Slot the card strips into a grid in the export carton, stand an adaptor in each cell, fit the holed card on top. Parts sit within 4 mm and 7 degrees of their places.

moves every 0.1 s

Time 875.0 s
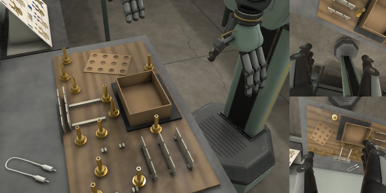C544 R482606451500600500557500418126t500425645i523574647m500574647r477574647e501532523 L556621390500600500443500582126t500576645i523426647m500426647r477426647e624544365

R501499501 L501499501
B503503496
B510511487
B520522474
B530531462
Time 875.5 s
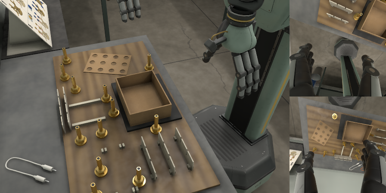C544 R478606451500600500552500415126t500425645i523574647m500574647r477574647e501532521 L549621387500600500448500585126t500576645i523426647m500426647r477426647e618544358

B537538454
B541542449
B541543447
L502498503 B539540449
B534535456
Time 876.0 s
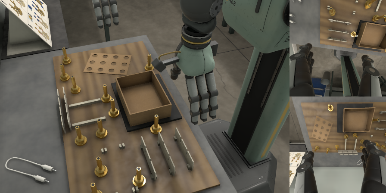C544 R466606446500600501537500407126t500425645i523574647m500574647r477574647e501532512 L525622370501600501463500593126t500576645i523426647m500426647r477426647e586544330

B527527466
B517518478
hold
hold
hold
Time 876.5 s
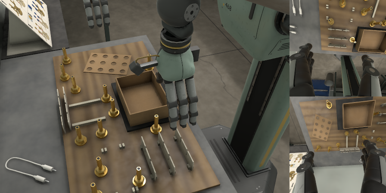C544 R461606446500600500530500405126t500425645i523574647m500574647r477574647e501532510 L515621366500600500470500595126t500576645i523426647m500426647r477426647e572544321

hold
hold
hold
hold
R502499502
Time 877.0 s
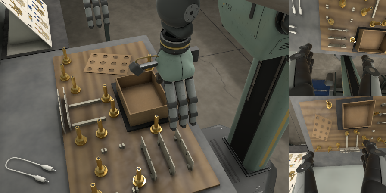C544 R461606445500600500530500405126t500425645i523574647m500574647r477574647e501532509 L514621366501600500470500595126t500576645i523426647m500426647r477426647e572544321

hold
hold
hold
Li500495498r500495498
Li500487494r500487494
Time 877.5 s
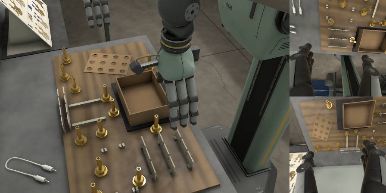C544 R461606446500600500530500405126t500425645i523574647m500574647r477574647e501532509 L514621366501600500470500595126t500576645i523423646m500426647r477423646e572544321

Li500477487r500477487
hold
Li500485489r500485489
Li500492493r500492493
hold
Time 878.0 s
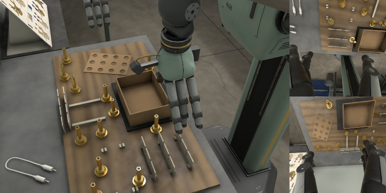C544 R461606446500600500530500405126t500425645i523574647m500574647r477574647e501532509 L514621366500600500470500595126t500576645i523399631m500426647r477399631e572544321

hold
hold
Li500503503r500503503
Li500512509r500512509
Li500522514r500522514
Li500522513r500522513
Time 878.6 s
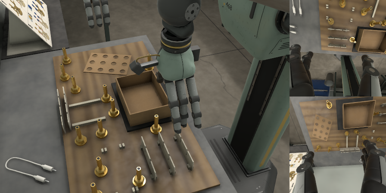C544 R461606446500600500530500405126t500425645i523574647m500574647r477574647e501532509 L514621366500600500470500595126t500576645i523409638m500426647r477409638e572544321

Li500517509r500517509
hold
hold
hold
L502502501500497500500t500498500i500502500m500502500r500502500
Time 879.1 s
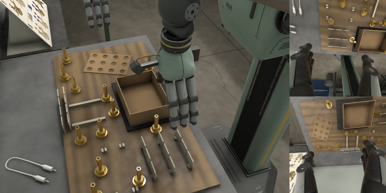C544 R461606446500600500530500405126t500425645i523574647m500574647r477574647e501532509 L514621366500600500470500595126t500576645i523426647m500426647r477426647e572544321

L503506501500493500500t500496502i500503501m500502501r500503501e500498501
L504509502500488500500t500485505i500508503m500507503r500508503e502495502
L505511503500485500500t500498500i500502500m500502500r500502500e503495503
L506513503500484500500t500497498i500504499m500505499r500504499e502496502
L506513502500483500500t500498497i500505498m500506498r500505498e501496502
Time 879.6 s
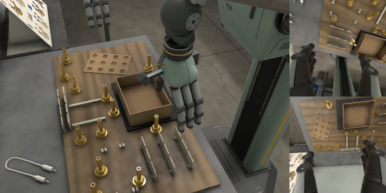C544 R461606446500600500530500405126t500425645i523574647m500574647r477574647e501532509 L516627367501600500449500586119t500568647i523432648m500432648r477432648e574542322

L505513502500483501500t500493498i500508499m500509499r500508499
L505513502500484501500t500496501i500501500m500501500r500501500
L506513502500484500500t500486502i500506501m500506501r500506501
L506513503500484500500t500502500i500502500m500502500r500502500
L505514503500484500500t500500498i500506499m500506499r500506499
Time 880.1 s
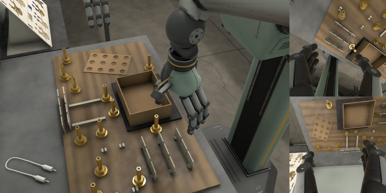C544 R461606446500600500530500405126t500425645i523574647m500574647r477574647e501532509 L519634367500600501427500569102t500559647i523439647m500440647r477439647e573545320

L505513503500484500500t500500498i500507499m500507499r500507499e496505499
L506513503500483500500t500494499i500509500m500509500r500509500
L506513502500483500500t500491499i500510500m500510500r500510500
L505513502500484500500t500490500i500511500m500511500r500511500
L505513502500484500500t500491500i500510500m500505500r500510500
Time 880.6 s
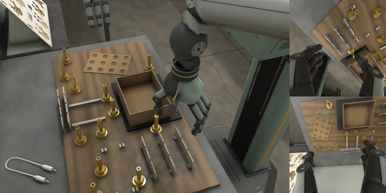C544 R461606446500600500530500405126t500425645i523574647m500574647r477574647e501532509 L521642368500600501409500540083t500554645i523453647m500453647r477453647e572548319

L505513502500483500500t500492500i500505500m500505500r500505500
L506513502500484500500t500492500i500505500m500506500r500505500
L505513502499484500500t500492500i500505500m500509500r500505500
L505513502499484500500t500491500i500506500m500511500r500506500e495505500
L505513502500484500500t500491500i500508500m500510500r500508500
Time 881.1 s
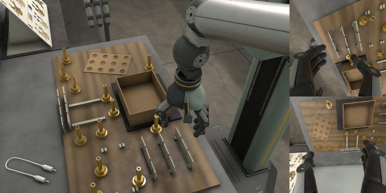C544 R461606446500600500530500405126t500425645i523574647m500574647r477574647e501532509 L524650369501600500401501510061t500543645i523462647m500464647r477462647e570552318

L506513502500484500500t500490500i500510500m500505500r500510500
L506513502500483500500t500489500i500511500m500505500r500511500
L506513503500483501500t500488500i500505500m500505500r500505500
L505512503500486500500t500489500i500505500m500505500r500505500
L505510502500488500500t500494500i500505500m500505500r500505500
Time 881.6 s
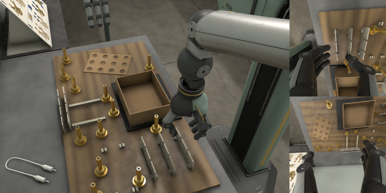C544 R461606446500600500530500405126t500425645i523574647m500574647r477574647e501533509 L526656370500600501401500483040t500530645i523472647m500472647r477473647e568557317

L503507501500490500500t500494500i500505500m500505500r500505500e496502500
L503505501500493500500i500505500m500505500r500505500
Lt500497499i500502500m500501500r500502500
Lt500491497i500505499m500504499r500505499
Lt500499500i500501500m500501500r500501500
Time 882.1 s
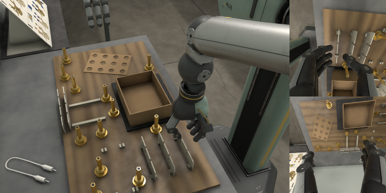C544 R461606446500600500530500405126t500425645i523574647m500574647r477574647e501532509 L527660370500600501405500470026t500521644i523479647m500478646r477479647e567557316

Li500501500m500502500r500501500
hold
hold
L501499501
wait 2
L502502501t500499500i500501500m500501500r500501500
L502506501t500498500i500502500r500502500
L502511502t500498499i500501500r500501500
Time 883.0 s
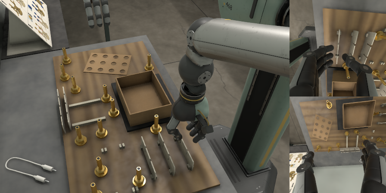C544 R461606446500600500530500405126t500425645i523574647m500574647r477574647e501532509 L527661370500600501404500470022t500520645i523481647m500481646r477481647e567558316

L501514502t500493498i500503499m500503499r500503499
L501515501500499501500t500497500i500503500m500503500r500503500
L501515501t500497500i500502500m500501500r500502500
L502514501t500490496i500506498m500505498r500506498
L502512501499500500500t500499500i500502500m500502500r500502500
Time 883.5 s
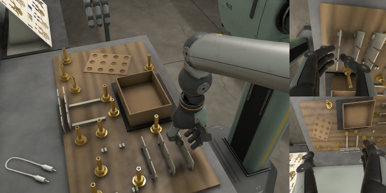C544 R461606446500600500530500405126t500425645i523574647m500574647r477574647e501532509 L528670371500600501405500470011t500513643i523486645m500485645r477486645e563563316

L501509501i500499501m500499501r500499501
L500506501t500498500i500501500m500501500r500501500
Lt500502502i500501501m500501501r500501501
Lt500499500i500502500m500501500r500502500
Lt500494498i500504499m500504499r500504499
Lt500502501i500499500m500501500r500499500
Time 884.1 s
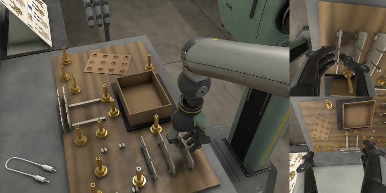C544 R461606446500600500530500405126t500425645i523574647m500574647r477574647e501532509 L528672371500600500405500470009t500513644i523487646m500486646r477487646e562565317

Lt500503501i500499500r500499500
hold
Lt500501501
L501500500
L500501499501501500500t500496499i500502500m500502500r500502500
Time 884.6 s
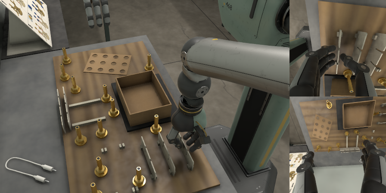C544 R461606446500600500530500405126t500425645i523574647m500574647r477574647e501532509 L528672371500600500405500470011t500515645i523486646m500486646r477486646e562565316

Lt500499500i500501500m500501500r500501500
L500500500m500501500
Lt500501500
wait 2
Lt500498500i500501500m500501500r500501500
Lt500496500i500504500m500504500r500504500
Lt500496500m500504500
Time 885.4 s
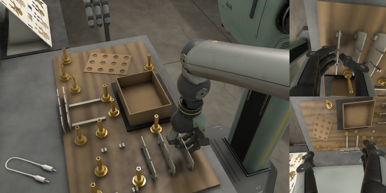C544 R461606446500600500530500405126t500425645i523574647m500574647r477574647e501532509 L527673370500600501404500471008t500513645i523488646m500488646r477488646e562565316

Lt500496500i500504500m500505500r500504500
Lt500496500i500504500m500505500r500504500
Lt500501500i500504500m500505500r500504500
Lt500499500i500500499m500501500r500500499
Lt500493497i500502499m500502499r500501499
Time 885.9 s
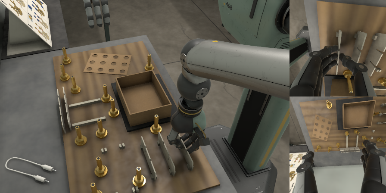C544 R461606446500600500530500405126t500425645i523574647m500574647r477574647e501532509 L527672370500600501404500471001t500511645i523493647m500493647r477493647e562565316

Lt500487494i500503498m500503497r500503498
Lt500486493i500505498m500506497r500505498
Lt500488494i500506498r500506498
hold
Lt500489495m500507497
L501497501
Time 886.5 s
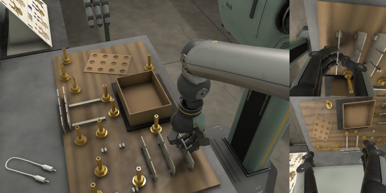C544 R461606446500600500530500405126t500425645i523574647m500574647r477574647e501532509 L527673370500600501404500470000t500508644i523492646m500492646r477492646e562565316

L501489501
L500478501
L500465502500499500500
L500458505500497500500
L496463511500492500500
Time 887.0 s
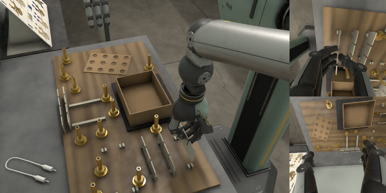C544 R461606446500600500530500405126t500425645i523574647m500574647r477574647e501532509 L527659371499600501405500468000t500508644i523492646m500492646r477492646e567558316

L491473517500488499500
L487486521500485499500
L486495523499483500500
L488498525500482500500
L488498525500482500500
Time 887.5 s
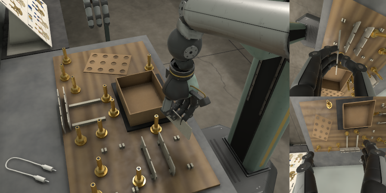C544 R461607446500600500530500405126t500425645i523574647m500574647r477574647e501532509 L520652382500600500418500443000t500508644i523492646m500492646r477492646e557553324

L488499524500483500500e477496519
L488499524500483500500
L488499524500482500500
L487499525501482501500
L487498525501483501500
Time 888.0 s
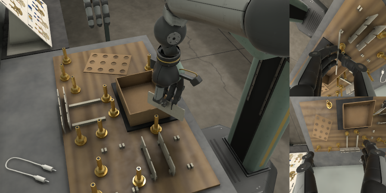C544 R461606446500600500530500405126t500425645i523574647m500574647r477574647e501532509 L513651395500600500441500419000t500508644i523492646m500492646r477492646e546552334

L488498524500483500500
L488499524500482500500
L487500524500482500500e483500523
L487499525500483500500
L487499525500483501500
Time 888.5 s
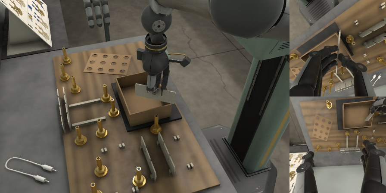C544 R461606446500600500530500405126t500425645i523574647m500574647r477574647e501532509 L507651407500600500468500405000t500508644i523492646m500492646r477492646e536552347

L488498524500482501500
L488498523500482500500
L488498524501483500500
L488499523500483500500
L488500523500482501500e490497526
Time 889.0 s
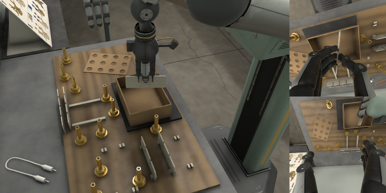C544 R461606446500600500530500405126t500425645i523574647m500574647r477574647e501532509 L499651421500600500504500400000t500508644i523492646m500492646r477492646e528555358

L488500523500483501500e493492527
L489501520500485501500
L491504517500487500500
L493508512501490500500
L496510507501494501500
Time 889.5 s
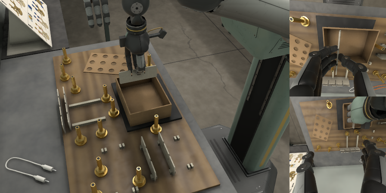C544 R461606446500600500530500405126t500425645i523574647m500574647r477574647e501532509 L493653432500600500530500405000t500508644i523492646m500492646r477492646e524555370

L499506503
L501501501500499500500
hold
Lt500490495i500507497
hold
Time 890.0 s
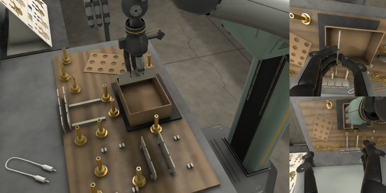C544 R461606446500600500530500405126t500425645i523574647m500574647r477574647e501532509 L492655433500600500532500405000t500508644i523493646m500492646r477492646e524556370

hold
hold
hold
L502499498
hold
hold
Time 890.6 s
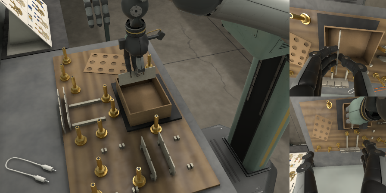C544 R461606446500600500530500405126t500425645i523574647m500574647r477574647e501532509 L492655432500600500532500405000t500508644i523493646m500492646r477492646e524556370

hold
L502500499502500501500
L503501499504500502500
L504502498505500503500
L504502498505500502500
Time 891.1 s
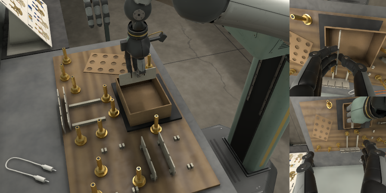C544 R461606446500600500530500405126t500425645i523574647m500574647r477574647e501532509 L493655432497600506532506406000t500508644i523493646m500492646r477492646e524558365

L503501499504500501500
hold
hold
hold
hold
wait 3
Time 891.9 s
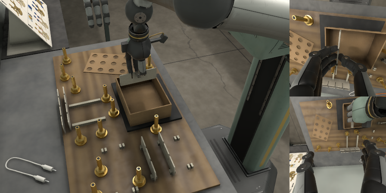C544 R461606446500600500530500405126t500425645i523574647m500574647r477574647e501532509 L493656432496600508532509406000t500508644i523493646m500492646r477492646e525559363

hold
L501500499
L500502499
L500503499i500506497r500507497
L501504500
L501505500e499500503
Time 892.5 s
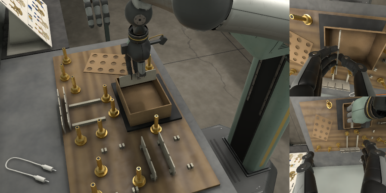C544 R461606446500600500530500405126t500425645i523574647m500574647r477574647e501532509 L493657432497600508532509406000t500508644i523493646m500493646r477493646e525560363

L501506500
L501505500500501501500
L501505500
L501505500
L502505500
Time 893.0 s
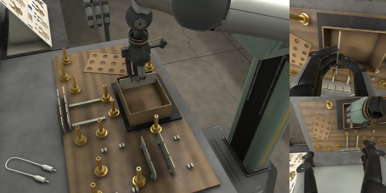C544 R461606446500600500530500405126t500425645i523574647m500574647r477574647e501532509 L493661432496600508531509405000t500508644i523493646m500493646r477493646e524560363

L502505500
L502505500
L502505500
L501505500
L501505500
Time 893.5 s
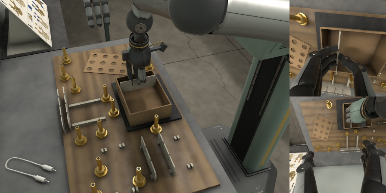C544 R461606446500600500530500405126t500425645i523574647m500574647r477574647e501532509 L493664432496600508531509405000t500508644i523493646m500493646r477493646e523562364

L501505500
L501505500
L501505500
L501505499
L501505499
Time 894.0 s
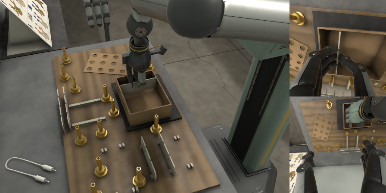C544 R461606446500600500530500405126t500425645i523574647m500574647r477574647e501532509 L493667432496600508531509405000t500508644i523493646m500493646r477493646e523565364

L501504499
L501504500
L501503500
hold
L501500499
hold
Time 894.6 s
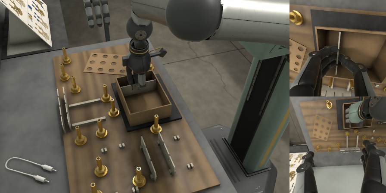C544 R461606446500600500530500405126t500425645i523574647m500574647r477574647e501532509 L493669432496600508531509405000t500508644i523493646m500493646r477493646e522566364

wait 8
L501500501500499500500
hold
hold
hold
L501500500
hold
L501500500
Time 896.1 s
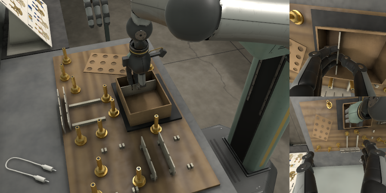C544 R461606446500600500530500405126t500425645i523574647m500574647r477574647e501532509 L493669432496600508532509406000t500508644i523493646m500493646r477493646e522566364

L501500500
hold
L501500499
L501501499
hold
L501499500
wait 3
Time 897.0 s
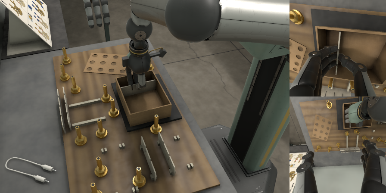C544 R461606446500600500530500405126t500425645i523574647m500574647r477574647e501532509 L493669432496600508532509406000t500508644i523493646m500493646r477493646e522567364

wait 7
Lt500493497i500504498m500505498r500506497
Lt500498499i500501499m500502499r500502499
Lt500501500i500499500m500499500r500499500
hold
Lt500501500i500499500m500499500r500499500
Li500499500m500499500r500499500
Lt500502500i500498500m500498500r500498500
Li500499500
hold
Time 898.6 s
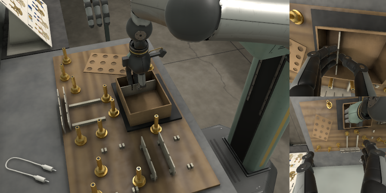C544 R461606446500600500530500405126t500425645i523574647m500574647r477574647e501532509 L493669432496600508532509406004t500511645i523490646m500490646r477490646e522567364

Lt500501500i500499500m500499500r500499500
Lt500501500
Lm500499500r500499500
Lt500501500
hold
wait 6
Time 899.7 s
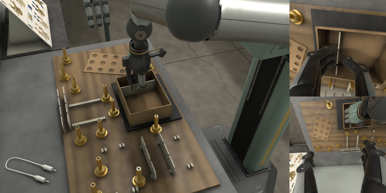C544 R461606446500600500530500405126t500425645i523574647m500574647r477574647e501532509 L493669432496600508532509406007t500513645i523489646m500488646r477488646e522567364

L502489499t500503500i500496500m500497500r500497500
L502477499i500497500m500498500r500498500
L502466497500502500500t500504500i500496500m500496500r500496500
L503462493500505499500
L506473485500510499500
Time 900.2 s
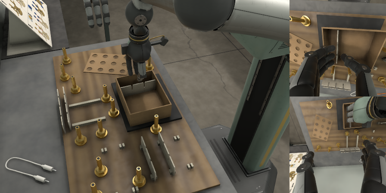C544 R461606446500600500530500405126t500425645i523574647m500574647r477574647e501532509 L494655430497600508527509404015t500517645i523485646m500484646r477485646e525559361

L508488479500515500500
L509498475500518500500e511493481
L509500474500518500500
L509500475500518500500
L509500476500518500500
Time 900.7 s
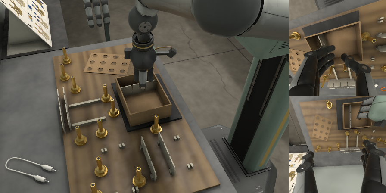C544 R461606446500600500530500405126t500425645i523574647m500574647r477574647e500532509 L498654417499600509494509401016t500517645i523484646m500484647r477484646e532555351

L509499477500518500500
L510500477499517500500
L510500476499517500500e512494487
L509499475500518499500
L508498475500518499500
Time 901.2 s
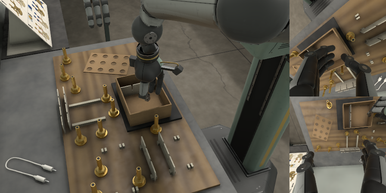C544 R461606446500600500530500405126t500425645i523574647m500574647r477574647e500532509 L502654405502600509465509407016t500517645i523484646m500484647r477484646e539553342

L509499476500517500500
L509500476500518500500
L508500476500518500500
L508500476499517500500
L509500476499517500500e513495491
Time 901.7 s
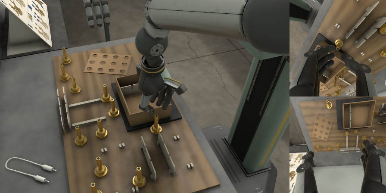C544 R461606446500600500530500405126t500425645i523574647m500574647r477574647e500532509 L507654390505600507434509425016t500517645i523484646m500484647r477484646e546552334

L509499477500518500500
L509499477500518500500
L508499477500517500500
L507500476500517500500
L508500476499518500500
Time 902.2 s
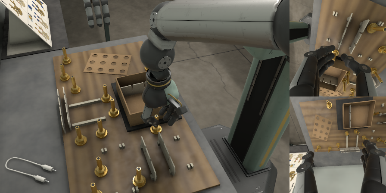C544 R461606446500600500530500405126t500425645i523574647m500574647r477574647e501532509 L511654377507600505413509451016t500517645i523484646m500484647r477484646e554550328

L509502477499518500500
L509511477500515500500e507514486
L508522478500511500500
L506531485499506500500e497524490
L504533492499503500500m500501500e493529493
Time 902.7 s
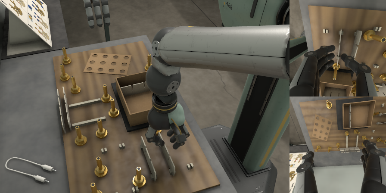C544 R461606446500600500530500405126t500425645i523574647m500574647r477574647e500532509 L514665366509600503405509470016t500517645i523484646m500484647r477484646e558557322

L502526498
L501518501
L501509502
hold
hold
L501499500
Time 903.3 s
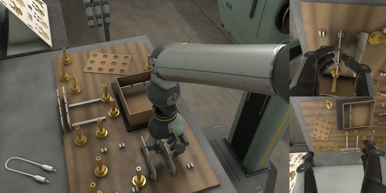C544 R461606446500600500530500405126t500425645i523574647m500574647r477574647e501532509 L515672366509600503405509471015t500517645i523484646m500485646r477484646e555564320

hold
hold
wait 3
L500499501t500499500m500501500r500501500
L499499501t500496500i500504500m500503500r500504500
L499500501m500505500
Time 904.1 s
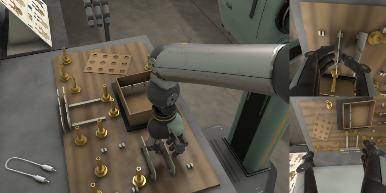C544 R461606446500600500530500405126t500425645i523574647m500574647r477574647e501532509 L514672366508600503405509470013t500516645i523485646m500486646r477485646e555564320

Lt500496500m500505500r500504500
Lt500496500i500504500m500505500r500504500
Lt500496500m500505500r500504500
Lt500496500i500504500m500505500r500505500
Lt500496500i500504500m500504500r500505500
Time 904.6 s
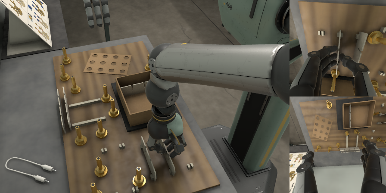C544 R461606446500600500530500405126t500425645i523574647m500574647r477574647e501532509 L514672366508600503405509470001t500511645i523491646m500493647r477492647e555564321

Lt500501500i500504500m500500499r500505500
Lt500501500i500504500m500500499r500501500
Lt500495498i500500499m500504499r500502499
Lt500489495i500502498m500506498r500503498
Lt500485493i500504498m500508497r500505497
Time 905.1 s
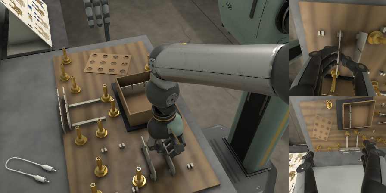C544 R461606446500600500530500405126t500425645i523574647m500574647r477574647e501532509 L514672366508600503405509470000t500511645i523493646m500494647r477494647e555564321

Lt500487494r500506497
hold
Lm500508497
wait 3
L500499502
hold
hold
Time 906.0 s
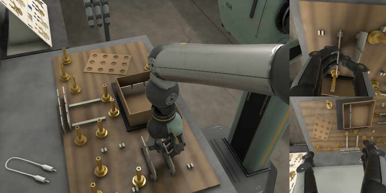C544 R461606446500600500530500405126t500425645i523574647m500574647r477574647e501532509 L514672366509600503405509471000t500509644i523493646m500494647r477494646e555564321

L501499501
hold
L501494501
L501485501
L501473501
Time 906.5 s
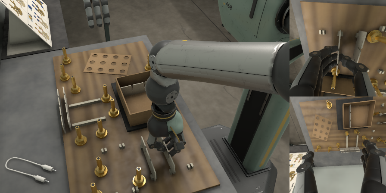C544 R461606446500600500530500405126t500425645i523574647m500574647r477574647e501532509 L514670367508600503405509471000t500509644i523493646m500494647r477494646e556563321

L502462500
L501458503500497500500
L499462508500493500500
L496473513500489500500
L495487517500486500500
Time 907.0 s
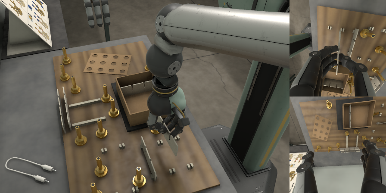C544 R461606446500600500530500405126t500425645i523574647m500574647r477574647e501532509 L513651369507600504408508462000t500509644i523493646m500494647r477494646e560554321

L494496520500484499500t500489495i500505498m500509496r500505498e487497510
L495499521500483499500
L495499521500483500500
L495499521500483501500
L494499522500483500500
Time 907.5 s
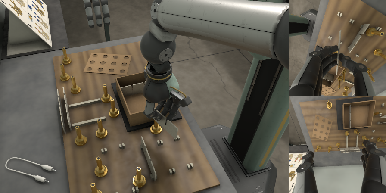C544 R461606446500600500530500405126t500425645i523574647m500574647r477574647e501532509 L510650379507600506422509438000t500509644i523493646m500494647r477494646e554554326

L494499522501483500500
L494499521501483500500
L495499520500484500500
L495499520500483500500e487499511
L494499520500483501500
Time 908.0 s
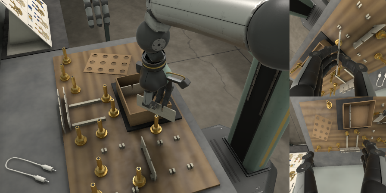C544 R461606446500600500530500405126t500425645i523574647m500574647r477574647e501532509 L506650391505600508449509415000t500509644i523493646m500494647r477494646e547555331

L494500520500483501500
L494499520500484500500
L494498520501483500500
L495499520501483500500
L495499520500483500500
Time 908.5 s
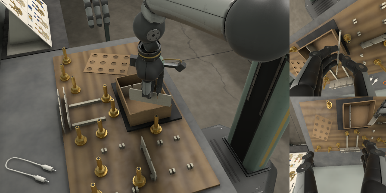C544 R461606446500600500530500405126t500425645i523574647m500574647r477574647e500532509 L503650402502600509478509403000t500509644i523493646m500494647r477494646e541556337

L495499520500483500500
L495498521500484501500
L495499521500484501500e489500516
L495499521500483500500
L494499520500483500500
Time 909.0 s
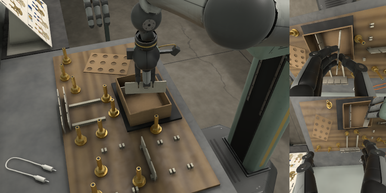C544 R461606446500600500530500405126t500425645i523574647m500574647r477574647e501532509 L499649413499600509509509401000t500509644i523493646m500494647r477494646e534557345

L495501519500484500500
L495505517500486500500
L497509513501490501500m500510495
L499512507501494501500
L501510502
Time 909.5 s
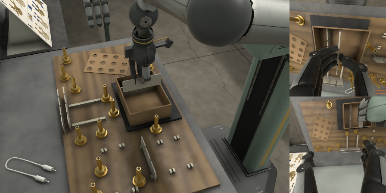C544 R461606446500600500530500405126t500425645i523574647m500574647r477574647e501532509 L497653421496600509531509405000t500510644i523493646m500494646r477494646e529560351

L502505500
L502501500500500500500
hold
hold
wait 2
L501499499
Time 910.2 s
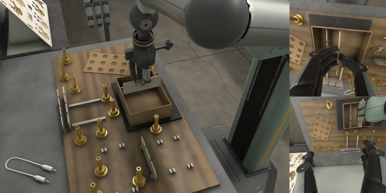C544 R461606446500600500530500405126t500425645i523574647m500574647r477574647e501532509 L497655421497600509532509406000t500510644i523493646m500494646r477494646e529561351

hold
hold
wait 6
L501500500t500490496i500505497m500510495r500504499
L501502501500501499500
L500503501
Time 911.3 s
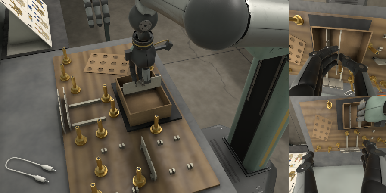C544 R461606446500600500530500405126t500425645i523574647m500574647r477574647e501532509 L497655421498600509531509405000t500510645i523494645m500494646r477494647e529562351

L500504501501501499500
L501505500
L501505499
L501505499
L501505500
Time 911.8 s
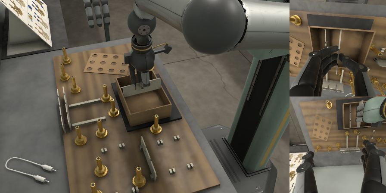C544 R461606446500600500530500405126t500425645i523574647m500574647r477574647e501532509 L496658421498600510530510405000t500510645i523494645m500494646r477494647e528564351

L501505500
L501505500
L501505500
L501505500i500504499r500505498
L501505500
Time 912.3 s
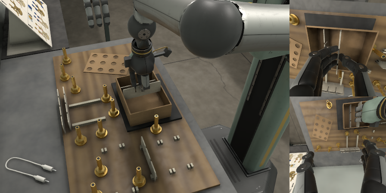C544 R461606446500600500530500405126t500425645i523574647m500574647r477574647e501532509 L496661421498600510530510405000t500510645i523494646m500494646r477494647e527566351

L501505500
L501505500
L502505500e499501502
L502505500
L501505500
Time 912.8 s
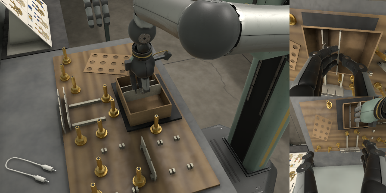C544 R461606446500600500530500405126t500425645i523574647m500574647r477574647e501532509 L497665421498600509530510405000t500510645i523494646m500494646r477494647e527567352

L501505500
L501504500
L501504501
L501505501
L501505500
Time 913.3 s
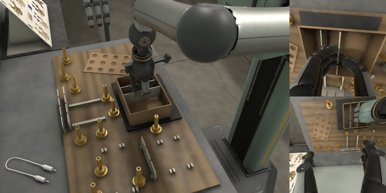C544 R461606446500600500530500405126t500425645i523574647m500574647r477574647e501532509 L496667422498600510530510405000t500510645i523494646m500494646r477494647e526569352

L500504499
L500503499
L501502499
hold
L501500500
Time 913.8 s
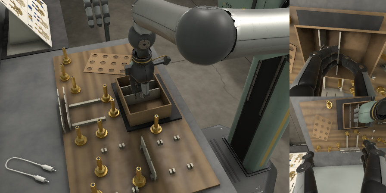C544 R461606446500600500530500405126t500425645i523574647m500574647r477574647e501532509 L496669421498600510530510405000t500510645i523494646m500494646r477494647e526570352

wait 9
L502500500
hold
L502501500
hold
L501499500
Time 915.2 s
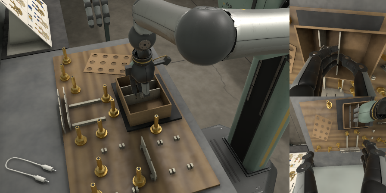C544 R461606446500600500530500405126t500425645i523574647m500574647r477574647e501532509 L496669421498600510530510405000t500510645i523493646m500494646r477494646e526570352

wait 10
Li500504498m500510495
Lt500495498i500502499m500505498r500502499
Lt500501500i500499500m500499500r500499500
hold
Lt500501500r500499500
Lt500501500i500499500m500499500r500499500
Lt500502500i500498500r500498500
Lt500502500i500498500m500498500r500498500
hold
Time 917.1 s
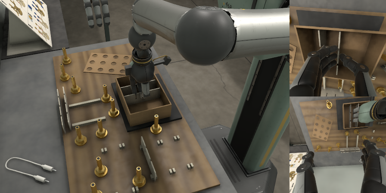C544 R461606446500600500530500405126t500425645i523574647m500574647r477574647e501532509 L496669421498600510530510405004t500513645i523490646m500491647r477491647e526570352

Li500498500m500497500r500497500
hold
hold
Lm500499500
hold
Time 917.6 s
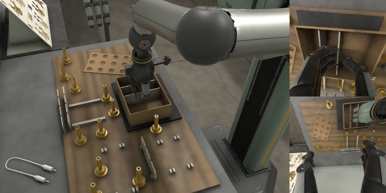C544 R461606446500600500530500405126t500425645i523574647m500574647r477574647e501532509 L496669421498600510530510405007t500514645i523489646m500489647r477489647e526570352

hold
hold
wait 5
L502490500t500501500i500499500m500499500r500499500
L502479499i500498500m500498500r500498500
L502468496500502500500t500503500i500496500m500497500r500497500
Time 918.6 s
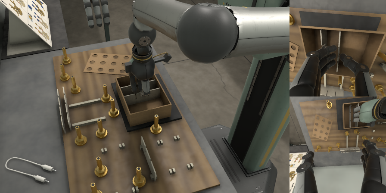C544 R461606446500600500530500405126t500425645i523574647m500574647r477574647e501532509 L497665421498600510530510405009t500514645i523488646m500488647r477488647e527568352

L502463493500506500500m500497500r500497500
L502473487500511500500
L503488482500515500500
L503497478500517500500
L503499477500517500500e511494487
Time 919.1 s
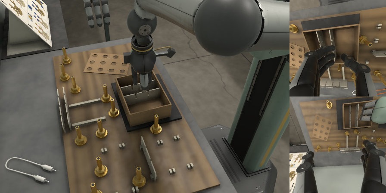C544 R461606446500600500530500405126t500425645i523574647m500574647r477574647e501532509 L497654415500600510512510401014t500517645i523485646m500485647r477485647e533561345

L503499477500517500500
L502500478499518501500
L502500478499518500500
L502500478500517500500
L502500478500517500500
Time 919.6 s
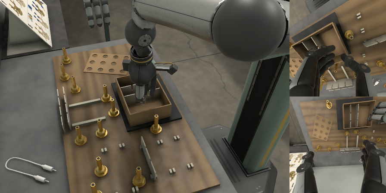C544 R461606446500600500530500405126t500425645i523574647m500574647r477574647e501532509 L498654403503600509480510403014t500517645i523485646m500485647r477485647e538559339

L503500478500517500500
L503499479500517500500
L503499479500517501500
L503499479499518501500
L503500478499517500500e508494495
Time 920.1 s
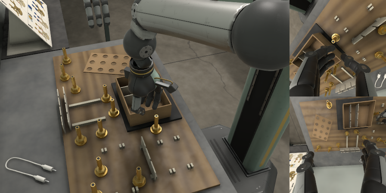C544 R461606446500600500530500405126t500425645i523574647m500574647r477574647e501532509 L499654389505600508447509416014t500517645i523485646m500485647r477485647e544557333

L502500478500517500500
L502499478500517500500
L502499479500517500500
L502498479499518501500
L502498478499518501500
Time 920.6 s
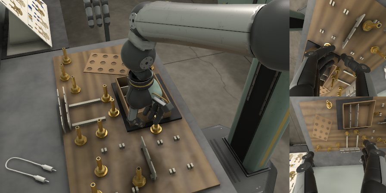C544 R461606446500600500530500405126t500425645i523574647m500574647r477574647e501532509 L500654377507600506422509437014t500517645i523485646m500485647r477485647e549555330

L503499479500517500500
L503500479500517500500
L503501479500517500500
L503512480499515500500e502501497
L503524482499511500500
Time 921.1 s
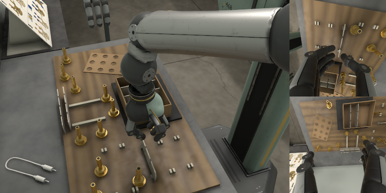C544 R461606446500600500530500405126t500425645i523574647m500574647r477574647e501532509 L501656366508600504407509464014t500517645i523485646m500485647r477485647e553554327

L502531488500506500500
L501532495500502501500e493527493
L501526498
L502518500
L501508501500500500500
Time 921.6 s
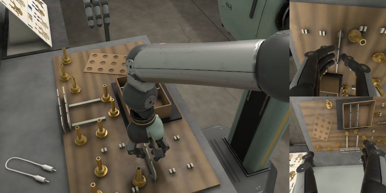C544 R461606446500600500530500405126t500425645i523574647m500574647r477574647e501532509 L501671362508600503405509470014t500517645i523485646m500485647r477485647e550564324

L501502501
hold
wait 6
Lt500498500i500501500m500502500r500502500
Lt500495500i500504500m500505500r500505500
Lt500495500m500505500r500505500
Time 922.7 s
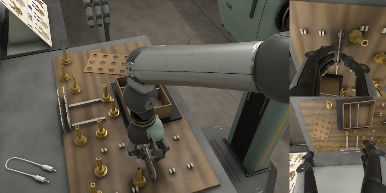C544 R461606446500600500530500405126t500425645i523574647m500574647r477574647e501532509 L501672362508600503405509470011t500515645i523486646m500487647r477487647e550565324

Lt500495500i500504500m500505500r500505500
Lt500495500i500504500m500505500r500505500
Lt500495500i500504500m500505500r500505500
Lt500495500i500504500m500505500r500505500
Lt500500499i500505500m500501499r500501499
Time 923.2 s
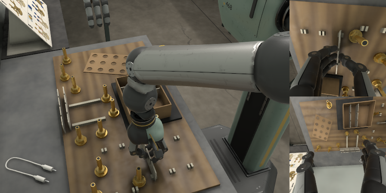C544 R461606446500600500530500405126t500425645i523574647m500574647r477574647e501532509 L501672362508600503405509470000t500510646i523492646m500492647r477492647e550565324

Lt500497499i500501500m500503499r500502499
Lt500492496i500502499m500505498r500505498
Lt500487494i500503498m500507497r500507497
Lt500485493i500505497m500508497r500508497
hold
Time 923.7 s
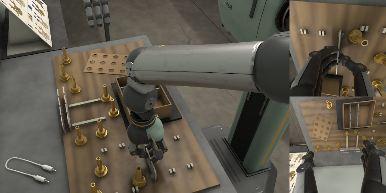C544 R461606446500600500530500405126t500425645i523574647m500574647r477574647e501532509 L501672362508600503405509470000t500509645i523493646m500493647r477493647e550565324

L501499501
Lt500487494
hold
L501499501
hold
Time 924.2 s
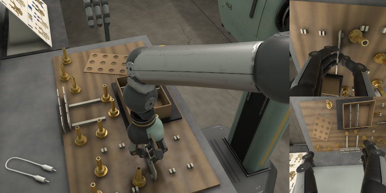C544 R461606446500600500530500405126t500425645i523574647m500574647r477574647e501532509 L501672362508600503405509470000t500509645i523493646m500493647r477493647e550565324

hold
L501490501
L501478500
L501466501
L502459503
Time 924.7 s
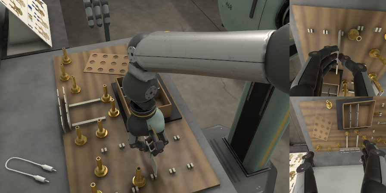C544 R461606446500600500530500405126t500425645i523574647m500574647r477574647e501532509 L501661362508600503405508470000t500509645i523492646m500493647r477494647e552561324

L502458505500496500500
L501465508500492500500
L500480513500488500500
L500493517500484499500
L500499518500483499500
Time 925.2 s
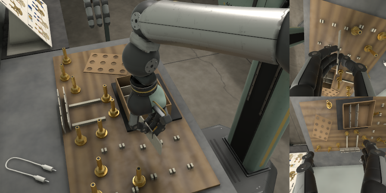C544 R461606446500600500530500405126t500425645i523574647m500574647r477574647e501532509 L501650368507600505413509451000t500509645i523492646m500493647r477494647e555555325

L499499519500483500500e491500507
L499499519500483500500
L500499519500484500500
L501500519500484500500
L501500518500483500500
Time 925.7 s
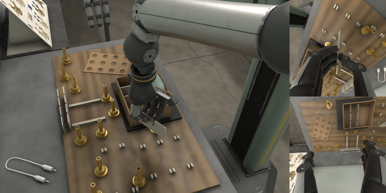C544 R461606446500600500530500405126t500425645i523574647m500574647r477574647e501532509 L501650378506600506433509426000t500509645i523492646m500493647r477494647e551556328

L500499518500483500500
L500499518501483500500
L500500518501483500500
L500500518500483501500
L500500518500483500500e491500508
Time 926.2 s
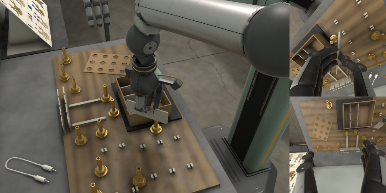C544 R461606446500600500530500405126t500425645i523574647m500574647r477574647e501532509 L500650388503600508460509409000t500509645i523492646m500493647r477494647e547558330

L500500519500483500500
L501499518500483500500
L501499518500483500500
L501499518500483500500
L501500518500484500500
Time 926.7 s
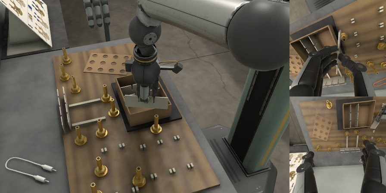C544 R461606446500600500530500405126t500425645i523574647m500574647r477574647e500532509 L500650397501600508487508401000t500509645i523492646m500493647r477494647e542558334

L501500518500484501500
L500499519500483501500
L500499519501483500500e491500512
L500500518501483500500e492495514
L501503516500485500500e493493515
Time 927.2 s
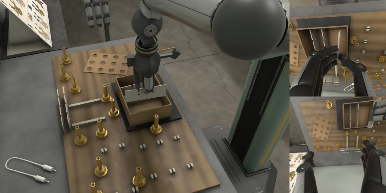C544 R461606446500600500530500405126t500425645i523574647m500574647r477574647e501532509 L500650406498600508518509402000t500509645i523492646m500493647r477494647e538558340

L501506514500487500500m500509496
L501510509500492500500
L500512504500496500500
L500508501
hold
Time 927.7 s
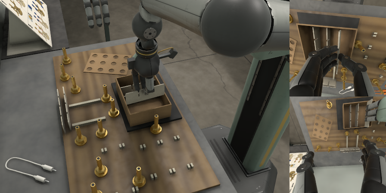C544 R461606446500600500530500405126t500425645i523574647m500574647r477574647e501532509 L499655411497600508532508405000t500509645i523492646m500493647r477494647e534559344

hold
hold
L501500500
hold
L501500499
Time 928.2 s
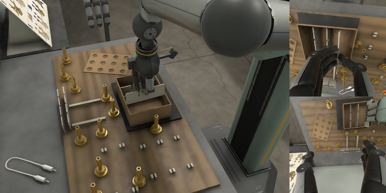C544 R461606446500600500530500405126t500425645i523574647m500574647r477574647e501532509 L499655411497600508531508405000t500509645i523492646m500493647r477494647e534560344

hold
hold
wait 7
L502500500501501501500
L503500500502501502500
L504499500502501502500
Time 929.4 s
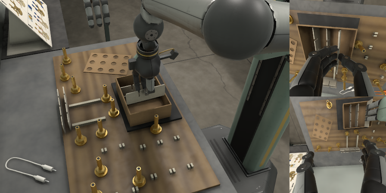C544 R461606446500600500530500405126t500425645i523574647m500574647r477574647e501532509 L500655411496599509531510405000t500509645i523492646m500493647r477494647e535560342

L504500500502502502500
L503503500
L501505500
L501505501
L501505501
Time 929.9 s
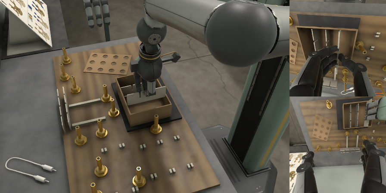C544 R461606446500600500530500405126t500425645i523574647m500574647r477574647e501532509 L501657411495599511529512405000t500509645i523492646m500493647r477494647e536562340

L501505500
L501505500
L501505500e499501501
L501505500
L501505500
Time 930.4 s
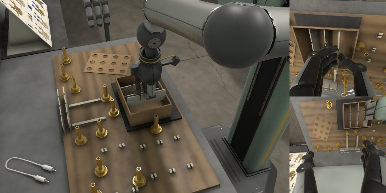C544 R461606446500600500530500405126t500425645i523574647m500574647r477574647e501532509 L501660411495599511529512405000t500509645i523492646m500493647r477494647e535563341

L501505500
L501505500
L500505500
L500504500
L501504500
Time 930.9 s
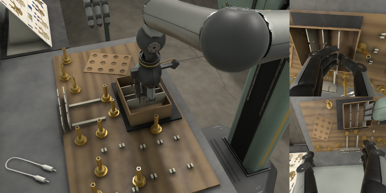C544 R461606446500600500530500405126t500425645i523574647m500574647r477574647e501532509 L500663411495599511529512405000t500509645i523492646m500493647r477494647e534565341

L501505500
L501505500
L502505500
L502505500
L501505500
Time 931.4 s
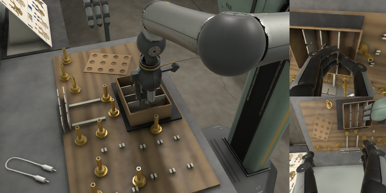C544 R461606446500600500530500405126t500425645i523574647m500574647r477574647e501532509 L501666411495599511529512405000t500509645i523492646m500493647r477494647e534567341

L500504500
L500504501
L501503501
L501502501
hold
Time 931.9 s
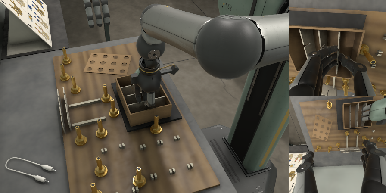C544 R461606446500600500530500405126t500425645i523574647m500574647r477574647e501532509 L500668411495599511529512405000t500509645i523492646m500493647r477494647e533568341

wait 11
L502499500
hold
hold
L501500500
hold
hold
L501500499
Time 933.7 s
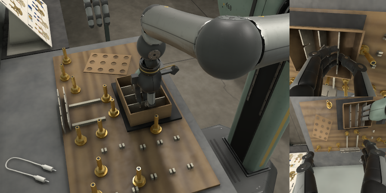C544 R461606446500600500530500405126t500425645i523574647m500574647r477574647e501532509 L500669411495599511529512405000t500509645i523492646m500493647r477494647e533568341

Lt500488495
L502500500
hold
L501501500
hold
L501499500
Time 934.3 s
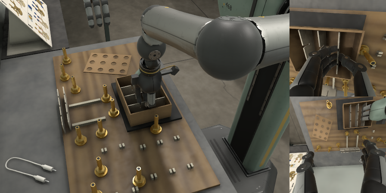C544 R461606446500600500530500405126t500425645i523574647m500574647r477574647e501532509 L501669410495599511529512405000t500509645i523492646m500493647r477494647e533569341

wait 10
Lt500490495i500504498m500508496r500506497
Lt500496498i500502499m500503498r500503499
Lt500501500i500499500m500499500r500499500
hold
Lt500501500i500499500m500499500r500499500
Li500499500m500499500r500499500
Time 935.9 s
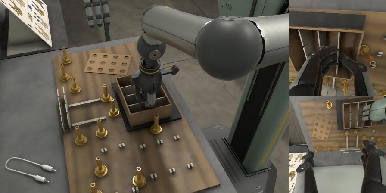C544 R461606446500600500530500405126t500425645i523574647m500574647r477574647e501532509 L501669410495599511529512405002t500511645i523491646m500492647r477492647e533568341

Lt500502500i500498500m500498500r500498500
Lt500504500i500497500m500497500r500497500
Lt500503500
Li500499500m500498500r500497500
hold
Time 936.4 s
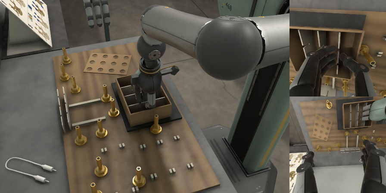C544 R461606446500600500530500405126t500425645i523574647m500574647r477574647e501532509 L501669410495599511529512405008t500514645i523488646m500488647r477489647e533569341

Lt500500499
hold
hold
hold
hold
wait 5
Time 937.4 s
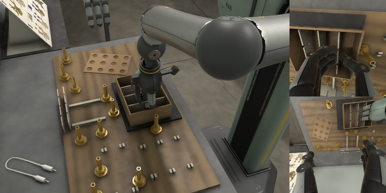C544 R461606446500600500530500405126t500425645i523574647m500574647r477574647e501532509 L501669410495599511529512405008t500514644i523488646m500488647r477488647e533569341

R500502499500497501500t500501500 L501490500t500502500i500498500m500498499r500498499
R498505497500494501500t500505502i500497501m500497501r500497501e501498493 L501478500501500500500
R496508495501491501500t500501500i500499500m500499500r500499500e503495489 L501466500501500501500t500503501i500497501m500497500r500497500
R496510492501488502500t500503500i500496500m500496500r500496500e504494486 L500460498501502503500i500498500
R495511491501487502500t500503499i500496499m500496499r500496499e504495486 L497467495503505506500t500502500
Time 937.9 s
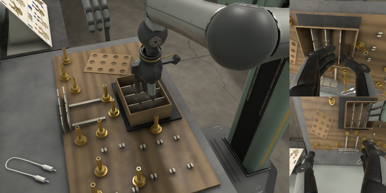C544 R459610444499600501542502409126t500427646i523571647m500571647r477571647e502530506 L500656410493599513527514405013t500516645i523486647m500486647r477485647e537561339

R494512492501487502500t500504499i500495499m500495499r500495499e504496486 L495479492505508510500t500501500i500499500
R493511491500487502500t500507500i500494500m500494500r500494500 L494488491507510512500
R493511491500487502500t500509500i500495500m500495500r500495500 L494491491507510512500t500501500i500499500m500499500r500499500
R493512492501487502500t500509500i500495500m500495500r500495500 L495492491506509512500
R494512494501487502500t500508499i500494500m500494500r500494500 L495491492506509513500i500499500m500499500r500499500
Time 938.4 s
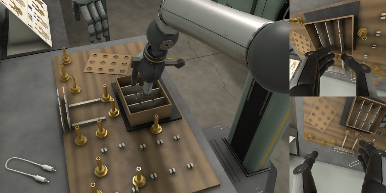C544 R455616439495600502561504421109t500437646i523563647m500563647r477563647e502530499 L497649406478594525509527404015t500517645i523485646m500485647r477485647e550563325

R494511493500487502500t500506499i500492500m500492500r500492500 L495491492506510513500m500499500
R494511493500486502500t500506500i500494500m500494500r500494500 L494491491507510512500
R494512492501486502500t500506500i500493500m500493500r500493500 L494491491507510512500
R494512492501487502500t500506500i500494500m500494500r500494500e492511490 L493491492506510513500t500501500i500499500m500499500r500499500
R493511492501487502500t500507500i500492500m500492500r500492500 L493491492506510513500
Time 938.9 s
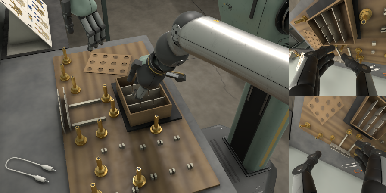C544 R451623435491600502580508441088t500446645i523552647m500552647r477552647e500534495 L493644401462582542481538409017t500518645i523484646m500484647r477484647e565571313

R492511494500487502500t500507500 L494491492507509512500
R493511494500487502500t500507500i500495500m500495500r500495500e493510493 L494491492507509512500
R494512494501487503500t500507500i500494500m500494500r500494500e490513494 L494491492506510512500
R494512493501487502500t500507500i500492500m500492500r500492500 L493491492506510512500
R493511493500487502500t500507500i500494500m500494500r500494500 L493491492507509513500t500501500i500499500m500499500r500499500
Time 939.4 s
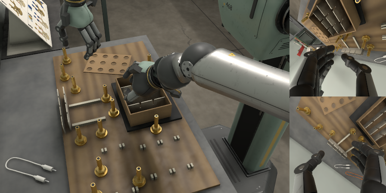C544 R447630430488599501592512463070t500456645i523543647m500543647r477543647e496539492 L488639397454567559457541420018t500519645i523483646m500483647r477483647e579579306

R493511494500487502500t500507500i500493500m500493500r500493500e494511493 L494492492507509513500
R494512494501487502500t500508500i500494500m500494500r500494500e492514494 L494491492506510512500
R494512493501487502500t500510500i500492500m500492500r500492500 L493491493506510512500
R493512493501487502500t500510500 L492492494507510512500
R493512493500487502500t500505500i500493500m500493500r500493500e494512493 L493492493507509513500
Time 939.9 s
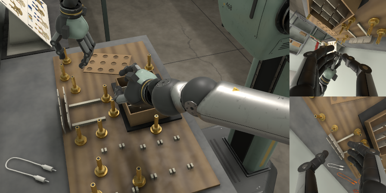C544 R443636426485599499598515484051t500465645i523534647m500534647r477534647e493544488 L485635393453550573436538433020t500519645i523482647m500482647r477482647e586585304

R493512494500487502500t500506500i500494500m500494500r500494500e492516496 L493491492506509513500t500501500i500499500m500499500r500499500
R494512495501487502500t500506500i500492500m500492500r500492500 L493491493506510512500
R493511493501487502500t500507500 L493490494507510512500
R493511492500487502500t500506500i500493500m500493500r500493500 L493491493507510512500
R494512492500487502500t500507500i500494500m500494500r500494500e495512493 L493492492506509513500t500501500i500499500m500499500r500499500
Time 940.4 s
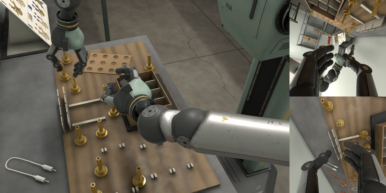C544 R438643421482598496598518511031t500475645i523524647m500524647r477524647e491549485 L480629388459527587416527452021t500520645i523481647m500481647r477481647e585589304

R493515493501487502500t500506500i500492500m500492500r500492500 L493491493506509513500
R492519493500488502500t500506500i500495500m500495500r500495500e493518492 L493491494507510512500
R492526495500491502500t500506500i500495500m500495500r500495500 L492491493507510512500
R494531498t500506500i500495500m500495500r500495500e491527494 L492492493506509512500
R497530499t500508497i500496499m500496499r500496499 L494493494505508511500
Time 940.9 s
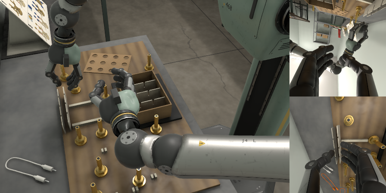C544 R434656418480598494594521529014t500484645i523515647m500515647r477515647e487559482 L476625384472508595405511471023t500521645i523481647m500481647r477481647e577594306

R498527500500499500500t500502500i500499500m500499500r500499500e493525496 L494493495505507510500t500501500
R499520500t500503499i500498500m500498500r500498500 L496493497504506508500
R499513501t500508497i500495499m500495499r500495499 L497496499503504505500
R500506502t500501500i500499500m500499500r500499500 L499498500
Rt500498501
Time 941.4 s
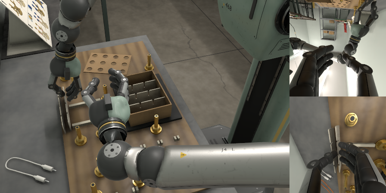C544 R433666417480598494593521530002t500491643i523511646m500511646r477511646e485566481 L474622382480499598402501480024t500522645i523481647m500481647r477481647e572598309

hold
Rt500497501
R501499501
hold
L500498502
R502498502 L500498503
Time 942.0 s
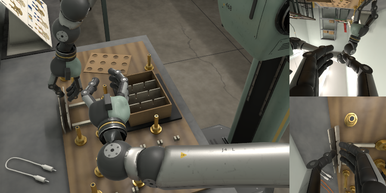C544 R433666417480598494593521529007t500487645i523512646m500512646r477512646e485567481 L474622382480499598402501480024t500522645i523481647m500481647r477481647e572598309

hold
hold
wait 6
R500500501
R500502502499501500500
R500503503
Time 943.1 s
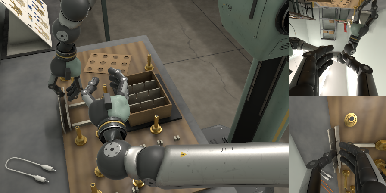C544 R433666417480598494593521529007t500487645i523512646m500512646r477512646e485567481 L474622382480499598402501480024t500522645i523481647m500481647r477481647e571598309

R500504503
R500504503
R500503502
R500502502
hold
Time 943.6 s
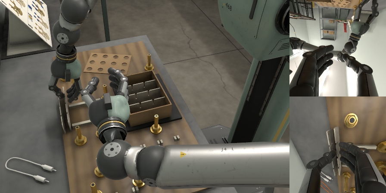C544 R433669418480598494594521528007t500487645i523512646m500512646r477512646e484568482 L474622382480499598402501480024t500522645i523481647m500481647r477481647e571598309

R501500501
R501500501
hold
R501500502
hold
R502500502
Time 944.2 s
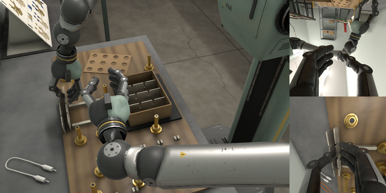C544 R433669418480598494594521528007t500487645i523512646m500512646r477512646e484568482 L474622382480499598402501480024t500522645i523481647m500481647r477481647e571598309

R501500501
hold
R501500501
R501501501
hold
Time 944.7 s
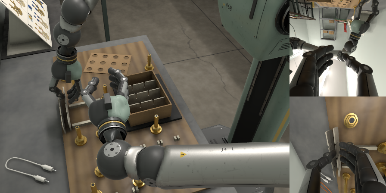C544 R433670418480598494594521528007t500487645i523512646m500512646r477512646e484569482 L474622382480499598402501480024t500522645i523481647m500481647r477481647e571598309

hold
hold
R501500501
hold
hold
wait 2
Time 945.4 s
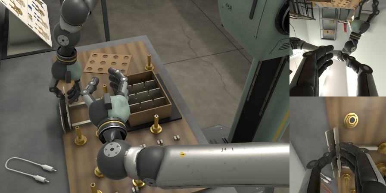C544 R433670418480598494594521528007t500487645i523512646m500512646r477512646e484569481 L474622382480499598402501480024t500522645i523481647m500481647r477481647e571598309

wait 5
R501499502
R502499502
hold
R502500502
R502500502
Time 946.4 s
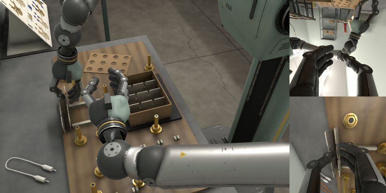C544 R433670418480598494594521529007t500487645i523512646m500512646r477512646e484569482 L474622382480499598402501480024t500522645i523481647m500481647r477481647e571598309

R502500502
R502499502
R502499502
hold
hold
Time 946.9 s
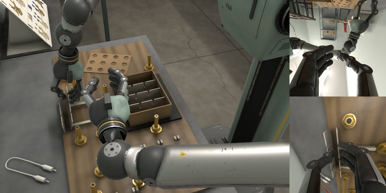C544 R434670419480598494594521528007t500487645i523512646m500512646r477512646e484569482 L474622382480499598402501480024t500522645i523481647m500481647r477481647e571598309

R501500501
hold
hold
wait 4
R501501501
R501502501
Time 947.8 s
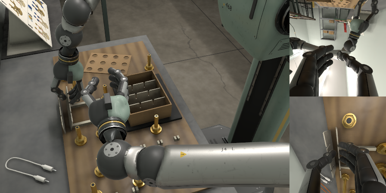C544 R434671418480598494594521528007t500487645i523512646m500512646r477512646e484569482 L474622382480499598402501480024t500522645i523481647m500481647r477481647e571598309

R502503501
R502502501
R502502501
hold
hold
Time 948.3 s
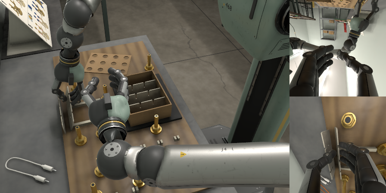C544 R434672418480598494594521528007t500487645i523512646m500512646r477512646e484570482 L474622382480499598402501480024t500522645i523481647m500481647r477481647e571598309

hold
Rt500502500i500498500m500498500r500498500
Rt500505500i500495500m500495500r500495500
hold
Rt500505500i500495500m500495500r500495500
Rt500501500i500499500m500499500r500499500
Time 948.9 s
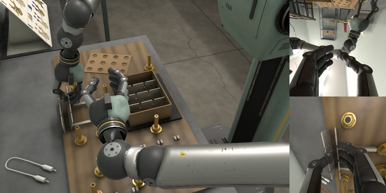C544 R434672418480598494594521528000t500490645i523508647m500508647r477508647e484570482 L474622382480499598402501480024t500522645i523481647m500481647r477481647e571598309

Rt500506497i500498499m500497499r500497499
Rt500512494i500495497m500495497r500495497
Rt500514492i500493496m500493496r500493496
Ri500493497
Rt500513493i500493497m500493497r500493497
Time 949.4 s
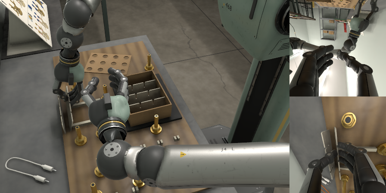C544 R434672418480598494594521528000t500492644i523507646m500507646r477507646e484570482 L474622382480499598402501480024t500522645i523481647m500481647r477481647e571598309

Rt500513494
hold
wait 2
R501490501
R502479502
R502467502
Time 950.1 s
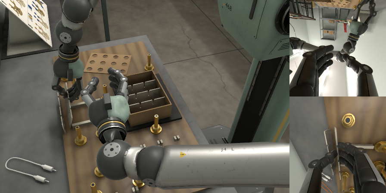C544 R434667419480598494594521528000t500492644i523507646m500507646r477507646e484567483 L474622382480499598402501480024t500522645i523481647m500481647r477481647e571598309

R503460502
R505459501496499498500
R507464501492498496500
R507475502489498494500
R508485502487498493500e497499531
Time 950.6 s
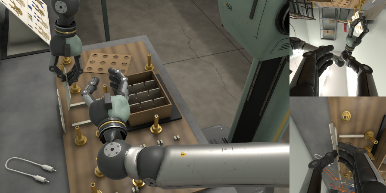C544 R437650418485597483594519528000t500492644i523507646m500507646r477507646e485558493 L474622382480499598402501480024t500522645i523481647m500481647r477481647e571598309

R509491502485497492500
R509490501485497493500
R510491501485497493500
R510491500485497492500
R510491500485497492500
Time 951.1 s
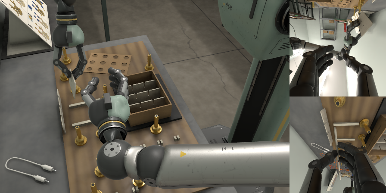C544 R442644417501589455595513529000t500492644i523507646m500507646r477507646e484563511 L474622382480499598402501480024t500522645i523481647m500481647r477481647e571598309

R511492501485497492500
R510491501485498493500
R510491500485498493500
R510490499485497492500
R510491499484497492500
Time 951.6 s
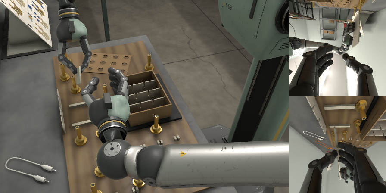C544 R447640417514575435595509530000t500492644i523507646m500507646r477507646e484572526 L474622382480499598402501480024t500522645i523481647m500481647r477481647e571598309

R510491500484497493500
R510492500485497493500
R510492500485497493500
R510492500485497492500
R510492499485497492500
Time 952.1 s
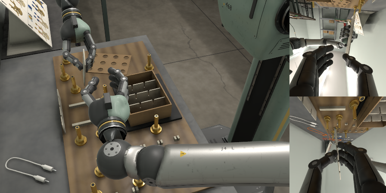C544 R453634416527548417594504533000t500492644i523507646m500507646r477507646e486584535 L474622382480499598402501480024t500522645i523481647m500481647r477481647e571598309

R510492499485498493500
R511493499485498493500
R511493499484497492500
R510493499485497492500
R510493500485497493500
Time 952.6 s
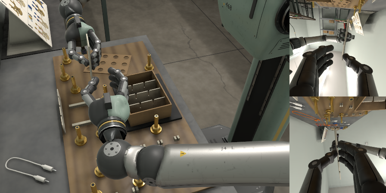C544 R458630414536520409593501537000t500492644i523507646m500507646r477507646e488597539 L473622382480499598402501480024t500522645i523481647m500481647r477481647e571598309

R509494500486498494500
R508495500488498494500
R506495500491499496500
R505497499494499497500
R503498500496499498500
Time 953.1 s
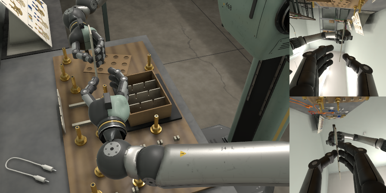C544 R462628414540501408592500540000t500492644i523507646m500507646r477507646e490607540 L474622382480499598402501480024t500522645i523481647m500481647r477481647e571598309

hold
hold
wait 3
R502499499
hold
hold
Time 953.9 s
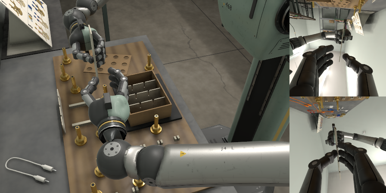C544 R462628414540500408592500540000t500492644i523507646m500507646r477507646e490608539 L474622382480499598402501480024t500522645i523481647m500481647r477481647e571598309

hold
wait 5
L500499505
L498499510t500499500
L495499516
L492499519500500501500m500501500r500501500
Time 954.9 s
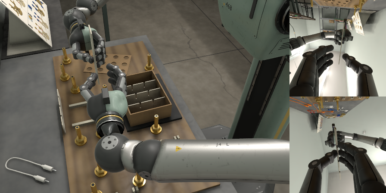C544 R462628414540500408592500540000t500492644i523507646m500507646r477507646e490608539 L472622386480499598402501480023t500521645i523481647m500481647r477481647e569598310

L492500521t500499500i500501500
L492500521t500498500i500502500m500502500r500502500
L493500521499501500500t500496499m500502499r500502499e484498507
L494500520t500498500m500502500r500502500
L494499518t500498500r500502500
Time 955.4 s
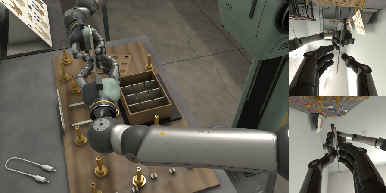C544 R462628414540500408592500540000t500492644i523507646m500507646r477507646e490608539 L468622397481500598402500481018t500519645i523482647m500483646r477483647e562598313

L495499517t500495498i500503499m500503499r500503499
L497499513t500499500i500501500m500501500r500501500
L499499509t500496498i500502499m500502499r500502499
Lt500501501i500500501m500500501r500500501
L501499502i500501500
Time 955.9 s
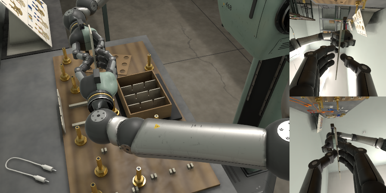C544 R462628414540500408592500540000t500492644i523507646m500507646r477507646e490608539 L466622403481500598402500481015t500517645i523484647m500484647r477484647e559599315

hold
hold
hold
Lm500500499r500500499
L502499500
L502499499
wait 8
Lt500496500i500502500m500502500r500502500
Lt500495500i500504500m500504500r500504500
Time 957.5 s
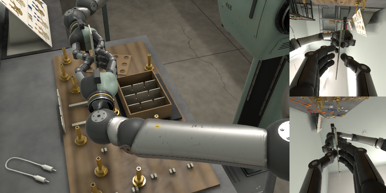C544 R462628414540500408592500540000t500492644i523507646m500507646r477507646e490608539 L466622402481500598402500481015t500517645i523485646m500485646r477485646e559599315

Lt500495500
Lt500495500i500504500m500504500r500504500
Lt500495500i500504500m500504500r500504500
Lt500495500i500504500m500504500r500504500
Lt500500499i500504500m500504500r500504500
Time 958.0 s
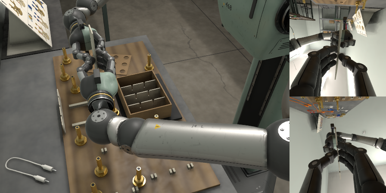C544 R462628414540500408592500540000t500492644i523507646m500507646r477508646e490608539 L466622402481500598402500481002t500510645i523491646m500491646r477491646e559599315

Li500505500m500504500r500504500
Lm500505500r500499500
Lt500492497i500501499m500501499r500501499
Lt500486495i500502498m500502498r500504498
Lt500482493i500504497m500505497r500507497
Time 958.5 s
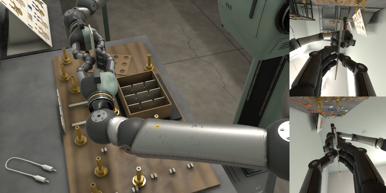C544 R462628414540500408592500540000t500492644i523507646m500507646r477508646e490608539 L466622402481500598402500481000t500509644i523493646m500492646r477492646e559599315

Rt500512495i500492497m500492497r500492497 Lt500485493i500506497m500507497
Rt500507497i500496498m500495498r500495498 Lt500487494i500507497
Rt500501500i500499500m500499500r500499500
Rt500500499i500501500m500501500r500501500
Rt500499500r500501500
Ri500501499m500501499r500501499
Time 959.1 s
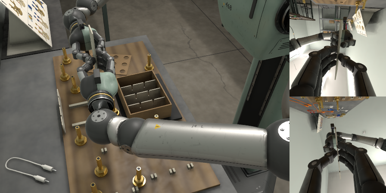C544 R462628414540500408592500540001t500490645i523509646m500509646r477509646e490608539 L466622402481500598402500481000t500508644i523492646m500492646r477492646e559599315

Rt500499500i500501500m500501500r500501500
Rt500496500i500505500m500505500r500505500
Rt500493500i500506500m500506500r500506500
Rm500505500
hold
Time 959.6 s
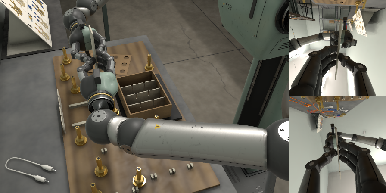C544 R462628414540500408592500540013t500484645i523515646m500515646r477515646e490608539 L466622402481500598402500481000t500508644i523492646m500492646r477492646e559599315

hold
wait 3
R500499502
R499499505
R498498511 Lr500508496
R496498517
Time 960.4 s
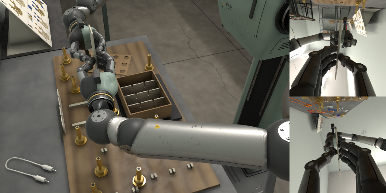C544 R461628416540500408592500540015t500483645i523515646m500515646r477515646e491608541 L466622402481500598402500481000t500508644i523492646m500492646r477492646e559599315

R495499522
R494499524
R494499522
R495499517
R498500510
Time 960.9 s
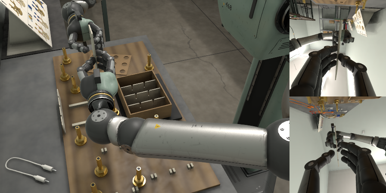C544 R457627427540500408592500540015t500483645i523515646m500515646r477515646e493606546 L466622403481500598402500481000t500508644i523492646m500492646r477493646e559599315

hold
hold
R501499500
hold
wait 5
R500500500503501502500 L505499500497500499500
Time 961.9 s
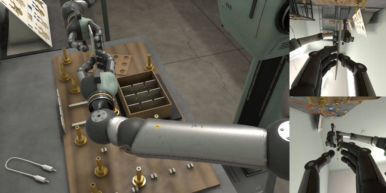C544 R457628428540501408592500540015t500483645i523515646m500515646r477515646e494606547 L466622403481500598402500481000t500508644i523492646m500492646r477493646e559599315

R497501499507501504500t500499500i500501500m500501500r500501500e496483498 L509499500493500498500
R494501499511502506500 L514499501488500496500
R492502498514503507500 L517500501485499495500
R492503498515503507500 L518500501484500495500e507464497
R492504498515502507500 L518501500483500495500t500488495i500508497m500508496
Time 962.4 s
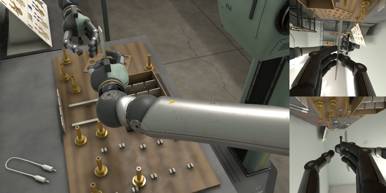C544 R453630427535525410593502536016t500482645i523516646m500516646r477516646e491595546 L474623403482525595402503480000t500508644i523492646m500492646r477493646e564585312

R491504498515502508500 L516501500483500495500
R491503497515503508500 L516501500483500494500
R492504497516503508500 L516502501483500494500
R493504497516503508500t500499500i500501500m500501500r500501500e494471483 L514503504483500494500
R492503497515503508500 L511506507483501494500
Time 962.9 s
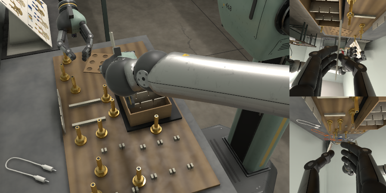C544 R447633426524554419594506532017t500482645i523516646m500517646r477517646e488581540 L481626403485555582403507478000t500508645i523493646m500493646r477493646e566570313

R491503497515503507500 L508508510483501495500
R491504498516503507500 L507510511483500495500
R491504497516502508500 L507510511484500494500
R492504497515502508500 L507511511484500494500
R492504496515503508500 L506511511483500495500
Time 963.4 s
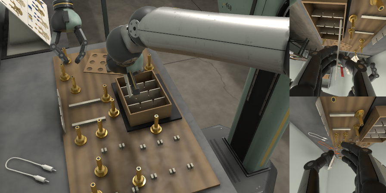C544 R442637425512577437595510530018t500481645i523517646m500517646r477517646e486569529 L485632408493578562403510476000t500508645i523493646m500493646r477493646e557557323

R492505497515503508500 L507510512483500495500
R492504497515503508500t500499500i500501500m500501500r500501500 L507510512483500495500
R493505497515503507500 L507510512484500495500
R493507496515503507500 L506511512484500495500
R492512493515503508500 L506511512483500495500
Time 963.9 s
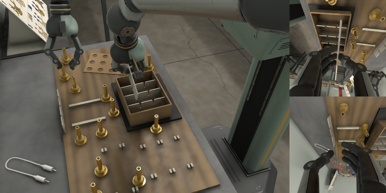C544 R436641423498592460595515529020t500480645i523518646m500518646r477518646e485560513 L488639414501594535404511473000t500508645i523493646m500493646r477493646e545547339

R491519491516503508500 L506512512483500494500
R491528487516503508500 L506512512484499494500
R491534483515503508500 L506513512484500495500
R491534483513502507500 L505517510486500496500
R491529487511502506500 L504521507489500497500e484503535
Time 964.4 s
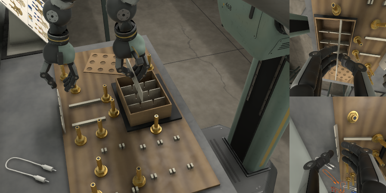C544 R430657416484598486594519529020t500480645i523518646m500518646r477518646e485562487 L490647419510599508406512469000t500508645i523493646m500493646r477493646e534542363

R494522490509502505500 L504520504494500498500
R497514494506501504500 L503516502
R499506497503500503500e501512487 L502509500
R501502499501500501500 L502503500
hold
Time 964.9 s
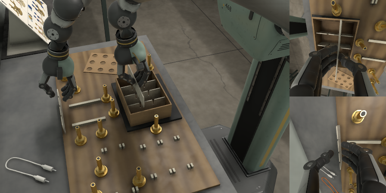C544 R428663414480598494593521529020t500480645i523518646m500518646r477518646e486568476 L491653420511599505406512469000t500508645i523493646m500493646r477493646e531545368

hold
hold
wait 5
L501500500499500500500
L501501500
L501502500499500500500
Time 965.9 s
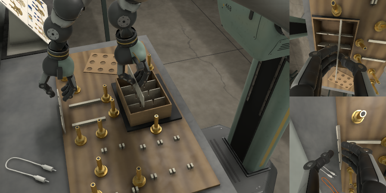C544 R429663414480598494593521529020t500480645i523518646m500518646r477518646e486568476 L491654420511599504406512468000t500508645i523493646m500493646r477493646e530545368

L502503499498500500500
L502503499
L501502499
L501502499499500500500
hold
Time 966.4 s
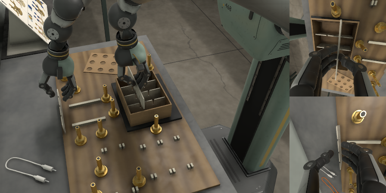C544 R429663414480598494593521529020t500480645i523518646m500518646r477518646e486568476 L491655419512599502406511468000t500508645i523493646m500493646r477493646e530546370

hold
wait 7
L501500500
L501500500500501501500
L501501501
Li500508496m500507497r500507497
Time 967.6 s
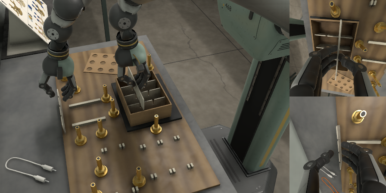C544 R428663414480598494593521529020t500480645i523518646m500518646r477518646e486568476 L491656419511599501406511469000t500508645i523493646m500493646r477493646e530546370

L501501501
hold
L502501500
L502501500
L501501500
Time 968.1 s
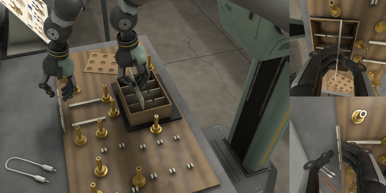C544 R429663414480598494593521529020t500480645i523518646m500518646r477518646e486568476 L491657419511599501406511469000t500508645i523493646m500493646r477493646e529546370

L501501500
L501501500
hold
L501500500
L501500500
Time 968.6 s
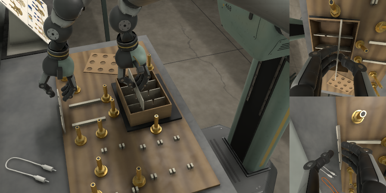C544 R429663414480598494593521529020t500480645i523518646m500518646r477518646e486568476 L491657419511599501406511469000t500508645i523493646m500493646r477493646e529547370

L501500500
L501500500
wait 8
L501500500
hold
L501501500
L501502500
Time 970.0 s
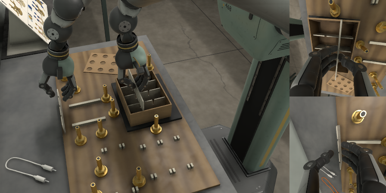C544 R429663414480598494593521529020t500480645i523518646m500518646r477518646e486568476 L491658419511599501406511469000t500508645i523493646m500493646r477493646e529547370

hold
L502501500
L502501500
L501501500
L501502500
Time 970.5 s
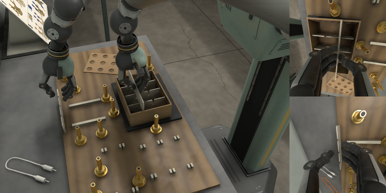C544 R429663414480598494593521529020t500480645i523518646m500518646r477518646e486568476 L491659419511599501406511469000t500508645i523493646m500493646r477493646e528548370

L501502501
L501502500
L501502500
hold
L501501500
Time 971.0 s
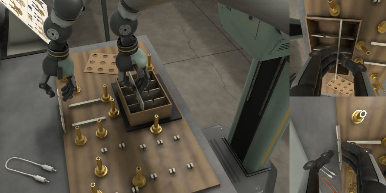C544 R428663414480598494593521529020t500480645i523518646m500518646r477518646e486568476 L491661419511599501406511469000t500508645i523493646m500493646r477493646e528549370

L501502500
L501502500
L501501500
L501501500
L501502500
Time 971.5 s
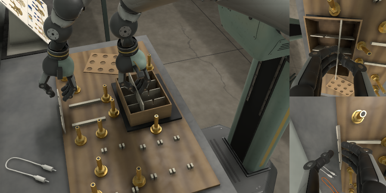C544 R428663414480598494593521529020t500480645i523518646m500518646r477518646e486568476 L491662419511599501406511469000t500508645i523493646m500493646r477493646e527549370

L501502500
L501502500
hold
L501501500500499500500
L501502500
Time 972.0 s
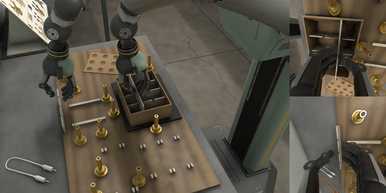C544 R429663414480598494593521529020t500480645i523518646m500518646r477518646e486568476 L491663419511599501406511468000t500508645i523493646m500493646r477493646e527550370

L501502499
L500502499
L501501500
L501501501
L501501501
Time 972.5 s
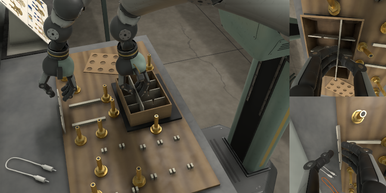C544 R428663414480598494593521529020t500480645i523518646m500518646r477518646e486568476 L491664419511599501406511468000t500508645i523493646m500493646r477493646e527551370

hold
hold
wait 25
Lt500492497i500505498m500504499r500505498
Lt500498500i500501500m500501500r500501500
Lt500501500i500499500m500499500r500499500
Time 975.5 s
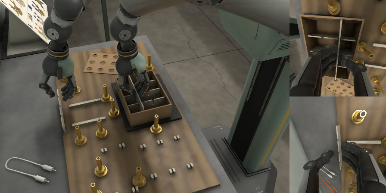C544 R429663414480598494593521529020t500480645i523518646m500518646r477518646e486568476 L491665419511599501406511468000t500509645i523493646m500492646r477492646e526551370

hold
Lt500501499i500499499m500499499r500499499
hold
Lt500503500i500497500m500497500r500497500
Lt500503500
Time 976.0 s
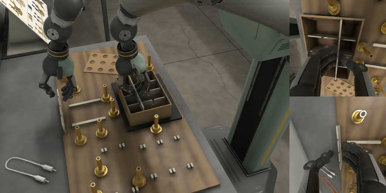C544 R428663414480598494593521529020t500480645i523518646m500518646r477518646e486568476 L491665419511599501406511468003t500511645i523490646m500490646r477490646e526551370

Lt500503500i500498500m500498500r500498500
Lt500503500r500501500
Lt500502500r500501500
hold
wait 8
L501490500t500502500i500499500m500499500r500498500
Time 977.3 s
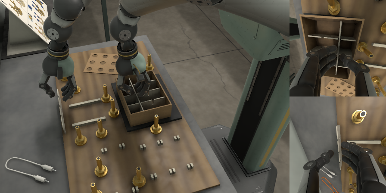C544 R429663414480598494593521529020t500480645i523518646m500518646r477518646e486568476 L491664419511599501406511468008t500514645i523489646m500488646r477489646e526551370

R501500501 L501479500501500500500t500503500i500498500m500498500r500497500e506487498
R501501501 L500470497504500501500t500503500i500496500m500496500r500496500
R502502502 L499469494508500503500i500496501m500497501r500496501
R502502501 L496475490512500504500
R501502500 L494483487514501505500t500501500m500498500
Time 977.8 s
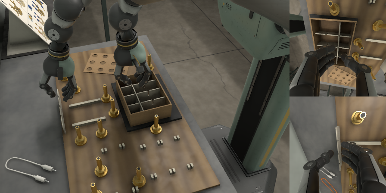C544 R429664415480598494593521529020t500480645i523518646m500518646r477518646e486568476 L490652418508599510405511469015t500517645i523485646m500485646r477485646e533545360

R500503500 L494488486515500505500m500499500
R501503501 L495489487516500505500
R501502501 L495488488517500505500
R501502502 L495488488517500505500i500499500r500499500e522514463
R501502501 L494488487516500505500
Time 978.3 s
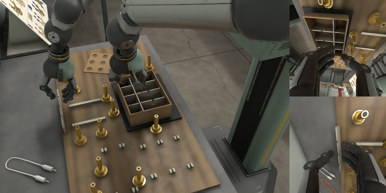C544 R428665415480598494593521529020t500480645i523518646m500518646r477518646e486569476 L486645410498591541404510473016t500518645i523484647m500484646r477484647e545550337

R502502501 L494488488516501505500
R501502501 L494489488516500505500
R501503502 L493490488516500505500t500501500m500499500
R501503502 L493490489516500505500
R501502502500501500500 L493489489516500506500
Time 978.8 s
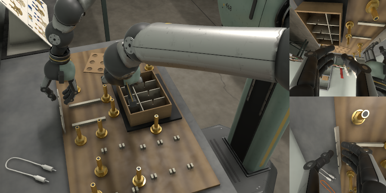C544 R428667415480598494593521529020t500480645i523518646m500518646r477518646e485570477 L482640405491577564403509476017t500518645i523483647m500483647r477483647e556561322

R501502501 L494489489516500506500
R501502501 L494489488516500505500
R501502501 L494490488516500505500
R500502502 L494489489516500505500i500499500r500499500
R500503502 L494489490516500505500
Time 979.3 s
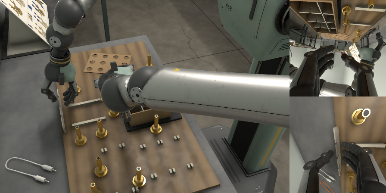C544 R428669415480598494594521529020t500480645i523518646m500518646r477518646e485571476 L478634398485553583403506478018t500519645i523483647m500483647r477483647e564573313

R501503502 L494489490516500506500
R501502502 L494490490516500506500
R501502501i500501500 L493490489516500505500t500501500m500499500
R500503501i500500501 L493489490516501505500
R500503501 L493489490516500505500
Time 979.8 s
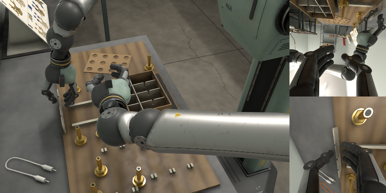C544 R428671415480598494594521529020t500480645i523518646m500518646r477518646e485573476 L474627392482522596402503481019t500519645i523482647m500482647r477483647e567587310

R501503502i500499500 L494491491515500505500
R502502501 L495492492513500504500
L496494495510500503500
R501500501 L498495497507500502500
hold
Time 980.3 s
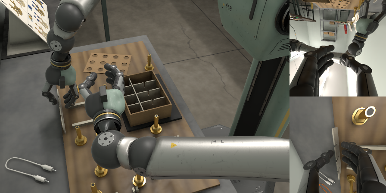C544 R428672415480598494594521529020t500480645i523517646m500518646r477518646e485573476 L471623387481501598402500481020t500519645i523482647m500482647r477483647e567598310

hold
hold
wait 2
R501499502 L501499502
R501499503
hold
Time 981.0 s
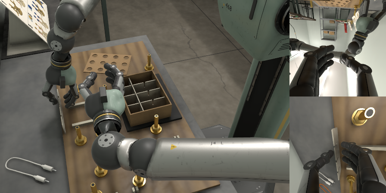C544 R428672415480598494593521529020t500480645i523517646m500518646r477518646e485573476 L471623388481500598402500481020t500519645i523482647m500482647r477483647e567599310

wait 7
Rt500503500i500497500m500497500r500497500
R502499501499499500500t500501500i500499500m500499500r500499500
R503498501t500506498i500497499m500497499r500497499
R503498502t500502500i500498500m500498500r500498500 L500499502
R504499502t500504500i500496500m500496500r500496500
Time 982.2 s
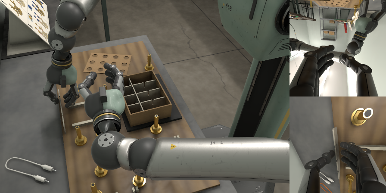C544 R429672415480598493593521529013t500484644i523514646m500515646r477515646e485573477 L471623388481500598402500481020t500519645i523482647m500482647r477483647e567599310

R504499501
Rt500504499m500498500r500499500
Rt500500501
Rt500501500r500499500
Rt500506498i500497499m500497499r500496499
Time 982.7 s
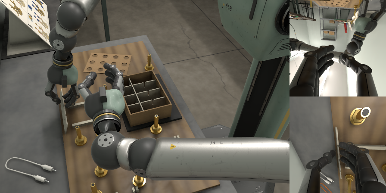C544 R430672415480598493593521529009t500486645i523512646m500513646r477513646e485573478 L471623388481500598402500481020t500519645i523482647m500482647r477483647e567599310

Rt500499500i500501500m500501500r500501500
Rt500503499i500498500m500498500r500499500
Rt500498501i500501501m500500501r500500501
Rt500501501i500498501m500498501r500498501
Rt500502501i500496500m500496500r500496500
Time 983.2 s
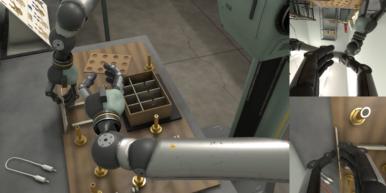C544 R430672415480598493593521529006t500488644i523511647m500512647r477512647e485573478 L471623388481500598402500481020t500519645i523482647m500482647r477483647e567599310

Rt500503501i500495500m500495500r500495500
Rt500504500i500494500m500494500r500495500
Rt500499500r500495500
Rt500505498i500498499m500498499r500498499
Rt500511494i500496497m500496497r500497497
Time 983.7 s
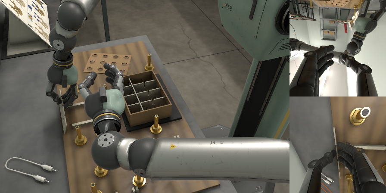C544 R430672415480598493593521529000t500488645i523506647m500506647r477507647e485573478 L471623388481500598402500481020t500519645i523482647m500482647r477483647e567599310

Rt500517492i500495497m500495497r500495497
Rt500515493i500494497m500494497r500494497
Ri500493497m500493497r500493497
hold
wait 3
R501489502
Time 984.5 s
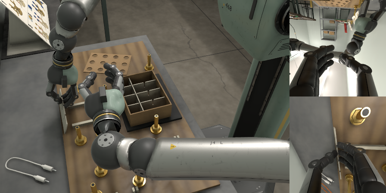C544 R430672415480598493593521529000t500491644i523506647m500507646r477508646e485573478 L471623388481500598402500481020t500519645i523482647m500482647r477483647e567599310

R502478503
R502466502
R504459502
R506458502496499498500
R508464502493499496500
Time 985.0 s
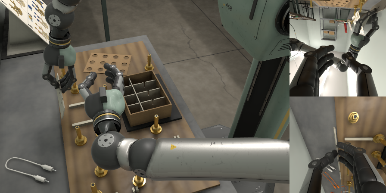C544 R432653415481598489593521529000t500491644i523506647m500507646r477508646e486563482 L471623387481500598402500481020t500519645i523482647m500482647r477483647e567599310

R509475502489498494500
R510485502486497492500
R511491503485497492500
R512492502485498492500
R512492501485498492500e496509532
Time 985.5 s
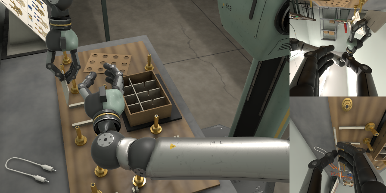C544 R437646415494594467594516529000t500491644i523506647m500507646r477508646e484562501 L471623388481500598402500481020t500519645i523482647m500482647r477483647e567599310

R511492501485497493500
R512491502485497493500
R512492502485497492500
R511491501485497492500 L501499501
R511492501485498492500
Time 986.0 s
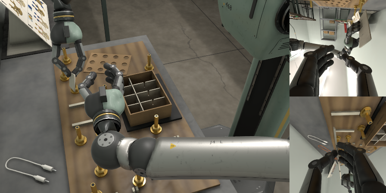C544 R443641415510580441595511530000t500491644i523506647m500507646r477508646e483569518 L471623388481500598402500481020t500519645i523482647m500482647r477483647e567598311

R511492501485498493500
R511492501484497493500
R511492501484497492500
R511492501485497492500
R511492501485497493500
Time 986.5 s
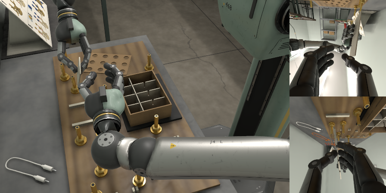C544 R449637415522561423595506532000t500491644i523506647m500507646r477508646e484581530 L471623388481500598402500481020t500519645i523482647m500482647r477483647e567598311

R511493501485498493500
R512492500485498492500
R512492500485497492500
R512492500485497493500
R512492501485497493500
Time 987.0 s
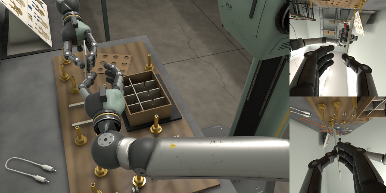C544 R455632414533531411594502535000t500491644i523506647m500507646r477508646e487593537 L471623388481500598402500481020t500519645i523482647m500482647r477483647e567598310

R513492501485497493500
R513493500485498492500
R511493500486498493500
R509494500488498494500
R507495499491499496500
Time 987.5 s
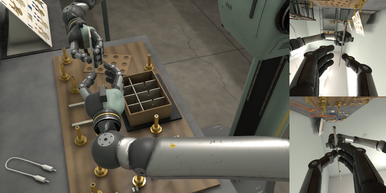C544 R461628414539505408592500539000t500491644i523506647m500507646r477508646e490606540 L471623388481500598402500481020t500519645i523482647m500482647r477483647e567598311

R506497499494499497500
R504498500496499498500
hold
R501499501
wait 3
R501500500
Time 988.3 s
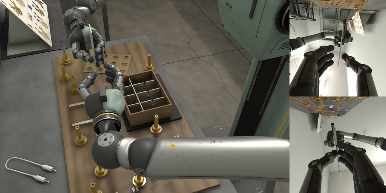C544 R462627414540500408592500540000t500491644i523506647m500507646r477508646e491610539 L471623388481500598402500481020t500519645i523482647m500482647r477483647e567598311

R501500499
hold
Rt500512494i500492496
hold
hold
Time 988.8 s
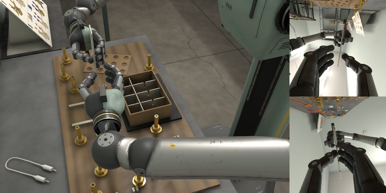C544 R462628414540500408592500540000t500491644i523506646m500507646r477508646e490610539 L471623388481500598402500481020t500519645i523482647m500482647r477483647e567598311

hold
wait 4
L499499506500500501500
L496499512
L493498518500500502500
L492498522t500498500i500501500m500502500r500501500
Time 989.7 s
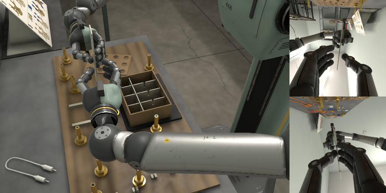C544 R462627413540500408592500540000t500491644i523506646m500507646r477508646e490610539 L468622393481499598402498481020t500519645i523482647m500482647r477483647e564599312

L493499523t500497499i500502499r500502499
L495499520t500499500i500502500m500501500r500502500
L497499515t500498500m500501500r500501500e490498505
L498499511t500495498i500503499m500503499r500503499
L499499505500499501500t500499500i500501500m500501500r500501500
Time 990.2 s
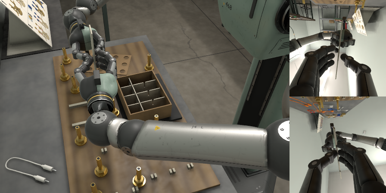C544 R462627414540500408592500540000t500491644i523506646m500507646r477508646e490610539 L465622402481499598402498481013t500516644i523485646m500485646r477485646e559599315

hold
Lt500502501
Li500499500r500499500
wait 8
Ri500493497m500492496
hold
Lt500497500i500503500m500503500r500502500
Lt500496500i500505500m500505500r500504500
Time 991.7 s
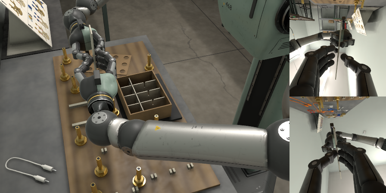C544 R462627414540500408592500540000t500491644i523506646m500507646r477508646e490610539 L465622402480499598402498480013t500516645i523485647m500486647r477485646e559599315

Lt500495500m500505500r500504500
Lt500495500i500505500m500505500r500504500
Lt500496500i500505500m500505500r500504500
Lt500496500i500505500m500505500r500504500
Lt500495500i500505500m500505500r500505500
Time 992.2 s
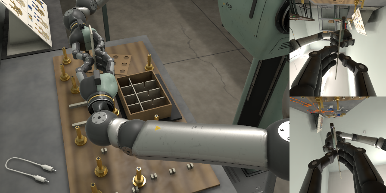C544 R462627414540500408592500540000t500491644i523506646m500507646r477508646e490610539 L465622402480499598402498480001t500511645i523492647m500492647r477491646e559599315

L502499500t500501500i500504500m500501500r500505500
Lt500498499i500502499m500502499r500501500
L501499500t500492497i500504498m500505498r500502499
Lt500486493i500506497m500507497r500504497
Lt500484492i500507496m500508496r500506496
Li500508496m500509496r500507497
Rt500507497i500496498m500496498r500496498
Rt500501500i500499500m500499500r500499500 Li500508497
Rt500499500i500501500m500501500r500501500
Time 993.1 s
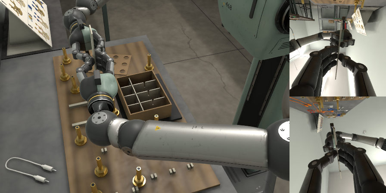C544 R462627414540500408592500540000t500490645i523507647m500508647r477508647e490610539 L465622401480499598402498480000t500509644i523494646m500494647r477493646e559599315

hold
Rt500499500i500501500m500501500r500501500
Ri500501500m500501500r500501500
Rt500496500i500504500m500504500r500504500
Rt500492500i500508500m500507500r500506500
hold
Rt500496500r500504500
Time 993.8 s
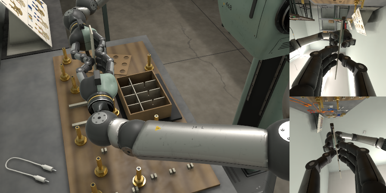C544 R462627414540500408592500540013t500483645i523513646m500514647r477514647e490610539 L465622401480499598402498480000t500509644i523494647m500494647r477493646e559599315

Rt500499500
hold
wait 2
R501499502
R500499506
R498499511
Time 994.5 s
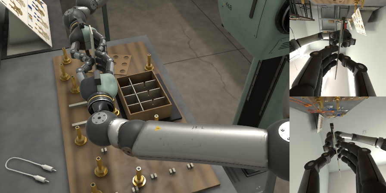C544 R461627415540500408592500540016t500482645i523515647m500516647r477516647e491609540 L465622401480499598402498480000t500509644i523494647m500494647r477493646e559599315

R495499517
R494499522
R494499524
R495499522
R496499517
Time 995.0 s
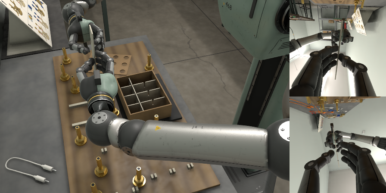C544 R458627426540500408592500540016t500482645i523516647m500516647r477516647e493608546 L465622402480499598402498480000t500509644i523494647m500494647r477493646e559599315

R498499510
R500499504
hold
R501499500
hold
R500500501502500501500 L503499501498500499500
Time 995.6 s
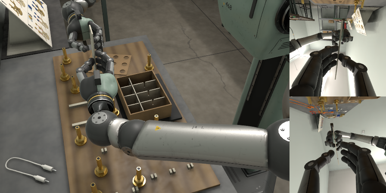C544 R457627428540500408592500540016t500482645i523516647m500516647r477516647e494607547 L465622401480499598402498480000t500509644i523494647m500494647r477493646e559599315

R499500502505500502500 L507500501495500498500
R497500503508500503500t500499500i500501500m500501500r500501500 L513500501491500498500
R495501503512500504500 L519500502487500496500
R493502504515500506500i500502500m500502500 L523500503484500495500
R493502505516500506500m500501500 L524501502483500495500
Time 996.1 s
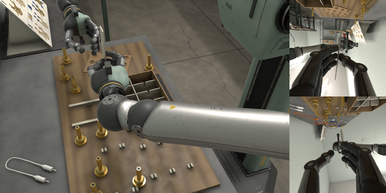C544 R454629430539521410592498539018t500481645i523517647m500517647r477517647e492598546 L474624403481522596402500480000t500509644i523494647m500494647r477493646e564587311

R492502505516500506500t500499500m500501500r500501500 L524501503483500494500
R493502505516500506500 L523500504484500494500
R493502504516500506500t500499500i500501500m500501500r500501500e493468487 L522500505484500494500
R493502504516501505500r500501500 L520502506483500494500e500471506
R493502504517501505500t500499500i500501500m500501500r500501500 L518504509483500495500
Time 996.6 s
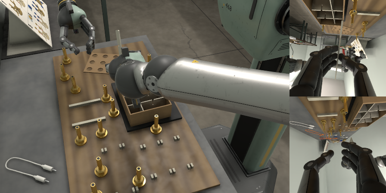C544 R449632432535550421593496538020t500480645i523518647m500518647r477518647e489582541 L485625405484551584402504479000t500509644i523494647m500494647r477493646e569573311

R493502504517500506500m500501500 L515507511483500495500
R494503504516499506500t500499500i500501500m500501500r500501500 L512510511483500494500
R493503504516500506500t500499500m500501500 L510510511483500494500
R493503504516500506500t500498500i500501500m500501500r500501500 L510510512483500494500
R494503504516500506500t500499500i500501500m500501500r500501500 L510510513483500495500
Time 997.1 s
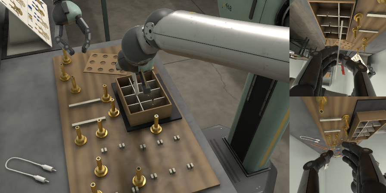C544 R445634435529572437593495537022t500479645i523519647m500519647r477519647e487568530 L491631409490574566403507476000t500509644i523494647m500494647r477493646e562560318

R494503504516500505500t500499500i500501500m500501500r500501500 L510510513484500495500
R493503504516500505500t500499500i500501500m500501500r500501500 L510510512484500494500e475475530
R493503503516500506500i500501500m500501500r500501500 L510511512483500494500
R493505502516501506500t500499500i500501500m500501500r500501500 L510511512483499495500
R494510502516501506500t500499500i500501500m500501500r500501500 L510512513483499495500
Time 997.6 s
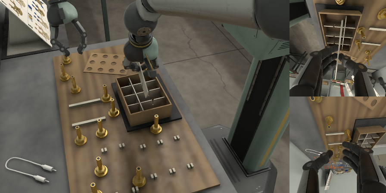C544 R440638438520591464594493534025t500478645i523521647m500521647r477521647e487557515 L496638416499593538404510473000t500509644i523494647m500494647r477493646e550547334

R494516501516500506500 L510511512484500495500
R493521500516500506500 L510511512484500495500
R493523499516500506500 L510512512483500494500
R494522500516500505500t500499500i500501500m500501500r500501500e497512458 L509515512484500495500
R494520500514500505500 L507520510487500496500
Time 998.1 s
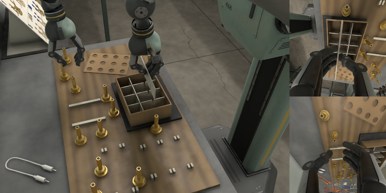C544 R436648438511599489594493532026t500477645i523521647m500521647r477521647e486557495 L501645421507599512405510470000t500509644i523494647m500494647r477493646e537541357

R495517499511500504500e499517467 L505522507491499497500
R497512499508500503500 L503519503
R499508499506500502500 L502513500499500500500e494506507
L502505499
hold
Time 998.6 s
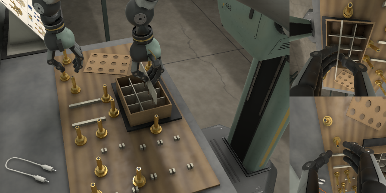C544 R434654438507600503595493531027t500477645i523522647m500522647r477522647e486561484 L502654423510599503406511469000t500509644i523494647m500494647r477493646e532544366

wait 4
L501500500
hold
hold
hold
L501500500
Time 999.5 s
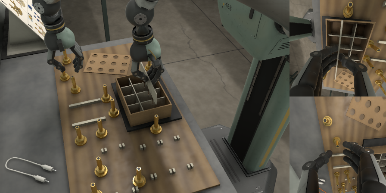C544 R434654438507600503595493531028t500477645i523522647m500522647r477522647e486561484 L502654423510599503406510469000t500509644i523494647m500494647r477493646e532544366

L501501500500499500500
L502502500500499499500
L502503500500499499500
L501503500
L501502499500499500500
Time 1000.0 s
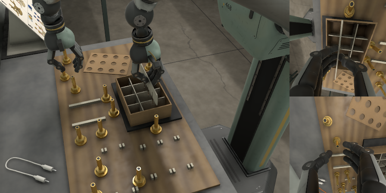C544 R434654438507600503595493531028t500477645i523522647m500522647r477522647e486561484 L502655423511599504406511467000t500509644i523494647m500494647r477493646e531545366

L502501499
hold
L501500500
hold
Lt500486494
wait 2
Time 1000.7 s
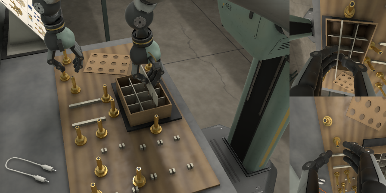C544 R434654438507600503595493531028t500477645i523522647m500522647r477522647e486561484 L502656423511599504406512467000t500509645i523494647m500494647r477493646e531545365

hold
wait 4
L502500500501499500500
hold
L502501500
L501502500
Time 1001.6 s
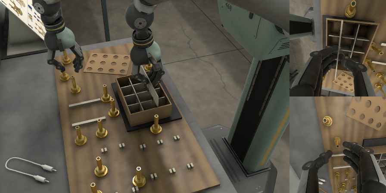C544 R434654438507600503595493531028t500477645i523522647m500522647r477522647e486561484 L502656423511599505407512466000t500509645i523494647m500494647r477493646e531546365

L501502500
L501502500
L501502500
hold
L501501500
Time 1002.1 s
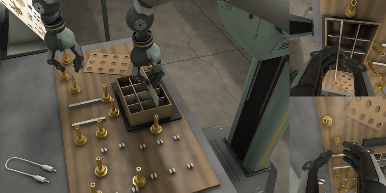C544 R434654438507600503595493531028t500477645i523522647m500522647r477522647e486561484 L502657423511599505407512466000t500509645i523494647m500494647r477493646e530547365

L501502500
L501502500
L501502500
hold
L501502500
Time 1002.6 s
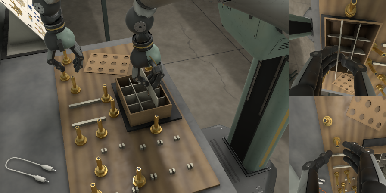C544 R434654438507600503595493531028t500477645i523522647m500522647r477522647e486561484 L502659423511599505407512466000t500509645i523494647m500494647r477493646e530547365

L501502500
L502502500
L502502501
L501502501
L501502500
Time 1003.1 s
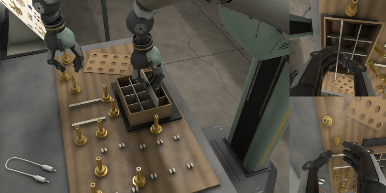C544 R434654438507600503595493531028t500477645i523522647m500522647r477522647e486561484 L502660423511599505407512466000t500509645i523494647m500494647r477493646e529548365

L501502500
hold
L501501500
L501501499
L501502499
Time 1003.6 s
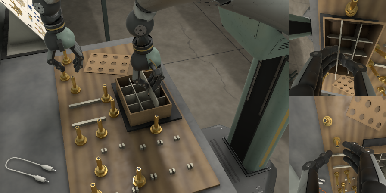C544 R434654438507600503595493531028t500477645i523522647m500522647r477522647e486561484 L502662423511599505407512466000t500509645i523494647m500494647r477493646e529549365

L501502500
hold
L502501500i500508496r500508496
L502502500
L501502500
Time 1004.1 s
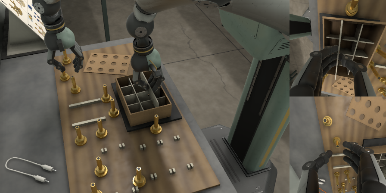C544 R434654438507600503595493531028t500477645i523522647m500522647r477522647e486561484 L502663423511599505407512466000t500509645i523494646m500494647r477493646e528550365

L501502500
L501502500
L501502500
L501501500
L501501500
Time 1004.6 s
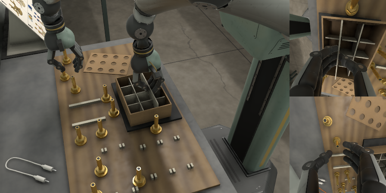C544 R434654438507600503595493531028t500477645i523522647m500522647r477522647e486561484 L502664423511599505407512466000t500509645i523494646m500494647r477493646e528551365

L501501500
hold
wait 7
Lt500490496i500506498m500506498r500506498
Lt500496498i500502499m500502499r500502499
Lt500501500i500499500m500499500r500499500
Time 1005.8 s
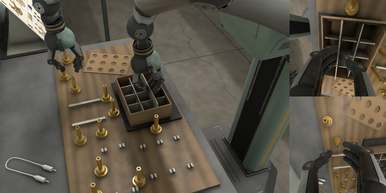C544 R434654438507600503595493531028t500477645i523522647m500522647r477522647e486561484 L502664423511599505407512466000t500509645i523494647m500493647r477493646e528551365

hold
Lt500501500i500499500m500499500r500499500
hold
Lt500503500i500497500m500497500r500497500
Lt500504500
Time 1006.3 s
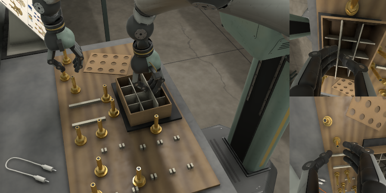C544 R434654438507600503595493531028t500477645i523522647m500522647r477522647e486561484 L502664423511599505407512466004t500512645i523491647m500490647r477490646e528551365

Lt500503500i500497500m500497500
Lt500501500i500497500m500497500
hold
hold
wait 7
R502503501
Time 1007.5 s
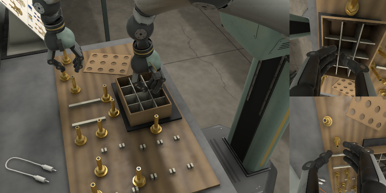C544 R434654438507600503595493531028t500477645i523522647m500522647r477522647e486561484 L502664423511599505407512466009t500514645i523488647m500487647r477488646e528551365

R502508501t500501500i500499500m500499500r500499500 Lt500500499
R503514500
R502518500
R502518501499500501500 Lt500500501
R502515501 Lt500500501r500499500
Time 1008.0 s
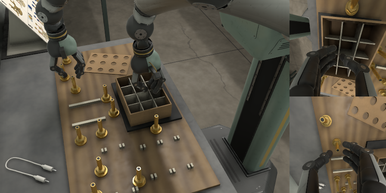C544 R434661438507600503595493531026t500477645i523521647m500521647r477521647e484566485 L502664423511599505407512466009t500514644i523488647m500487647r477488646e528551365

R502511500
R502507500
hold
R501500500
hold
Lt500501500
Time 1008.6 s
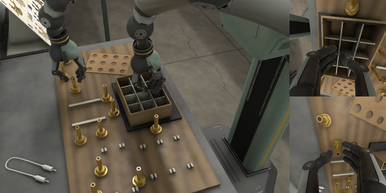C544 R434666439506600502595494531026t500477645i523521647m500521647r477521647e484568486 L502664423511599505407512466009t500514645i523488647m500487647r477487647e528551365

hold
R502499501501500500500
R502499502t500502500i500498500m500498500r500498500
Rt500506500i500494500m500494500r500495500
R502499502500501499500r500494500
R502499501t500506500i500494500m500494500r500494500
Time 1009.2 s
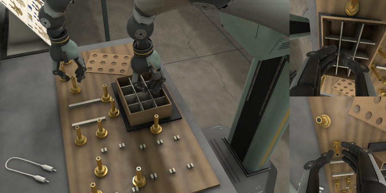C544 R435666439507600503595493531018t500481645i523517647m500517647r477517647e484568486 L502664423511599505407512466010t500514645i523488647m500487647r477487647e528551365

R501499500500500500500t500506500i500494500m500494500r500494500
Rt500506500i500494500m500494500r500494500
Rt500506500i500494500m500494500r500494500
Rt500500499i500494499m500499499r500494499
Ri500494500r500494500
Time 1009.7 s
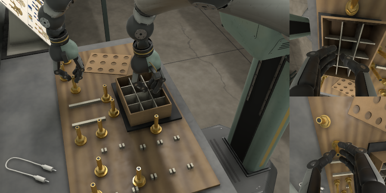C544 R435666439507600503595493531009t500486646i523508647m500513648r477509647e484568485 L502664423511599505407512466010t500514645i523488647m500487647r477487647e528551365

Rt500506498i500499499m500495498r500499499
Rt500512496i500497498m500492498r500497498
Rt500517493i500495497m500489497r500495497
Rm500488496
Rt500513494m500486495
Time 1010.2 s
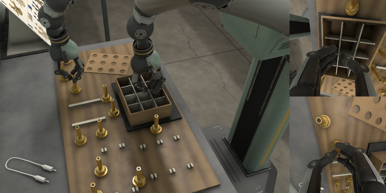C544 R435666439507600503595493531006t500490644i523503644m500514648r477503644e484568485 L502664423511599505407512466010t500514645i523488647m500487647r477487647e528551365

Rm500484494
Rt500506498m500492497
Rt500504499i500501501m500493498r500501501
hold
hold
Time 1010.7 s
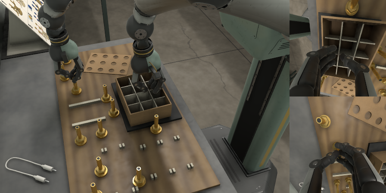C544 R435666439507600503595493531000t500496642i523502645m500509647r477502645e484568485 L502664423511599505407512466010t500514645i523488647m500487647r477487647e528551365

Rt500505498i500499500m500492497r500499500
hold
R502498500
R502496501
R502494500
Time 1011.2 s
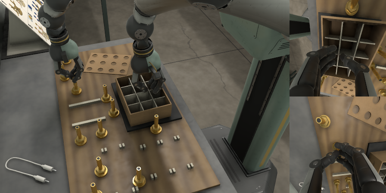C544 R435665439507600503595493531000t500496642i523501645m500509647r477502645e484567486 L502664423511599505407512466010t500514645i523488647m500487647r477487647e528551365

R502493500
R502494500
hold
Rt500507497i500499499m500491496r500498499
Rt500508496i500498499m500490496
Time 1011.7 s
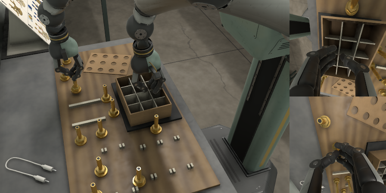C544 R435664439507600503595493531000t500496642i523501644m500509647r477502645e484566486 L502664423511599505407512466010t500514645i523488647m500487647r477487647e528551365

Rt500509496m500489496r500497499
hold
Ri500499500r500497499
Rt500509496i500498500
Rm500488495
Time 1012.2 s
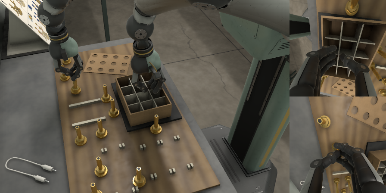C544 R435664439507600503595493531000t500498642i523499644m500510648r477500644e484566486 L502664423511599505407512466010t500514645i523488647m500487647r477487647e528551365

hold
Rt500508496m500487495r500498500
hold
Ri500499500
Rt500508496
hold
Rt500507497m500487495
Rt500506497i500501500r500501500
Rm500488495
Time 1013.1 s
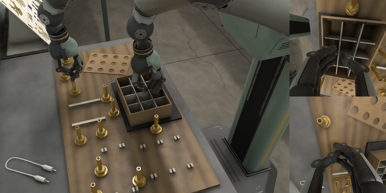C544 R435663439507600503595493531000t500499642i523497644m500510648r477497644e484566486 L502664423511599505407512466010t500514645i523488647m500487647r477487647e528551365

Rt500505498m500488496
Rt500506497m500487495
hold
Rt500506497m500488495 Lt500499500
hold
hold
Lt500501500
Lt500501500
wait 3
R502496500
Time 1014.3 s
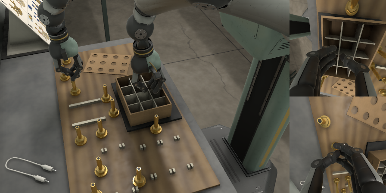C544 R435663439507600503595493531000t500498643i523498644m500510648r477498644e484566486 L502664423511599505407512466010t500514645i523488647m500487647r477487647e528551365

R502492500
R502489500t500501498i500505501m500492496r500505501
R502489500t500492501i500512503m500500498r500512503
R502493500t500486502i500516503m500505498r500516503
Rt500487502i500513502m500506499r500513502
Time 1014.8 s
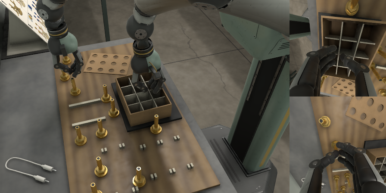C544 R435659439507600502595493531001t500492643i523508646m500510647r477508646e485564486 L502664423511599505407512466010t500514645i523488647m500487647r477487647e528551365

hold
hold
hold
Rt500495502i500506502m500504502r500506502
Rt500481506i500530505m500519505r500530505
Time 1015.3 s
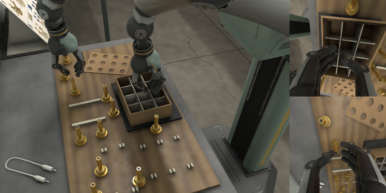C544 R435659439507600503595493531016t500483645i523516647m500516647r477516647e485564486 L502664423511599505407512466010t500514645i523488647m500487647r477487647e528551365

Rt500464505i500555500m500539504r500555500
Rt500450500i500574483m500549499r500574483
Rt500459496i500551484m500540495r500553482
Rr500529485
Rt500484495i500513491r500512491
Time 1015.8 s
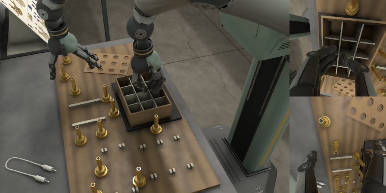C544 R435659439507600503595493531124t500430647i523593637m500572648r477596635e485564486 L502664423511599505407512466010t500514645i523488647m500487647r477487647e528551365

Rt500491497i500510492r500509493
Rt500496498
Rt500503499i500504496m500497499
R501500499t500505500i500502498m500495500
R501502498t500507500m500493500
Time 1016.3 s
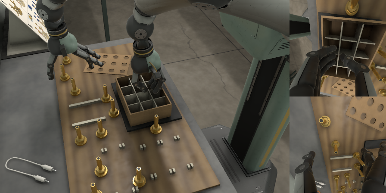C544 R435659439507600503595493531124t500428645i523602629m500570647r477602629e485564486 L502664423511599505407512466010t500514645i523488647m500487647r477487647e528551365

R501503498t500508500m500492500
R501504498t500510499m500490499
R501504497t500509499m500490499
R501504497t500507500m500490500
R501503498t500506500m500490500
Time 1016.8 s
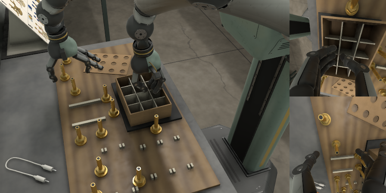C544 R435662437507600503595493531095t500441645i523602629m500554646r477603629e484566484 L502664423511599505407512466010t500514645i523488647m500487647r477487647e528551365

R502504498t500506499m500489500
R502504498t500507499m500488500
R501504499t500508500m500488500
R501504499t500508500m500488500
R501505499t500509500m500488500
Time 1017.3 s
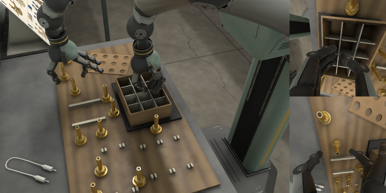C544 R435665437507600503595493531068t500451645i523602629m500536646r477603629e484568483 L502664423511599505407512466010t500514645i523488647m500487647r477487647e528551365

R501504499t500509500m500489500
R501504500t500509500m500489500
R501504500t500509500m500489500
R501503500t500510500m500495500
R502501499t500511500m500495500
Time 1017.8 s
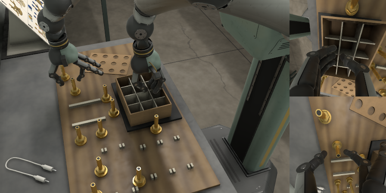C544 R435667436507600503595493531041t500464645i523602629m500523647r477603629e484569482 L502664423511599505407512466010t500514645i523488647m500487647r477487647e528551365

R502500500t500512500m500496500
Rt500512500
Rt500503500
Rt500504499i500498502m500492498r500498501
Rt500502500i500501500m500499500r500500499
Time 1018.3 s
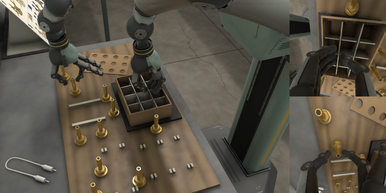C544 R435668436507600503595493531024t500474645i523602630m500516646r477601630e484570482 L502664423511599505407512466010t500514645i523488647m500487647r477487647e528551365

Rt500505500m500501500r500501499
Rt500505500
Rt500504499i500499501m500495499r500500501
Rt500501500i500501499m500501500r500500501
Rt500501500
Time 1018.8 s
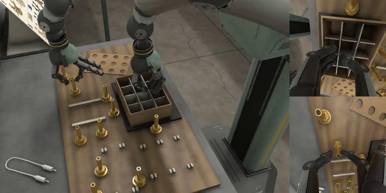C544 R435667436507600503595493531020t500479645i523602630m500516646r477603629e484570482 L502664423511599505407512466010t500514645i523488647m500487647r477487647e528551365

hold
hold
Rt500503500m500497500
Rt500504500m500496500
Rt500504500
Rt500504500m500496500
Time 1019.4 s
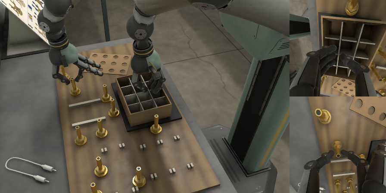C544 R435667436507600503595493531016t500482645i523601630m500515646r477601631e484570482 L502664423511599505407512466010t500514645i523488647m500487647r477487647e528551365

Rt500504500m500496500
Rt500504500m500496500
Rt500504500m500501500
Rt500501500i500501499m500498499
Rt500503498i500499500m500492497r500499500
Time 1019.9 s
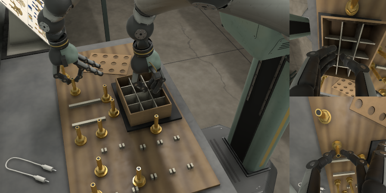C544 R435667436507600503595493531011t500486645i523601631m500514647r477601631e484570482 L502664423511599505407512466010t500514645i523488647m500487647r477487647e528551365

Rt500505498i500495504m500488496r500495504
Ri500493505m500490496r500493505
Rt500506498i500494504r500494504
Ri500497502m500491497r500497502
Ri500499500r500499500
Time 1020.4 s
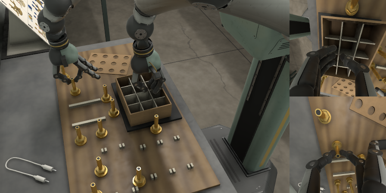C544 R435668436507600503595493531008t500486645i523588641m500512646r477588641e484570482 L502664423511599505407512466010t500514645i523488647m500487647r477487647e528551365

Rr500501499
hold
hold
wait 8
R501497500
R501495500
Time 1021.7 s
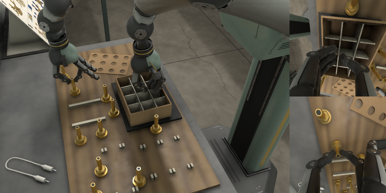C544 R435667436507600503595493531008t500486645i523584643m500512646r477584643e484570482 L502664423511599505407512466010t500514645i523488647m500487647r477487647e528551365

R502493500
R502493500
hold
R501497500
hold
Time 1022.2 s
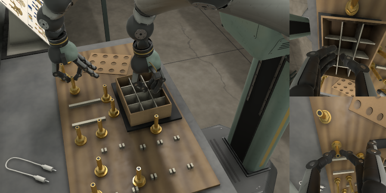C544 R435665436507600503595493531008t500486645i523584643m500512646r477584643e484568482 L502664423511599505407512466010t500514645i523488647m500487647r477487647e528551365

hold
hold
hold
hold
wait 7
R502491501 L501490499i500499500
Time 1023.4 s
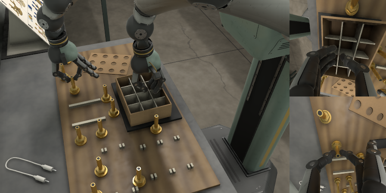C544 R435665436507600503595493531008t500486645i523584643m500512646r477584643e484568482 L502664423511599505407512466010t500514645i523488647m500487647r477487647e528551365

R503483500 L500481496500501500500t500502500i500498500m500499500r500498500
R504475500500499500500 L496475486500504500500t500505500i500495500m500495500r500495500
R507472500500497500500 L491475475500507501500t500501500i500499500m500499500r500499500e515482490
R512471497500495500500 L487481465500509501500t500504500i500497500m500496500r500497500
R518473495500493500500 L486489460500510500500t500501500i500499500m500499500r500499500
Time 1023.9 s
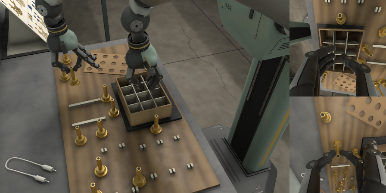C544 R437653436506600503593493535008t500486645i523584643m500512646r477584643e486560484 L498654413510599504404511475015t500517645i523484647m500484647r477485647e534543360

R522476494500491500500 L485495458500511500500t500505500i500495500m500495500r500495500
R525480494501489500500 L484498459500511501500t500501500i500499500m500499500r500499500
R528485494501488500500 L483499459500511501500t500504500i500496500m500496500r500496500e503507485
R529490494500488499500 L483500458499511501500t500501500i500499500m500499500r500499500e500515481
R528494494500488499500 L483501458499511501500t500504500i500496500m500496500r500496500e499518481
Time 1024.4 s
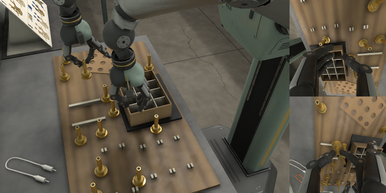C544 R450644432506600504585493553008t500486645i523584643m500512646r477584643e489551488 L489652390510599502401510495023t500521645i523480647m500480647r477481647e538545351

R527497493500488499500 L483500459500511501500t500501500i500499500m500499500r500499500e499518483
R528498494501487500500 L484500460500511501500t500504500i500496500m500496500r500496500e499518485
R529498494501487500500 L485501459499512501500t500501500i500499500m500499500r500499500e498516488
R528499493500488499500 L485501459499512501500t500504500i500496500m500496500r500496500
R528500493500488499500 L485501459499511501500t500501500i500499500m500500499r500499500
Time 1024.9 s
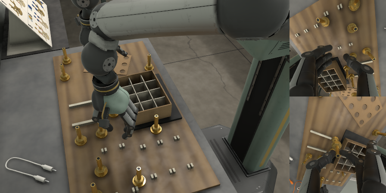C544 R465644428505600507570492571008t500486645i523584643m500512646r477584643e491547489 L480653368509600500402509516030t500524645i523477647m500477647r477477647e538552343

R528500493500488500500 L484501459500511501500t500504500i500496500m500496500r500496500e496509499
R528499493500488500500 L483500460500511501500t500501500i500499500m500499500r500499500e494515497
R527500493500488499500 L485501461499511501500t500504500i500496500m500496500r500496500
R527503494500488499500 L485502462499511501500t500501500i500499500m500499500r500499500
R523508496500490499500e502500492 L487504466500510501500t500504500i500496500m500496500r500496500e490516504
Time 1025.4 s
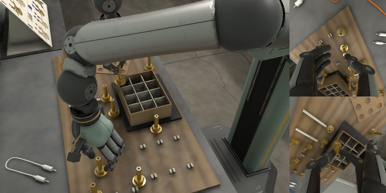C544 R479645424504600508552491585008t500486645i523584643m500512646r477584643e493545488 L470654346508600498407508536037t500528645i523473647m500473647r477473647e536557343

R517512497500492500500 L488506471500508501500t500501500i500500499m500499500r500499500
R510513498500495500500 L492510478499506501500t500504500i500497500m500496500r500496500
R506511499 L495509487499504501500t500507500i500494500m500494500r500494500
R503506501 L499506496t500510500i500490500m500491500r500491500
Lt500512500i500489500m500489500r500489500
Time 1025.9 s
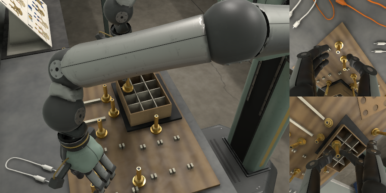C544 R484651423503600508545491589008t500486645i523584643m500512646r477584643e492547485 L466659335507600497411508545050t500534645i523467647m500467647r477467647e534562343

Lt500512500i500488500m500488500r500488500
Lt500512500i500488500m500488500r500488500
Lt500512500i500488500m500488500r500488500
Lt500513500i500488500m500488500r500489500
R500499501 Lt500513500i500489500m500489500r500489500
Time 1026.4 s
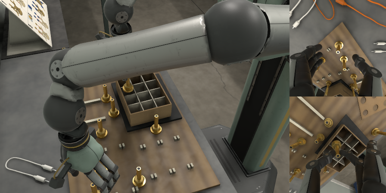C544 R484651423503600508545491589008t500486645i523584643m500512646r477584643e492547485 L466659335507600497411507545081t500549646i523451647m500451647r477451647e534562343

Lt500513499i500489499m500489499r500489499
R500499501 Lt500513499i500489499m500489499r500488499
Lt500512500i500488500m500488500r500488500
Lt500512500i500488500m500488500
Lt500506501i500493500r500493500
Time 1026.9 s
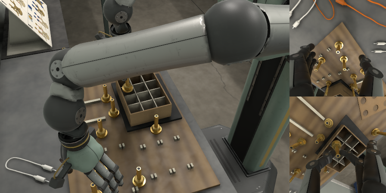C544 R484651423503600508545491589008t500486645i523584643m500512646r477584643e492547485 L466659335507600497411507545122t500569645i523430647m500430647r477431647e534562343

Lt500505500i500496500m500496500r500495500
Lt500504499i500498500
Lt500503499i500498500r500497500
Li500492497r500492496
Li500483491r500484492
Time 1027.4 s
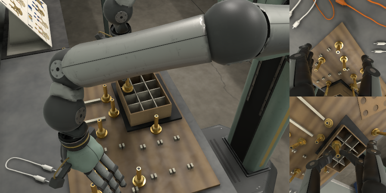C544 R484651423503600508545491589008t500486645i523584643m500512646r477584643e492547485 L466659335507600497411507545126t500575645i523425646m500426647r477425646e534562343

Li500481490r500483490
Li500479486r500486492
Li500488491r500487491
Lr500489492
Li500497497
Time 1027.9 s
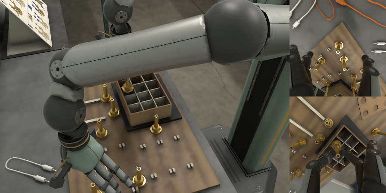C544 R484651423503600508545491589008t500486645i523584643m500512646r477584643e492547485 L466659335507600497411507545126t500576645i523400632m500426647r477402633e534562343

hold
Lt500496500m500503500
R500499502 L502500500t500495500m500505500
R500501503 L502501500t500495500m500507500
R500502502 L502502500t500496500m500504500
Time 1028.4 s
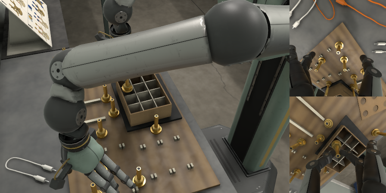C544 R484651423503600508545491589008t500486645i523584643m500512646r477584643e492547485 L466659335507600497411507545120t500570645i523398629m500433647r477399631e534563343

R501503502 L501503501t500494500m500505500
R501503501 L501503501t500491500m500507500e495509501
R501504501 L502503501t500490500m500509500
R501505501 L502504501t500491500m500510500
R501505501 L502504501t500493500m500510500
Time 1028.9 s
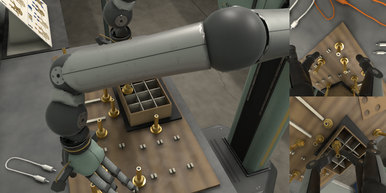C544 R484654423503600508545491589008t500486645i523584643m500512646r477584643e491549485 L466662335507600497411507545096t500558645i523398629m500445647r477399631e534565342

R501505501 L502503501t500494500m500510500
R501505501 L502503501t500494499m500510499
R501505501 L501503501t500493499m500510499
R501504501 L501503501t500493500m500510500
R501504501 L501503501t500492500m500505500
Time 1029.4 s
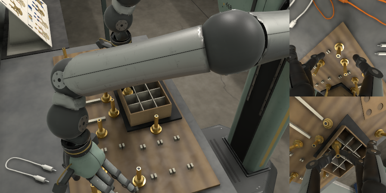C544 R484657423503600508545491589008t500486645i523584643m500512646r477584643e490551484 L466664335507600497411507545073t500550645i523398629m500459647r477399631e533566341

R501504501 L502503501t500491500m500506500
R500505501 L501502501t500491500m500505500
R500505501 L501503501t500492500m500507500
R500505501 L502503501t500491500m500509500
R501505501 L502503501t500490500m500511500
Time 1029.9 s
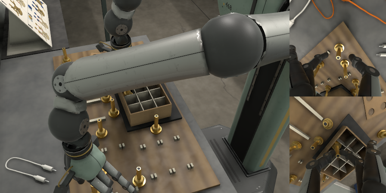C544 R483660423503600508545491589008t500486645i523584643m500512646r477584643e489552484 L467666335507600497411507545051t500538645i523398629m500469647r477399631e533567341

R501504501 L502502501t500489500m500512500
R501504502 L501502501t500488500m500510500
R500504502 Lt500488500m500505500
R500504501 L501500501t500498499e496508503
R501503500 Lt500494498i500502502m500510497r500500499
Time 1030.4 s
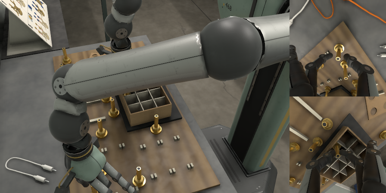C544 R483663424503600508545491589008t500486645i523584643m500512646r477584643e489554483 L467668335507600497411508545028t500525645i523398629m500480647r477399631e533569341

R501502500 Lt500497500i500499500m500502500r500498498
R501501501 Lt500497499i500500501m500503499r500498498
R501501502 Lt500492498i500503502m500509497r500499499
R501501502 Lt500499501i500500499m500498501r500497497
R501502501 Lt500499500i500499499m500501500r500497497
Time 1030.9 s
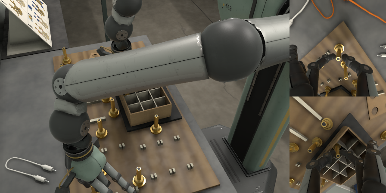C544 R483664424503600508545491589008t500486645i523584643m500512646r477584643e489555483 L467667335507600497411507545016t500520644i523399630m500486645r477402633e533569341

R501502501 Lt500501501i500497498m500493502r500497498
R501499501
Lm500496501r500496496
hold
Lr500498498
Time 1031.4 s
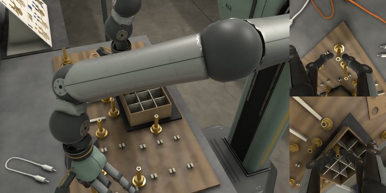C544 R483664424503600508545491589008t500486645i523584643m500512646r477584643e488556483 L467667335507600497411507545022t500520645i523397629m500481646r477398629e533569341

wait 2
Rt500504498i500504498m500493497r500504498 Lt500499500m500501500
Rt500501499i500501499m500498499r500501499 Lt500496500m500504500
Rt500499500i500499500m500501500r500499500
Lt500496500m500505500
Rt500499500i500500501m500501500r500500501 Lt500496500m500505500
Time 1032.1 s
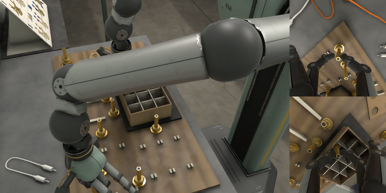C544 R483664424503600508545491589010t500485644i523584643m500514647r477584643e488556483 L467667335507600497411507545015t500517645i523397629m500485646r477397629e533569341

Rt500498500i500502499r500502499 Lt500496500m500505500
Rt500496500i500504498m500503500r500504498 Lt500498500m500505500
Rt500495501m500504500 Lm500503499
Rt500494501m500503500 Lt500496498i500503502m500507497r500504503
Lt500494497i500507506m500509495r500506505
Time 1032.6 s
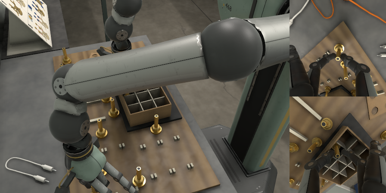C544 R483664424503600508545491589017t500482644i523588641m500517647r477588641e489556483 L467667335507600497411507545010t500516645i523398630m500488647r477398630e533569341

Lm500508496r500506505
Rt500497500 Lt500493498i500506505m500509497r500506505
Rt500497500 Li500506505m500509497r500506505
Li500507505r500507505
Li500506504r500507504
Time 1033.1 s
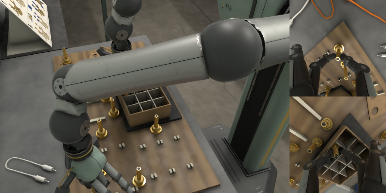C544 R483664424503600508545491589020t500479644i523588641m500517647r477588641e489556483 L467667335507600497411507545009t500515645i523407638m500489646r477408637e533569341

L501498501r500507504
R501497500 L501495501i500504503r500507504
R501494500t500498501i500504497m500502500r500504497 L501491501i500504503m500510496r500507504
R501489501i500508494r500509494 L501487501i500503502r500507504
R500486502i500508494m500503500r500511491 L502482501i500499499r500506503
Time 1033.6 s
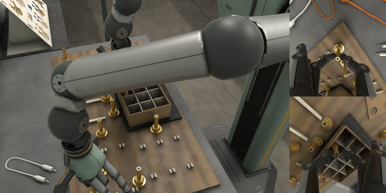C544 R483662423503600508545491589023t500478645i523591638m500519647r477591638e489554484 L467665335507600497411507545009t500515645i523414642m500488647r477418643e534567341

R499481502t500499500i500509493m500503500r500509493 L501474501
R496478504i500508494m500502500r500507494 L501468502
R485479509m500502500 L502462504
R474484514i500503497r500503498 L503459509500501500500
R466490518i500502498 L506467523500502500500
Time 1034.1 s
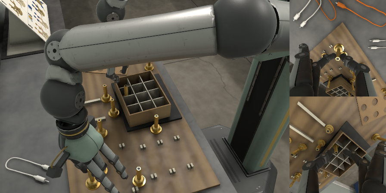C544 R477652427503600508545491589027t500477645i523600631m500522647r477602630e491549488 L467647336506600497411507545009t500515645i523416643m500488647r477422645e536558343

R464496521i500503497 L510480536500503499500
R465499521 L512490542500504499500
R465499521r500502498 L512495544500504500500e502489506
R465499521r500502498 L513499546500504500500e501487510
R465499521499500501500 L514499546500504500500
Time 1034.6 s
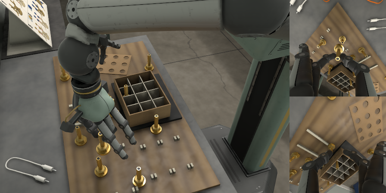C544 R459651436504600508545491589028t500477645i523600632m500522647r477601631e490550493 L472642355507600496414507550009t500515645i523416643m500488647r477422645e539550345

R465500520e493512503 L513499546500504500500
R465500519 L512498545500504500500
R465500519 L511499545500504499500
R464499519 L512499545501504499500
R464499519 L513498545501504500500e494494519
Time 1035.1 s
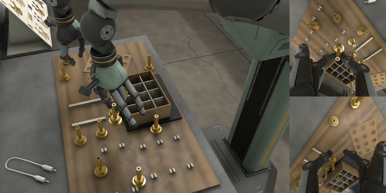C544 R437651448504600507545492589028t500477645i523600632m500522647r477601631e487555493 L479642382507600495419508557009t500515645i523416643m500488646r477422645e536548350

R466501519r500503497e494520487 L514498544500504500500e495489523
R470508518 L514498544500504500500
R475516515 L513499544500504500500
R484521509e493526489 L511502539501503500500
R494522503m500499500 L509504532501503500500
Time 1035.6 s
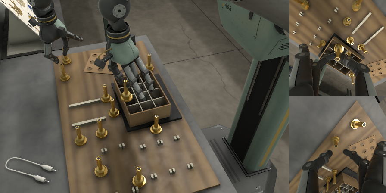C544 R422658456504600507545492589028t500477645i523600632m500522647r477601631e484565488 L485642405506600495423508563009t500515645i523416643m500488646r477422645e533545361

R500519500 L507508522
R502514500t500502500i500503498m500498500r500502498 L505511513500501500500
R502510500t500504499i500502498m500495499r500501499 L503511505
R501508500t500502500i500502498m500498500r500502498 L501510501
R501506500t500503499i500501499m500496499r500502498 L501508500
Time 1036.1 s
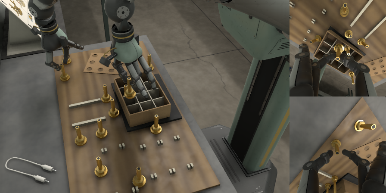C544 R421666456503600507545492589022t500479645i523602630m500519646r477600632e483570488 L487648412506600495424508565009t500515645i523416643m500488646r477422645e530548365

R502504500t500501500m500501500r500504496 L501505500
Rm500501500r500504496
Rt500499500
Rr500503498
hold
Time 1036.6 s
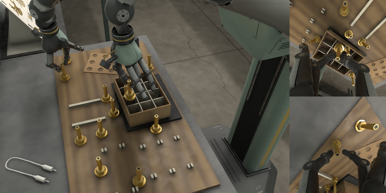C544 R421667456503600507545492589022t500480645i523602630m500519646r477600632e482571488 L487650412506600495424508565009t500515645i523416643m500488646r477422645e529549365

hold
hold
R503499500
hold
hold
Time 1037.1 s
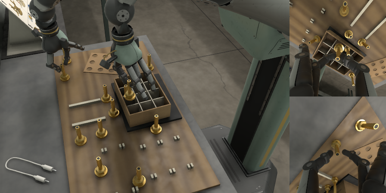C544 R422667456503600507545492589022t500479645i523602630m500519646r477602629e482571488 L487649412506600495424508565009t500515645i523416643m500488646r477422645e529549364

R502499500
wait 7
L502500499
R501498501
L502501499
L502503499
R501499500 L502504499
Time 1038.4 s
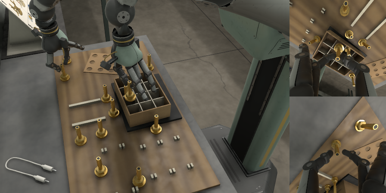C544 R422667456503600507545492589022t500479645i523602630m500519646r477602629e482571488 L487651412506600495424508565009t500515645i523416643m500488646r477422645e529549364

L501504499
L501504499
L501505500
L502505500
L501504500
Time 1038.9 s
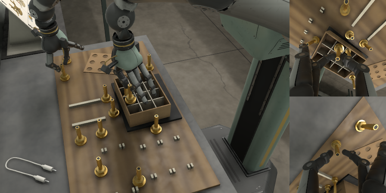C544 R421667456503600507545492589022t500479645i523602630m500519646r477602629e482571488 L487653412506600495424508565009t500515645i523416643m500488646r477422645e528551364

L501504500
L501504500
L502505499
L502505500
L502505500
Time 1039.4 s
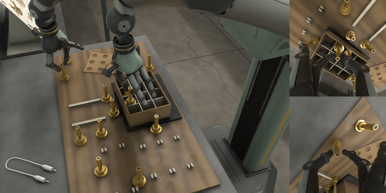C544 R421667456503600507545492589022t500479645i523602630m500519646r477602629e482571488 L487656412506600495424508565009t500515645i523416643m500488646r477422645e527553364

L501504500
L501504500
L501505500
L501505500
L501505500
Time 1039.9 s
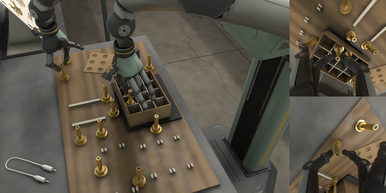C544 R421667456503600507545492589022t500479645i523602630m500519646r477602629e482571488 L487659412506600495424508565009t500515645i523416643m500488646r477422645e526555364

L501505500
L502504500
L502504499
L502504499
L501504500
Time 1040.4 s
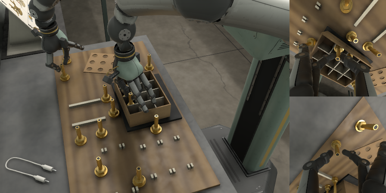C544 R421667456503600507545492589022t500479645i523602630m500519646r477602629e482571488 L487663412506600495424508565009t500515645i523416643m500488646r477422645e525557364

L500503500
L500502500e499501504
L501501500
L502501500
L502502500
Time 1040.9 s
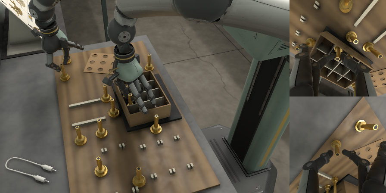C544 R421667456503600507545492589022t500479645i523602630m500519646r477602629e483571488 L487664412506600495424508565008t500514645i523416643m500489646r477422645e525557365

L501499500
hold
hold
hold
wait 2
Rm500499500 Lt500494498m500507498
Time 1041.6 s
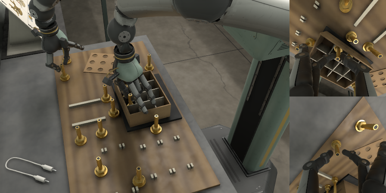C544 R421667456503600507545492589022t500479645i523602630m500519646r477602629e483571488 L487664412506600495424508565008t500515645i523416643m500489646r477422645e525557365

Rt500504500m500496500 Lt500498499i500498499m500503499
Lt500501500i500499500m500500499
Rt500504500m500496500 Lm500500499
Rt500504500m500495500 Lt500501500m500499500
Rt500504500 Lt500501500i500501500
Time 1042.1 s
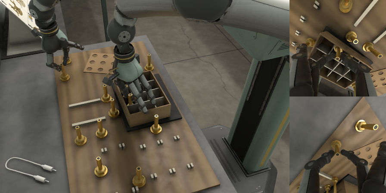C544 R421667456503600507545492589015t500483645i523602630m500515646r477602629e483571488 L487664412506600495424508565011t500516645i523416643m500487646r477422645e525557365

Rt500504500m500495500 Lt500501500i500497498m500499500r500496498
Rt500499500m500499500 Li500498499m500499500
Rt500503499i500499501m500495498r500499501 Li500499500r500496498
Rt500506497i500494505m500490495r500494505 Li500493495r500490495
Rm500491496 Li500489492r500486492
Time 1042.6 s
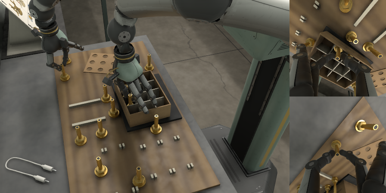C544 R421667456503600507545492589009t500484645i523601631m500511646r477601631e483571488 L487664412506600495424508565014t500517645i523413641m500486647r477416642e525557365

Rt500507498i500494505m500491497r500494505 Li500491493r500487491
Ri500494505r500494505 Lr500492494
Ri500493505r500493505 Li500490492r500496496
Ri500493505r500493505 Li500489491
Li500491493m500499500r500495496
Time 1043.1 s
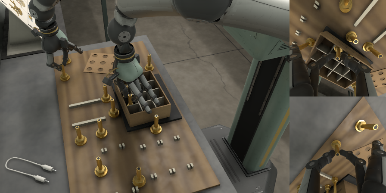C544 R421667456503600507545492589009t500485645i523590639m500511646r477590639e483571488 L487664412506600495424508565014t500517645i523400631m500486647r477406636e525557365

R502496500i500495503m500491496r500495503 L502497500t500502500m500497500
R502492500 L502493500t500501500m500499500
R502487500 L501488499t500504500i500499499m500496500r500496496
R502483500i500497501r500497502 L501484498t500501500m500499500r500496496
R502476501 L503479494t500504500m500496500
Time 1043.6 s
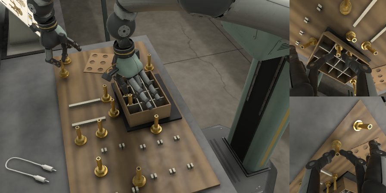C544 R421661456503600507545492589009t500485645i523584642m500511646r477585642e483568488 L487659411506600495424508565019t500519645i523398629m500482647r477402633e527554364

R502469501i500497502r500497501 L504475488500499500500t500504500m500496500r500498498
R505461500i500495502r500499500 L505479475500497500500t500504500m500496500
R509457497 L506489463500496500500
R522465491500499500500i500498501r500497501 L507496455500495499500r500497498
R535478486i500498501 L508498453500495499500
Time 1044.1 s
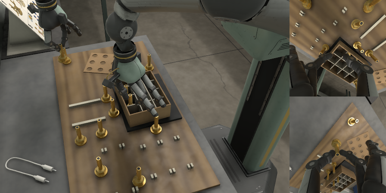C544 R427643454502600507544493589009t500485645i523579645m500511646r477581644e487557490 L489652394507600496420508559028t500523645i523397629m500478647r477402633e534550353

R542490484500499500500r500496502 L507499454500495500500r500496497
R545496484500498500500 L506500454500495500500r500496496e518499474
R545499484 L506500454500495500500
R544499483500498500500e504492507 L507498453500496500500r500497497
R544499483e507488501 L508498454499496500500r500498498
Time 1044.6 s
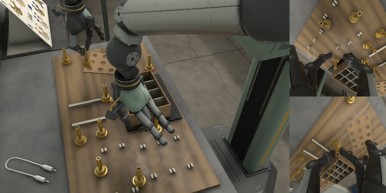C544 R451642445501600507542493591009t500485645i523578645m500511646r477579645e489549500 L492652369507600497415508552028t500523645i523397629m500478647r477401632e545550337

R545499483500499499500 L508498454499495500500
R545499483500499499500 L507500455500495500500
R543500484499498500500 L505504457500495500500
R540502485 L504514467499496500500r500497498
R535503487500499499500 L503524480
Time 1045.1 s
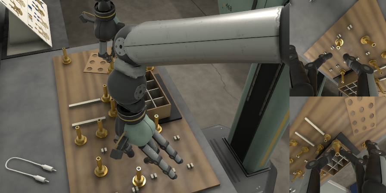C544 R473642436501600507540493592009t500485645i523578645m500511646r477579645e491546500 L495656347508600497411508545028t500523645i523397629m500478647r477401632e554553327

R527507490500499499500e500501491 L502526491r500496496
R517510495 L501521498t500498500m500501500
R508510499 L501515501t500497499i500501500m500504499r500499499e495513497
R504510500 L501511502t500499500i500500499m500501500r500499499
R502508501 L500507501t500498500i500499500m500502500
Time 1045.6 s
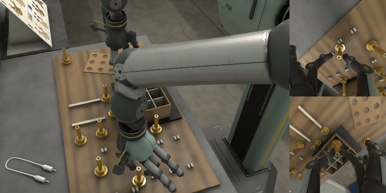C544 R480648433502600507539493592009t500485645i523578645m500511646r477579645e490548497 L495666346508600497411509545024t500522645i523398629m500480646r477398629e552560325

R501505501 L500505501t500495499i500501501m500506498r500502502
R500502501 Lt500499500i500499500m500501500r500499500
L501500501
hold
hold
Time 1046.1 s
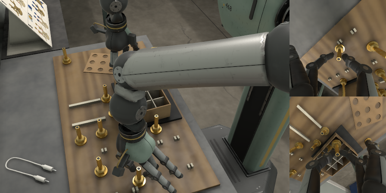C544 R479649433502600507539493592009t500485645i523578645m500511646r477579645e490549497 L495667346508600497411508545021t500520645i523397628m500482646r477398630e552560325

hold
hold
hold
R500500502
hold
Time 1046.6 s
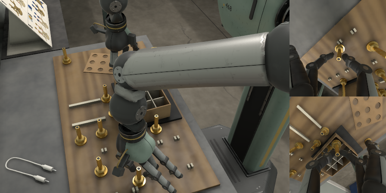C544 R479649433502600507539493592009t500485645i523578645m500511646r477579645e490549497 L495667346508600497411508545021t500520645i523397629m500481646r477399630e552560325

hold
hold
hold
hold
hold
hold
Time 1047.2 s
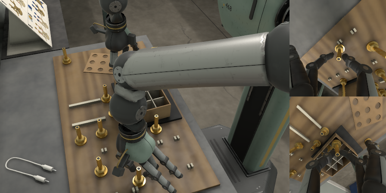C544 R479649433502600507539493592009t500485645i523578645m500511646r477579645e489549497 L495667346508600497411508545021t500520645i523397629m500481646r477399630e552560325

hold
L500499502
R502500501 L500499503
R502501501 L499500504
R502502500
R501503500 L501499501500499500500
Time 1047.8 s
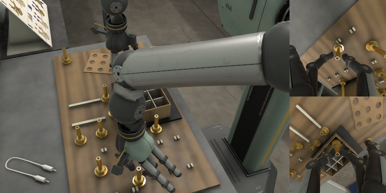C544 R480650433502600507539493592009t500485645i523578645m500511646r477579645e489550497 L494667347508600497411509545021t500520645i523397629m500481646r477399630e551561326

R501504500
R501504501 L501499501
R500505501
R500505501
R501505501
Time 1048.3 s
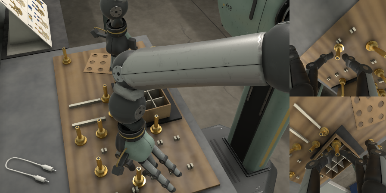C544 R479653433502600507539493592009t500485645i523578645m500511646r477579645e488551496 L495667347508600497411508545021t500520645i523397629m500481646r477399630e551561325

R502505501
R502505501
R501505501
R501505501
R501505501
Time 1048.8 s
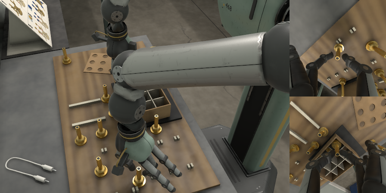C544 R480656433502600507539493592009t500485645i523578645m500511646r477579645e488553495 L495667347508600497411508545021t500520645i523397629m500481646r477399630e551561325

R501505501
R500504500
R500504500
R501504501
R502505501
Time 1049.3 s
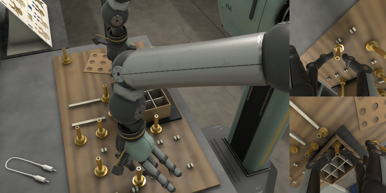C544 R479659433502600507539493592009t500485645i523578645m500511646r477579645e487555495 L495667347508600497411508545021t500520645i523397629m500481646r477399630e551561325

R502505501
R501504501
R500504501t500507497m500492497r500499500
R500505501
R501505501
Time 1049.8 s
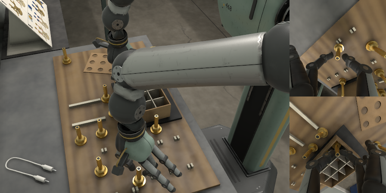C544 R479663433502600507539493592008t500485645i523578645m500512646r477577645e486557494 L495667347508600497411508545021t500520645i523397629m500481646r477399630e551561325

R501503501
R501501501
R501501501
R501502501
R501499501
hold
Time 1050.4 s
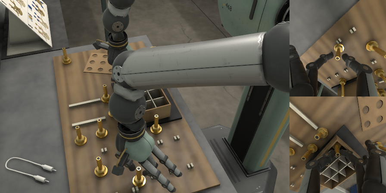C544 R480664433502600507539493592008t500486644i523578645m500512646r477577645e486558494 L495667347508600497411508545021t500520645i523397629m500481646r477399630e551561325

hold
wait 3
Rt500504499m500494498 Lt500498500m500502500
Rt500501500m500498500 Lt500495500m500504500
Rt500499500m500501500 Lm500505500
Lt500495500m500505500
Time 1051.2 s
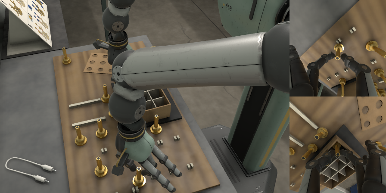C544 R480663433502600507539493592011t500485645i523578645m500513647r477577645e486558494 L495667347508600497411508545014t500516645i523397629m500485646r477399630e551561325

Rt500499500 Lt500495500m500505500
Rm500501500 Lt500495500m500505500
Lt500499499i500501501m500503499r500499499
Lt500496498i500503502m500508497r500501501
Rt500500499 Lt500495497i500507506m500510495r500505504
Li500506505m500509496r500507506
Lt500493498i500506505m500510496r500507505
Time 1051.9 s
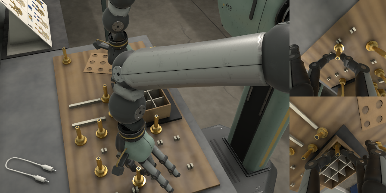C544 R480664433502600507539493592013t500484644i523578645m500514647r477577645e486558494 L495667347508600497411509545009t500514644i523403634m500488646r477404635e551561325

Li500506505r500506505
Li500507505r500507504
Li500506504r500507504
hold
Li500504502r500507504
L501498502i500504502r500507504
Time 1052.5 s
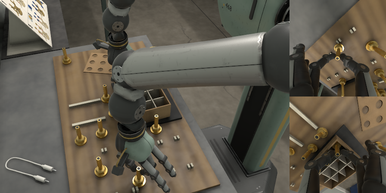C544 R480664433502600507539493592013t500484644i523578645m500514647r477577645e486558494 L495667347508600497411508545009t500514645i523412640m500488646r477415642e551561325

Li500505503
Li500505503
R501497502t500498500m500502499 L500497501
R501494502t500500501m500500499 L500495500
R501489501t500497500i500502499m500504500r500502499 L500491500
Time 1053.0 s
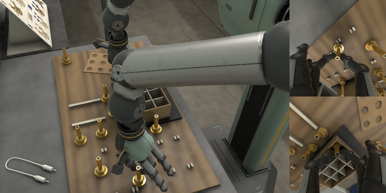C544 R480663433502600507539493592014t500483644i523578645m500515646r477577645e486557494 L494667347508600497411508545009t500514645i523418644m500488646r477420645e551560326

R500485501t500499500i500512494m500502500r500512494 L501487501
R497479504t500495500i500515491m500505500r500514492 L501482502
R491474508t500494500i500517489m500505500r500514492 L500478502
R481478516t500496500i500513491r500512491 L500471502
R470489525500501500500i500509493r500510492 L501463502
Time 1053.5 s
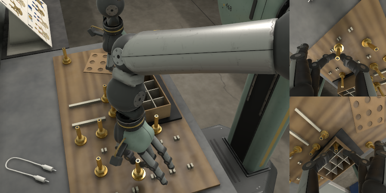C544 R475652436501600507539493592025t500477644i523597634m500521646r477594636e488551499 L494656347508600497411508545009t500514645i523419644m500488646r477420645e554555326

R465497531i500505495r500508494 L501462508
R464499532500501500500i500502498m500501500r500504497 L500465516
R464500531500501500500i500502498r500502498 L499475527
R464500531500501500500r500501499e500502511 L497487536500501499500e486490518
R464500531500502500500 L497496541
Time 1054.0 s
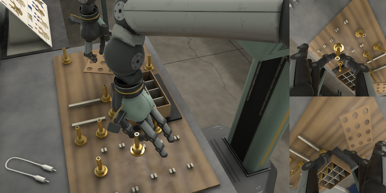C544 R456652452503600507540493591027t500477644i523597634m500522646r477602630e488552509 L494642357508600497411509545009t500514645i523419644m500488646r477420645e553548331

R464500531i500503498 L498499542
R464500530500501500500 L499500541500501500500
R464499529i500504496 L499499540500501500500e484491524
R464498530500501500500i500504496 L499499541
R464499531i500503497 L499498542500501500500e483494527
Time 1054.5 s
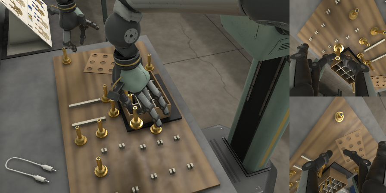C544 R437652467503600507542493590027t500477644i523600631m500522646r477603629e487555511 L492642377509600496412509546009t500514645i523419644m500488646r477420645e545544342

R465501529500502501500 L499500541
R464503528 L498501539
R471511522501501500500e491523485 L498503534
R484522514 L498506526
R494526506 L499509518500501500500
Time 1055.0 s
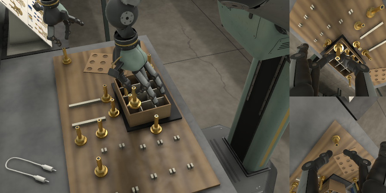C544 R419655481504600506544492589027t500477644i523602629m500522646r477603629e483564506 L491643398509600496412510547009t500514645i523419644m500488646r477420645e536545354

R499523502e495522499 L501511510
R502517500t500501500m500498499 L502510504
R503512499t500504499i500497503m500493498r500496503 L502508501
R502508498t500499500i500500501m500499500r500500501 L501506499
R502506499t500502499i500499501m500496499r500499501 L501504499
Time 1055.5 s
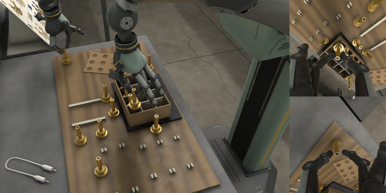C544 R418666482504600507544492589022t500479644i523602630m500518645r477600631e482570506 L490649402509600495413510548009t500514645i523419644m500488646r477420645e533548356

R502503499t500500501i500501499m500502501r500502498 L501502500
Rt500501500i500500499m500498500r500501500 L501500500
R502499500t500504499i500499501m500494498r500496504
Rt500500501i500504496m500502501r500501500
Rt500499501i500504496
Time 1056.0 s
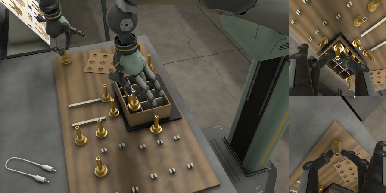C544 R418668482504600507544492589018t500480644i523599633m500516645r477601631e481571506 L490650402509600495413510548009t500514645i523419644m500488646r477420645e533549356

hold
Ri500503498r500502498
R502499499i500502498 L502500498
Ri500503497
hold
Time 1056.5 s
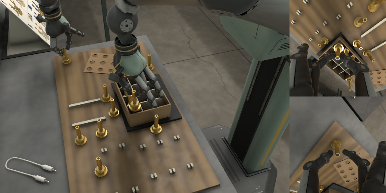C544 R418668482504600507544492589024t500479645i523601631m500520647r477601631e481571506 L490650401509600495413510548009t500514645i523419644m500488646r477420645e533549356

hold
R502498500
hold
hold
hold
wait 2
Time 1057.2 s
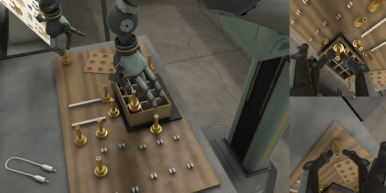C544 R418667482504600507544492589024t500479645i523602629m500520647r477601631e481571506 L490650401509600495413510548009t500514645i523419644m500488646r477420645e533549356

L501499500
R501497500 L500500500
L500501499
L501502499
L501503500
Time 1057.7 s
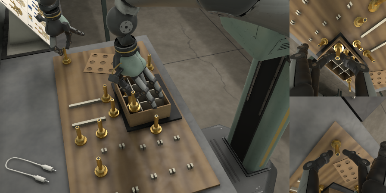C544 R418667482504600507544492589024t500479645i523602629m500520647r477601631e481571506 L490651401509600495413510548009t500514645i523419644m500488646r477420645e533549356

L501504500t500493497m500509497
L501504500
L501504500
L502505500
L502505499
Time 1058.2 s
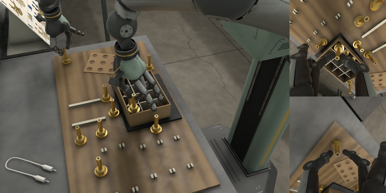C544 R418667482504600507544492589024t500479645i523602629m500520647r477601631e482571506 L490654402509600495413510548009t500514645i523419644m500487647r477420645e532551356

L502505499
L501504499
L502504500
L502504500
L502505499
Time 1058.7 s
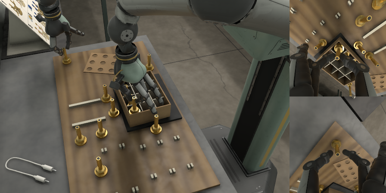C544 R418667482504600507544492589024t500479645i523602629m500520647r477601631e482571506 L490657402509600495413510548009t500513645i523419644m500487647r477420645e531553356

L501505499
L501505500
L501505500
L501504500
L501504500
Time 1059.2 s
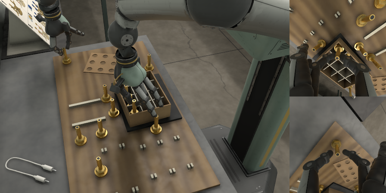C544 R418667482504600507544492589024t500479645i523602629m500520647r477601631e482571506 L490660402509600495413510548009t500513645i523419644m500487647r477420645e530555356

L501504500e498501503
L501505499
L501504500
L501503500
L502502500
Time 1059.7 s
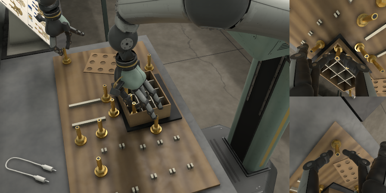C544 R418667482504600507544492589024t500479645i523602629m500520647r477601631e481571506 L490663402509600495413510548009t500513645i523419644m500487647r477420645e529556356

L502501499
L501501499
L501501499
L501501500
L501501500
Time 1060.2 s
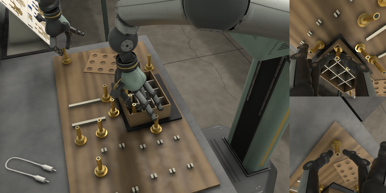C544 R418667482504600507544492589024t500479645i523602629m500520647r477601631e481571506 L490664401509600496413510548009t500513645i523419644m500487647r477420645e529556356

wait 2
Rt500502500m500498500r500502498 L501500499t500496498m500508497
Rt500505500m500495500 Lt500499499m500503499
Rt500505500m500495500 Lt500501500m500499500
Rt500505500m500495500
Rt500505500m500495500 Lt500501500m500499500
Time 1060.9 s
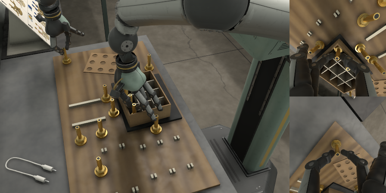C544 R418667482504600507544492589013t500484645i523602629m500515647r477600631e481571506 L490664401509600495413510548011t500515645i523419644m500486647r477420645e529557356

Rt500505500m500495500 Lt500501500m500499500
Rt500501500m500495500 Lt500501500
Rt500502499m500496498r500502498 Lt500501500
Rt500506497i500496504m500491496r500499500
Rt500508497i500494505m500491496r500496503
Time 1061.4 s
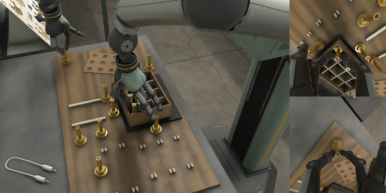C544 R418667482504600507544492589009t500485645i523601631m500512647r477598634e481571506 L490664401509600495413510548013t500516645i523419644m500485647r477420645e529557356

Ri500494505m500490496r500494505 Li500490494r500489494
Ri500494505r500495504 Li500489493r500487492
Ri500494505r500497502 Li500489493r500489493
Ri500493505r500497502 Li500490493r500490493
Li500491493r500491493
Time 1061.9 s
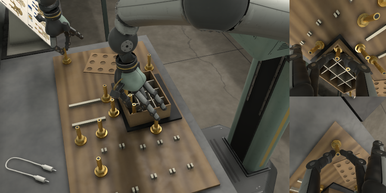C544 R418667482504600507544492589008t500486645i523592638m500512647r477590639e481571506 L490664401509600495413510548014t500516645i523406636m500485647r477407637e529557356

R502498500r500497502 Lt500502500m500499499
R502494500i500496503 L501497500
R501490500i500495503 L501495500m500499500
R501486500i500497502 L502493500t500504500i500499499m500497500r500499499
R502481499 L502491500t500503500i500498499r500498498
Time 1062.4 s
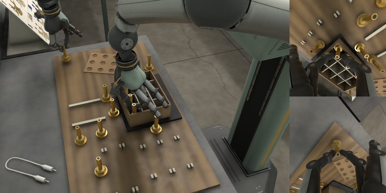C544 R418663482504600507544492589008t500486645i523586642m500512647r477587641e482569506 L490662401509600495413510548018t500519645i523400631m500483646r477400631e529556356

R502472499 L501488499t500504500i500498498m500496500r500498498
R503464498 L500485498t500502500m500498500
R506459497 L499482495t500504500i500498499m500496500r500498499
R511459494 L497480490i500496496
R522470486 L494484482i500497497m500498500
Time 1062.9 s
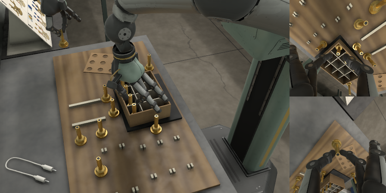C544 R421644480503600507544492589008t500486645i523586642m500512647r477587641e485559506 L488653399508600496413510548027t500523645i523398630m500478646r477397629e532551355

R533483478 L490489474500499500500
R539492475e508484511 L488495469
R540497474 L487498468501499501500
R540499473 L488500469
R540499472 L488501468
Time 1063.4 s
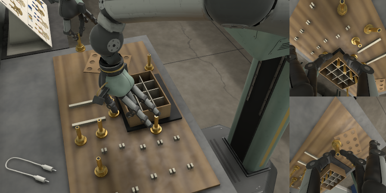C544 R441641466503600507544492589008t500486645i523586642m500512647r477587641e489551513 L481652382508600497412509547028t500524645i523397629m500478646r477397629e535551349

R540499471500500500500e504490495 L487500469
R540500470e506487489 L487499469499499501500
R540499470 L487499470
R539499470 L488499471500499501500
R538499471 L487500471
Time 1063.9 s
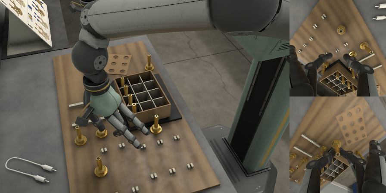C544 R460642452503600507545492589008t500486645i523586642m500512647r477587641e491547509 L474652368508600497411508545028t500524645i523397629m500478646r477397629e536552347

R539499471500500500500 L486502471e494512499
R539498471e501495480 L487507474
R539498471e506489476 L489512478500499501500
R539498471 L494517486
R539499473e504496475 L499519493
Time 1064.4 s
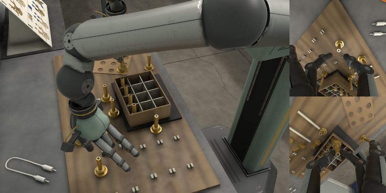C544 R480641436502600508545492589008t500486645i523586642m500512647r477587641e493543499 L468657355507600497411508545028t500524645i523397629m500478646r477397629e533558346

R536502476 L501516497
R530505480500501500500 L501513499t500499500m500501500e495514498
R522509486 L501511500t500497500i500501501m500504499r500501501
R513511491 L501508501t500499500i500500501m500501500r500501500
R506512497 L500506501t500498500m500503500
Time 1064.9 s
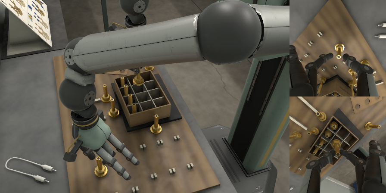C544 R494646425503600508545492589008t500486645i523586642m500512647r477587641e493544489 L468665354507600497411507545025t500522645i523397629m500480646r477399631e532564345

R502510501 L500505501t500496499i500504504m500507498r500502502
R501508502 L501504501t500499500i500501500m500500501r500498498
R500505502 L501502501i500499499m500498501r500496496
L501501501m500496501
hold
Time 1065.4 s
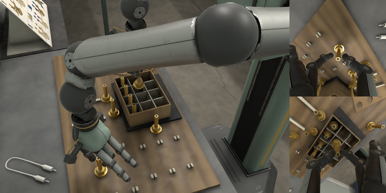C544 R494649426503600508545492589008t500486645i523586642m500512647r477587641e492547489 L468667354507600497411507545023t500521645i523398629m500481647r477401633e532565345

hold
hold
R501499500
hold
L502499502
hold
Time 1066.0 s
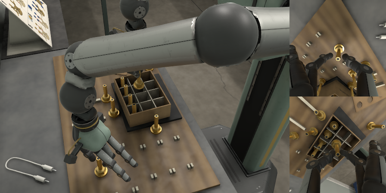C544 R494649426503600508545492589008t500486645i523586642m500512647r477587641e492547489 L468667354507600497411507545023t500521645i523398629m500480647r477401633e532565345

hold
hold
hold
R501499501
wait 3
R501499501
R501500502
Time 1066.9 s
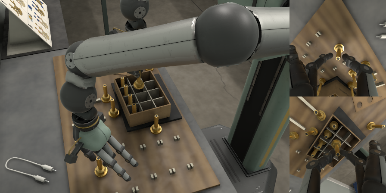C544 R494649426503600508545492589008t500486645i523586642m500512647r477587641e492547489 L468667354507600497411507545023t500521645i523398629m500480647r477401633e532565345

R501501503
R501502502
R501503501
R501504501
R501505501
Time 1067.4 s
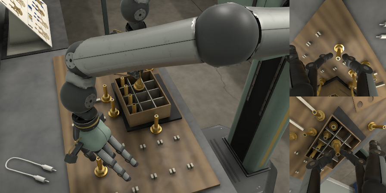C544 R494652426503600508545492589008t500486645i523586642m500512647r477587641e491548489 L468667354507600497411507545023t500521645i523398629m500480647r477401633e532565345

R501505501
R501505501
R501505501
R501505501
R501505501
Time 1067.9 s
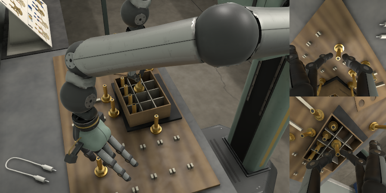C544 R494655426503600508545492589008t500486645i523586642m500512647r477587641e490550488 L468667354507600497411507545023t500521645i523398629m500480647r477401633e532565345

R501504501
R501504501
R501504501
R501505500
R501505500
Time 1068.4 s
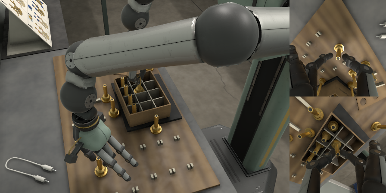C544 R494658426503600508545492589008t500486645i523586642m500512647r477587641e489552487 L468667354507600497411507545023t500521645i523398629m500480647r477401633e532565345

R501505501
R501505501
R501505501
R501504501
R501504501
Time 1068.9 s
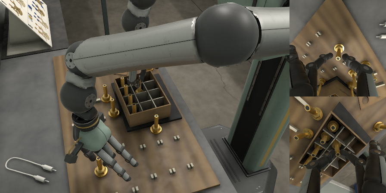C544 R494661426503600508545492589008t500486645i523586642m500512647r477587641e488554487 L468667354507600497411507545023t500521645i523398629m500480647r477401633e532565345

R501504500
R501504500
R501504501
R501503501
R501502501
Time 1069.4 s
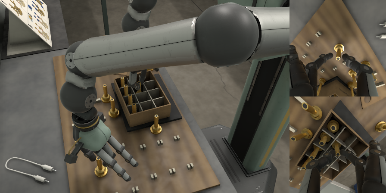C544 R494664426503600508545492589008t500486645i523586642m500512647r477587641e488555486 L468667354507600497411507545023t500521645i523398629m500480647r477401633e532565345

R501502501
R501502501
R501499501
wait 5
Rt500506498m500491497 Lm500501500
Rt500503499m500496499 Lt500497500m500504500
Rt500499500m500500499 Lt500496500m500505500
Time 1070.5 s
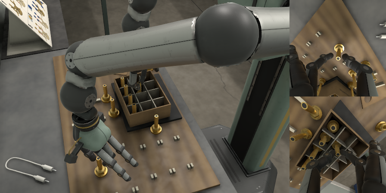C544 R494664426503600508545492589009t500486645i523586642m500512647r477587641e488556486 L468667354507600497411507545020t500520645i523398629m500482647r477401633e532565345

Rm500501500 Lm500505500
Rt500499500 Lt500496500m500505500
Rt500499500m500501500 Lt500496500m500505500
Rt500499500 Lt500496500m500505500
Rt500499500 Lt500501500m500505500
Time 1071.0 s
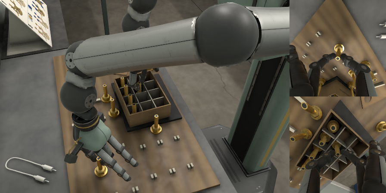C544 R494664426503600508545492589013t500484645i523586642m500514647r477587641e488556486 L468667354507600497411507545010t500516645i523398629m500488647r477401633e532565345

Lt500498499m500504498r500496497
Lt500495498i500504503m500508496r500499499
Ri500505496m500501500r500505497 Lt500493498i500506505m500509496r500504503
Ri500509494r500508494 Lt500493497i500506505r500506505
Ri500513491r500511492 Lt500493498i500506505r500506505
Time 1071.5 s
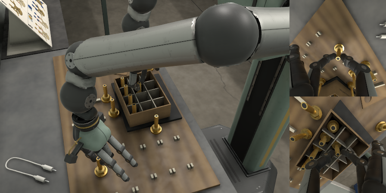C544 R494664426503600508545492589014t500483645i523590639m500515647r477591639e488556486 L468667354507600497411507545009t500516645i523403634m500489646r477403634e532565345

Ri500510492r500510492 Li500506505r500506505
Rr500508494 Li500507505r500506504
Ri500504497 Li500507504
Ri500506495r500503497 Li500504503r500503502
Li500505503m500509496r500504503
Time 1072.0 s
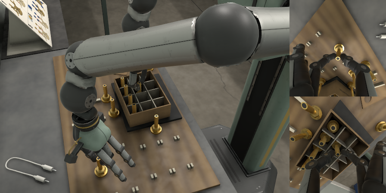C544 R494664426503600508545492589014t500483645i523598633m500515647r477601630e488556486 L468667354507600497411507545009t500515645i523412640m500489647r477411640e532565345

R500500502
Li500502501r500501501
Li500502501r500498499
hold
hold
R501497501t500499500m500501500 L501495501
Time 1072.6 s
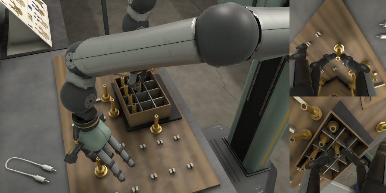C544 R494664427503600508545492589014t500483645i523602629m500515647r477602629e488556486 L468667354507600497411507545009t500515645i523416643m500489646r477411640e532565345

R501494501 L502491501
R501491501t500496500m500504500 L502487501i500502501
R501490501t500499500m500501500 L502483500
R501487502t500496500m500504500 L501475501
R501483503t500499500m500501500 L502468502
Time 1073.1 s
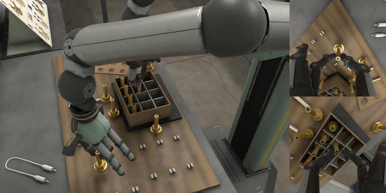C544 R494659427503600508545492589021t500480645i523602629m500518647r477602629e488553488 L468658354507600497411507545009t500515645i523418644m500489646r477411640e533561344

R503480509t500496500m500504500 L502460504
R505480517 L504457507
R507486526 L509466518
R508493534 L516480530
R508498536500499499500 L520491538
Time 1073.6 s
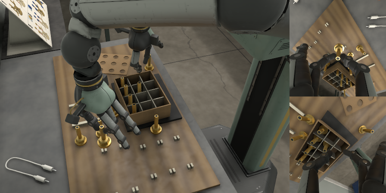C544 R497652439503600508545492589027t500477645i523602629m500522647r477602629e490548499 L473642363506600497411507545009t500515645i523418644m500489646r477411640e538551346

R507499535e502498532 L520497540
R507499535 L521500541500500499500e499492509
R508499535 L521500541e498488513
R508499535500500500500 L521499542
R507500535 L520499542
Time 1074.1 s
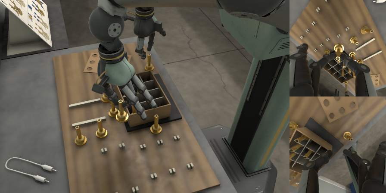C544 R501652458503600507544492589027t500477645i523602629m500522647r477602629e491548518 L483642385507600496411508545009t500515645i523418644m500489646r477411640e538546349

R507504535 L519499542500500499500
R507509532 L519498542
R506516522 L521499542
R504521512 L521500540e493499516
R502520505 L519503534
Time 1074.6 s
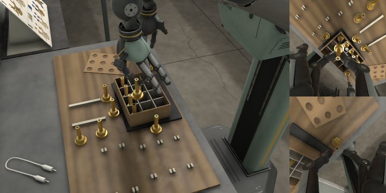C544 R503660470503600507544492589027t500477645i523602629m500522647r477602629e492553530 L494642408508600496411509545009t500515645i523418644m500489646r477411640e535545356

R502516501500500500500m500499500 L516506528
R502512499e495506495 L511509520
R501509499t500501500 L506511511
R501507499 L504511505
R502506499m500499500 L503509502
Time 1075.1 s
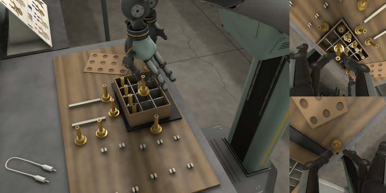C544 R503666470503600507544492589026t500477645i523602629m500521647r477602629e490557528 L498648416508600496411509545009t500515645i523418644m500489646r477411640e531548361

R501504499 L502506501
R501503499 L502505500
hold
hold
hold
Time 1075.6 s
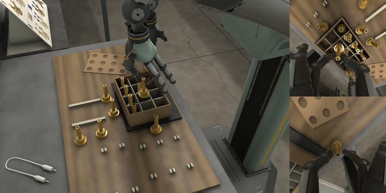C544 R503667470503600507545492589025t500478645i523602629m500520647r477602629e489558528 L498650416508600496411509545009t500515645i523418644m500489646r477411640e530550361

hold
hold
R502499499 L501499498
hold
hold
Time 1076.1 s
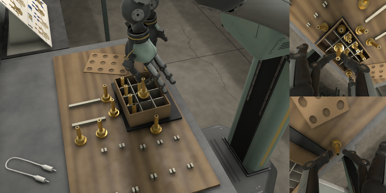C544 R503667470503600507545492589025t500478645i523602629m500520647r477602629e489558527 L498650415508600496411509545009t500515645i523418644m500489646r477411640e530550360

hold
hold
hold
hold
hold
hold
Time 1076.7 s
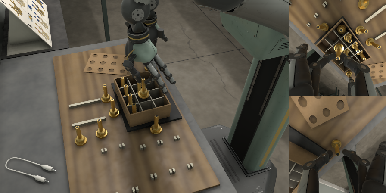C544 R503667470503600507545492589025t500478645i523602629m500520647r477602629e489558527 L498650415508600496411509545009t500515645i523418644m500489646r477411640e530550360

hold
R500499500 L500500500
hold
R500500500 L500501500
L500502499
R501499500 L501504499
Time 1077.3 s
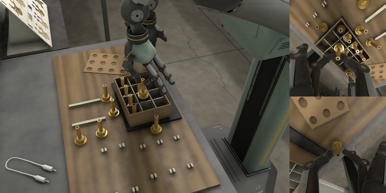C544 R503667470503600507544492589025t500478645i523602629m500520647r477602629e489558528 L497651415508600496411509545009t500515645i523418644m500489646r477411640e530550361

L501504499
L501505500t500493497i500501500m500508497
L501505500
L502505500
L502504499i500503501
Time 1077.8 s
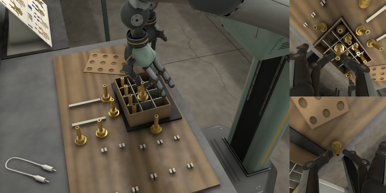C544 R503667470503600507545492589025t500478645i523602629m500520647r477602629e489558528 L497654415508600496411509545009t500515644i523419644m500489647r477411640e529552361

L502504499
L502504500
L501504500
L501504500
L501504500
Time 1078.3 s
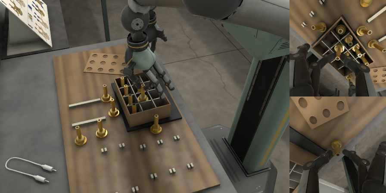C544 R503667470503600507545492589025t500478645i523602629m500520647r477602629e489558528 L497657415508600496411509545009t500515644i523422645m500489647r477411640e528554361

L501505500
L501505500
L501505500
L500505499
L500505499
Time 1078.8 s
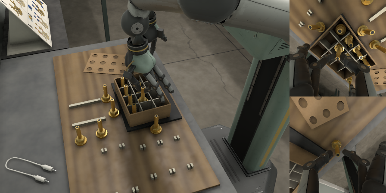C544 R503667470503600507545492589025t500478645i523602629m500520647r477602629e489558528 L497660416508600496411509545009t500515644i523422645m500489647r477411640e527556361

L501504500
L502504500
L502504500
L501503500
L501502500
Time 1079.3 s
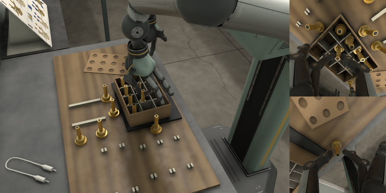C544 R503667470503600507545492589025t500478645i523602629m500520647r477602629e489558528 L497663416508600496411509545009t500515644i523422645m500489647r477411640e526558362

L501501499
L502501499
hold
L501501499
hold
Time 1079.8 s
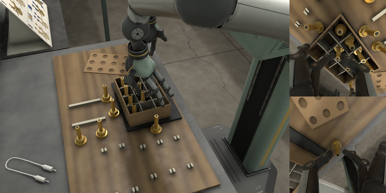C544 R503667470503600507545492589025t500478645i523602629m500520647r477602629e489558528 L497664415508600496411509545008t500515644i523422645m500489647r477411640e526558361

L501500500
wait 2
Rt500502500m500498500 Lt500495498m500507497
Rt500506500m500495500 Lt500498499m500503499
Rm500495500 Lt500501500m500499500
Rt500506500m500494500
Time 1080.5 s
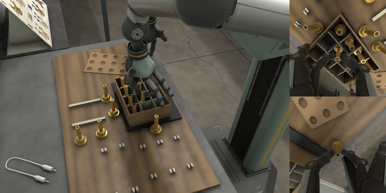C544 R503667470503600507545492589016t500482645i523602629m500516647r477602629e489558528 L497664415508600496411509545011t500515644i523422645m500487647r477411640e526558361

Rt500506500m500494500 Lt500501500
Rt500506500m500494500 Lt500501500m500499500
Rt500502499m500499499 Lt500501500
Rt500504498i500499500m500494497r500499501
Rt500507497i500496503m500489495r500494505
Ri500494505
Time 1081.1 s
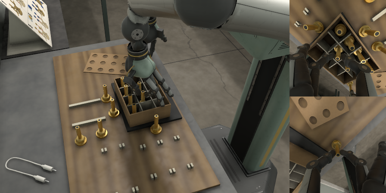C544 R503667470503600507545492589009t500486645i523600631m500513647r477601631e489558528 L497664416508600496411509545013t500517645i523422645m500486647r477411640e526558361

Ri500494505r500494505 Li500493497m500499500r500496497
Ri500494505r500494505 Li500486492r500493495
Ri500493505r500493505 Li500486492r500493494
Ri500493504r500493505 Li500487491r500493494
Ri500493504r500493504 Li500489492
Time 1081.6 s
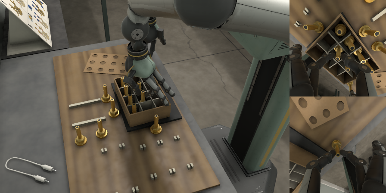C544 R503667470503600507545492589009t500486645i523589639m500512647r477590639e489558528 L497664416508600496411509545014t500517645i523405635m500485647r477406636e526558361

Ri500493504r500493504 Lt500501500i500491493m500499499
R501496500i500493504r500494504 L502497500t500502500m500498499
R501493500i500493504r500494503 L502493500
R501490499i500494503 L501487500t500504500m500496500
R501487499 L500483499t500502500i500499499m500498500e505488502
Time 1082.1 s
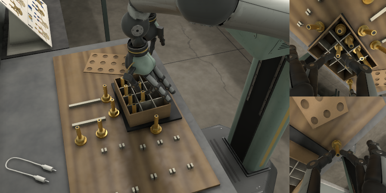C544 R503664470503600507544492589009t500486645i523580644m500512647r477581644e490557529 L497660416508600496411509545020t500519645i523398630m500482646r477406636e526557361

R501482500i500497501r500497501 L495478495t500505500m500495500
R502476500 L488474490
R501468499e512481507 L477481482
R500462497 L468492476
R497463490 L464498473
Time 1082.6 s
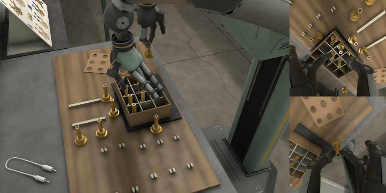C544 R502649470503600507545493589009t500486645i523578645m500512646r477578645e496549532 L485652407508600496411509545028t500523645i523398629m500478646r477406636e529551361

R495468483500501500500 L463499473
R491478473501502499500 L462499472
R487488466501502500500e494489465 L462498471
R486496461501502500500 L462498470500500501500
R487499460500502500500 L463498471
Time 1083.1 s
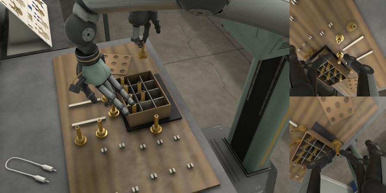C544 R496641453504600508547491588009t500486645i523578645m500512647r477578645e495542519 L464651392508600497411509545028t500524645i523398629m500478646r477406636e526555366

R488501462500502500500 L464499472
R489502465500502501500 L465502474
R492505472 L473513480
R494508478500501500500 L483524487
R496510487 L493526493e492528505
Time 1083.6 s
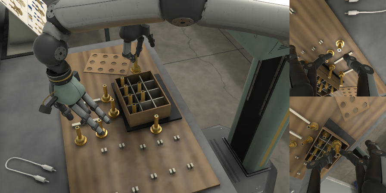C544 R490644437504600509550490586009t500486645i523578645m500512647r477578645e492544502 L449659381508600497411509545028t500524645i523398629m500478646r477406636e519566377

R499511494499501500500e498505492 L499522497t500499500r500492493
R500509498 L501517499t500498500m500503500
R501506500 L501512500500500501500t500495499i500505504m500507498r500495496
R501505501500500501500 L502508500t500499500i500499500m500501500r500494495
R501504501 L502506500t500498500i500499500m500502500r500496496
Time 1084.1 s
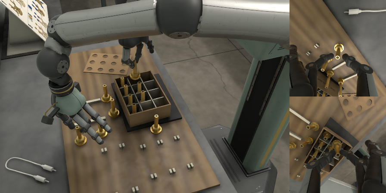C544 R490648437504600508550491586009t500486645i523578645m500512646r477578645e491546499 L449666381508600497411508545021t500521644i523400631m500482645r477401632e518572377

R501502500 Lt500501500i500498498m500498501r500497497
Lr500498498
L502499500i500499499
Li500498498
hold
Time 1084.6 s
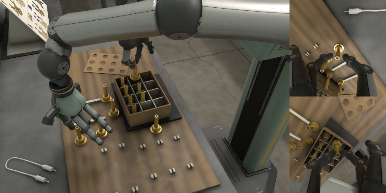C544 R490649437504600508550491586009t500486645i523578645m500512647r477578645e491547499 L449667381507600497411508545024t500522644i523400632m500481646r477397629e518573377

Li500496496
Li500497497
Li500497498
hold
Li500497497
hold
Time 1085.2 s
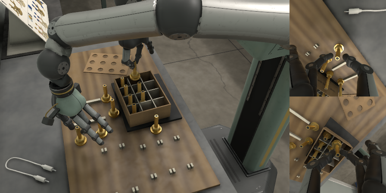C544 R490649437504600508550491586009t500486645i523578645m500512647r477578645e491547499 L449667381507600497411508545024t500522644i523399630m500481646r477397629e518573377

hold
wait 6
R501500500
R501501499
R501503499
R502503500
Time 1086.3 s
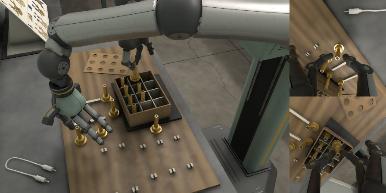C544 R490651436504600508551491586009t500486645i523578645m500512647r477578645e490547499 L449667381507600497411508545024t500522644i523398629m500481646r477397629e518573377

R502504500
R501504500
R501505500
R501505500
R501505500
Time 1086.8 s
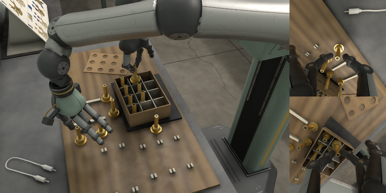C544 R490653437504600508550491586009t500486645i523578645m500512646r477578645e489549498 L449667381507600497411508545024t500522644i523398629m500481646r477397629e518573377

R500505500
R501505500
R501505500
R501504500
R501504500
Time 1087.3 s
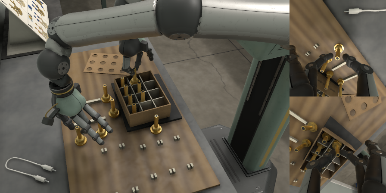C544 R490657436504600508550491586009t500486645i523578645m500512646r477578645e488551497 L449667381507600497411508545024t500522644i523398629m500481646r477397629e518573377

R501504500
R501505500
R501505500
R501504500
R501504501
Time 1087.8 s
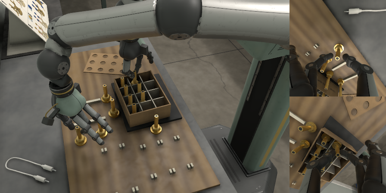C544 R490660436504600508550491586009t500486645i523578645m500512647r477578645e488553497 L449667381507600497411508545024t500522644i523398629m500481646r477397629e518573377

R501505501
R501505500
R502505499
R502505500
R501504500
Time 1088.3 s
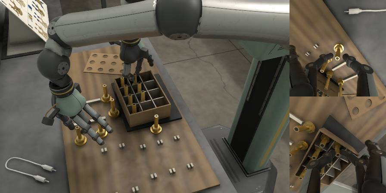C544 R490663437504600508550491586009t500486645i523578645m500512647r477578645e487555496 L449667381507600497411508545024t500522644i523398629m500481646r477397629e518573377

R501502500
R501501500
R501501500
R501501500
R501502500
R501499500
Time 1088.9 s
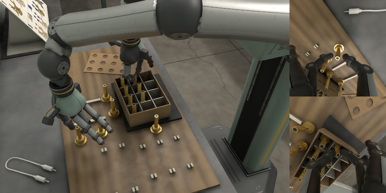C544 R490664437504600508550491586008t500486645i523578645m500512646r477578645e486556496 L449667381507600497411508545024t500522644i523398629m500481646r477397629e518573377

hold
R501499500
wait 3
Rt500504498m500495498 Lt500498500m500502500
Rt500501500m500499500 Lt500496500m500504500
Rt500499500m500501500
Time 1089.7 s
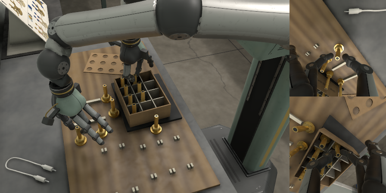C544 R490664437504600508550491586010t500486645i523578645m500513647r477578645e486556496 L449667381507600497411508545021t500520644i523398629m500482646r477397629e518573377

Lt500496500m500504500
Rt500499500 Lt500496500m500504500
Rt500498500m500501500 Lm500504500
Lt500496500m500504500
Lm500499500
Ri500503499r500503499 Lt500501500m500501499
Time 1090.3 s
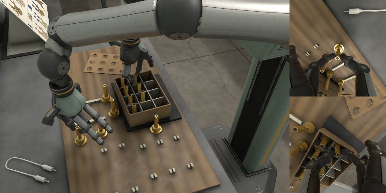C544 R490664437504600508550491586014t500483645i523578645m500515647r477578645e486556496 L449667381507600497411508545011t500515645i523398629m500486647r477397629e518573377

Ri500513493r500512493 Lt500498499i500502502m500507497r500502502
Ri500514492r500514492 Lt500495498i500506505m500511496r500506505
Ri500514492r500513492 Li500506505
Ri500512492r500511492 Li500506505m500508497r500506505
Ri500510492r500510493 Li500506505r500506505
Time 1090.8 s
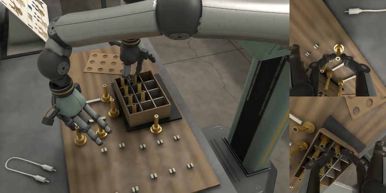C544 R490664437504600508550491586014t500483645i523596635m500515647r477595635e486556496 L449667381507600497411508545009t500515644i523403634m500489646r477403634e518573377

Rr500508494 Li500507505r500507505
Li500507505r500507505
Li500506504r500505504
Li500506504r500505503
Rt500499500m500501500 L502498500r500502501
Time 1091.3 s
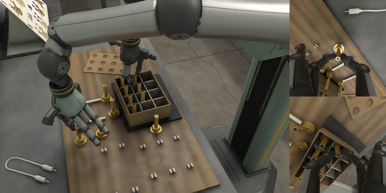C544 R490664437504600508550491586014t500483645i523598633m500515647r477603629e486556496 L449667381507600497411508545009t500515644i523414641m500489646r477414642e518573377

R502496500 L501494500
R502492500t500498500m500502500 L501490500
R501489500t500497500m500503500 L502485501
R500486500t500499500m500501500 L503479501
R500482500500499500500t500496500m500504500 L502471500
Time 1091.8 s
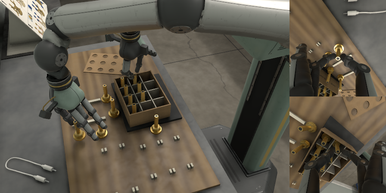C544 R490659436504600508550491586019t500481645i523598633m500518647r477603629e487553497 L448660381507600497411508545009t500515644i523415643m500489646r477417644e518569377

R496480499500497500500t500499500m500501500 L503465499
R487480499500493500500t500496500m500504500 L505458501
R480484499500489500500 L514460502
R476491500499487500500 L529473503500499500500
R475497499499486500500 L541486503500498500500
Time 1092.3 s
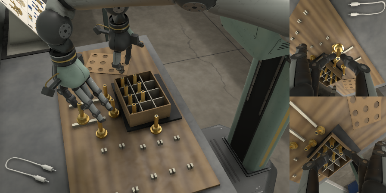C544 R480651436503600507534492594027t500477645i523598633m500522647r477603629e490548498 L456642382507600496410508544009t500515644i523415643m500489646r477417644e524555372

R476499497500485500500 L547494504501498500500
R479499494500485500500 L548497505501498499500
R482500491500486500500 L548497505500498499500e523485470
R484501488500486501500 L547497509500498500500e522484476
R486501486499485501500 L545499515501497500500
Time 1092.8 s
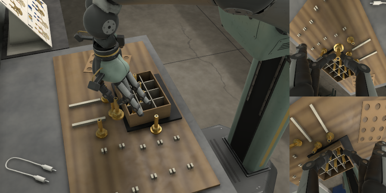C544 R470652432501600508510492599028t500476645i523598633m500522647r477603629e490548492 L479641385506600497409507541009t500515644i523415643m500489646r477417644e537546351

R487504485499486501500 L542500522501497499500
R489515488500489500500 L537501529500497499500
R493522492500493500500 L531501533500498499500e499499503
R497523497500496500500 L526503534501498499500t500494498i500499499m500507498r500494496
R500519500t500501499m500499499 L521506528501498500500
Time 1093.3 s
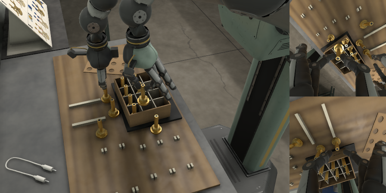C544 R465661427500600508492492599028t500477645i523598633m500522647r477603629e489553484 L499643401507600498407507536009t500515644i523415642m500488646r477416643e539545348

R501515501499500501500e498508496 L514510519
R502512501m500499500 L508512511500499500500i500502501m500508497r500495497
R501508501 L504511504
R501506501i500505496 L502508501
R501504500t500504499i500504497m500494498r500499501 L501506500t500494498i500503501
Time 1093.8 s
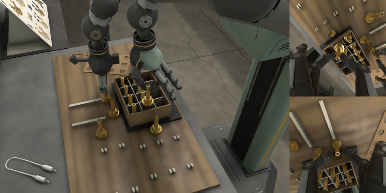C544 R465667427500600507492493599025t500478645i523599632m500521647r477603629e488556483 L501648405507600498406507535009t500515644i523417643m500488646r477412641e537549350

R501503500t500501500m500499500r500500499 L501504500
R501501500i500503497
Ri500502498 Li500503501
Rr500502498
Rr500502498
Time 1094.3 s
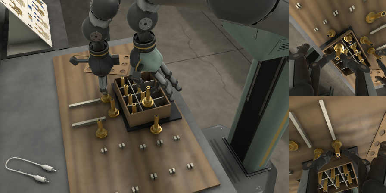C544 R465667427500600507492493599023t500479644i523602629m500519647r477599632e488557483 L501649405507600498406507535009t500514644i523421644m500488646r477411640e536549350

hold
hold
Rr500502498 L501499501
R501499501 L500499501
hold
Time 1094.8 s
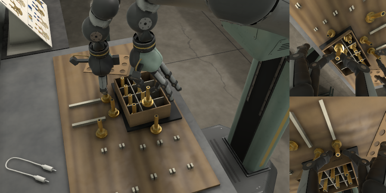C544 R465667427500600507492493599023t500479644i523603629m500519647r477597634e488557483 L501649405507600498406507535009t500514644i523422645m500488646r477411640e536549350

Rr500503498 L501499501
hold
Rr500504497
Rr500504496
hold
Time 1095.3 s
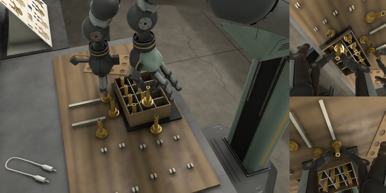C544 R465667427500600507492493599023t500479644i523603629m500519647r477600632e488557483 L501649405507600498406507535009t500514644i523422645m500488646r477411640e536549350

Rr500503497
R501500501
hold
L501499499
R500499501 L501500498
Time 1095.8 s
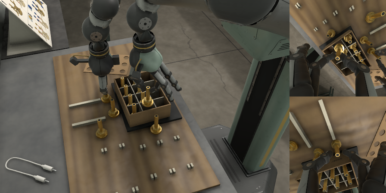C544 R465667427500600507492493599023t500479644i523603629m500519647r477599632e488557483 L501649405507600498406507535009t500514644i523422645m500488646r477411640e536549350

L502501498
Rr500504496 L502502499
L501504500
L501505500
L501505500
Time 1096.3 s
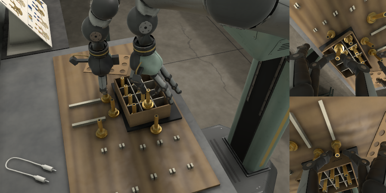C544 R464667427500600507492493599023t500479644i523603629m500519647r477600632e488557483 L501652404507600498406507535009t500514644i523422645m500488646r477411640e536551349

L502505500e497501501
L502505501
L501505500
L501505500
L500504500
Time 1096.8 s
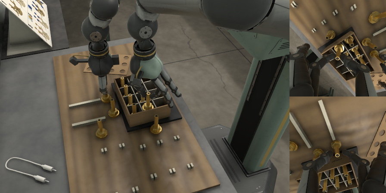C544 R464667427500600507492493599023t500479644i523603629m500519647r477600632e488557483 L501655404507600498406507535009t500514644i523422645m500488646r477411640e535552349

L501504501
L502504501
L502504500
L501505500
L501505500
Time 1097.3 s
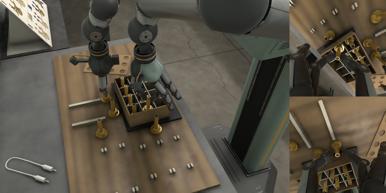C544 R464667427500600507492493599023t500479644i523603629m500519647r477600632e488557483 L502658404507600498406507535009t500514644i523422645m500488646r477411640e534554349

L501505500
L501505500
L501505501
L501504501
L501504500
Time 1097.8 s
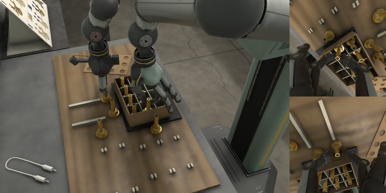C544 R464667427500600507492493599023t500479644i523603629m500519647r477600632e488557483 L502661404507600498406507535009t500514644i523422645m500488646r477411640e532555350

L501504500
L501504500
L501503501
hold
L501501501
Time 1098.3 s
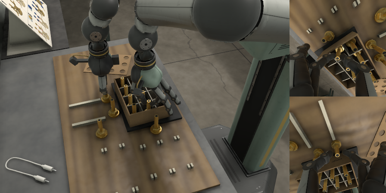C544 R464667427500600507492493599023t500479644i523603629m500519647r477600632e488557483 L502663404507600498406507535009t500514644i523422645m500488646r477411640e532557350

L501501500
L501502500
hold
L501499500
hold
hold
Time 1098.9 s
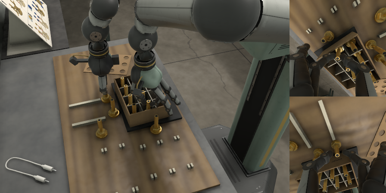C544 R464667427500600507492493599023t500479644i523603629m500519647r477600632e488557483 L502664404507600498406507535009t500514644i523422645m500488646r477411640e532557350

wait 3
Rm500498500r500503497 Lt500495498m500506498
Rt500504500m500495500 Lt500498499m500502499
Rm500495500 Lt500501500m500499500
Rm500495500
Rt500504501m500495500 Lt500501500
Rt500504501m500495500 Lt500501500m500499500
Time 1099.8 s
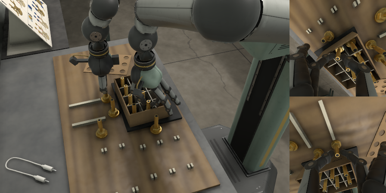C544 R464667427500600507492493599012t500483645i523603629m500513647r477599632e488557483 L502664404507600498406507535012t500516645i523422645m500487646r477411640e532557350

Rt500504500m500495500
Rt500501499m500498499
Rt500504498i500498502m500493497r500502498
Rt500507497i500494505m500489495r500499501
Rm500490496r500495504
Ri500494505r500494504
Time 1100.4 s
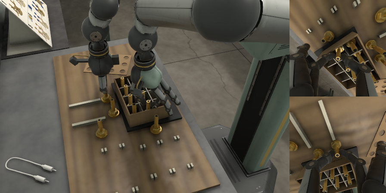C544 R464667427500600507492493599009t500484645i523598633m500511647r477595636e488557483 L501664404507600498406507535014t500517645i523422645m500486647r477411640e532557350

Ri500494505r500494504
Ri500494505r500494504
Ri500493505r500493504
Rr500493504 Lt500501499m500499500
R501496500 L501496501t500502499
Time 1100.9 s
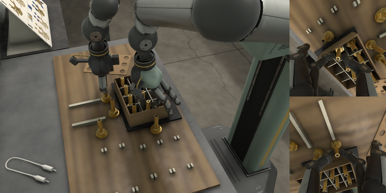C544 R464667427500600507492493599009t500484645i523589640m500511647r477585642e488557483 L502664404507600498406507535014t500517644i523422645m500485647r477411640e532557350

R501492500i500498501r500494503 L501492501t500501500
R501486500i500498501 L501488500t500503500i500496498m500496500r500497498
R501481501i500497502r500496502 L501484499t500501501i500487493m500497500r500494495
R501472501i500497502r500496501 L498479494500501500500t500505501i500486492m500494500r500491493
R502465501 L494475487500502500500i500487492r500493495
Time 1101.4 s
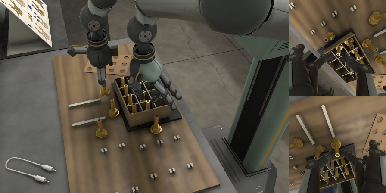C544 R464657427499600507492493599009t500484645i523585642m500511647r477578645e490552485 L501655402506600498407507536023t500521645i523410638m500481647r477407638e534553349

R505458502500501500500i500499500 L486480476500504499500i500489492r500493495
R510457506500502500500 L479490467500505499500i500491493r500496497
R519468514501505500500 L473497465500506500500i500493495r500496496
R530483522501509499500i500497501 L469499470499505500500
R540493521501511499500 L463500483499504500500i500498498r500496497e488501518
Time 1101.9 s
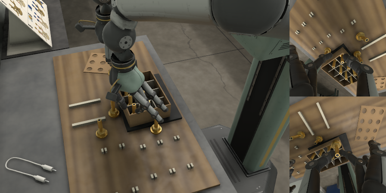C544 R472642432500600508500492600009t500484645i523584642m500511647r477577645e494542494 L489651387507600498410508543027t500523645i523398630m500478647r477403634e537551346

R545498514500511500500i500496502e502495516 L457501496r500494495
R547499503500509500500i500496502 L454502505
R546499493501508499500 L457505507
R543501488501507499500 L468515505
R539504488501506499500 L482526503
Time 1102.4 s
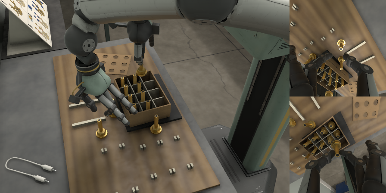C544 R496642433501600508517492598009t500484645i523579645m500511647r477577645e495540496 L466655388508600497411508545027t500523645i523398629m500478647r477398630e526556362

R529508492500504500500 L493526501
R518512495500503500500 L499519500t500499500m500501500
R509512498 L501514501
R503510499 L501511501
R501508500 L501508501t500499500m500501500
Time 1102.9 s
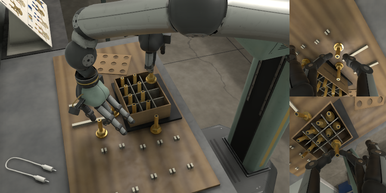C544 R504648430502600509522491597009t500484645i523578645m500511647r477577645e493543491 L464665388507600497411508545026t500522645i523398629m500479647r477398629e523563363

R500506500 L502506501
R501503501 L502503501
hold
hold
hold
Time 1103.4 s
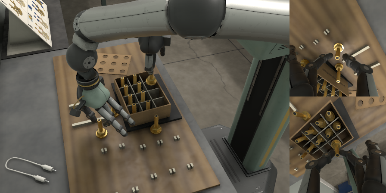C544 R504649430502600509522491597009t500484645i523578645m500511647r477577645e492545491 L464667389507600497411508545024t500522645i523398629m500480647r477398629e523564363

hold
hold
hold
hold
hold
R501499500
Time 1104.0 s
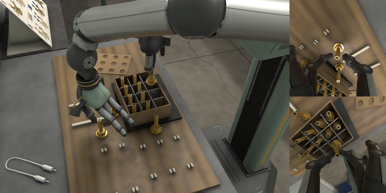C544 R504649430502600509522491597009t500484645i523578645m500511647r477577645e492545491 L464667389507600497411508545024t500522645i523398629m500480647r477398629e523564363

R501500499 L501498498
R501502499 L502498497
R501503499
R501503499
R501504500
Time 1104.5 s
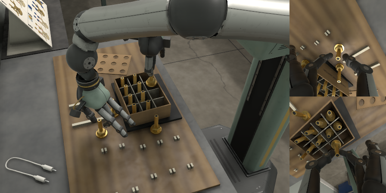C544 R504651430502600509522491597009t500484645i523578645m500511647r477577645e492546490 L464667388507600497411508545024t500522645i523398629m500480647r477398629e523564362

R501505500 L501499501
R501505501
R501505501
R502505501
R502505500
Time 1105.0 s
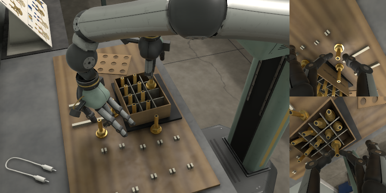C544 R504654430502600509522491597009t500484645i523578645m500511647r477577645e491548489 L464667388507600497411508545024t500522645i523398629m500480647r477398629e523564363

R501504500
R501504500
R501504500e500501498
R501504500
R501504500
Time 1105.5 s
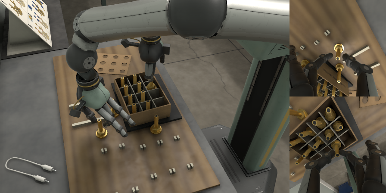C544 R504657430502600509522491597009t500484645i523578645m500511647r477577645e491549488 L464667388507600497411508545024t500522645i523398629m500480647r477398629e523564363

R501505500
R501505500
R501505500
R502505501
R501505501
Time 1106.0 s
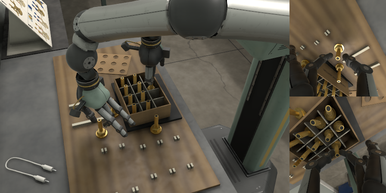C544 R505660430502600509522491597009t500484645i523578645m500511647r477577645e490551487 L464667388507600497411508545024t500522645i523398629m500480647r477398629e523564363

R500505501
R500505500
R501505500
R502504500
R501502500
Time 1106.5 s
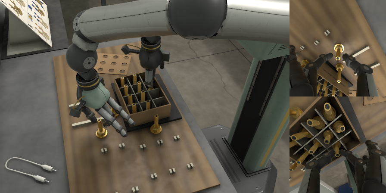C544 R504663430502600509522491597009t500484645i523578645m500511647r477577645e489553486 L464667388507600497411508545024t500522645i523398629m500480647r477398629e523564363

hold
R501500500
R501501500
R501502500
hold
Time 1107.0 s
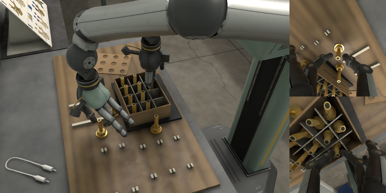C544 R504664430502600509522491597008t500485644i523578645m500511647r477577645e489553485 L464667388507600497411508545024t500522645i523398629m500480647r477398629e523564363

R501499500
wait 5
Rt500504499m500493498 Lt500497500m500502500
R500499501t500501500m500498500 Lt500495500m500505500
Rt500499500m500501500 Lt500495500
Lt500495500m500505500
R501500500t500499499m500501499 Lt500495500m500505500
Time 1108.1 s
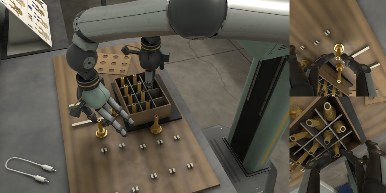C544 R504664430502600509522491597011t500483645i523578645m500512647r477577645e489553486 L464667388507600497411508545015t500517645i523398629m500485647r477398629e523564363

Rt500499500 Lt500495500m500505500
Rt500499500i500503499m500501500r500503499 Lt500497500m500505500
Rm500501500 Lt500498499i500500501m500504499
Lt500495497i500503503m500508496r500502502
Ri500504497m500502500r500505497 Lt500493497i500506505m500510495r500507506
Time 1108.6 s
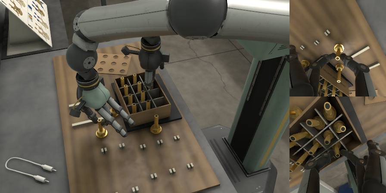C544 R504664430502600509522491597013t500483645i523581644m500514647r477580644e489553485 L464667388507600497411508545009t500515645i523399630m500488647r477398630e523564363

Rt500501500i500511493r500513493 Lt500492497i500506505m500510496r500508507
Ri500513492r500517490 Li500506505r500508506
Ri500513491r500512492 Li500506505r500507505
Ri500510492r500509493 Li500507505r500505503
Li500507505r500501501
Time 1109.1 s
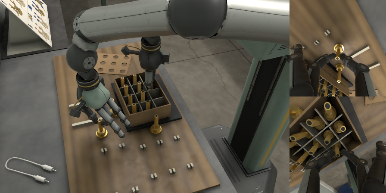C544 R504664430502600509522491597014t500483645i523598633m500515647r477598633e489553485 L464667388507600497411508545009t500514645i523409638m500488647r477413641e523564363

Rt500499500i500504497m500501500r500504497 L501498500i500507504
R501497501 L501495500i500506504
R501494501t500497500m500503500 L501491501
R502491500t500497500i500501500m500503500r500501499 L502486501i500504502
R502489500i500501499r500501499 L502481501i500501500
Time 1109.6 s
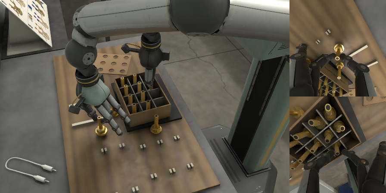C544 R504662430502600508522491597019t500481645i523602630m500518647r477601630e489552486 L464663388507600497411508545009t500514645i523417643m500488647r477411640e524562362

R501485501t500497500i500501499m500503500 L501473500
R498482502500499500500i500501499r500501499 L501467499i500502501
R493480503500496500500t500497500i500504496m500503500r500501499 L503460499
R487481505500493500500 L510460499i500504502
R481486507500490500500t500498500 L524469499
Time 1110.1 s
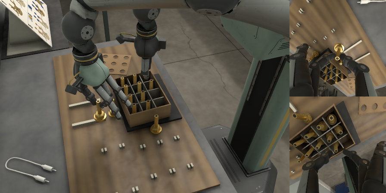C544 R500652431501600508514492599026t500477645i523600631m500521647r477602629e491547490 L467645387507600497411507545009t500514645i523419644m500488647r477411640e528552362

R476494508500487500500 L538482498
R474498508499486500500 L545491495
R474500507499487500500 L547495495500499499500i500502501
R475500507500487500500 L546497499e521493474
R475499506500487501500 L545498506
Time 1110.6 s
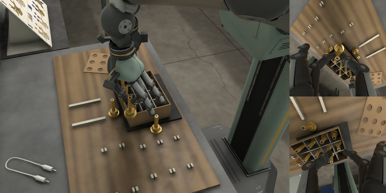C544 R486652435500600508489492599027t500476645i523600631m500522647r477602629e491545496 L491641386507600497411508544009t500514645i523421645m500488647r477411640e541545346

R476499503500487501500 L540499517
R476499500500487501500e502498495 L535500529500499499500
R477500497500487500500 L530501536
R478500495499487500500 L526503538
R479500493500487501500 L521504534
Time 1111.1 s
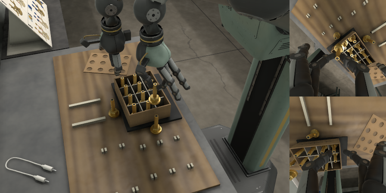C544 R474652434498600507467493594027t500476645i523600631m500522647r477602629e492545494 L506642400507600497410508543009t500514645i523421645m500488647r477411640e541545346

R481500489500488501500 L518506527e490501513
R487499480500489500500 L513509517500499500500
R494499472500491500500 L508511509
R502499468500495501500 L504511504
R510501468 L502509501
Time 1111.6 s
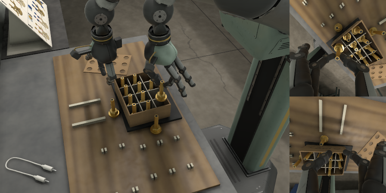C544 R468652422497600507451492587027t500476645i523600631m500522647r477602629e493546482 L512647409508600497410508542009t500514645i523421645m500488647r477411640e537547350

R513504469 L501507501
R512509472 L501505501
R508516481499500500500
R504521490
R502520497
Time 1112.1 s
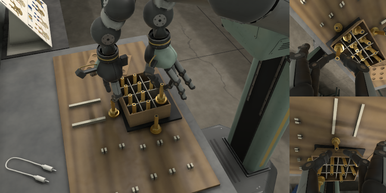C544 R472660410496600507451492587027t500476645i523600631m500522647r477602629e494552470 L512650409508600497410508542009t500514645i523421645m500488647r477411640e536548350

R502515500t500501500
R502511501m500499500
R502509501i500502498
R501507501t500504499i500501499m500493498r500498502
R501506501t500501500i500503498m500499500r500501500
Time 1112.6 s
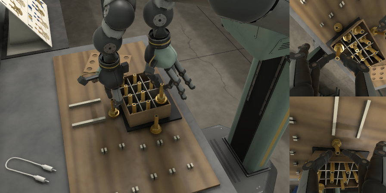C544 R473666410496600506451493587022t500478645i523599632m500518646r477602630e493556469 L512650409508600497410508543009t500514645i523421645m500488647r477411640e536548350

R501504501
R501503501
hold
hold
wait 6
R500498500 L501499500
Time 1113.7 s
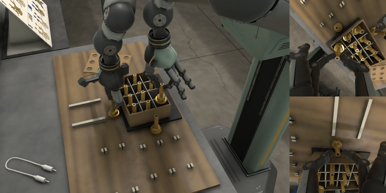C544 R473667410496600506451493587024t500478645i523602629m500520647r477603629e492557469 L512650409508600497410508543009t500514645i523421645m500488647r477411640e536548350

R499498500 L501500499t500494498m500511495
R499498500 L501501499
L501502500
L501503500
L501505500
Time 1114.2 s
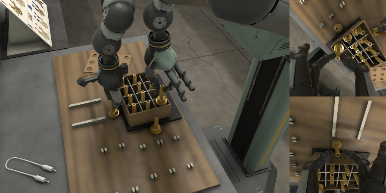C544 R472667409496600506451493587024t500478645i523602629m500520647r477603629e492557469 L512651408508600497410508543009t500514645i523421645m500488646r477411640e536549350

L501505501
L501505501
L501505501
L501505502
L501505501
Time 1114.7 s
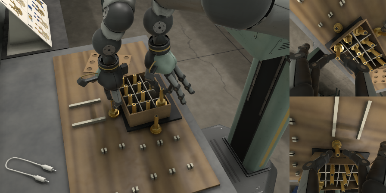C544 R472667409496600506451493587024t500478645i523602629m500520647r477603629e492557469 L512654408508600497410508543009t500514645i523421645m500488646r477411640e535551350

L501504501
L501504500
L501505500
L501505501
L501504501
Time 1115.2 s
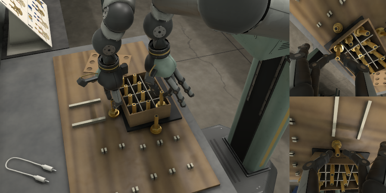C544 R472667409496600506451493587024t500478645i523602629m500520647r477603629e492557469 L512658409508600497410508543009t500514645i523421645m500488646r477411640e533553350

L501504501
L501504501
R501499501 L501505501
L501505500
L500505500
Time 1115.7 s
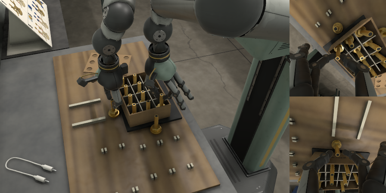C544 R472667410496600506451493587024t500478645i523602629m500520647r477603629e492557469 L512661408508600497410508543009t500514645i523421645m500488646r477411640e532555350

L500504501
L501504501
L501503501
L501502500
L501501500
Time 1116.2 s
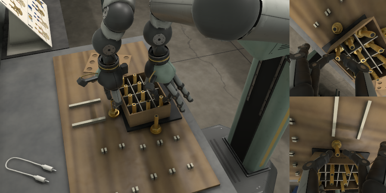C544 R472667410496600506451493587024t500478645i523602629m500520647r477603629e492557469 L512663408508600497410508543009t500514645i523421645m500488646r477411640e531557350

L501501501
L501502501
hold
L500501501
hold
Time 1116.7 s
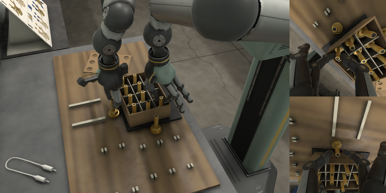C544 R472667410496600506451493587024t500478645i523602629m500520647r477603629e492557469 L512664409508600497410508543008t500514645i523421645m500488646r477411640e531557351

L501499501
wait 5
Rm500499500 Lm500509497
Rt500504500m500496500 Lt500497499m500504499
Rm500495500 Lt500501500m500500499
Rt500505500m500495500 Lm500500499
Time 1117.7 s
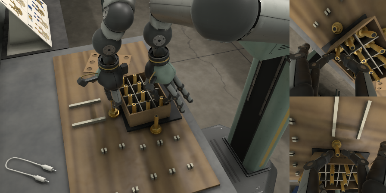C544 R472667410496600506451493587017t500481645i523602629m500516647r477603629e492557469 L512664409508600497410508543011t500515645i523421645m500486646r477411640e531557351

Rt500505500m500495500 Lt500501500m500500499
Rt500505500m500495500 Lt500501500m500499500
Rt500505500m500495500 Lt500501500
Rt500501500m500498499
Rt500503498i500498502m500493497r500498502
Rt500506497i500494505m500490495r500494505
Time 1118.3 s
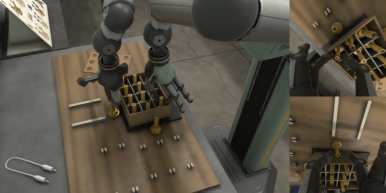C544 R472667409496600506451493587010t500485645i523602629m500513647r477603629e492557469 L512664409508600497410508543013t500516645i523421645m500485646r477411640e531557351

Rr500494505
Ri500494505m500490496r500494505
Ri500494505r500494505
Ri500493505r500494505
Rt500506498i500493505r500493505
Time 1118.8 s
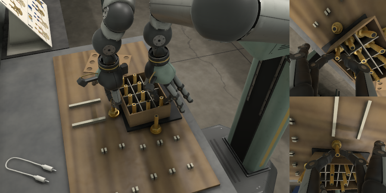C544 R472667410496600506451493587008t500485644i523593637m500511646r477594637e492557469 L512664409508600497410508543013t500516645i523421645m500485646r477411640e531557351

Lt500501500
R501496501i500495503 L501498500m500499500
R501493501r500497501 L501496500m500500499
R501488501 L501493501t500503500i500496498m500497500r500497498
R501484500i500497502r500496502 L501491501t500501500i500487492m500499501r500494496
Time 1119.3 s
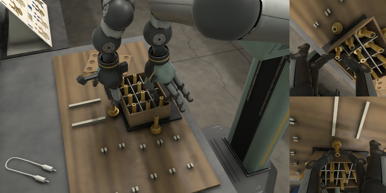C544 R472665410496600506451493587008t500485645i523586642m500511646r477587641e493556469 L512663408508600497410508543014t500517645i523421645m500485646r477411640e532557350

R501478500i500497502r500494503 L501490501t500504500i500483489m500496501r500491493
R501471500i500498501r500493503 L501488501t500501500i500484490m500499501r500492494
R501462502500501500500 L501484499500499500500t500504500i500490493m500496500r500493494
R501456504500502500500m500491497r500496502 L501480497500498500500t500504500i500493494m500496500r500493494
R502463511500507500500 L499482493500495500500r500496497
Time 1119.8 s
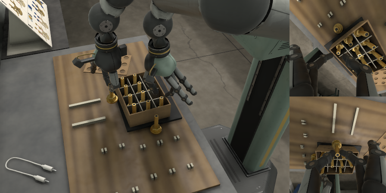C544 R472650410496600506452493587009t500485645i523583643m500511646r477579644e496546473 L512656408508600497409508542022t500521645i523402633m500481647r477403634e534552349

R504478519500513500500i500499500 L497486489500491500500i500495496r500496497
R504491524500516500500 L496492486500489500500r500496496
R504497525500517499500i500498501 L496497485500488500500i500497498
R505499526500517499500i500497501 L497500484499488500500i500497497r500497497
R506499525500517500500 L498500485499488500500r500498498
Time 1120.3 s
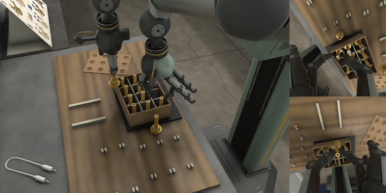C544 R474642422499600507479493598009t500485645i523581644m500512647r477578645e494543485 L509652400508600499403508523028t500523645i523399631m500478647r477401632e539552342

R511499524500517500500 L498500486500488500500
R518499523500517500500i500498501 L497501485500488500500
R525499520501517500500 L497507486500490500500
R530499517501517499500 L498515489500492500500r500497498e500508494
R533499515500517499500 L500519493500495500500
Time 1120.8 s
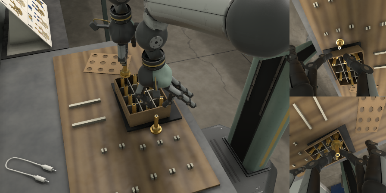C544 R484642433501600507511493599009t500485645i523578645m500512647r477578645e492544498 L508655393508600500400508503028t500523645i523398629m500478647r477402633e542555337

R533499516500517500500e500500516 L500519496r500496496
R530501516500516500500 L501516499499499501500r500497497
R527503513500514499500 L501513500t500499500m500501500
R521507510500510499500 L501510501
R513512507500506500500 L500509501
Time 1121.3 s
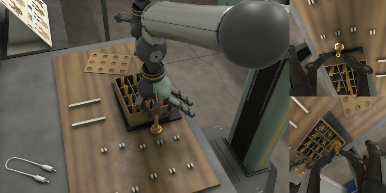C544 R498643440502600506536493593009t500485645i523578645m500512647r477578645e491545505 L508663392508600500400508501027t500523645i523397629m500479647r477398629e539560337

R507512503500503500500 L500507501
R503510501 L500505501t500499500m500501500
R502508500 L501504500
R502506500 L502503500
R501503500
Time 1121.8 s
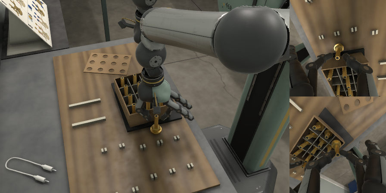C544 R501649441503600506539493592009t500485645i523578645m500512647r477578645e489549504 L507667392508600500400508501025t500522645i523397629m500480647r477398629e538562337

L501500501
hold
hold
R501499500500501500500
hold
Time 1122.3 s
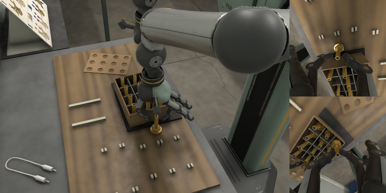C544 R501650441503600506539493592009t500485645i523577645m500512647r477578645e489549504 L507667392508600500400508501024t500522645i523397629m500480647r477398629e538562337

R501499501500500500500
hold
hold
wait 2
R501500501
R501501501
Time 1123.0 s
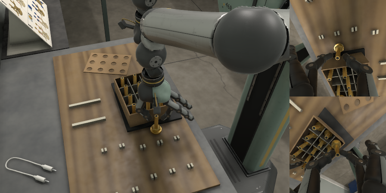C544 R501650441503600506540493591009t500485645i523578645m500512647r477578645e489549504 L507667392508600500400508501024t500522645i523397629m500480647r477398629e538562337

R502502501
R502503501
R501504501
R501504501
R501504500
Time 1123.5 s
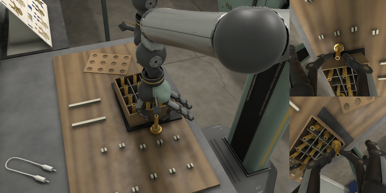C544 R501652441503600506540493591009t500485645i523578645m500512647r477578645e488550504 L507667392508600500400508501024t500522645i523397629m500480647r477398629e538562337

R501505500
R501505500
R501505500
R501505500
R501505500
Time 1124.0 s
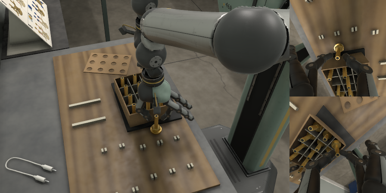C544 R501655441503600506540493591009t500485645i523577645m500512647r477578645e487553503 L507667392508600500400508501024t500522645i523397629m500480647r477398629e538562337

R501505501
R501505501e499501497
R501505501
R501505501
R501505501
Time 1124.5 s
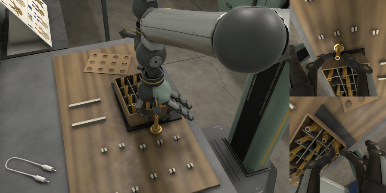C544 R501659441503600506540493591009t500485645i523577645m500512647r477578645e487554502 L507667392508600500400508501024t500522645i523397629m500480647r477398629e538562337

R501505500
R500505500 L501499500
R500504500
R500504500
R501504500
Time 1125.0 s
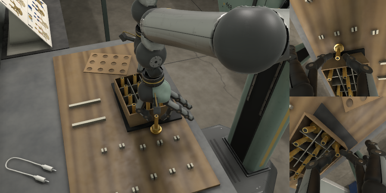C544 R500662441503600506540493591009t500485645i523577645m500512647r477578645e486556501 L507667392508600500400508501024t500522645i523397629m500480647r477398629e538562337

R501504500
R501503500
R501502501
R501501501
R502501501
R501499501
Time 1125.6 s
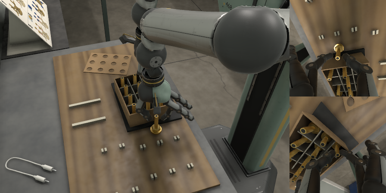C544 R500664441503600506540493591008t500485645i523577645m500511646r477578645e485557500 L507667392508600500400508501024t500522645i523397629m500480647r477398629e538562337

hold
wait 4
Rt500505498m500492497 Lt500498500m500502500
Rt500502499m500497499 Lt500494500m500505500
Rt500499500m500501500 Lm500506500
Lt500494500m500506500
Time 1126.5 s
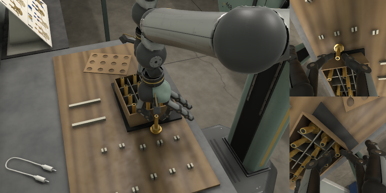C544 R500663441503600506540493591009t500485645i523577645m500512647r477578645e485557501 L507667392508600500400508501019t500519645i523397629m500483647r477398629e538562337

Rt500499500m500501500 Lt500494500m500506500
Rt500499500m500501500 Lt500494500m500506500
Lt500499499m500502499
Lt500496498i500502502m500507497r500502502
Lt500493497i500506505m500511495r500506505
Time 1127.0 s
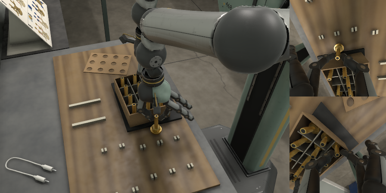C544 R500663441503600506540493591013t500483645i523577645m500514647r477578645e485557501 L507667392508600500400508501010t500515645i523398629m500487647r477398629e538562337

hold
Li500506505r500506505
Rt500499500m500501500 Li500506505r500506505
R501497500t500498500m500502500 L501497500i500507505r500507505
R501493500m500501500 L501494500i500507505r500507505
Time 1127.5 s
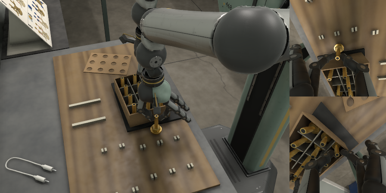C544 R500663441503600506540493591015t500482645i523577645m500514647r477578645e485557501 L507667392508600500400508501009t500514645i523407637m500488647r477407637e538562337

R502488500t500496500i500505498m500505500r500505498 L501492501i500507504r500507504
R502484501t500499500i500514493m500502500r500514493 L501490502i500507504r500506504
R499479503500503500500t500497500i500514492m500505500r500514492 L501487501
R495475507500507500500t500499500i500512492m500502500r500512492 L501484500i500506503r500505502
R491482512500511501500t500496500i500509493m500504500r500509494 L501479500r500502501
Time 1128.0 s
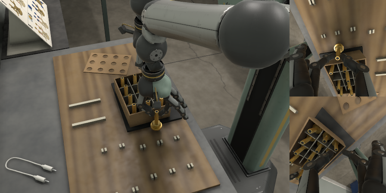C544 R500655442503600506543493590022t500479645i523590639m500519647r477590639e488552505 L508662392508600500400508501009t500514645i523416642m500488647r477415642e540559337

R488492517500514501500t500499500i500510492m500501500r500510492 L501473501i500504502r500502501
R487499520500516501500t500496500i500508494m500504500r500507494 L500468502i500504502r500503501e509479503
R486500520499517501500t500499500m500501500 L501467502500501500500e511470508
R487501520499518501500t500496500i500502498m500504500 L501469507500504500500
R487502520500518501500t500499500m500501500r500504496 L501474514500508500500r500502501
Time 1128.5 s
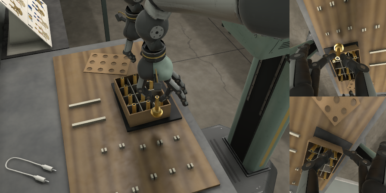C544 R492652452503600504569495572029t500476645i523602630m500522647r477599632e488553518 L508645393507600500400507503009t500514645i523422645m500488647r477420644e545547339

R487502520500517501500t500496500m500504500 L501484519500510499500
R486502519500517501500t500499500m500501500 L501493521500512499500e491492520
R487503518500517501500t500496500m500504500e504504518 L502498522500513500500
R488505517500517501500t500499500m500501500 L502499522500513500500
R489507516499517501500t500496500m500504500 L502498522500513500500
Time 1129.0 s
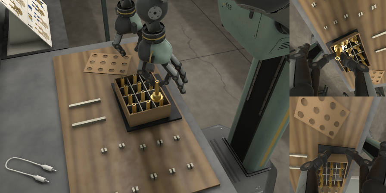C544 R485654462503600503588496547036t500472645i523602629m500526647r477599633e490556528 L508641404508600498404508525009t500514645i523422645m500488647r477422645e541543348

R489510517499517501500t500499500m500500499 L501498522500513500500
R489511516500517501500t500496500m500504500 L501499522500512500500
R489511515500517502500t500499500m500501500 L501500522500512500500
R489510515500517502500t500496500m500504500 L501502519501511500500
R489510515500517501500t500498500m500501500 L501504516501509500500
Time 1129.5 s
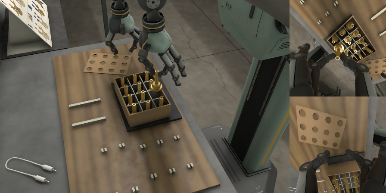C544 R478660471501600501599499516042t500469645i523602629m500529647r477599633e491562537 L508642416508600496412509546009t500514645i523422645m500488647r477422645e536542358

R489509513500515501500t500495500m500504500 L501506512500507500500
R490507511500513501500t500498500m500501500e502504507 L502509508500505500500
R493506509500511501500t500496500m500504500 L502510504500503500500
R496504506500508501500t500499500m500501500 L501509500
R498502505500506501500t500496500m500504500 L500506499
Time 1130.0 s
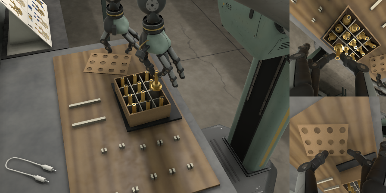C544 R473665477500600500600500493050t500465645i523602629m500533647r477599633e493565541 L508647420508600495416509553009t500514645i523422645m500488647r477422645e533544362

R499501504500504500500t500498500m500501500 L501505499
R500501502500503500500t500495500m500504500 L502504500
R500500501t500493500m500507500 L502503500
Rt500490500m500510500 L501501499
R501499500t500489500m500511500 L501500499
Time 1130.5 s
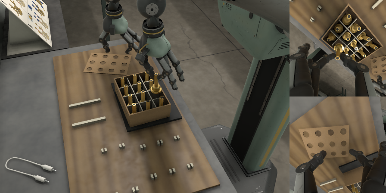C544 R472665478500600500599500488064t500458645i523602629m500540647r477599633e493566543 L508649420508600495416509553009t500514645i523422645m500488647r477422645e532546362

Rt500488500m500512500
Rt500487500m500512500
R501499500500501500500t500487500m500512500
Rt500487500m500511500
Rt500488499m500511499
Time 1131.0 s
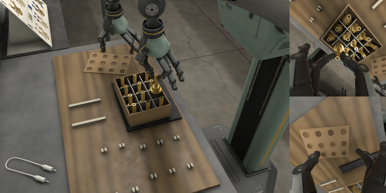C544 R472665478500600500599500488096t500443646i523602629m500556647r477599633e493566543 L508649420507600495416509553009t500514645i523422645m500488647r477422645e532546362

Rt500487499m500511499 L502499498
Rt500488500m500511500
Rt500494501m500510500 L501499499
Rt500495500
Rm500502500
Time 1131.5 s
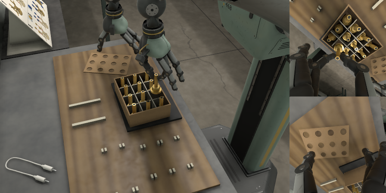C544 R472665478500600500599500488126t500427646i523602629m500574646r477599633e493566543 L508649420507600495416509553009t500514645i523422645m500488647r477422645e532546362

hold
hold
hold
Rr500503498
hold
Rr500504496
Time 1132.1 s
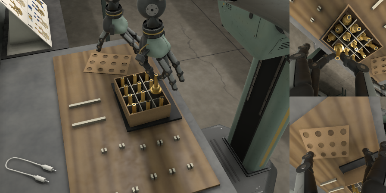C544 R472665478500600500599500488126t500425645i523602629m500574646r477600631e493566543 L508649420507600495416509553009t500514645i523422645m500488647r477422645e532546362

Rr500502498
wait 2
Rt500501500m500498500
R502501499t500504500m500495500 L502500499
R502503499t500503501i500499501m500494502r500499501 L502501498
R501504499t500500499i500501500m500499500r500501500 L501502498
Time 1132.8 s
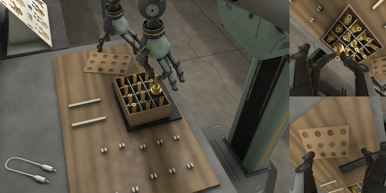C544 R472666478500600500599500488125t500427645i523602629m500570647r477602629e493566543 L508650419507600495416509553009t500514645i523422645m500488647r477422645e532546362

R501504500t500502500m500498500 L501502499e499499501
R501504500t500506499m500495499 L502503499
R502504499t500509500m500492499 L502504500
R502503499t500511500m500490500 L502505500
R502503499t500509500m500490500 L501505500
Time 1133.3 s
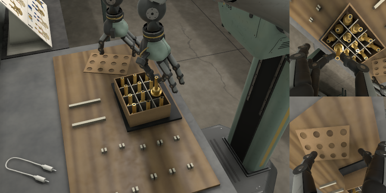C544 R472669478500600500599500488107t500436645i523601630m500561647r477602630e492568542 L508652419507600495416509553009t500514645i523422645m500488647r477422645e531546362

R501503500t500507500m500490500 L501505499
R501504500500500501500t500506500m500496500 L501505499
R501504499t500506500m500496500 L502505499
R502503499t500507500m500494500 L502505500
R501503499t500508500m500491500 L501505500
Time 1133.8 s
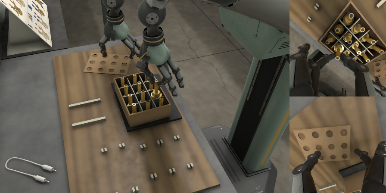C544 R472671478500600500599500488088t500445646i523601630m500551647r477602630e492569542 L508655419508600495416509553009t500514645i523422645m500488647r477422645e530549362

R501503499t500508499m500489495 L501505499
R501503499t500508498m500489491 L501505499
R501503499t500507496m500496495 L502505500
R502503500t500507494m500497494 L502504500
R502503500t500507491m500495492 L501504499
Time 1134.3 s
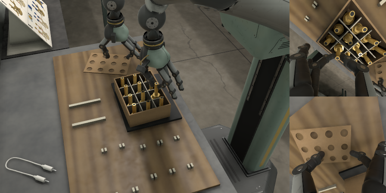C544 R472674478500600500599500488064t500457642i523601630m500538639r477602630e491570542 L508658419508600495416509553009t500514645i523422645m500488647r477422645e529551363

R502503499t500508488m500491491 L501505499
R501503499t500509489m500490494 L501505499
R501504499t500508493m500490498 L501505499
R501504499t500506497m500494500 L501504499
R501503500t500505499m500496500 L501504500
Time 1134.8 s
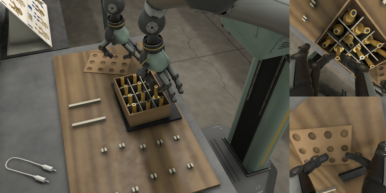C544 R472676478500600500599500488037t500470628i523601630m500524631r477602630e491571541 L508662419508600495416509553009t500514645i523422645m500488647r477422645e528553363

R501503500t500504501 L501504500
R501502500t500504501 L502503500
Rt500504501 L502502500
L501502499
L501501499
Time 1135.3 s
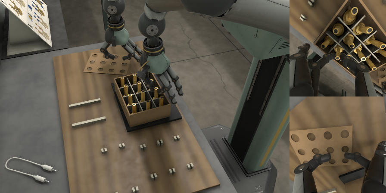C544 R472677478500600500599500488030t500475629i523601630m500523631r477602630e490572541 L508664419507600495416509553009t500514645i523422645m500488647r477422645e527554363

L501501500
L501499500
hold
L501499499
hold
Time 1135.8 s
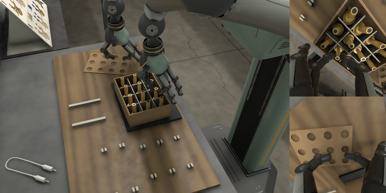C544 R472677478500600500599500488029t500476629i523601630m500523631r477602630e490572541 L508664419507600495416509553009t500514645i523422645m500488647r477422645e527554363

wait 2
Lt500496499m500506498
Lt500499500m500501500
Lt500501500m500499500
hold
Lt500501500m500499500
Lt500501500
Lt500502499m500499499
hold
Lt500501500m500499500
Li500488494r500488494
Li500482489r500484491
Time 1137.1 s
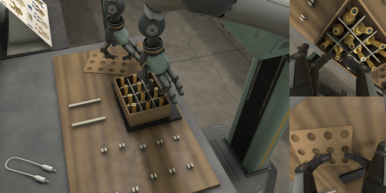C544 R472677478500600500599500488029t500476629i523601630m500523631r477602630e490572541 L508664419507600495416509553015t500517645i523415642m500484647r477415642e527554363

Li500483489r500482488
Li500487490r500487490
Li500492493r500491493
Li500495495r500495496
Rt500501500m500498500 L501498499t500502500i500497497m500499500r500497498
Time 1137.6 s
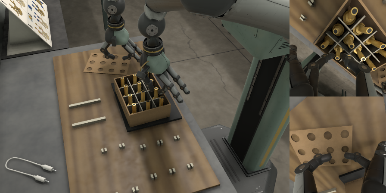C544 R472677478500600500599500488029t500476629i523601630m500523631r477602630e490572541 L508664419507600495416509553015t500517645i523399630m500484647r477398630e527554363

R501500499t500500499i500501499m500497499r500501499 L502495499i500498499
Rt500502499i500499501m500494498r500498501 L502490500m500498500
R501500500t500501500i500502498m500499500r500501499 L501486500t500503500m500496500
R501501500t500501500i500502498m500498500 L501480497500499500500t500502500m500498500
Rm500502501 L503475493500496500500t500505500m500496500r500498498
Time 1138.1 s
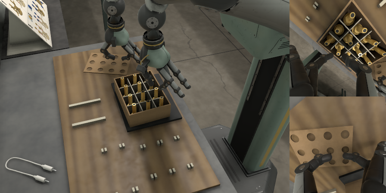C544 R472678478500600500599500488024t500477629i523601631m500519630r477600632e490572541 L508656419507600495415509552022t500520645i523398629m500481647r477399631e529551362

R502501499t500501500i500503497r500504496 L506475488500492500500t500502500m500499500
R502501499i500503497r500503497 L509484482500487500500t500504500m500496500
R502502500r500503497 L511492477500483500500t500501500m500499500
R501502500r500502498 L511496476500482500500t500504500m500496500
R501502500 L512496476500483500500t500501500m500499500
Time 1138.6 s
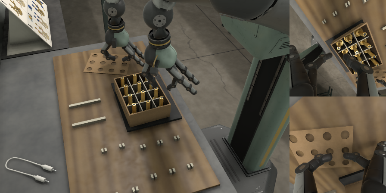C544 R472679478500600500599500488025t500478629i523600631m500521631r477600632e490573541 L513650408508600498404508527030t500524645i523398630m500477647r477399631e536548350

R501502500 L512497476500483500500t500504499m500496499e516500476
R501501500 L512497476500482500500t500501499m500499499
R501501500 L511497477500483500500t500504500m500496500
R501502500 L511498476500483500500t500502500m500498500
R501502500 L511498475500483500500t500505500m500495500
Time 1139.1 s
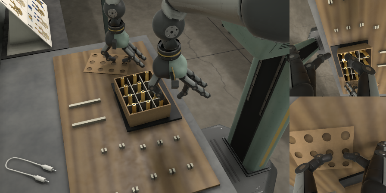C544 R472681478500600500599500488025t500478629i523600631m500521631r477599632e490574541 L518649396508600501400508495036t500528645i523398630m500474647r477399631e546549337

R500501500 L510498476500483500500t500503500m500497500
R500501500 L510498476500482500500t500505500m500495500
R501501500 L510498477500483500500t500502500m500498500
L509498479500485500500t500505500m500495500
R501500500 L508497482500488500500t500503500m500498500e517501487
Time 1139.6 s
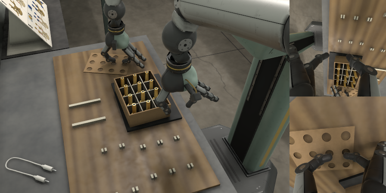C544 R472681478500600500599500488025t500478629i523600631m500521631r477599632e490574541 L523648383507600504407508465047t500533645i523398630m500468647r477399631e557552325

R501501500 L507498486500490500500t500506500m500495500
R501501500 L505498491499493500500t500502500m500498500
L504499493499495500500t500505500m500495500
R501500500 L503499495500496500500t500502500m500498500
R501500500 L503499497t500505500m500495500
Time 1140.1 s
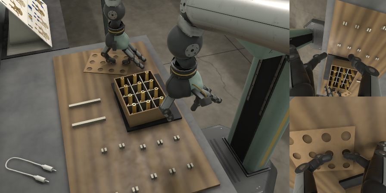C544 R472682478500600500599500488025t500478629i523600631m500521631r477599632e489575540 L525648379507600504411508455056t500537645i523398630m500464647r477399631e563552321

R501500500 L502499498500499500500t500508500m500493500
Lt500511500m500490500
L501499500t500512500m500489500
Lt500512500m500488500
Lt500512500m500488500
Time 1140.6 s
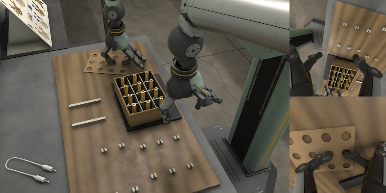C544 R472682478500600500599500488025t500478629i523600631m500521631r477599632e489575540 L525647378507600504411508454085t500552645i523398630m500449647r477399631e563553320

Lt500513500m500488500
Lt500513500m500489500
L501500501t500512500m500489500
Lt500510500m500489500
Lt500510500m500490500
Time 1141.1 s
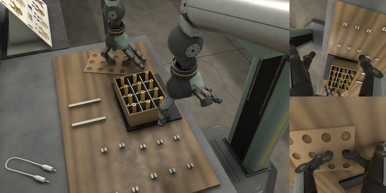C544 R472682478500600500599500488025t500478629i523600631m500521631r477599632e489575540 L525647379507600504411508455121t500569645i523398630m500430647r477399631e563553320

hold
Lt500505500
hold
hold
hold
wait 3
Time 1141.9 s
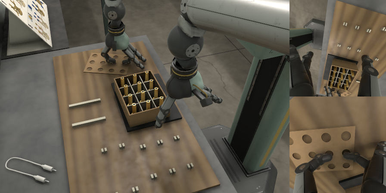C544 R472682478500600500599500488025t500478629i523600631m500521631r477599632e489575540 L525647379507600504411508455126t500576645i523398630m500426647r477399630e563553320

R501500500500500499500
R501501501500500498500
R501502501500500498500
R501502500500500498500
R501502500
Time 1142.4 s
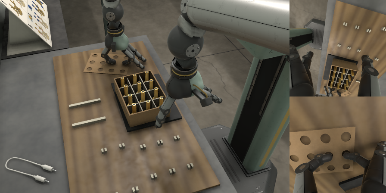C544 R472683478503600500599497488025t500478629i523600631m500521631r477599632e489575540 L525647379507600504411508455126t500576645i523398630m500426647r477399630e563553320

hold
R500500500
R500500500
R501501500
hold
hold
Rt500500501
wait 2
Rt500502501i500502498m500497500
Rt500505500m500495500
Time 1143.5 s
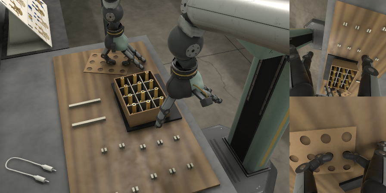C544 R472684478502600500599498488023t500479629i523600632m500519631r477599632e489576540 L525648379507600504411508455126t500576645i523398630m500426647r477399630e563553321

Rm500495500
Rt500504500m500495500
Rt500503500m500501500
R501500500t500499500m500498499
Rt500501498i500500499m500494497r500501499
Ri500497503r500497502
Rt500502499i500495504r500495504
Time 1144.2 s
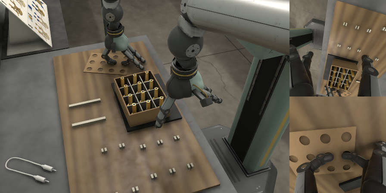C544 R472684478503600500599497488017t500481628i523597634m500516630r477597634e489576539 L525648379507600504411508455126t500576645i523398630m500426647r477399630e563553321

Ri500496503r500496503
Rt500503499i500496503r500496503
Ri500496503
Ri500495503
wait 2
R500499500i500493504m500495498r500497502
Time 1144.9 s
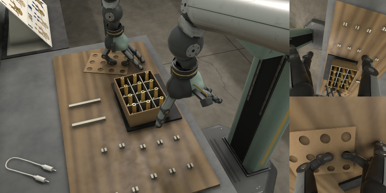C544 R473684478504600500599496488017t500481629i523593637m500516630r477594637e489576539 L525647379507600504411508455126t500576645i523398630m500426647r477399630e563553321

R500497500
R500494500
R500491500i500493504
R501490500
R502490501i500495503
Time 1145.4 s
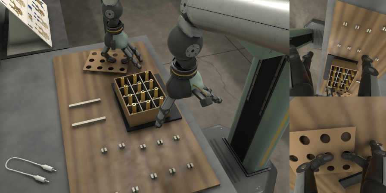C544 R472681478503600500599497488017t500481629i523586641m500515630r477588641e489574540 L525648379507600504411508455126t500576645i523398630m500426647r477399630e563553321

hold
R501497500
hold
hold
R501496500500498500500
R501493500500496500500
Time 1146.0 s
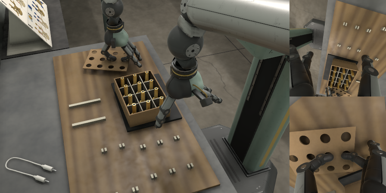C544 R472679478503600500599497488017t500481629i523582643m500515630r477587641e490573541 L525647379507600504411508455126t500576645i523398630m500426647r477399630e563553320

R501490499500494500500
R501487499500492500500
R501482499500488500500
R502477498500485500500
R502474498500483500500
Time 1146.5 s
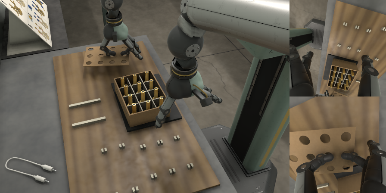C544 R473671477503600501600497507017t500481629i523582643m500515630r477587641e491569541 L525647379507600504411508455126t500576645i523398630m500426647r477399630e563553320

R501473497500482500500
R502475496501482500500
R503479495501482500500e501484492
R504485493501483500500
R505490490500483499500
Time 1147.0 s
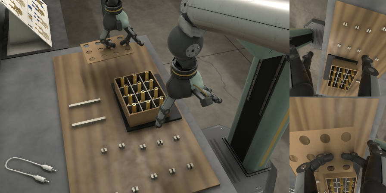C544 R474659475502600502592497540017t500481629i523582643m500515630r477587641e492561539 L525647379507600504411508455126t500576645i523398630m500426647r477399630e563553320

R505493489500482499500
R505494489500482500500
R506494488500482500500
R506494488500482500500
R506494488500483500500
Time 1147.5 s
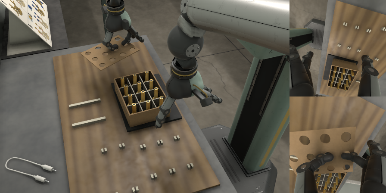C544 R476656469502600503573496568017t500481629i523582643m500515630r477587641e491558533 L525648379507600504411508455126t500576645i523398630m500426647r477399630e563553321

R506495488500483500500e499492486
R506495488500482500500
R507494489500482500500
R507494486500482500500
R508495484500482500500
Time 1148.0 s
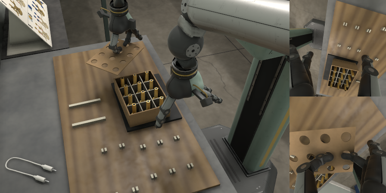C544 R479653462501600504547496588017t500481629i523582643m500515630r477587641e490554526 L525647379507600504411508455126t500576645i523398630m500426647r477399630e563553321

R509497483500482500500t500504498m500496499
R509498482500482500500
R509499481500483500500
R509499481500483500500
R509499481500482500500
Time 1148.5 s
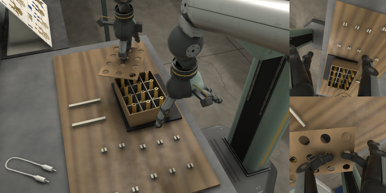C544 R483653452500600505515495599017t500481629i523582643m500516631r477587641e489552516 L525648379507600504411508455126t500576645i523398630m500426647r477399630e563553321

R509498481500482500500e500493477
R509497481500482500500
R509497481500482500500
R509498481500483500500
R510499481501483500500
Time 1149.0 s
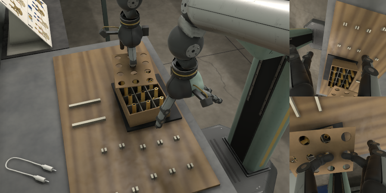C544 R488652441498600505481494598017t500481629i523582643m500516631r477587641e489549505 L525648378507600504411508455126t500576645i523398630m500426647r477399630e563553321

R510500481505487502500
R509501482509491503500
R507501485510495503500e510493454
R505501489508498503500
R504502495505500502500e510494473
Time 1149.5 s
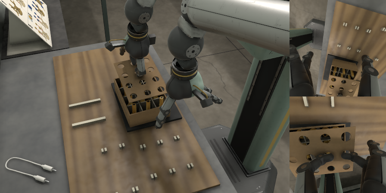C544 R491652433493598517467481593017t500482629i523582643m500516631r477587641e493546484 L525648378507600504411508455126t500576645i523398630m500426647r477399630e563553321

R502504498503500501500
R501505500
R501506501
Rm500494498
hold
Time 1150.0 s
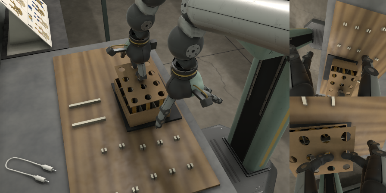C544 R492655431492597521467477592017t500481629i523582643m500516631r477587641e494546480 L525648378507600504411508455126t500576645i523398630m500426647r477399630e563553321

R501499501
hold
hold
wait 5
R500500501501500501500
R500501500
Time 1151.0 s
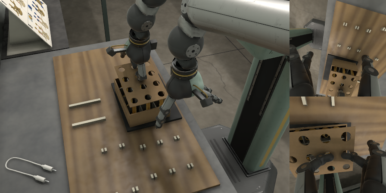C544 R492655431491597522467477592016t500481629i523582643m500516631r477587641e494546479 L525648378507600504411508455126t500576645i523398630m500426647r477399630e563553320

R501502500502500501500
R501503501e503500491
R501503501502500500500
R500503501
R500503501501500501500
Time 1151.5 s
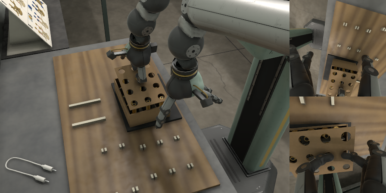C544 R492657431491596525468473591016t500481629i523582643m500516631r477587641e495546476 L525648378507600504411508455126t500576645i523398630m500426647r477399630e563553321

R500503501
R501503501
R502503501
R501503502
R500503502
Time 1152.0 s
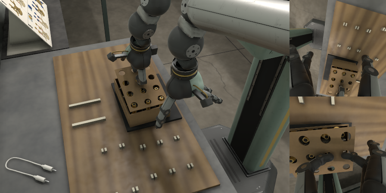C544 R492659431490596525468473591016t500481629i523582643m500516631r477587641e495547474 L525648378507600504411508455126t500576645i523398630m500426647r477399630e563553321

R500502502
R501501501
R501500501
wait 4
R500500502
hold
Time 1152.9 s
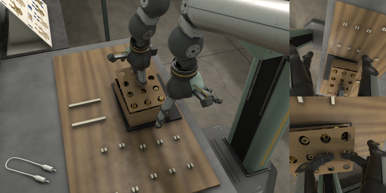C544 R491660431490596525468473591016t500481629i523582643m500516631r477587641e494548474 L525648378507600504411508455126t500576645i523398630m500426647r477399630e563553321

hold
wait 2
R501500501
R501501501
R501502501
Rt500503499m500494497
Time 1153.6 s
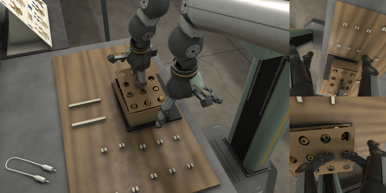C544 R492660431490596525468473591016t500481629i523582643m500516631r477587641e494549474 L525648378507600504411508455126t500576645i523398630m500426647r477399630e563553321

R501501501
R501502501
R501502500
hold
R500500501
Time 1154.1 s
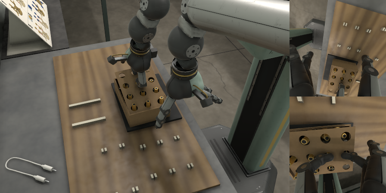C544 R492661431490596525468473591016t500481629i523582643m500515631r477587641e494549474 L525648378507600504411508455126t500576645i523398630m500426647r477399630e563553321

hold
hold
R501500501
hold
hold
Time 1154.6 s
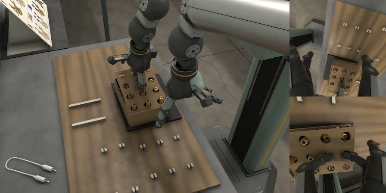C544 R491662431490596525468473591016t500481629i523582643m500515631r477587641e494549474 L525648378507600504411508455126t500576645i523398630m500426647r477399630e563553321

hold
hold
R502499501
hold
hold
hold
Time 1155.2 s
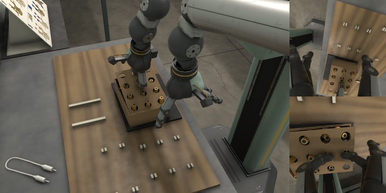C544 R492662431490596525468473591016t500481629i523582643m500515631r477587641e494549473 L525648378507600504411508455126t500576645i523398630m500426647r477399630e563553321

Rt500503499m500495498r500503498
Rt500501499m500498499r500501499
Rt500499500m500501500r500501500
hold
Rt500498500m500502500
Ri500509495m500503500r500507495
Rt500499500i500514492r500511492
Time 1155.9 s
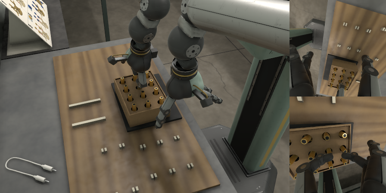C544 R492662431490596525468473591020t500480629i523584642m500517631r477589640e494549473 L525648378507600504411508455126t500576645i523398630m500426647r477399630e563553321

Ri500513491r500510492
Ri500510492m500501499r500509493
R501498501i500507494m500500499r500506495
R501496501t500499500i500509492m500501500
R500493502i500508493r500501499
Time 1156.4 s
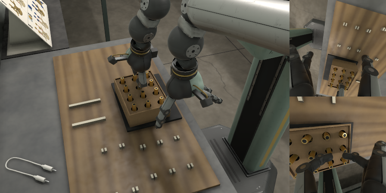C544 R492661431490596525468473591022t500479629i523598633m500519631r477601631e494549474 L525648378507600504411508455126t500576645i523398630m500426647r477399630e563553321

R500491502t500499500i500504496m500502500r500502498
R500488501t500497500i500504496m500503500
R501487500t500499500m500501500
R501488500t500497500i500502498m500503500
R501491501
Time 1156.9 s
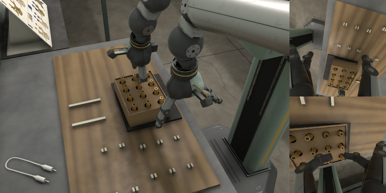C544 R492655431490596525468473591026t500477629i523599632m500521631r477601631e496546475 L525648378507600504411508455126t500576645i523398630m500426647r477399630e563553321

hold
hold
Ri500503498
R501499501
Rt500499500i500504496
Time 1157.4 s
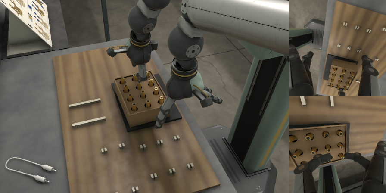C544 R492654431490596525468473591030t500475629i523600632m500523631r477601631e496545476 L525648378507600504411508455126t500576645i523398630m500426647r477399630e563553321

R501497502t500498500i500503497m500502500
R500494503m500501500
R500491504t500495501m500504500
R500490505t500499501m500501500
R499487507499501500500t500496500m500504500
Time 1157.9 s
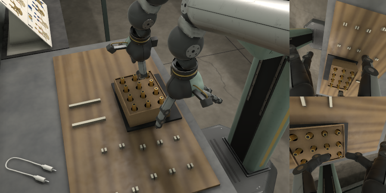C544 R492652432490596525468473591035t500473629i523602629m500526631r477601631e496543477 L525648378507600504411508455126t500576645i523398630m500426647r477399630e563553321

R499485511499502499500t500499500m500501500
R498484519498503499500t500496500m500504500
R496484526496504499500t500499500m500500499
R495486532495506499500t500496500m500503500
R494488536494507498500t500499500m500501500
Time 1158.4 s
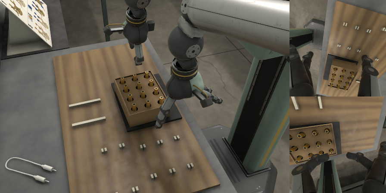C544 R490643443493598520474478594041t500470629i523602629m500528631r477601631e495539494 L525648378507600504411508455126t500576645i523398630m500426647r477399630e563553320

R493490536494507498500t500496501m500504501e501498552
R493491536494507498500t500499500m500501500
R494491534495507499500t500497502m500504502
R495493531496506499500m500502501
R496495525496505499500t500494506m500505506
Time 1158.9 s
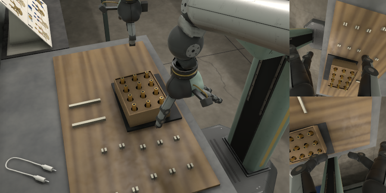C544 R486639461498599510486489598049t500466630i523602629m500533632r477601631e497539522 L525647379507600504411508455126t500576645i523398630m500426647r477399630e563553320

R497495519497504499500t500496505m500502502
R498496515498503499500t500495505m500504505
R499498512499502500500t500498503m500501500
R499498509499502500500t500497504m500504505
R499498507499502500500t500499502m500500501
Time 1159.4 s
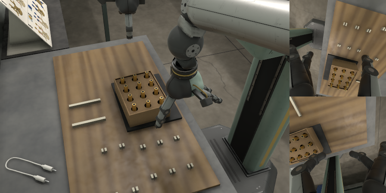C544 R485638468499600506491494599060t500460638i523602629m500537637r477601631e500542533 L525648379507600504411508455126t500576645i523398630m500426647r477399630e563553320

R500498505t500498503m500503505
R500499504499501500500t500497505m500506508
Rt500493505m500509507
R501499501t500490504m500510504
Rt500488502m500510501
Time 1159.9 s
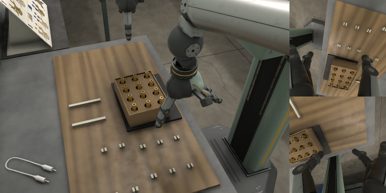C544 R484637470500600505493495600078t500452644i523602629m500548646r477601631e501543536 L525647379507600504411508455126t500576645i523398630m500426647r477399630e563553321

Rt500488500m500511500
Rt500488500m500511500
Rt500487500m500511500
Rt500489500m500511500
R501499499t500490500m500511500
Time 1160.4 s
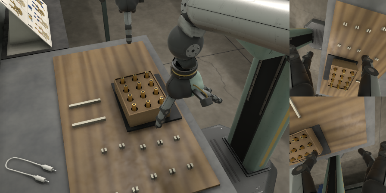C544 R484637470500600505493495600113t500434645i523602629m500565647r477601631e501542536 L525647379507600504411508455126t500576645i523398630m500426647r477399630e563553321

Rt500493501m500509500
hold
Rt500495500
Rt500497499
hold
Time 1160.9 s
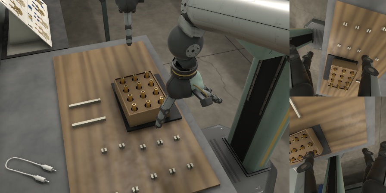C544 R484637470500600505493495600126t500425645i523602629m500574647r477601631e501542535 L525647379507600504411508455126t500576645i523398630m500426647r477399630e563553321

hold
hold
hold
hold
hold
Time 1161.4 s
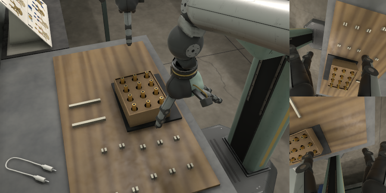C544 R484637470500600505493495600126t500425645i523602629m500574647r477601631e501542535 L525647379507600504411508455126t500576645i523398630m500426647r477399630e563553321

hold
hold
hold
hold
hold
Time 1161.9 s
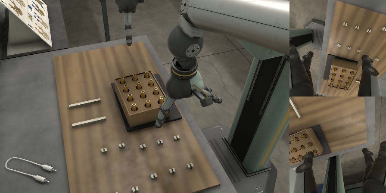C544 R484637470500600505493495600126t500425645i523602629m500574647r477601631e501542535 L525647379507600504411508455126t500576645i523398630m500426647r477399630e563553321

done
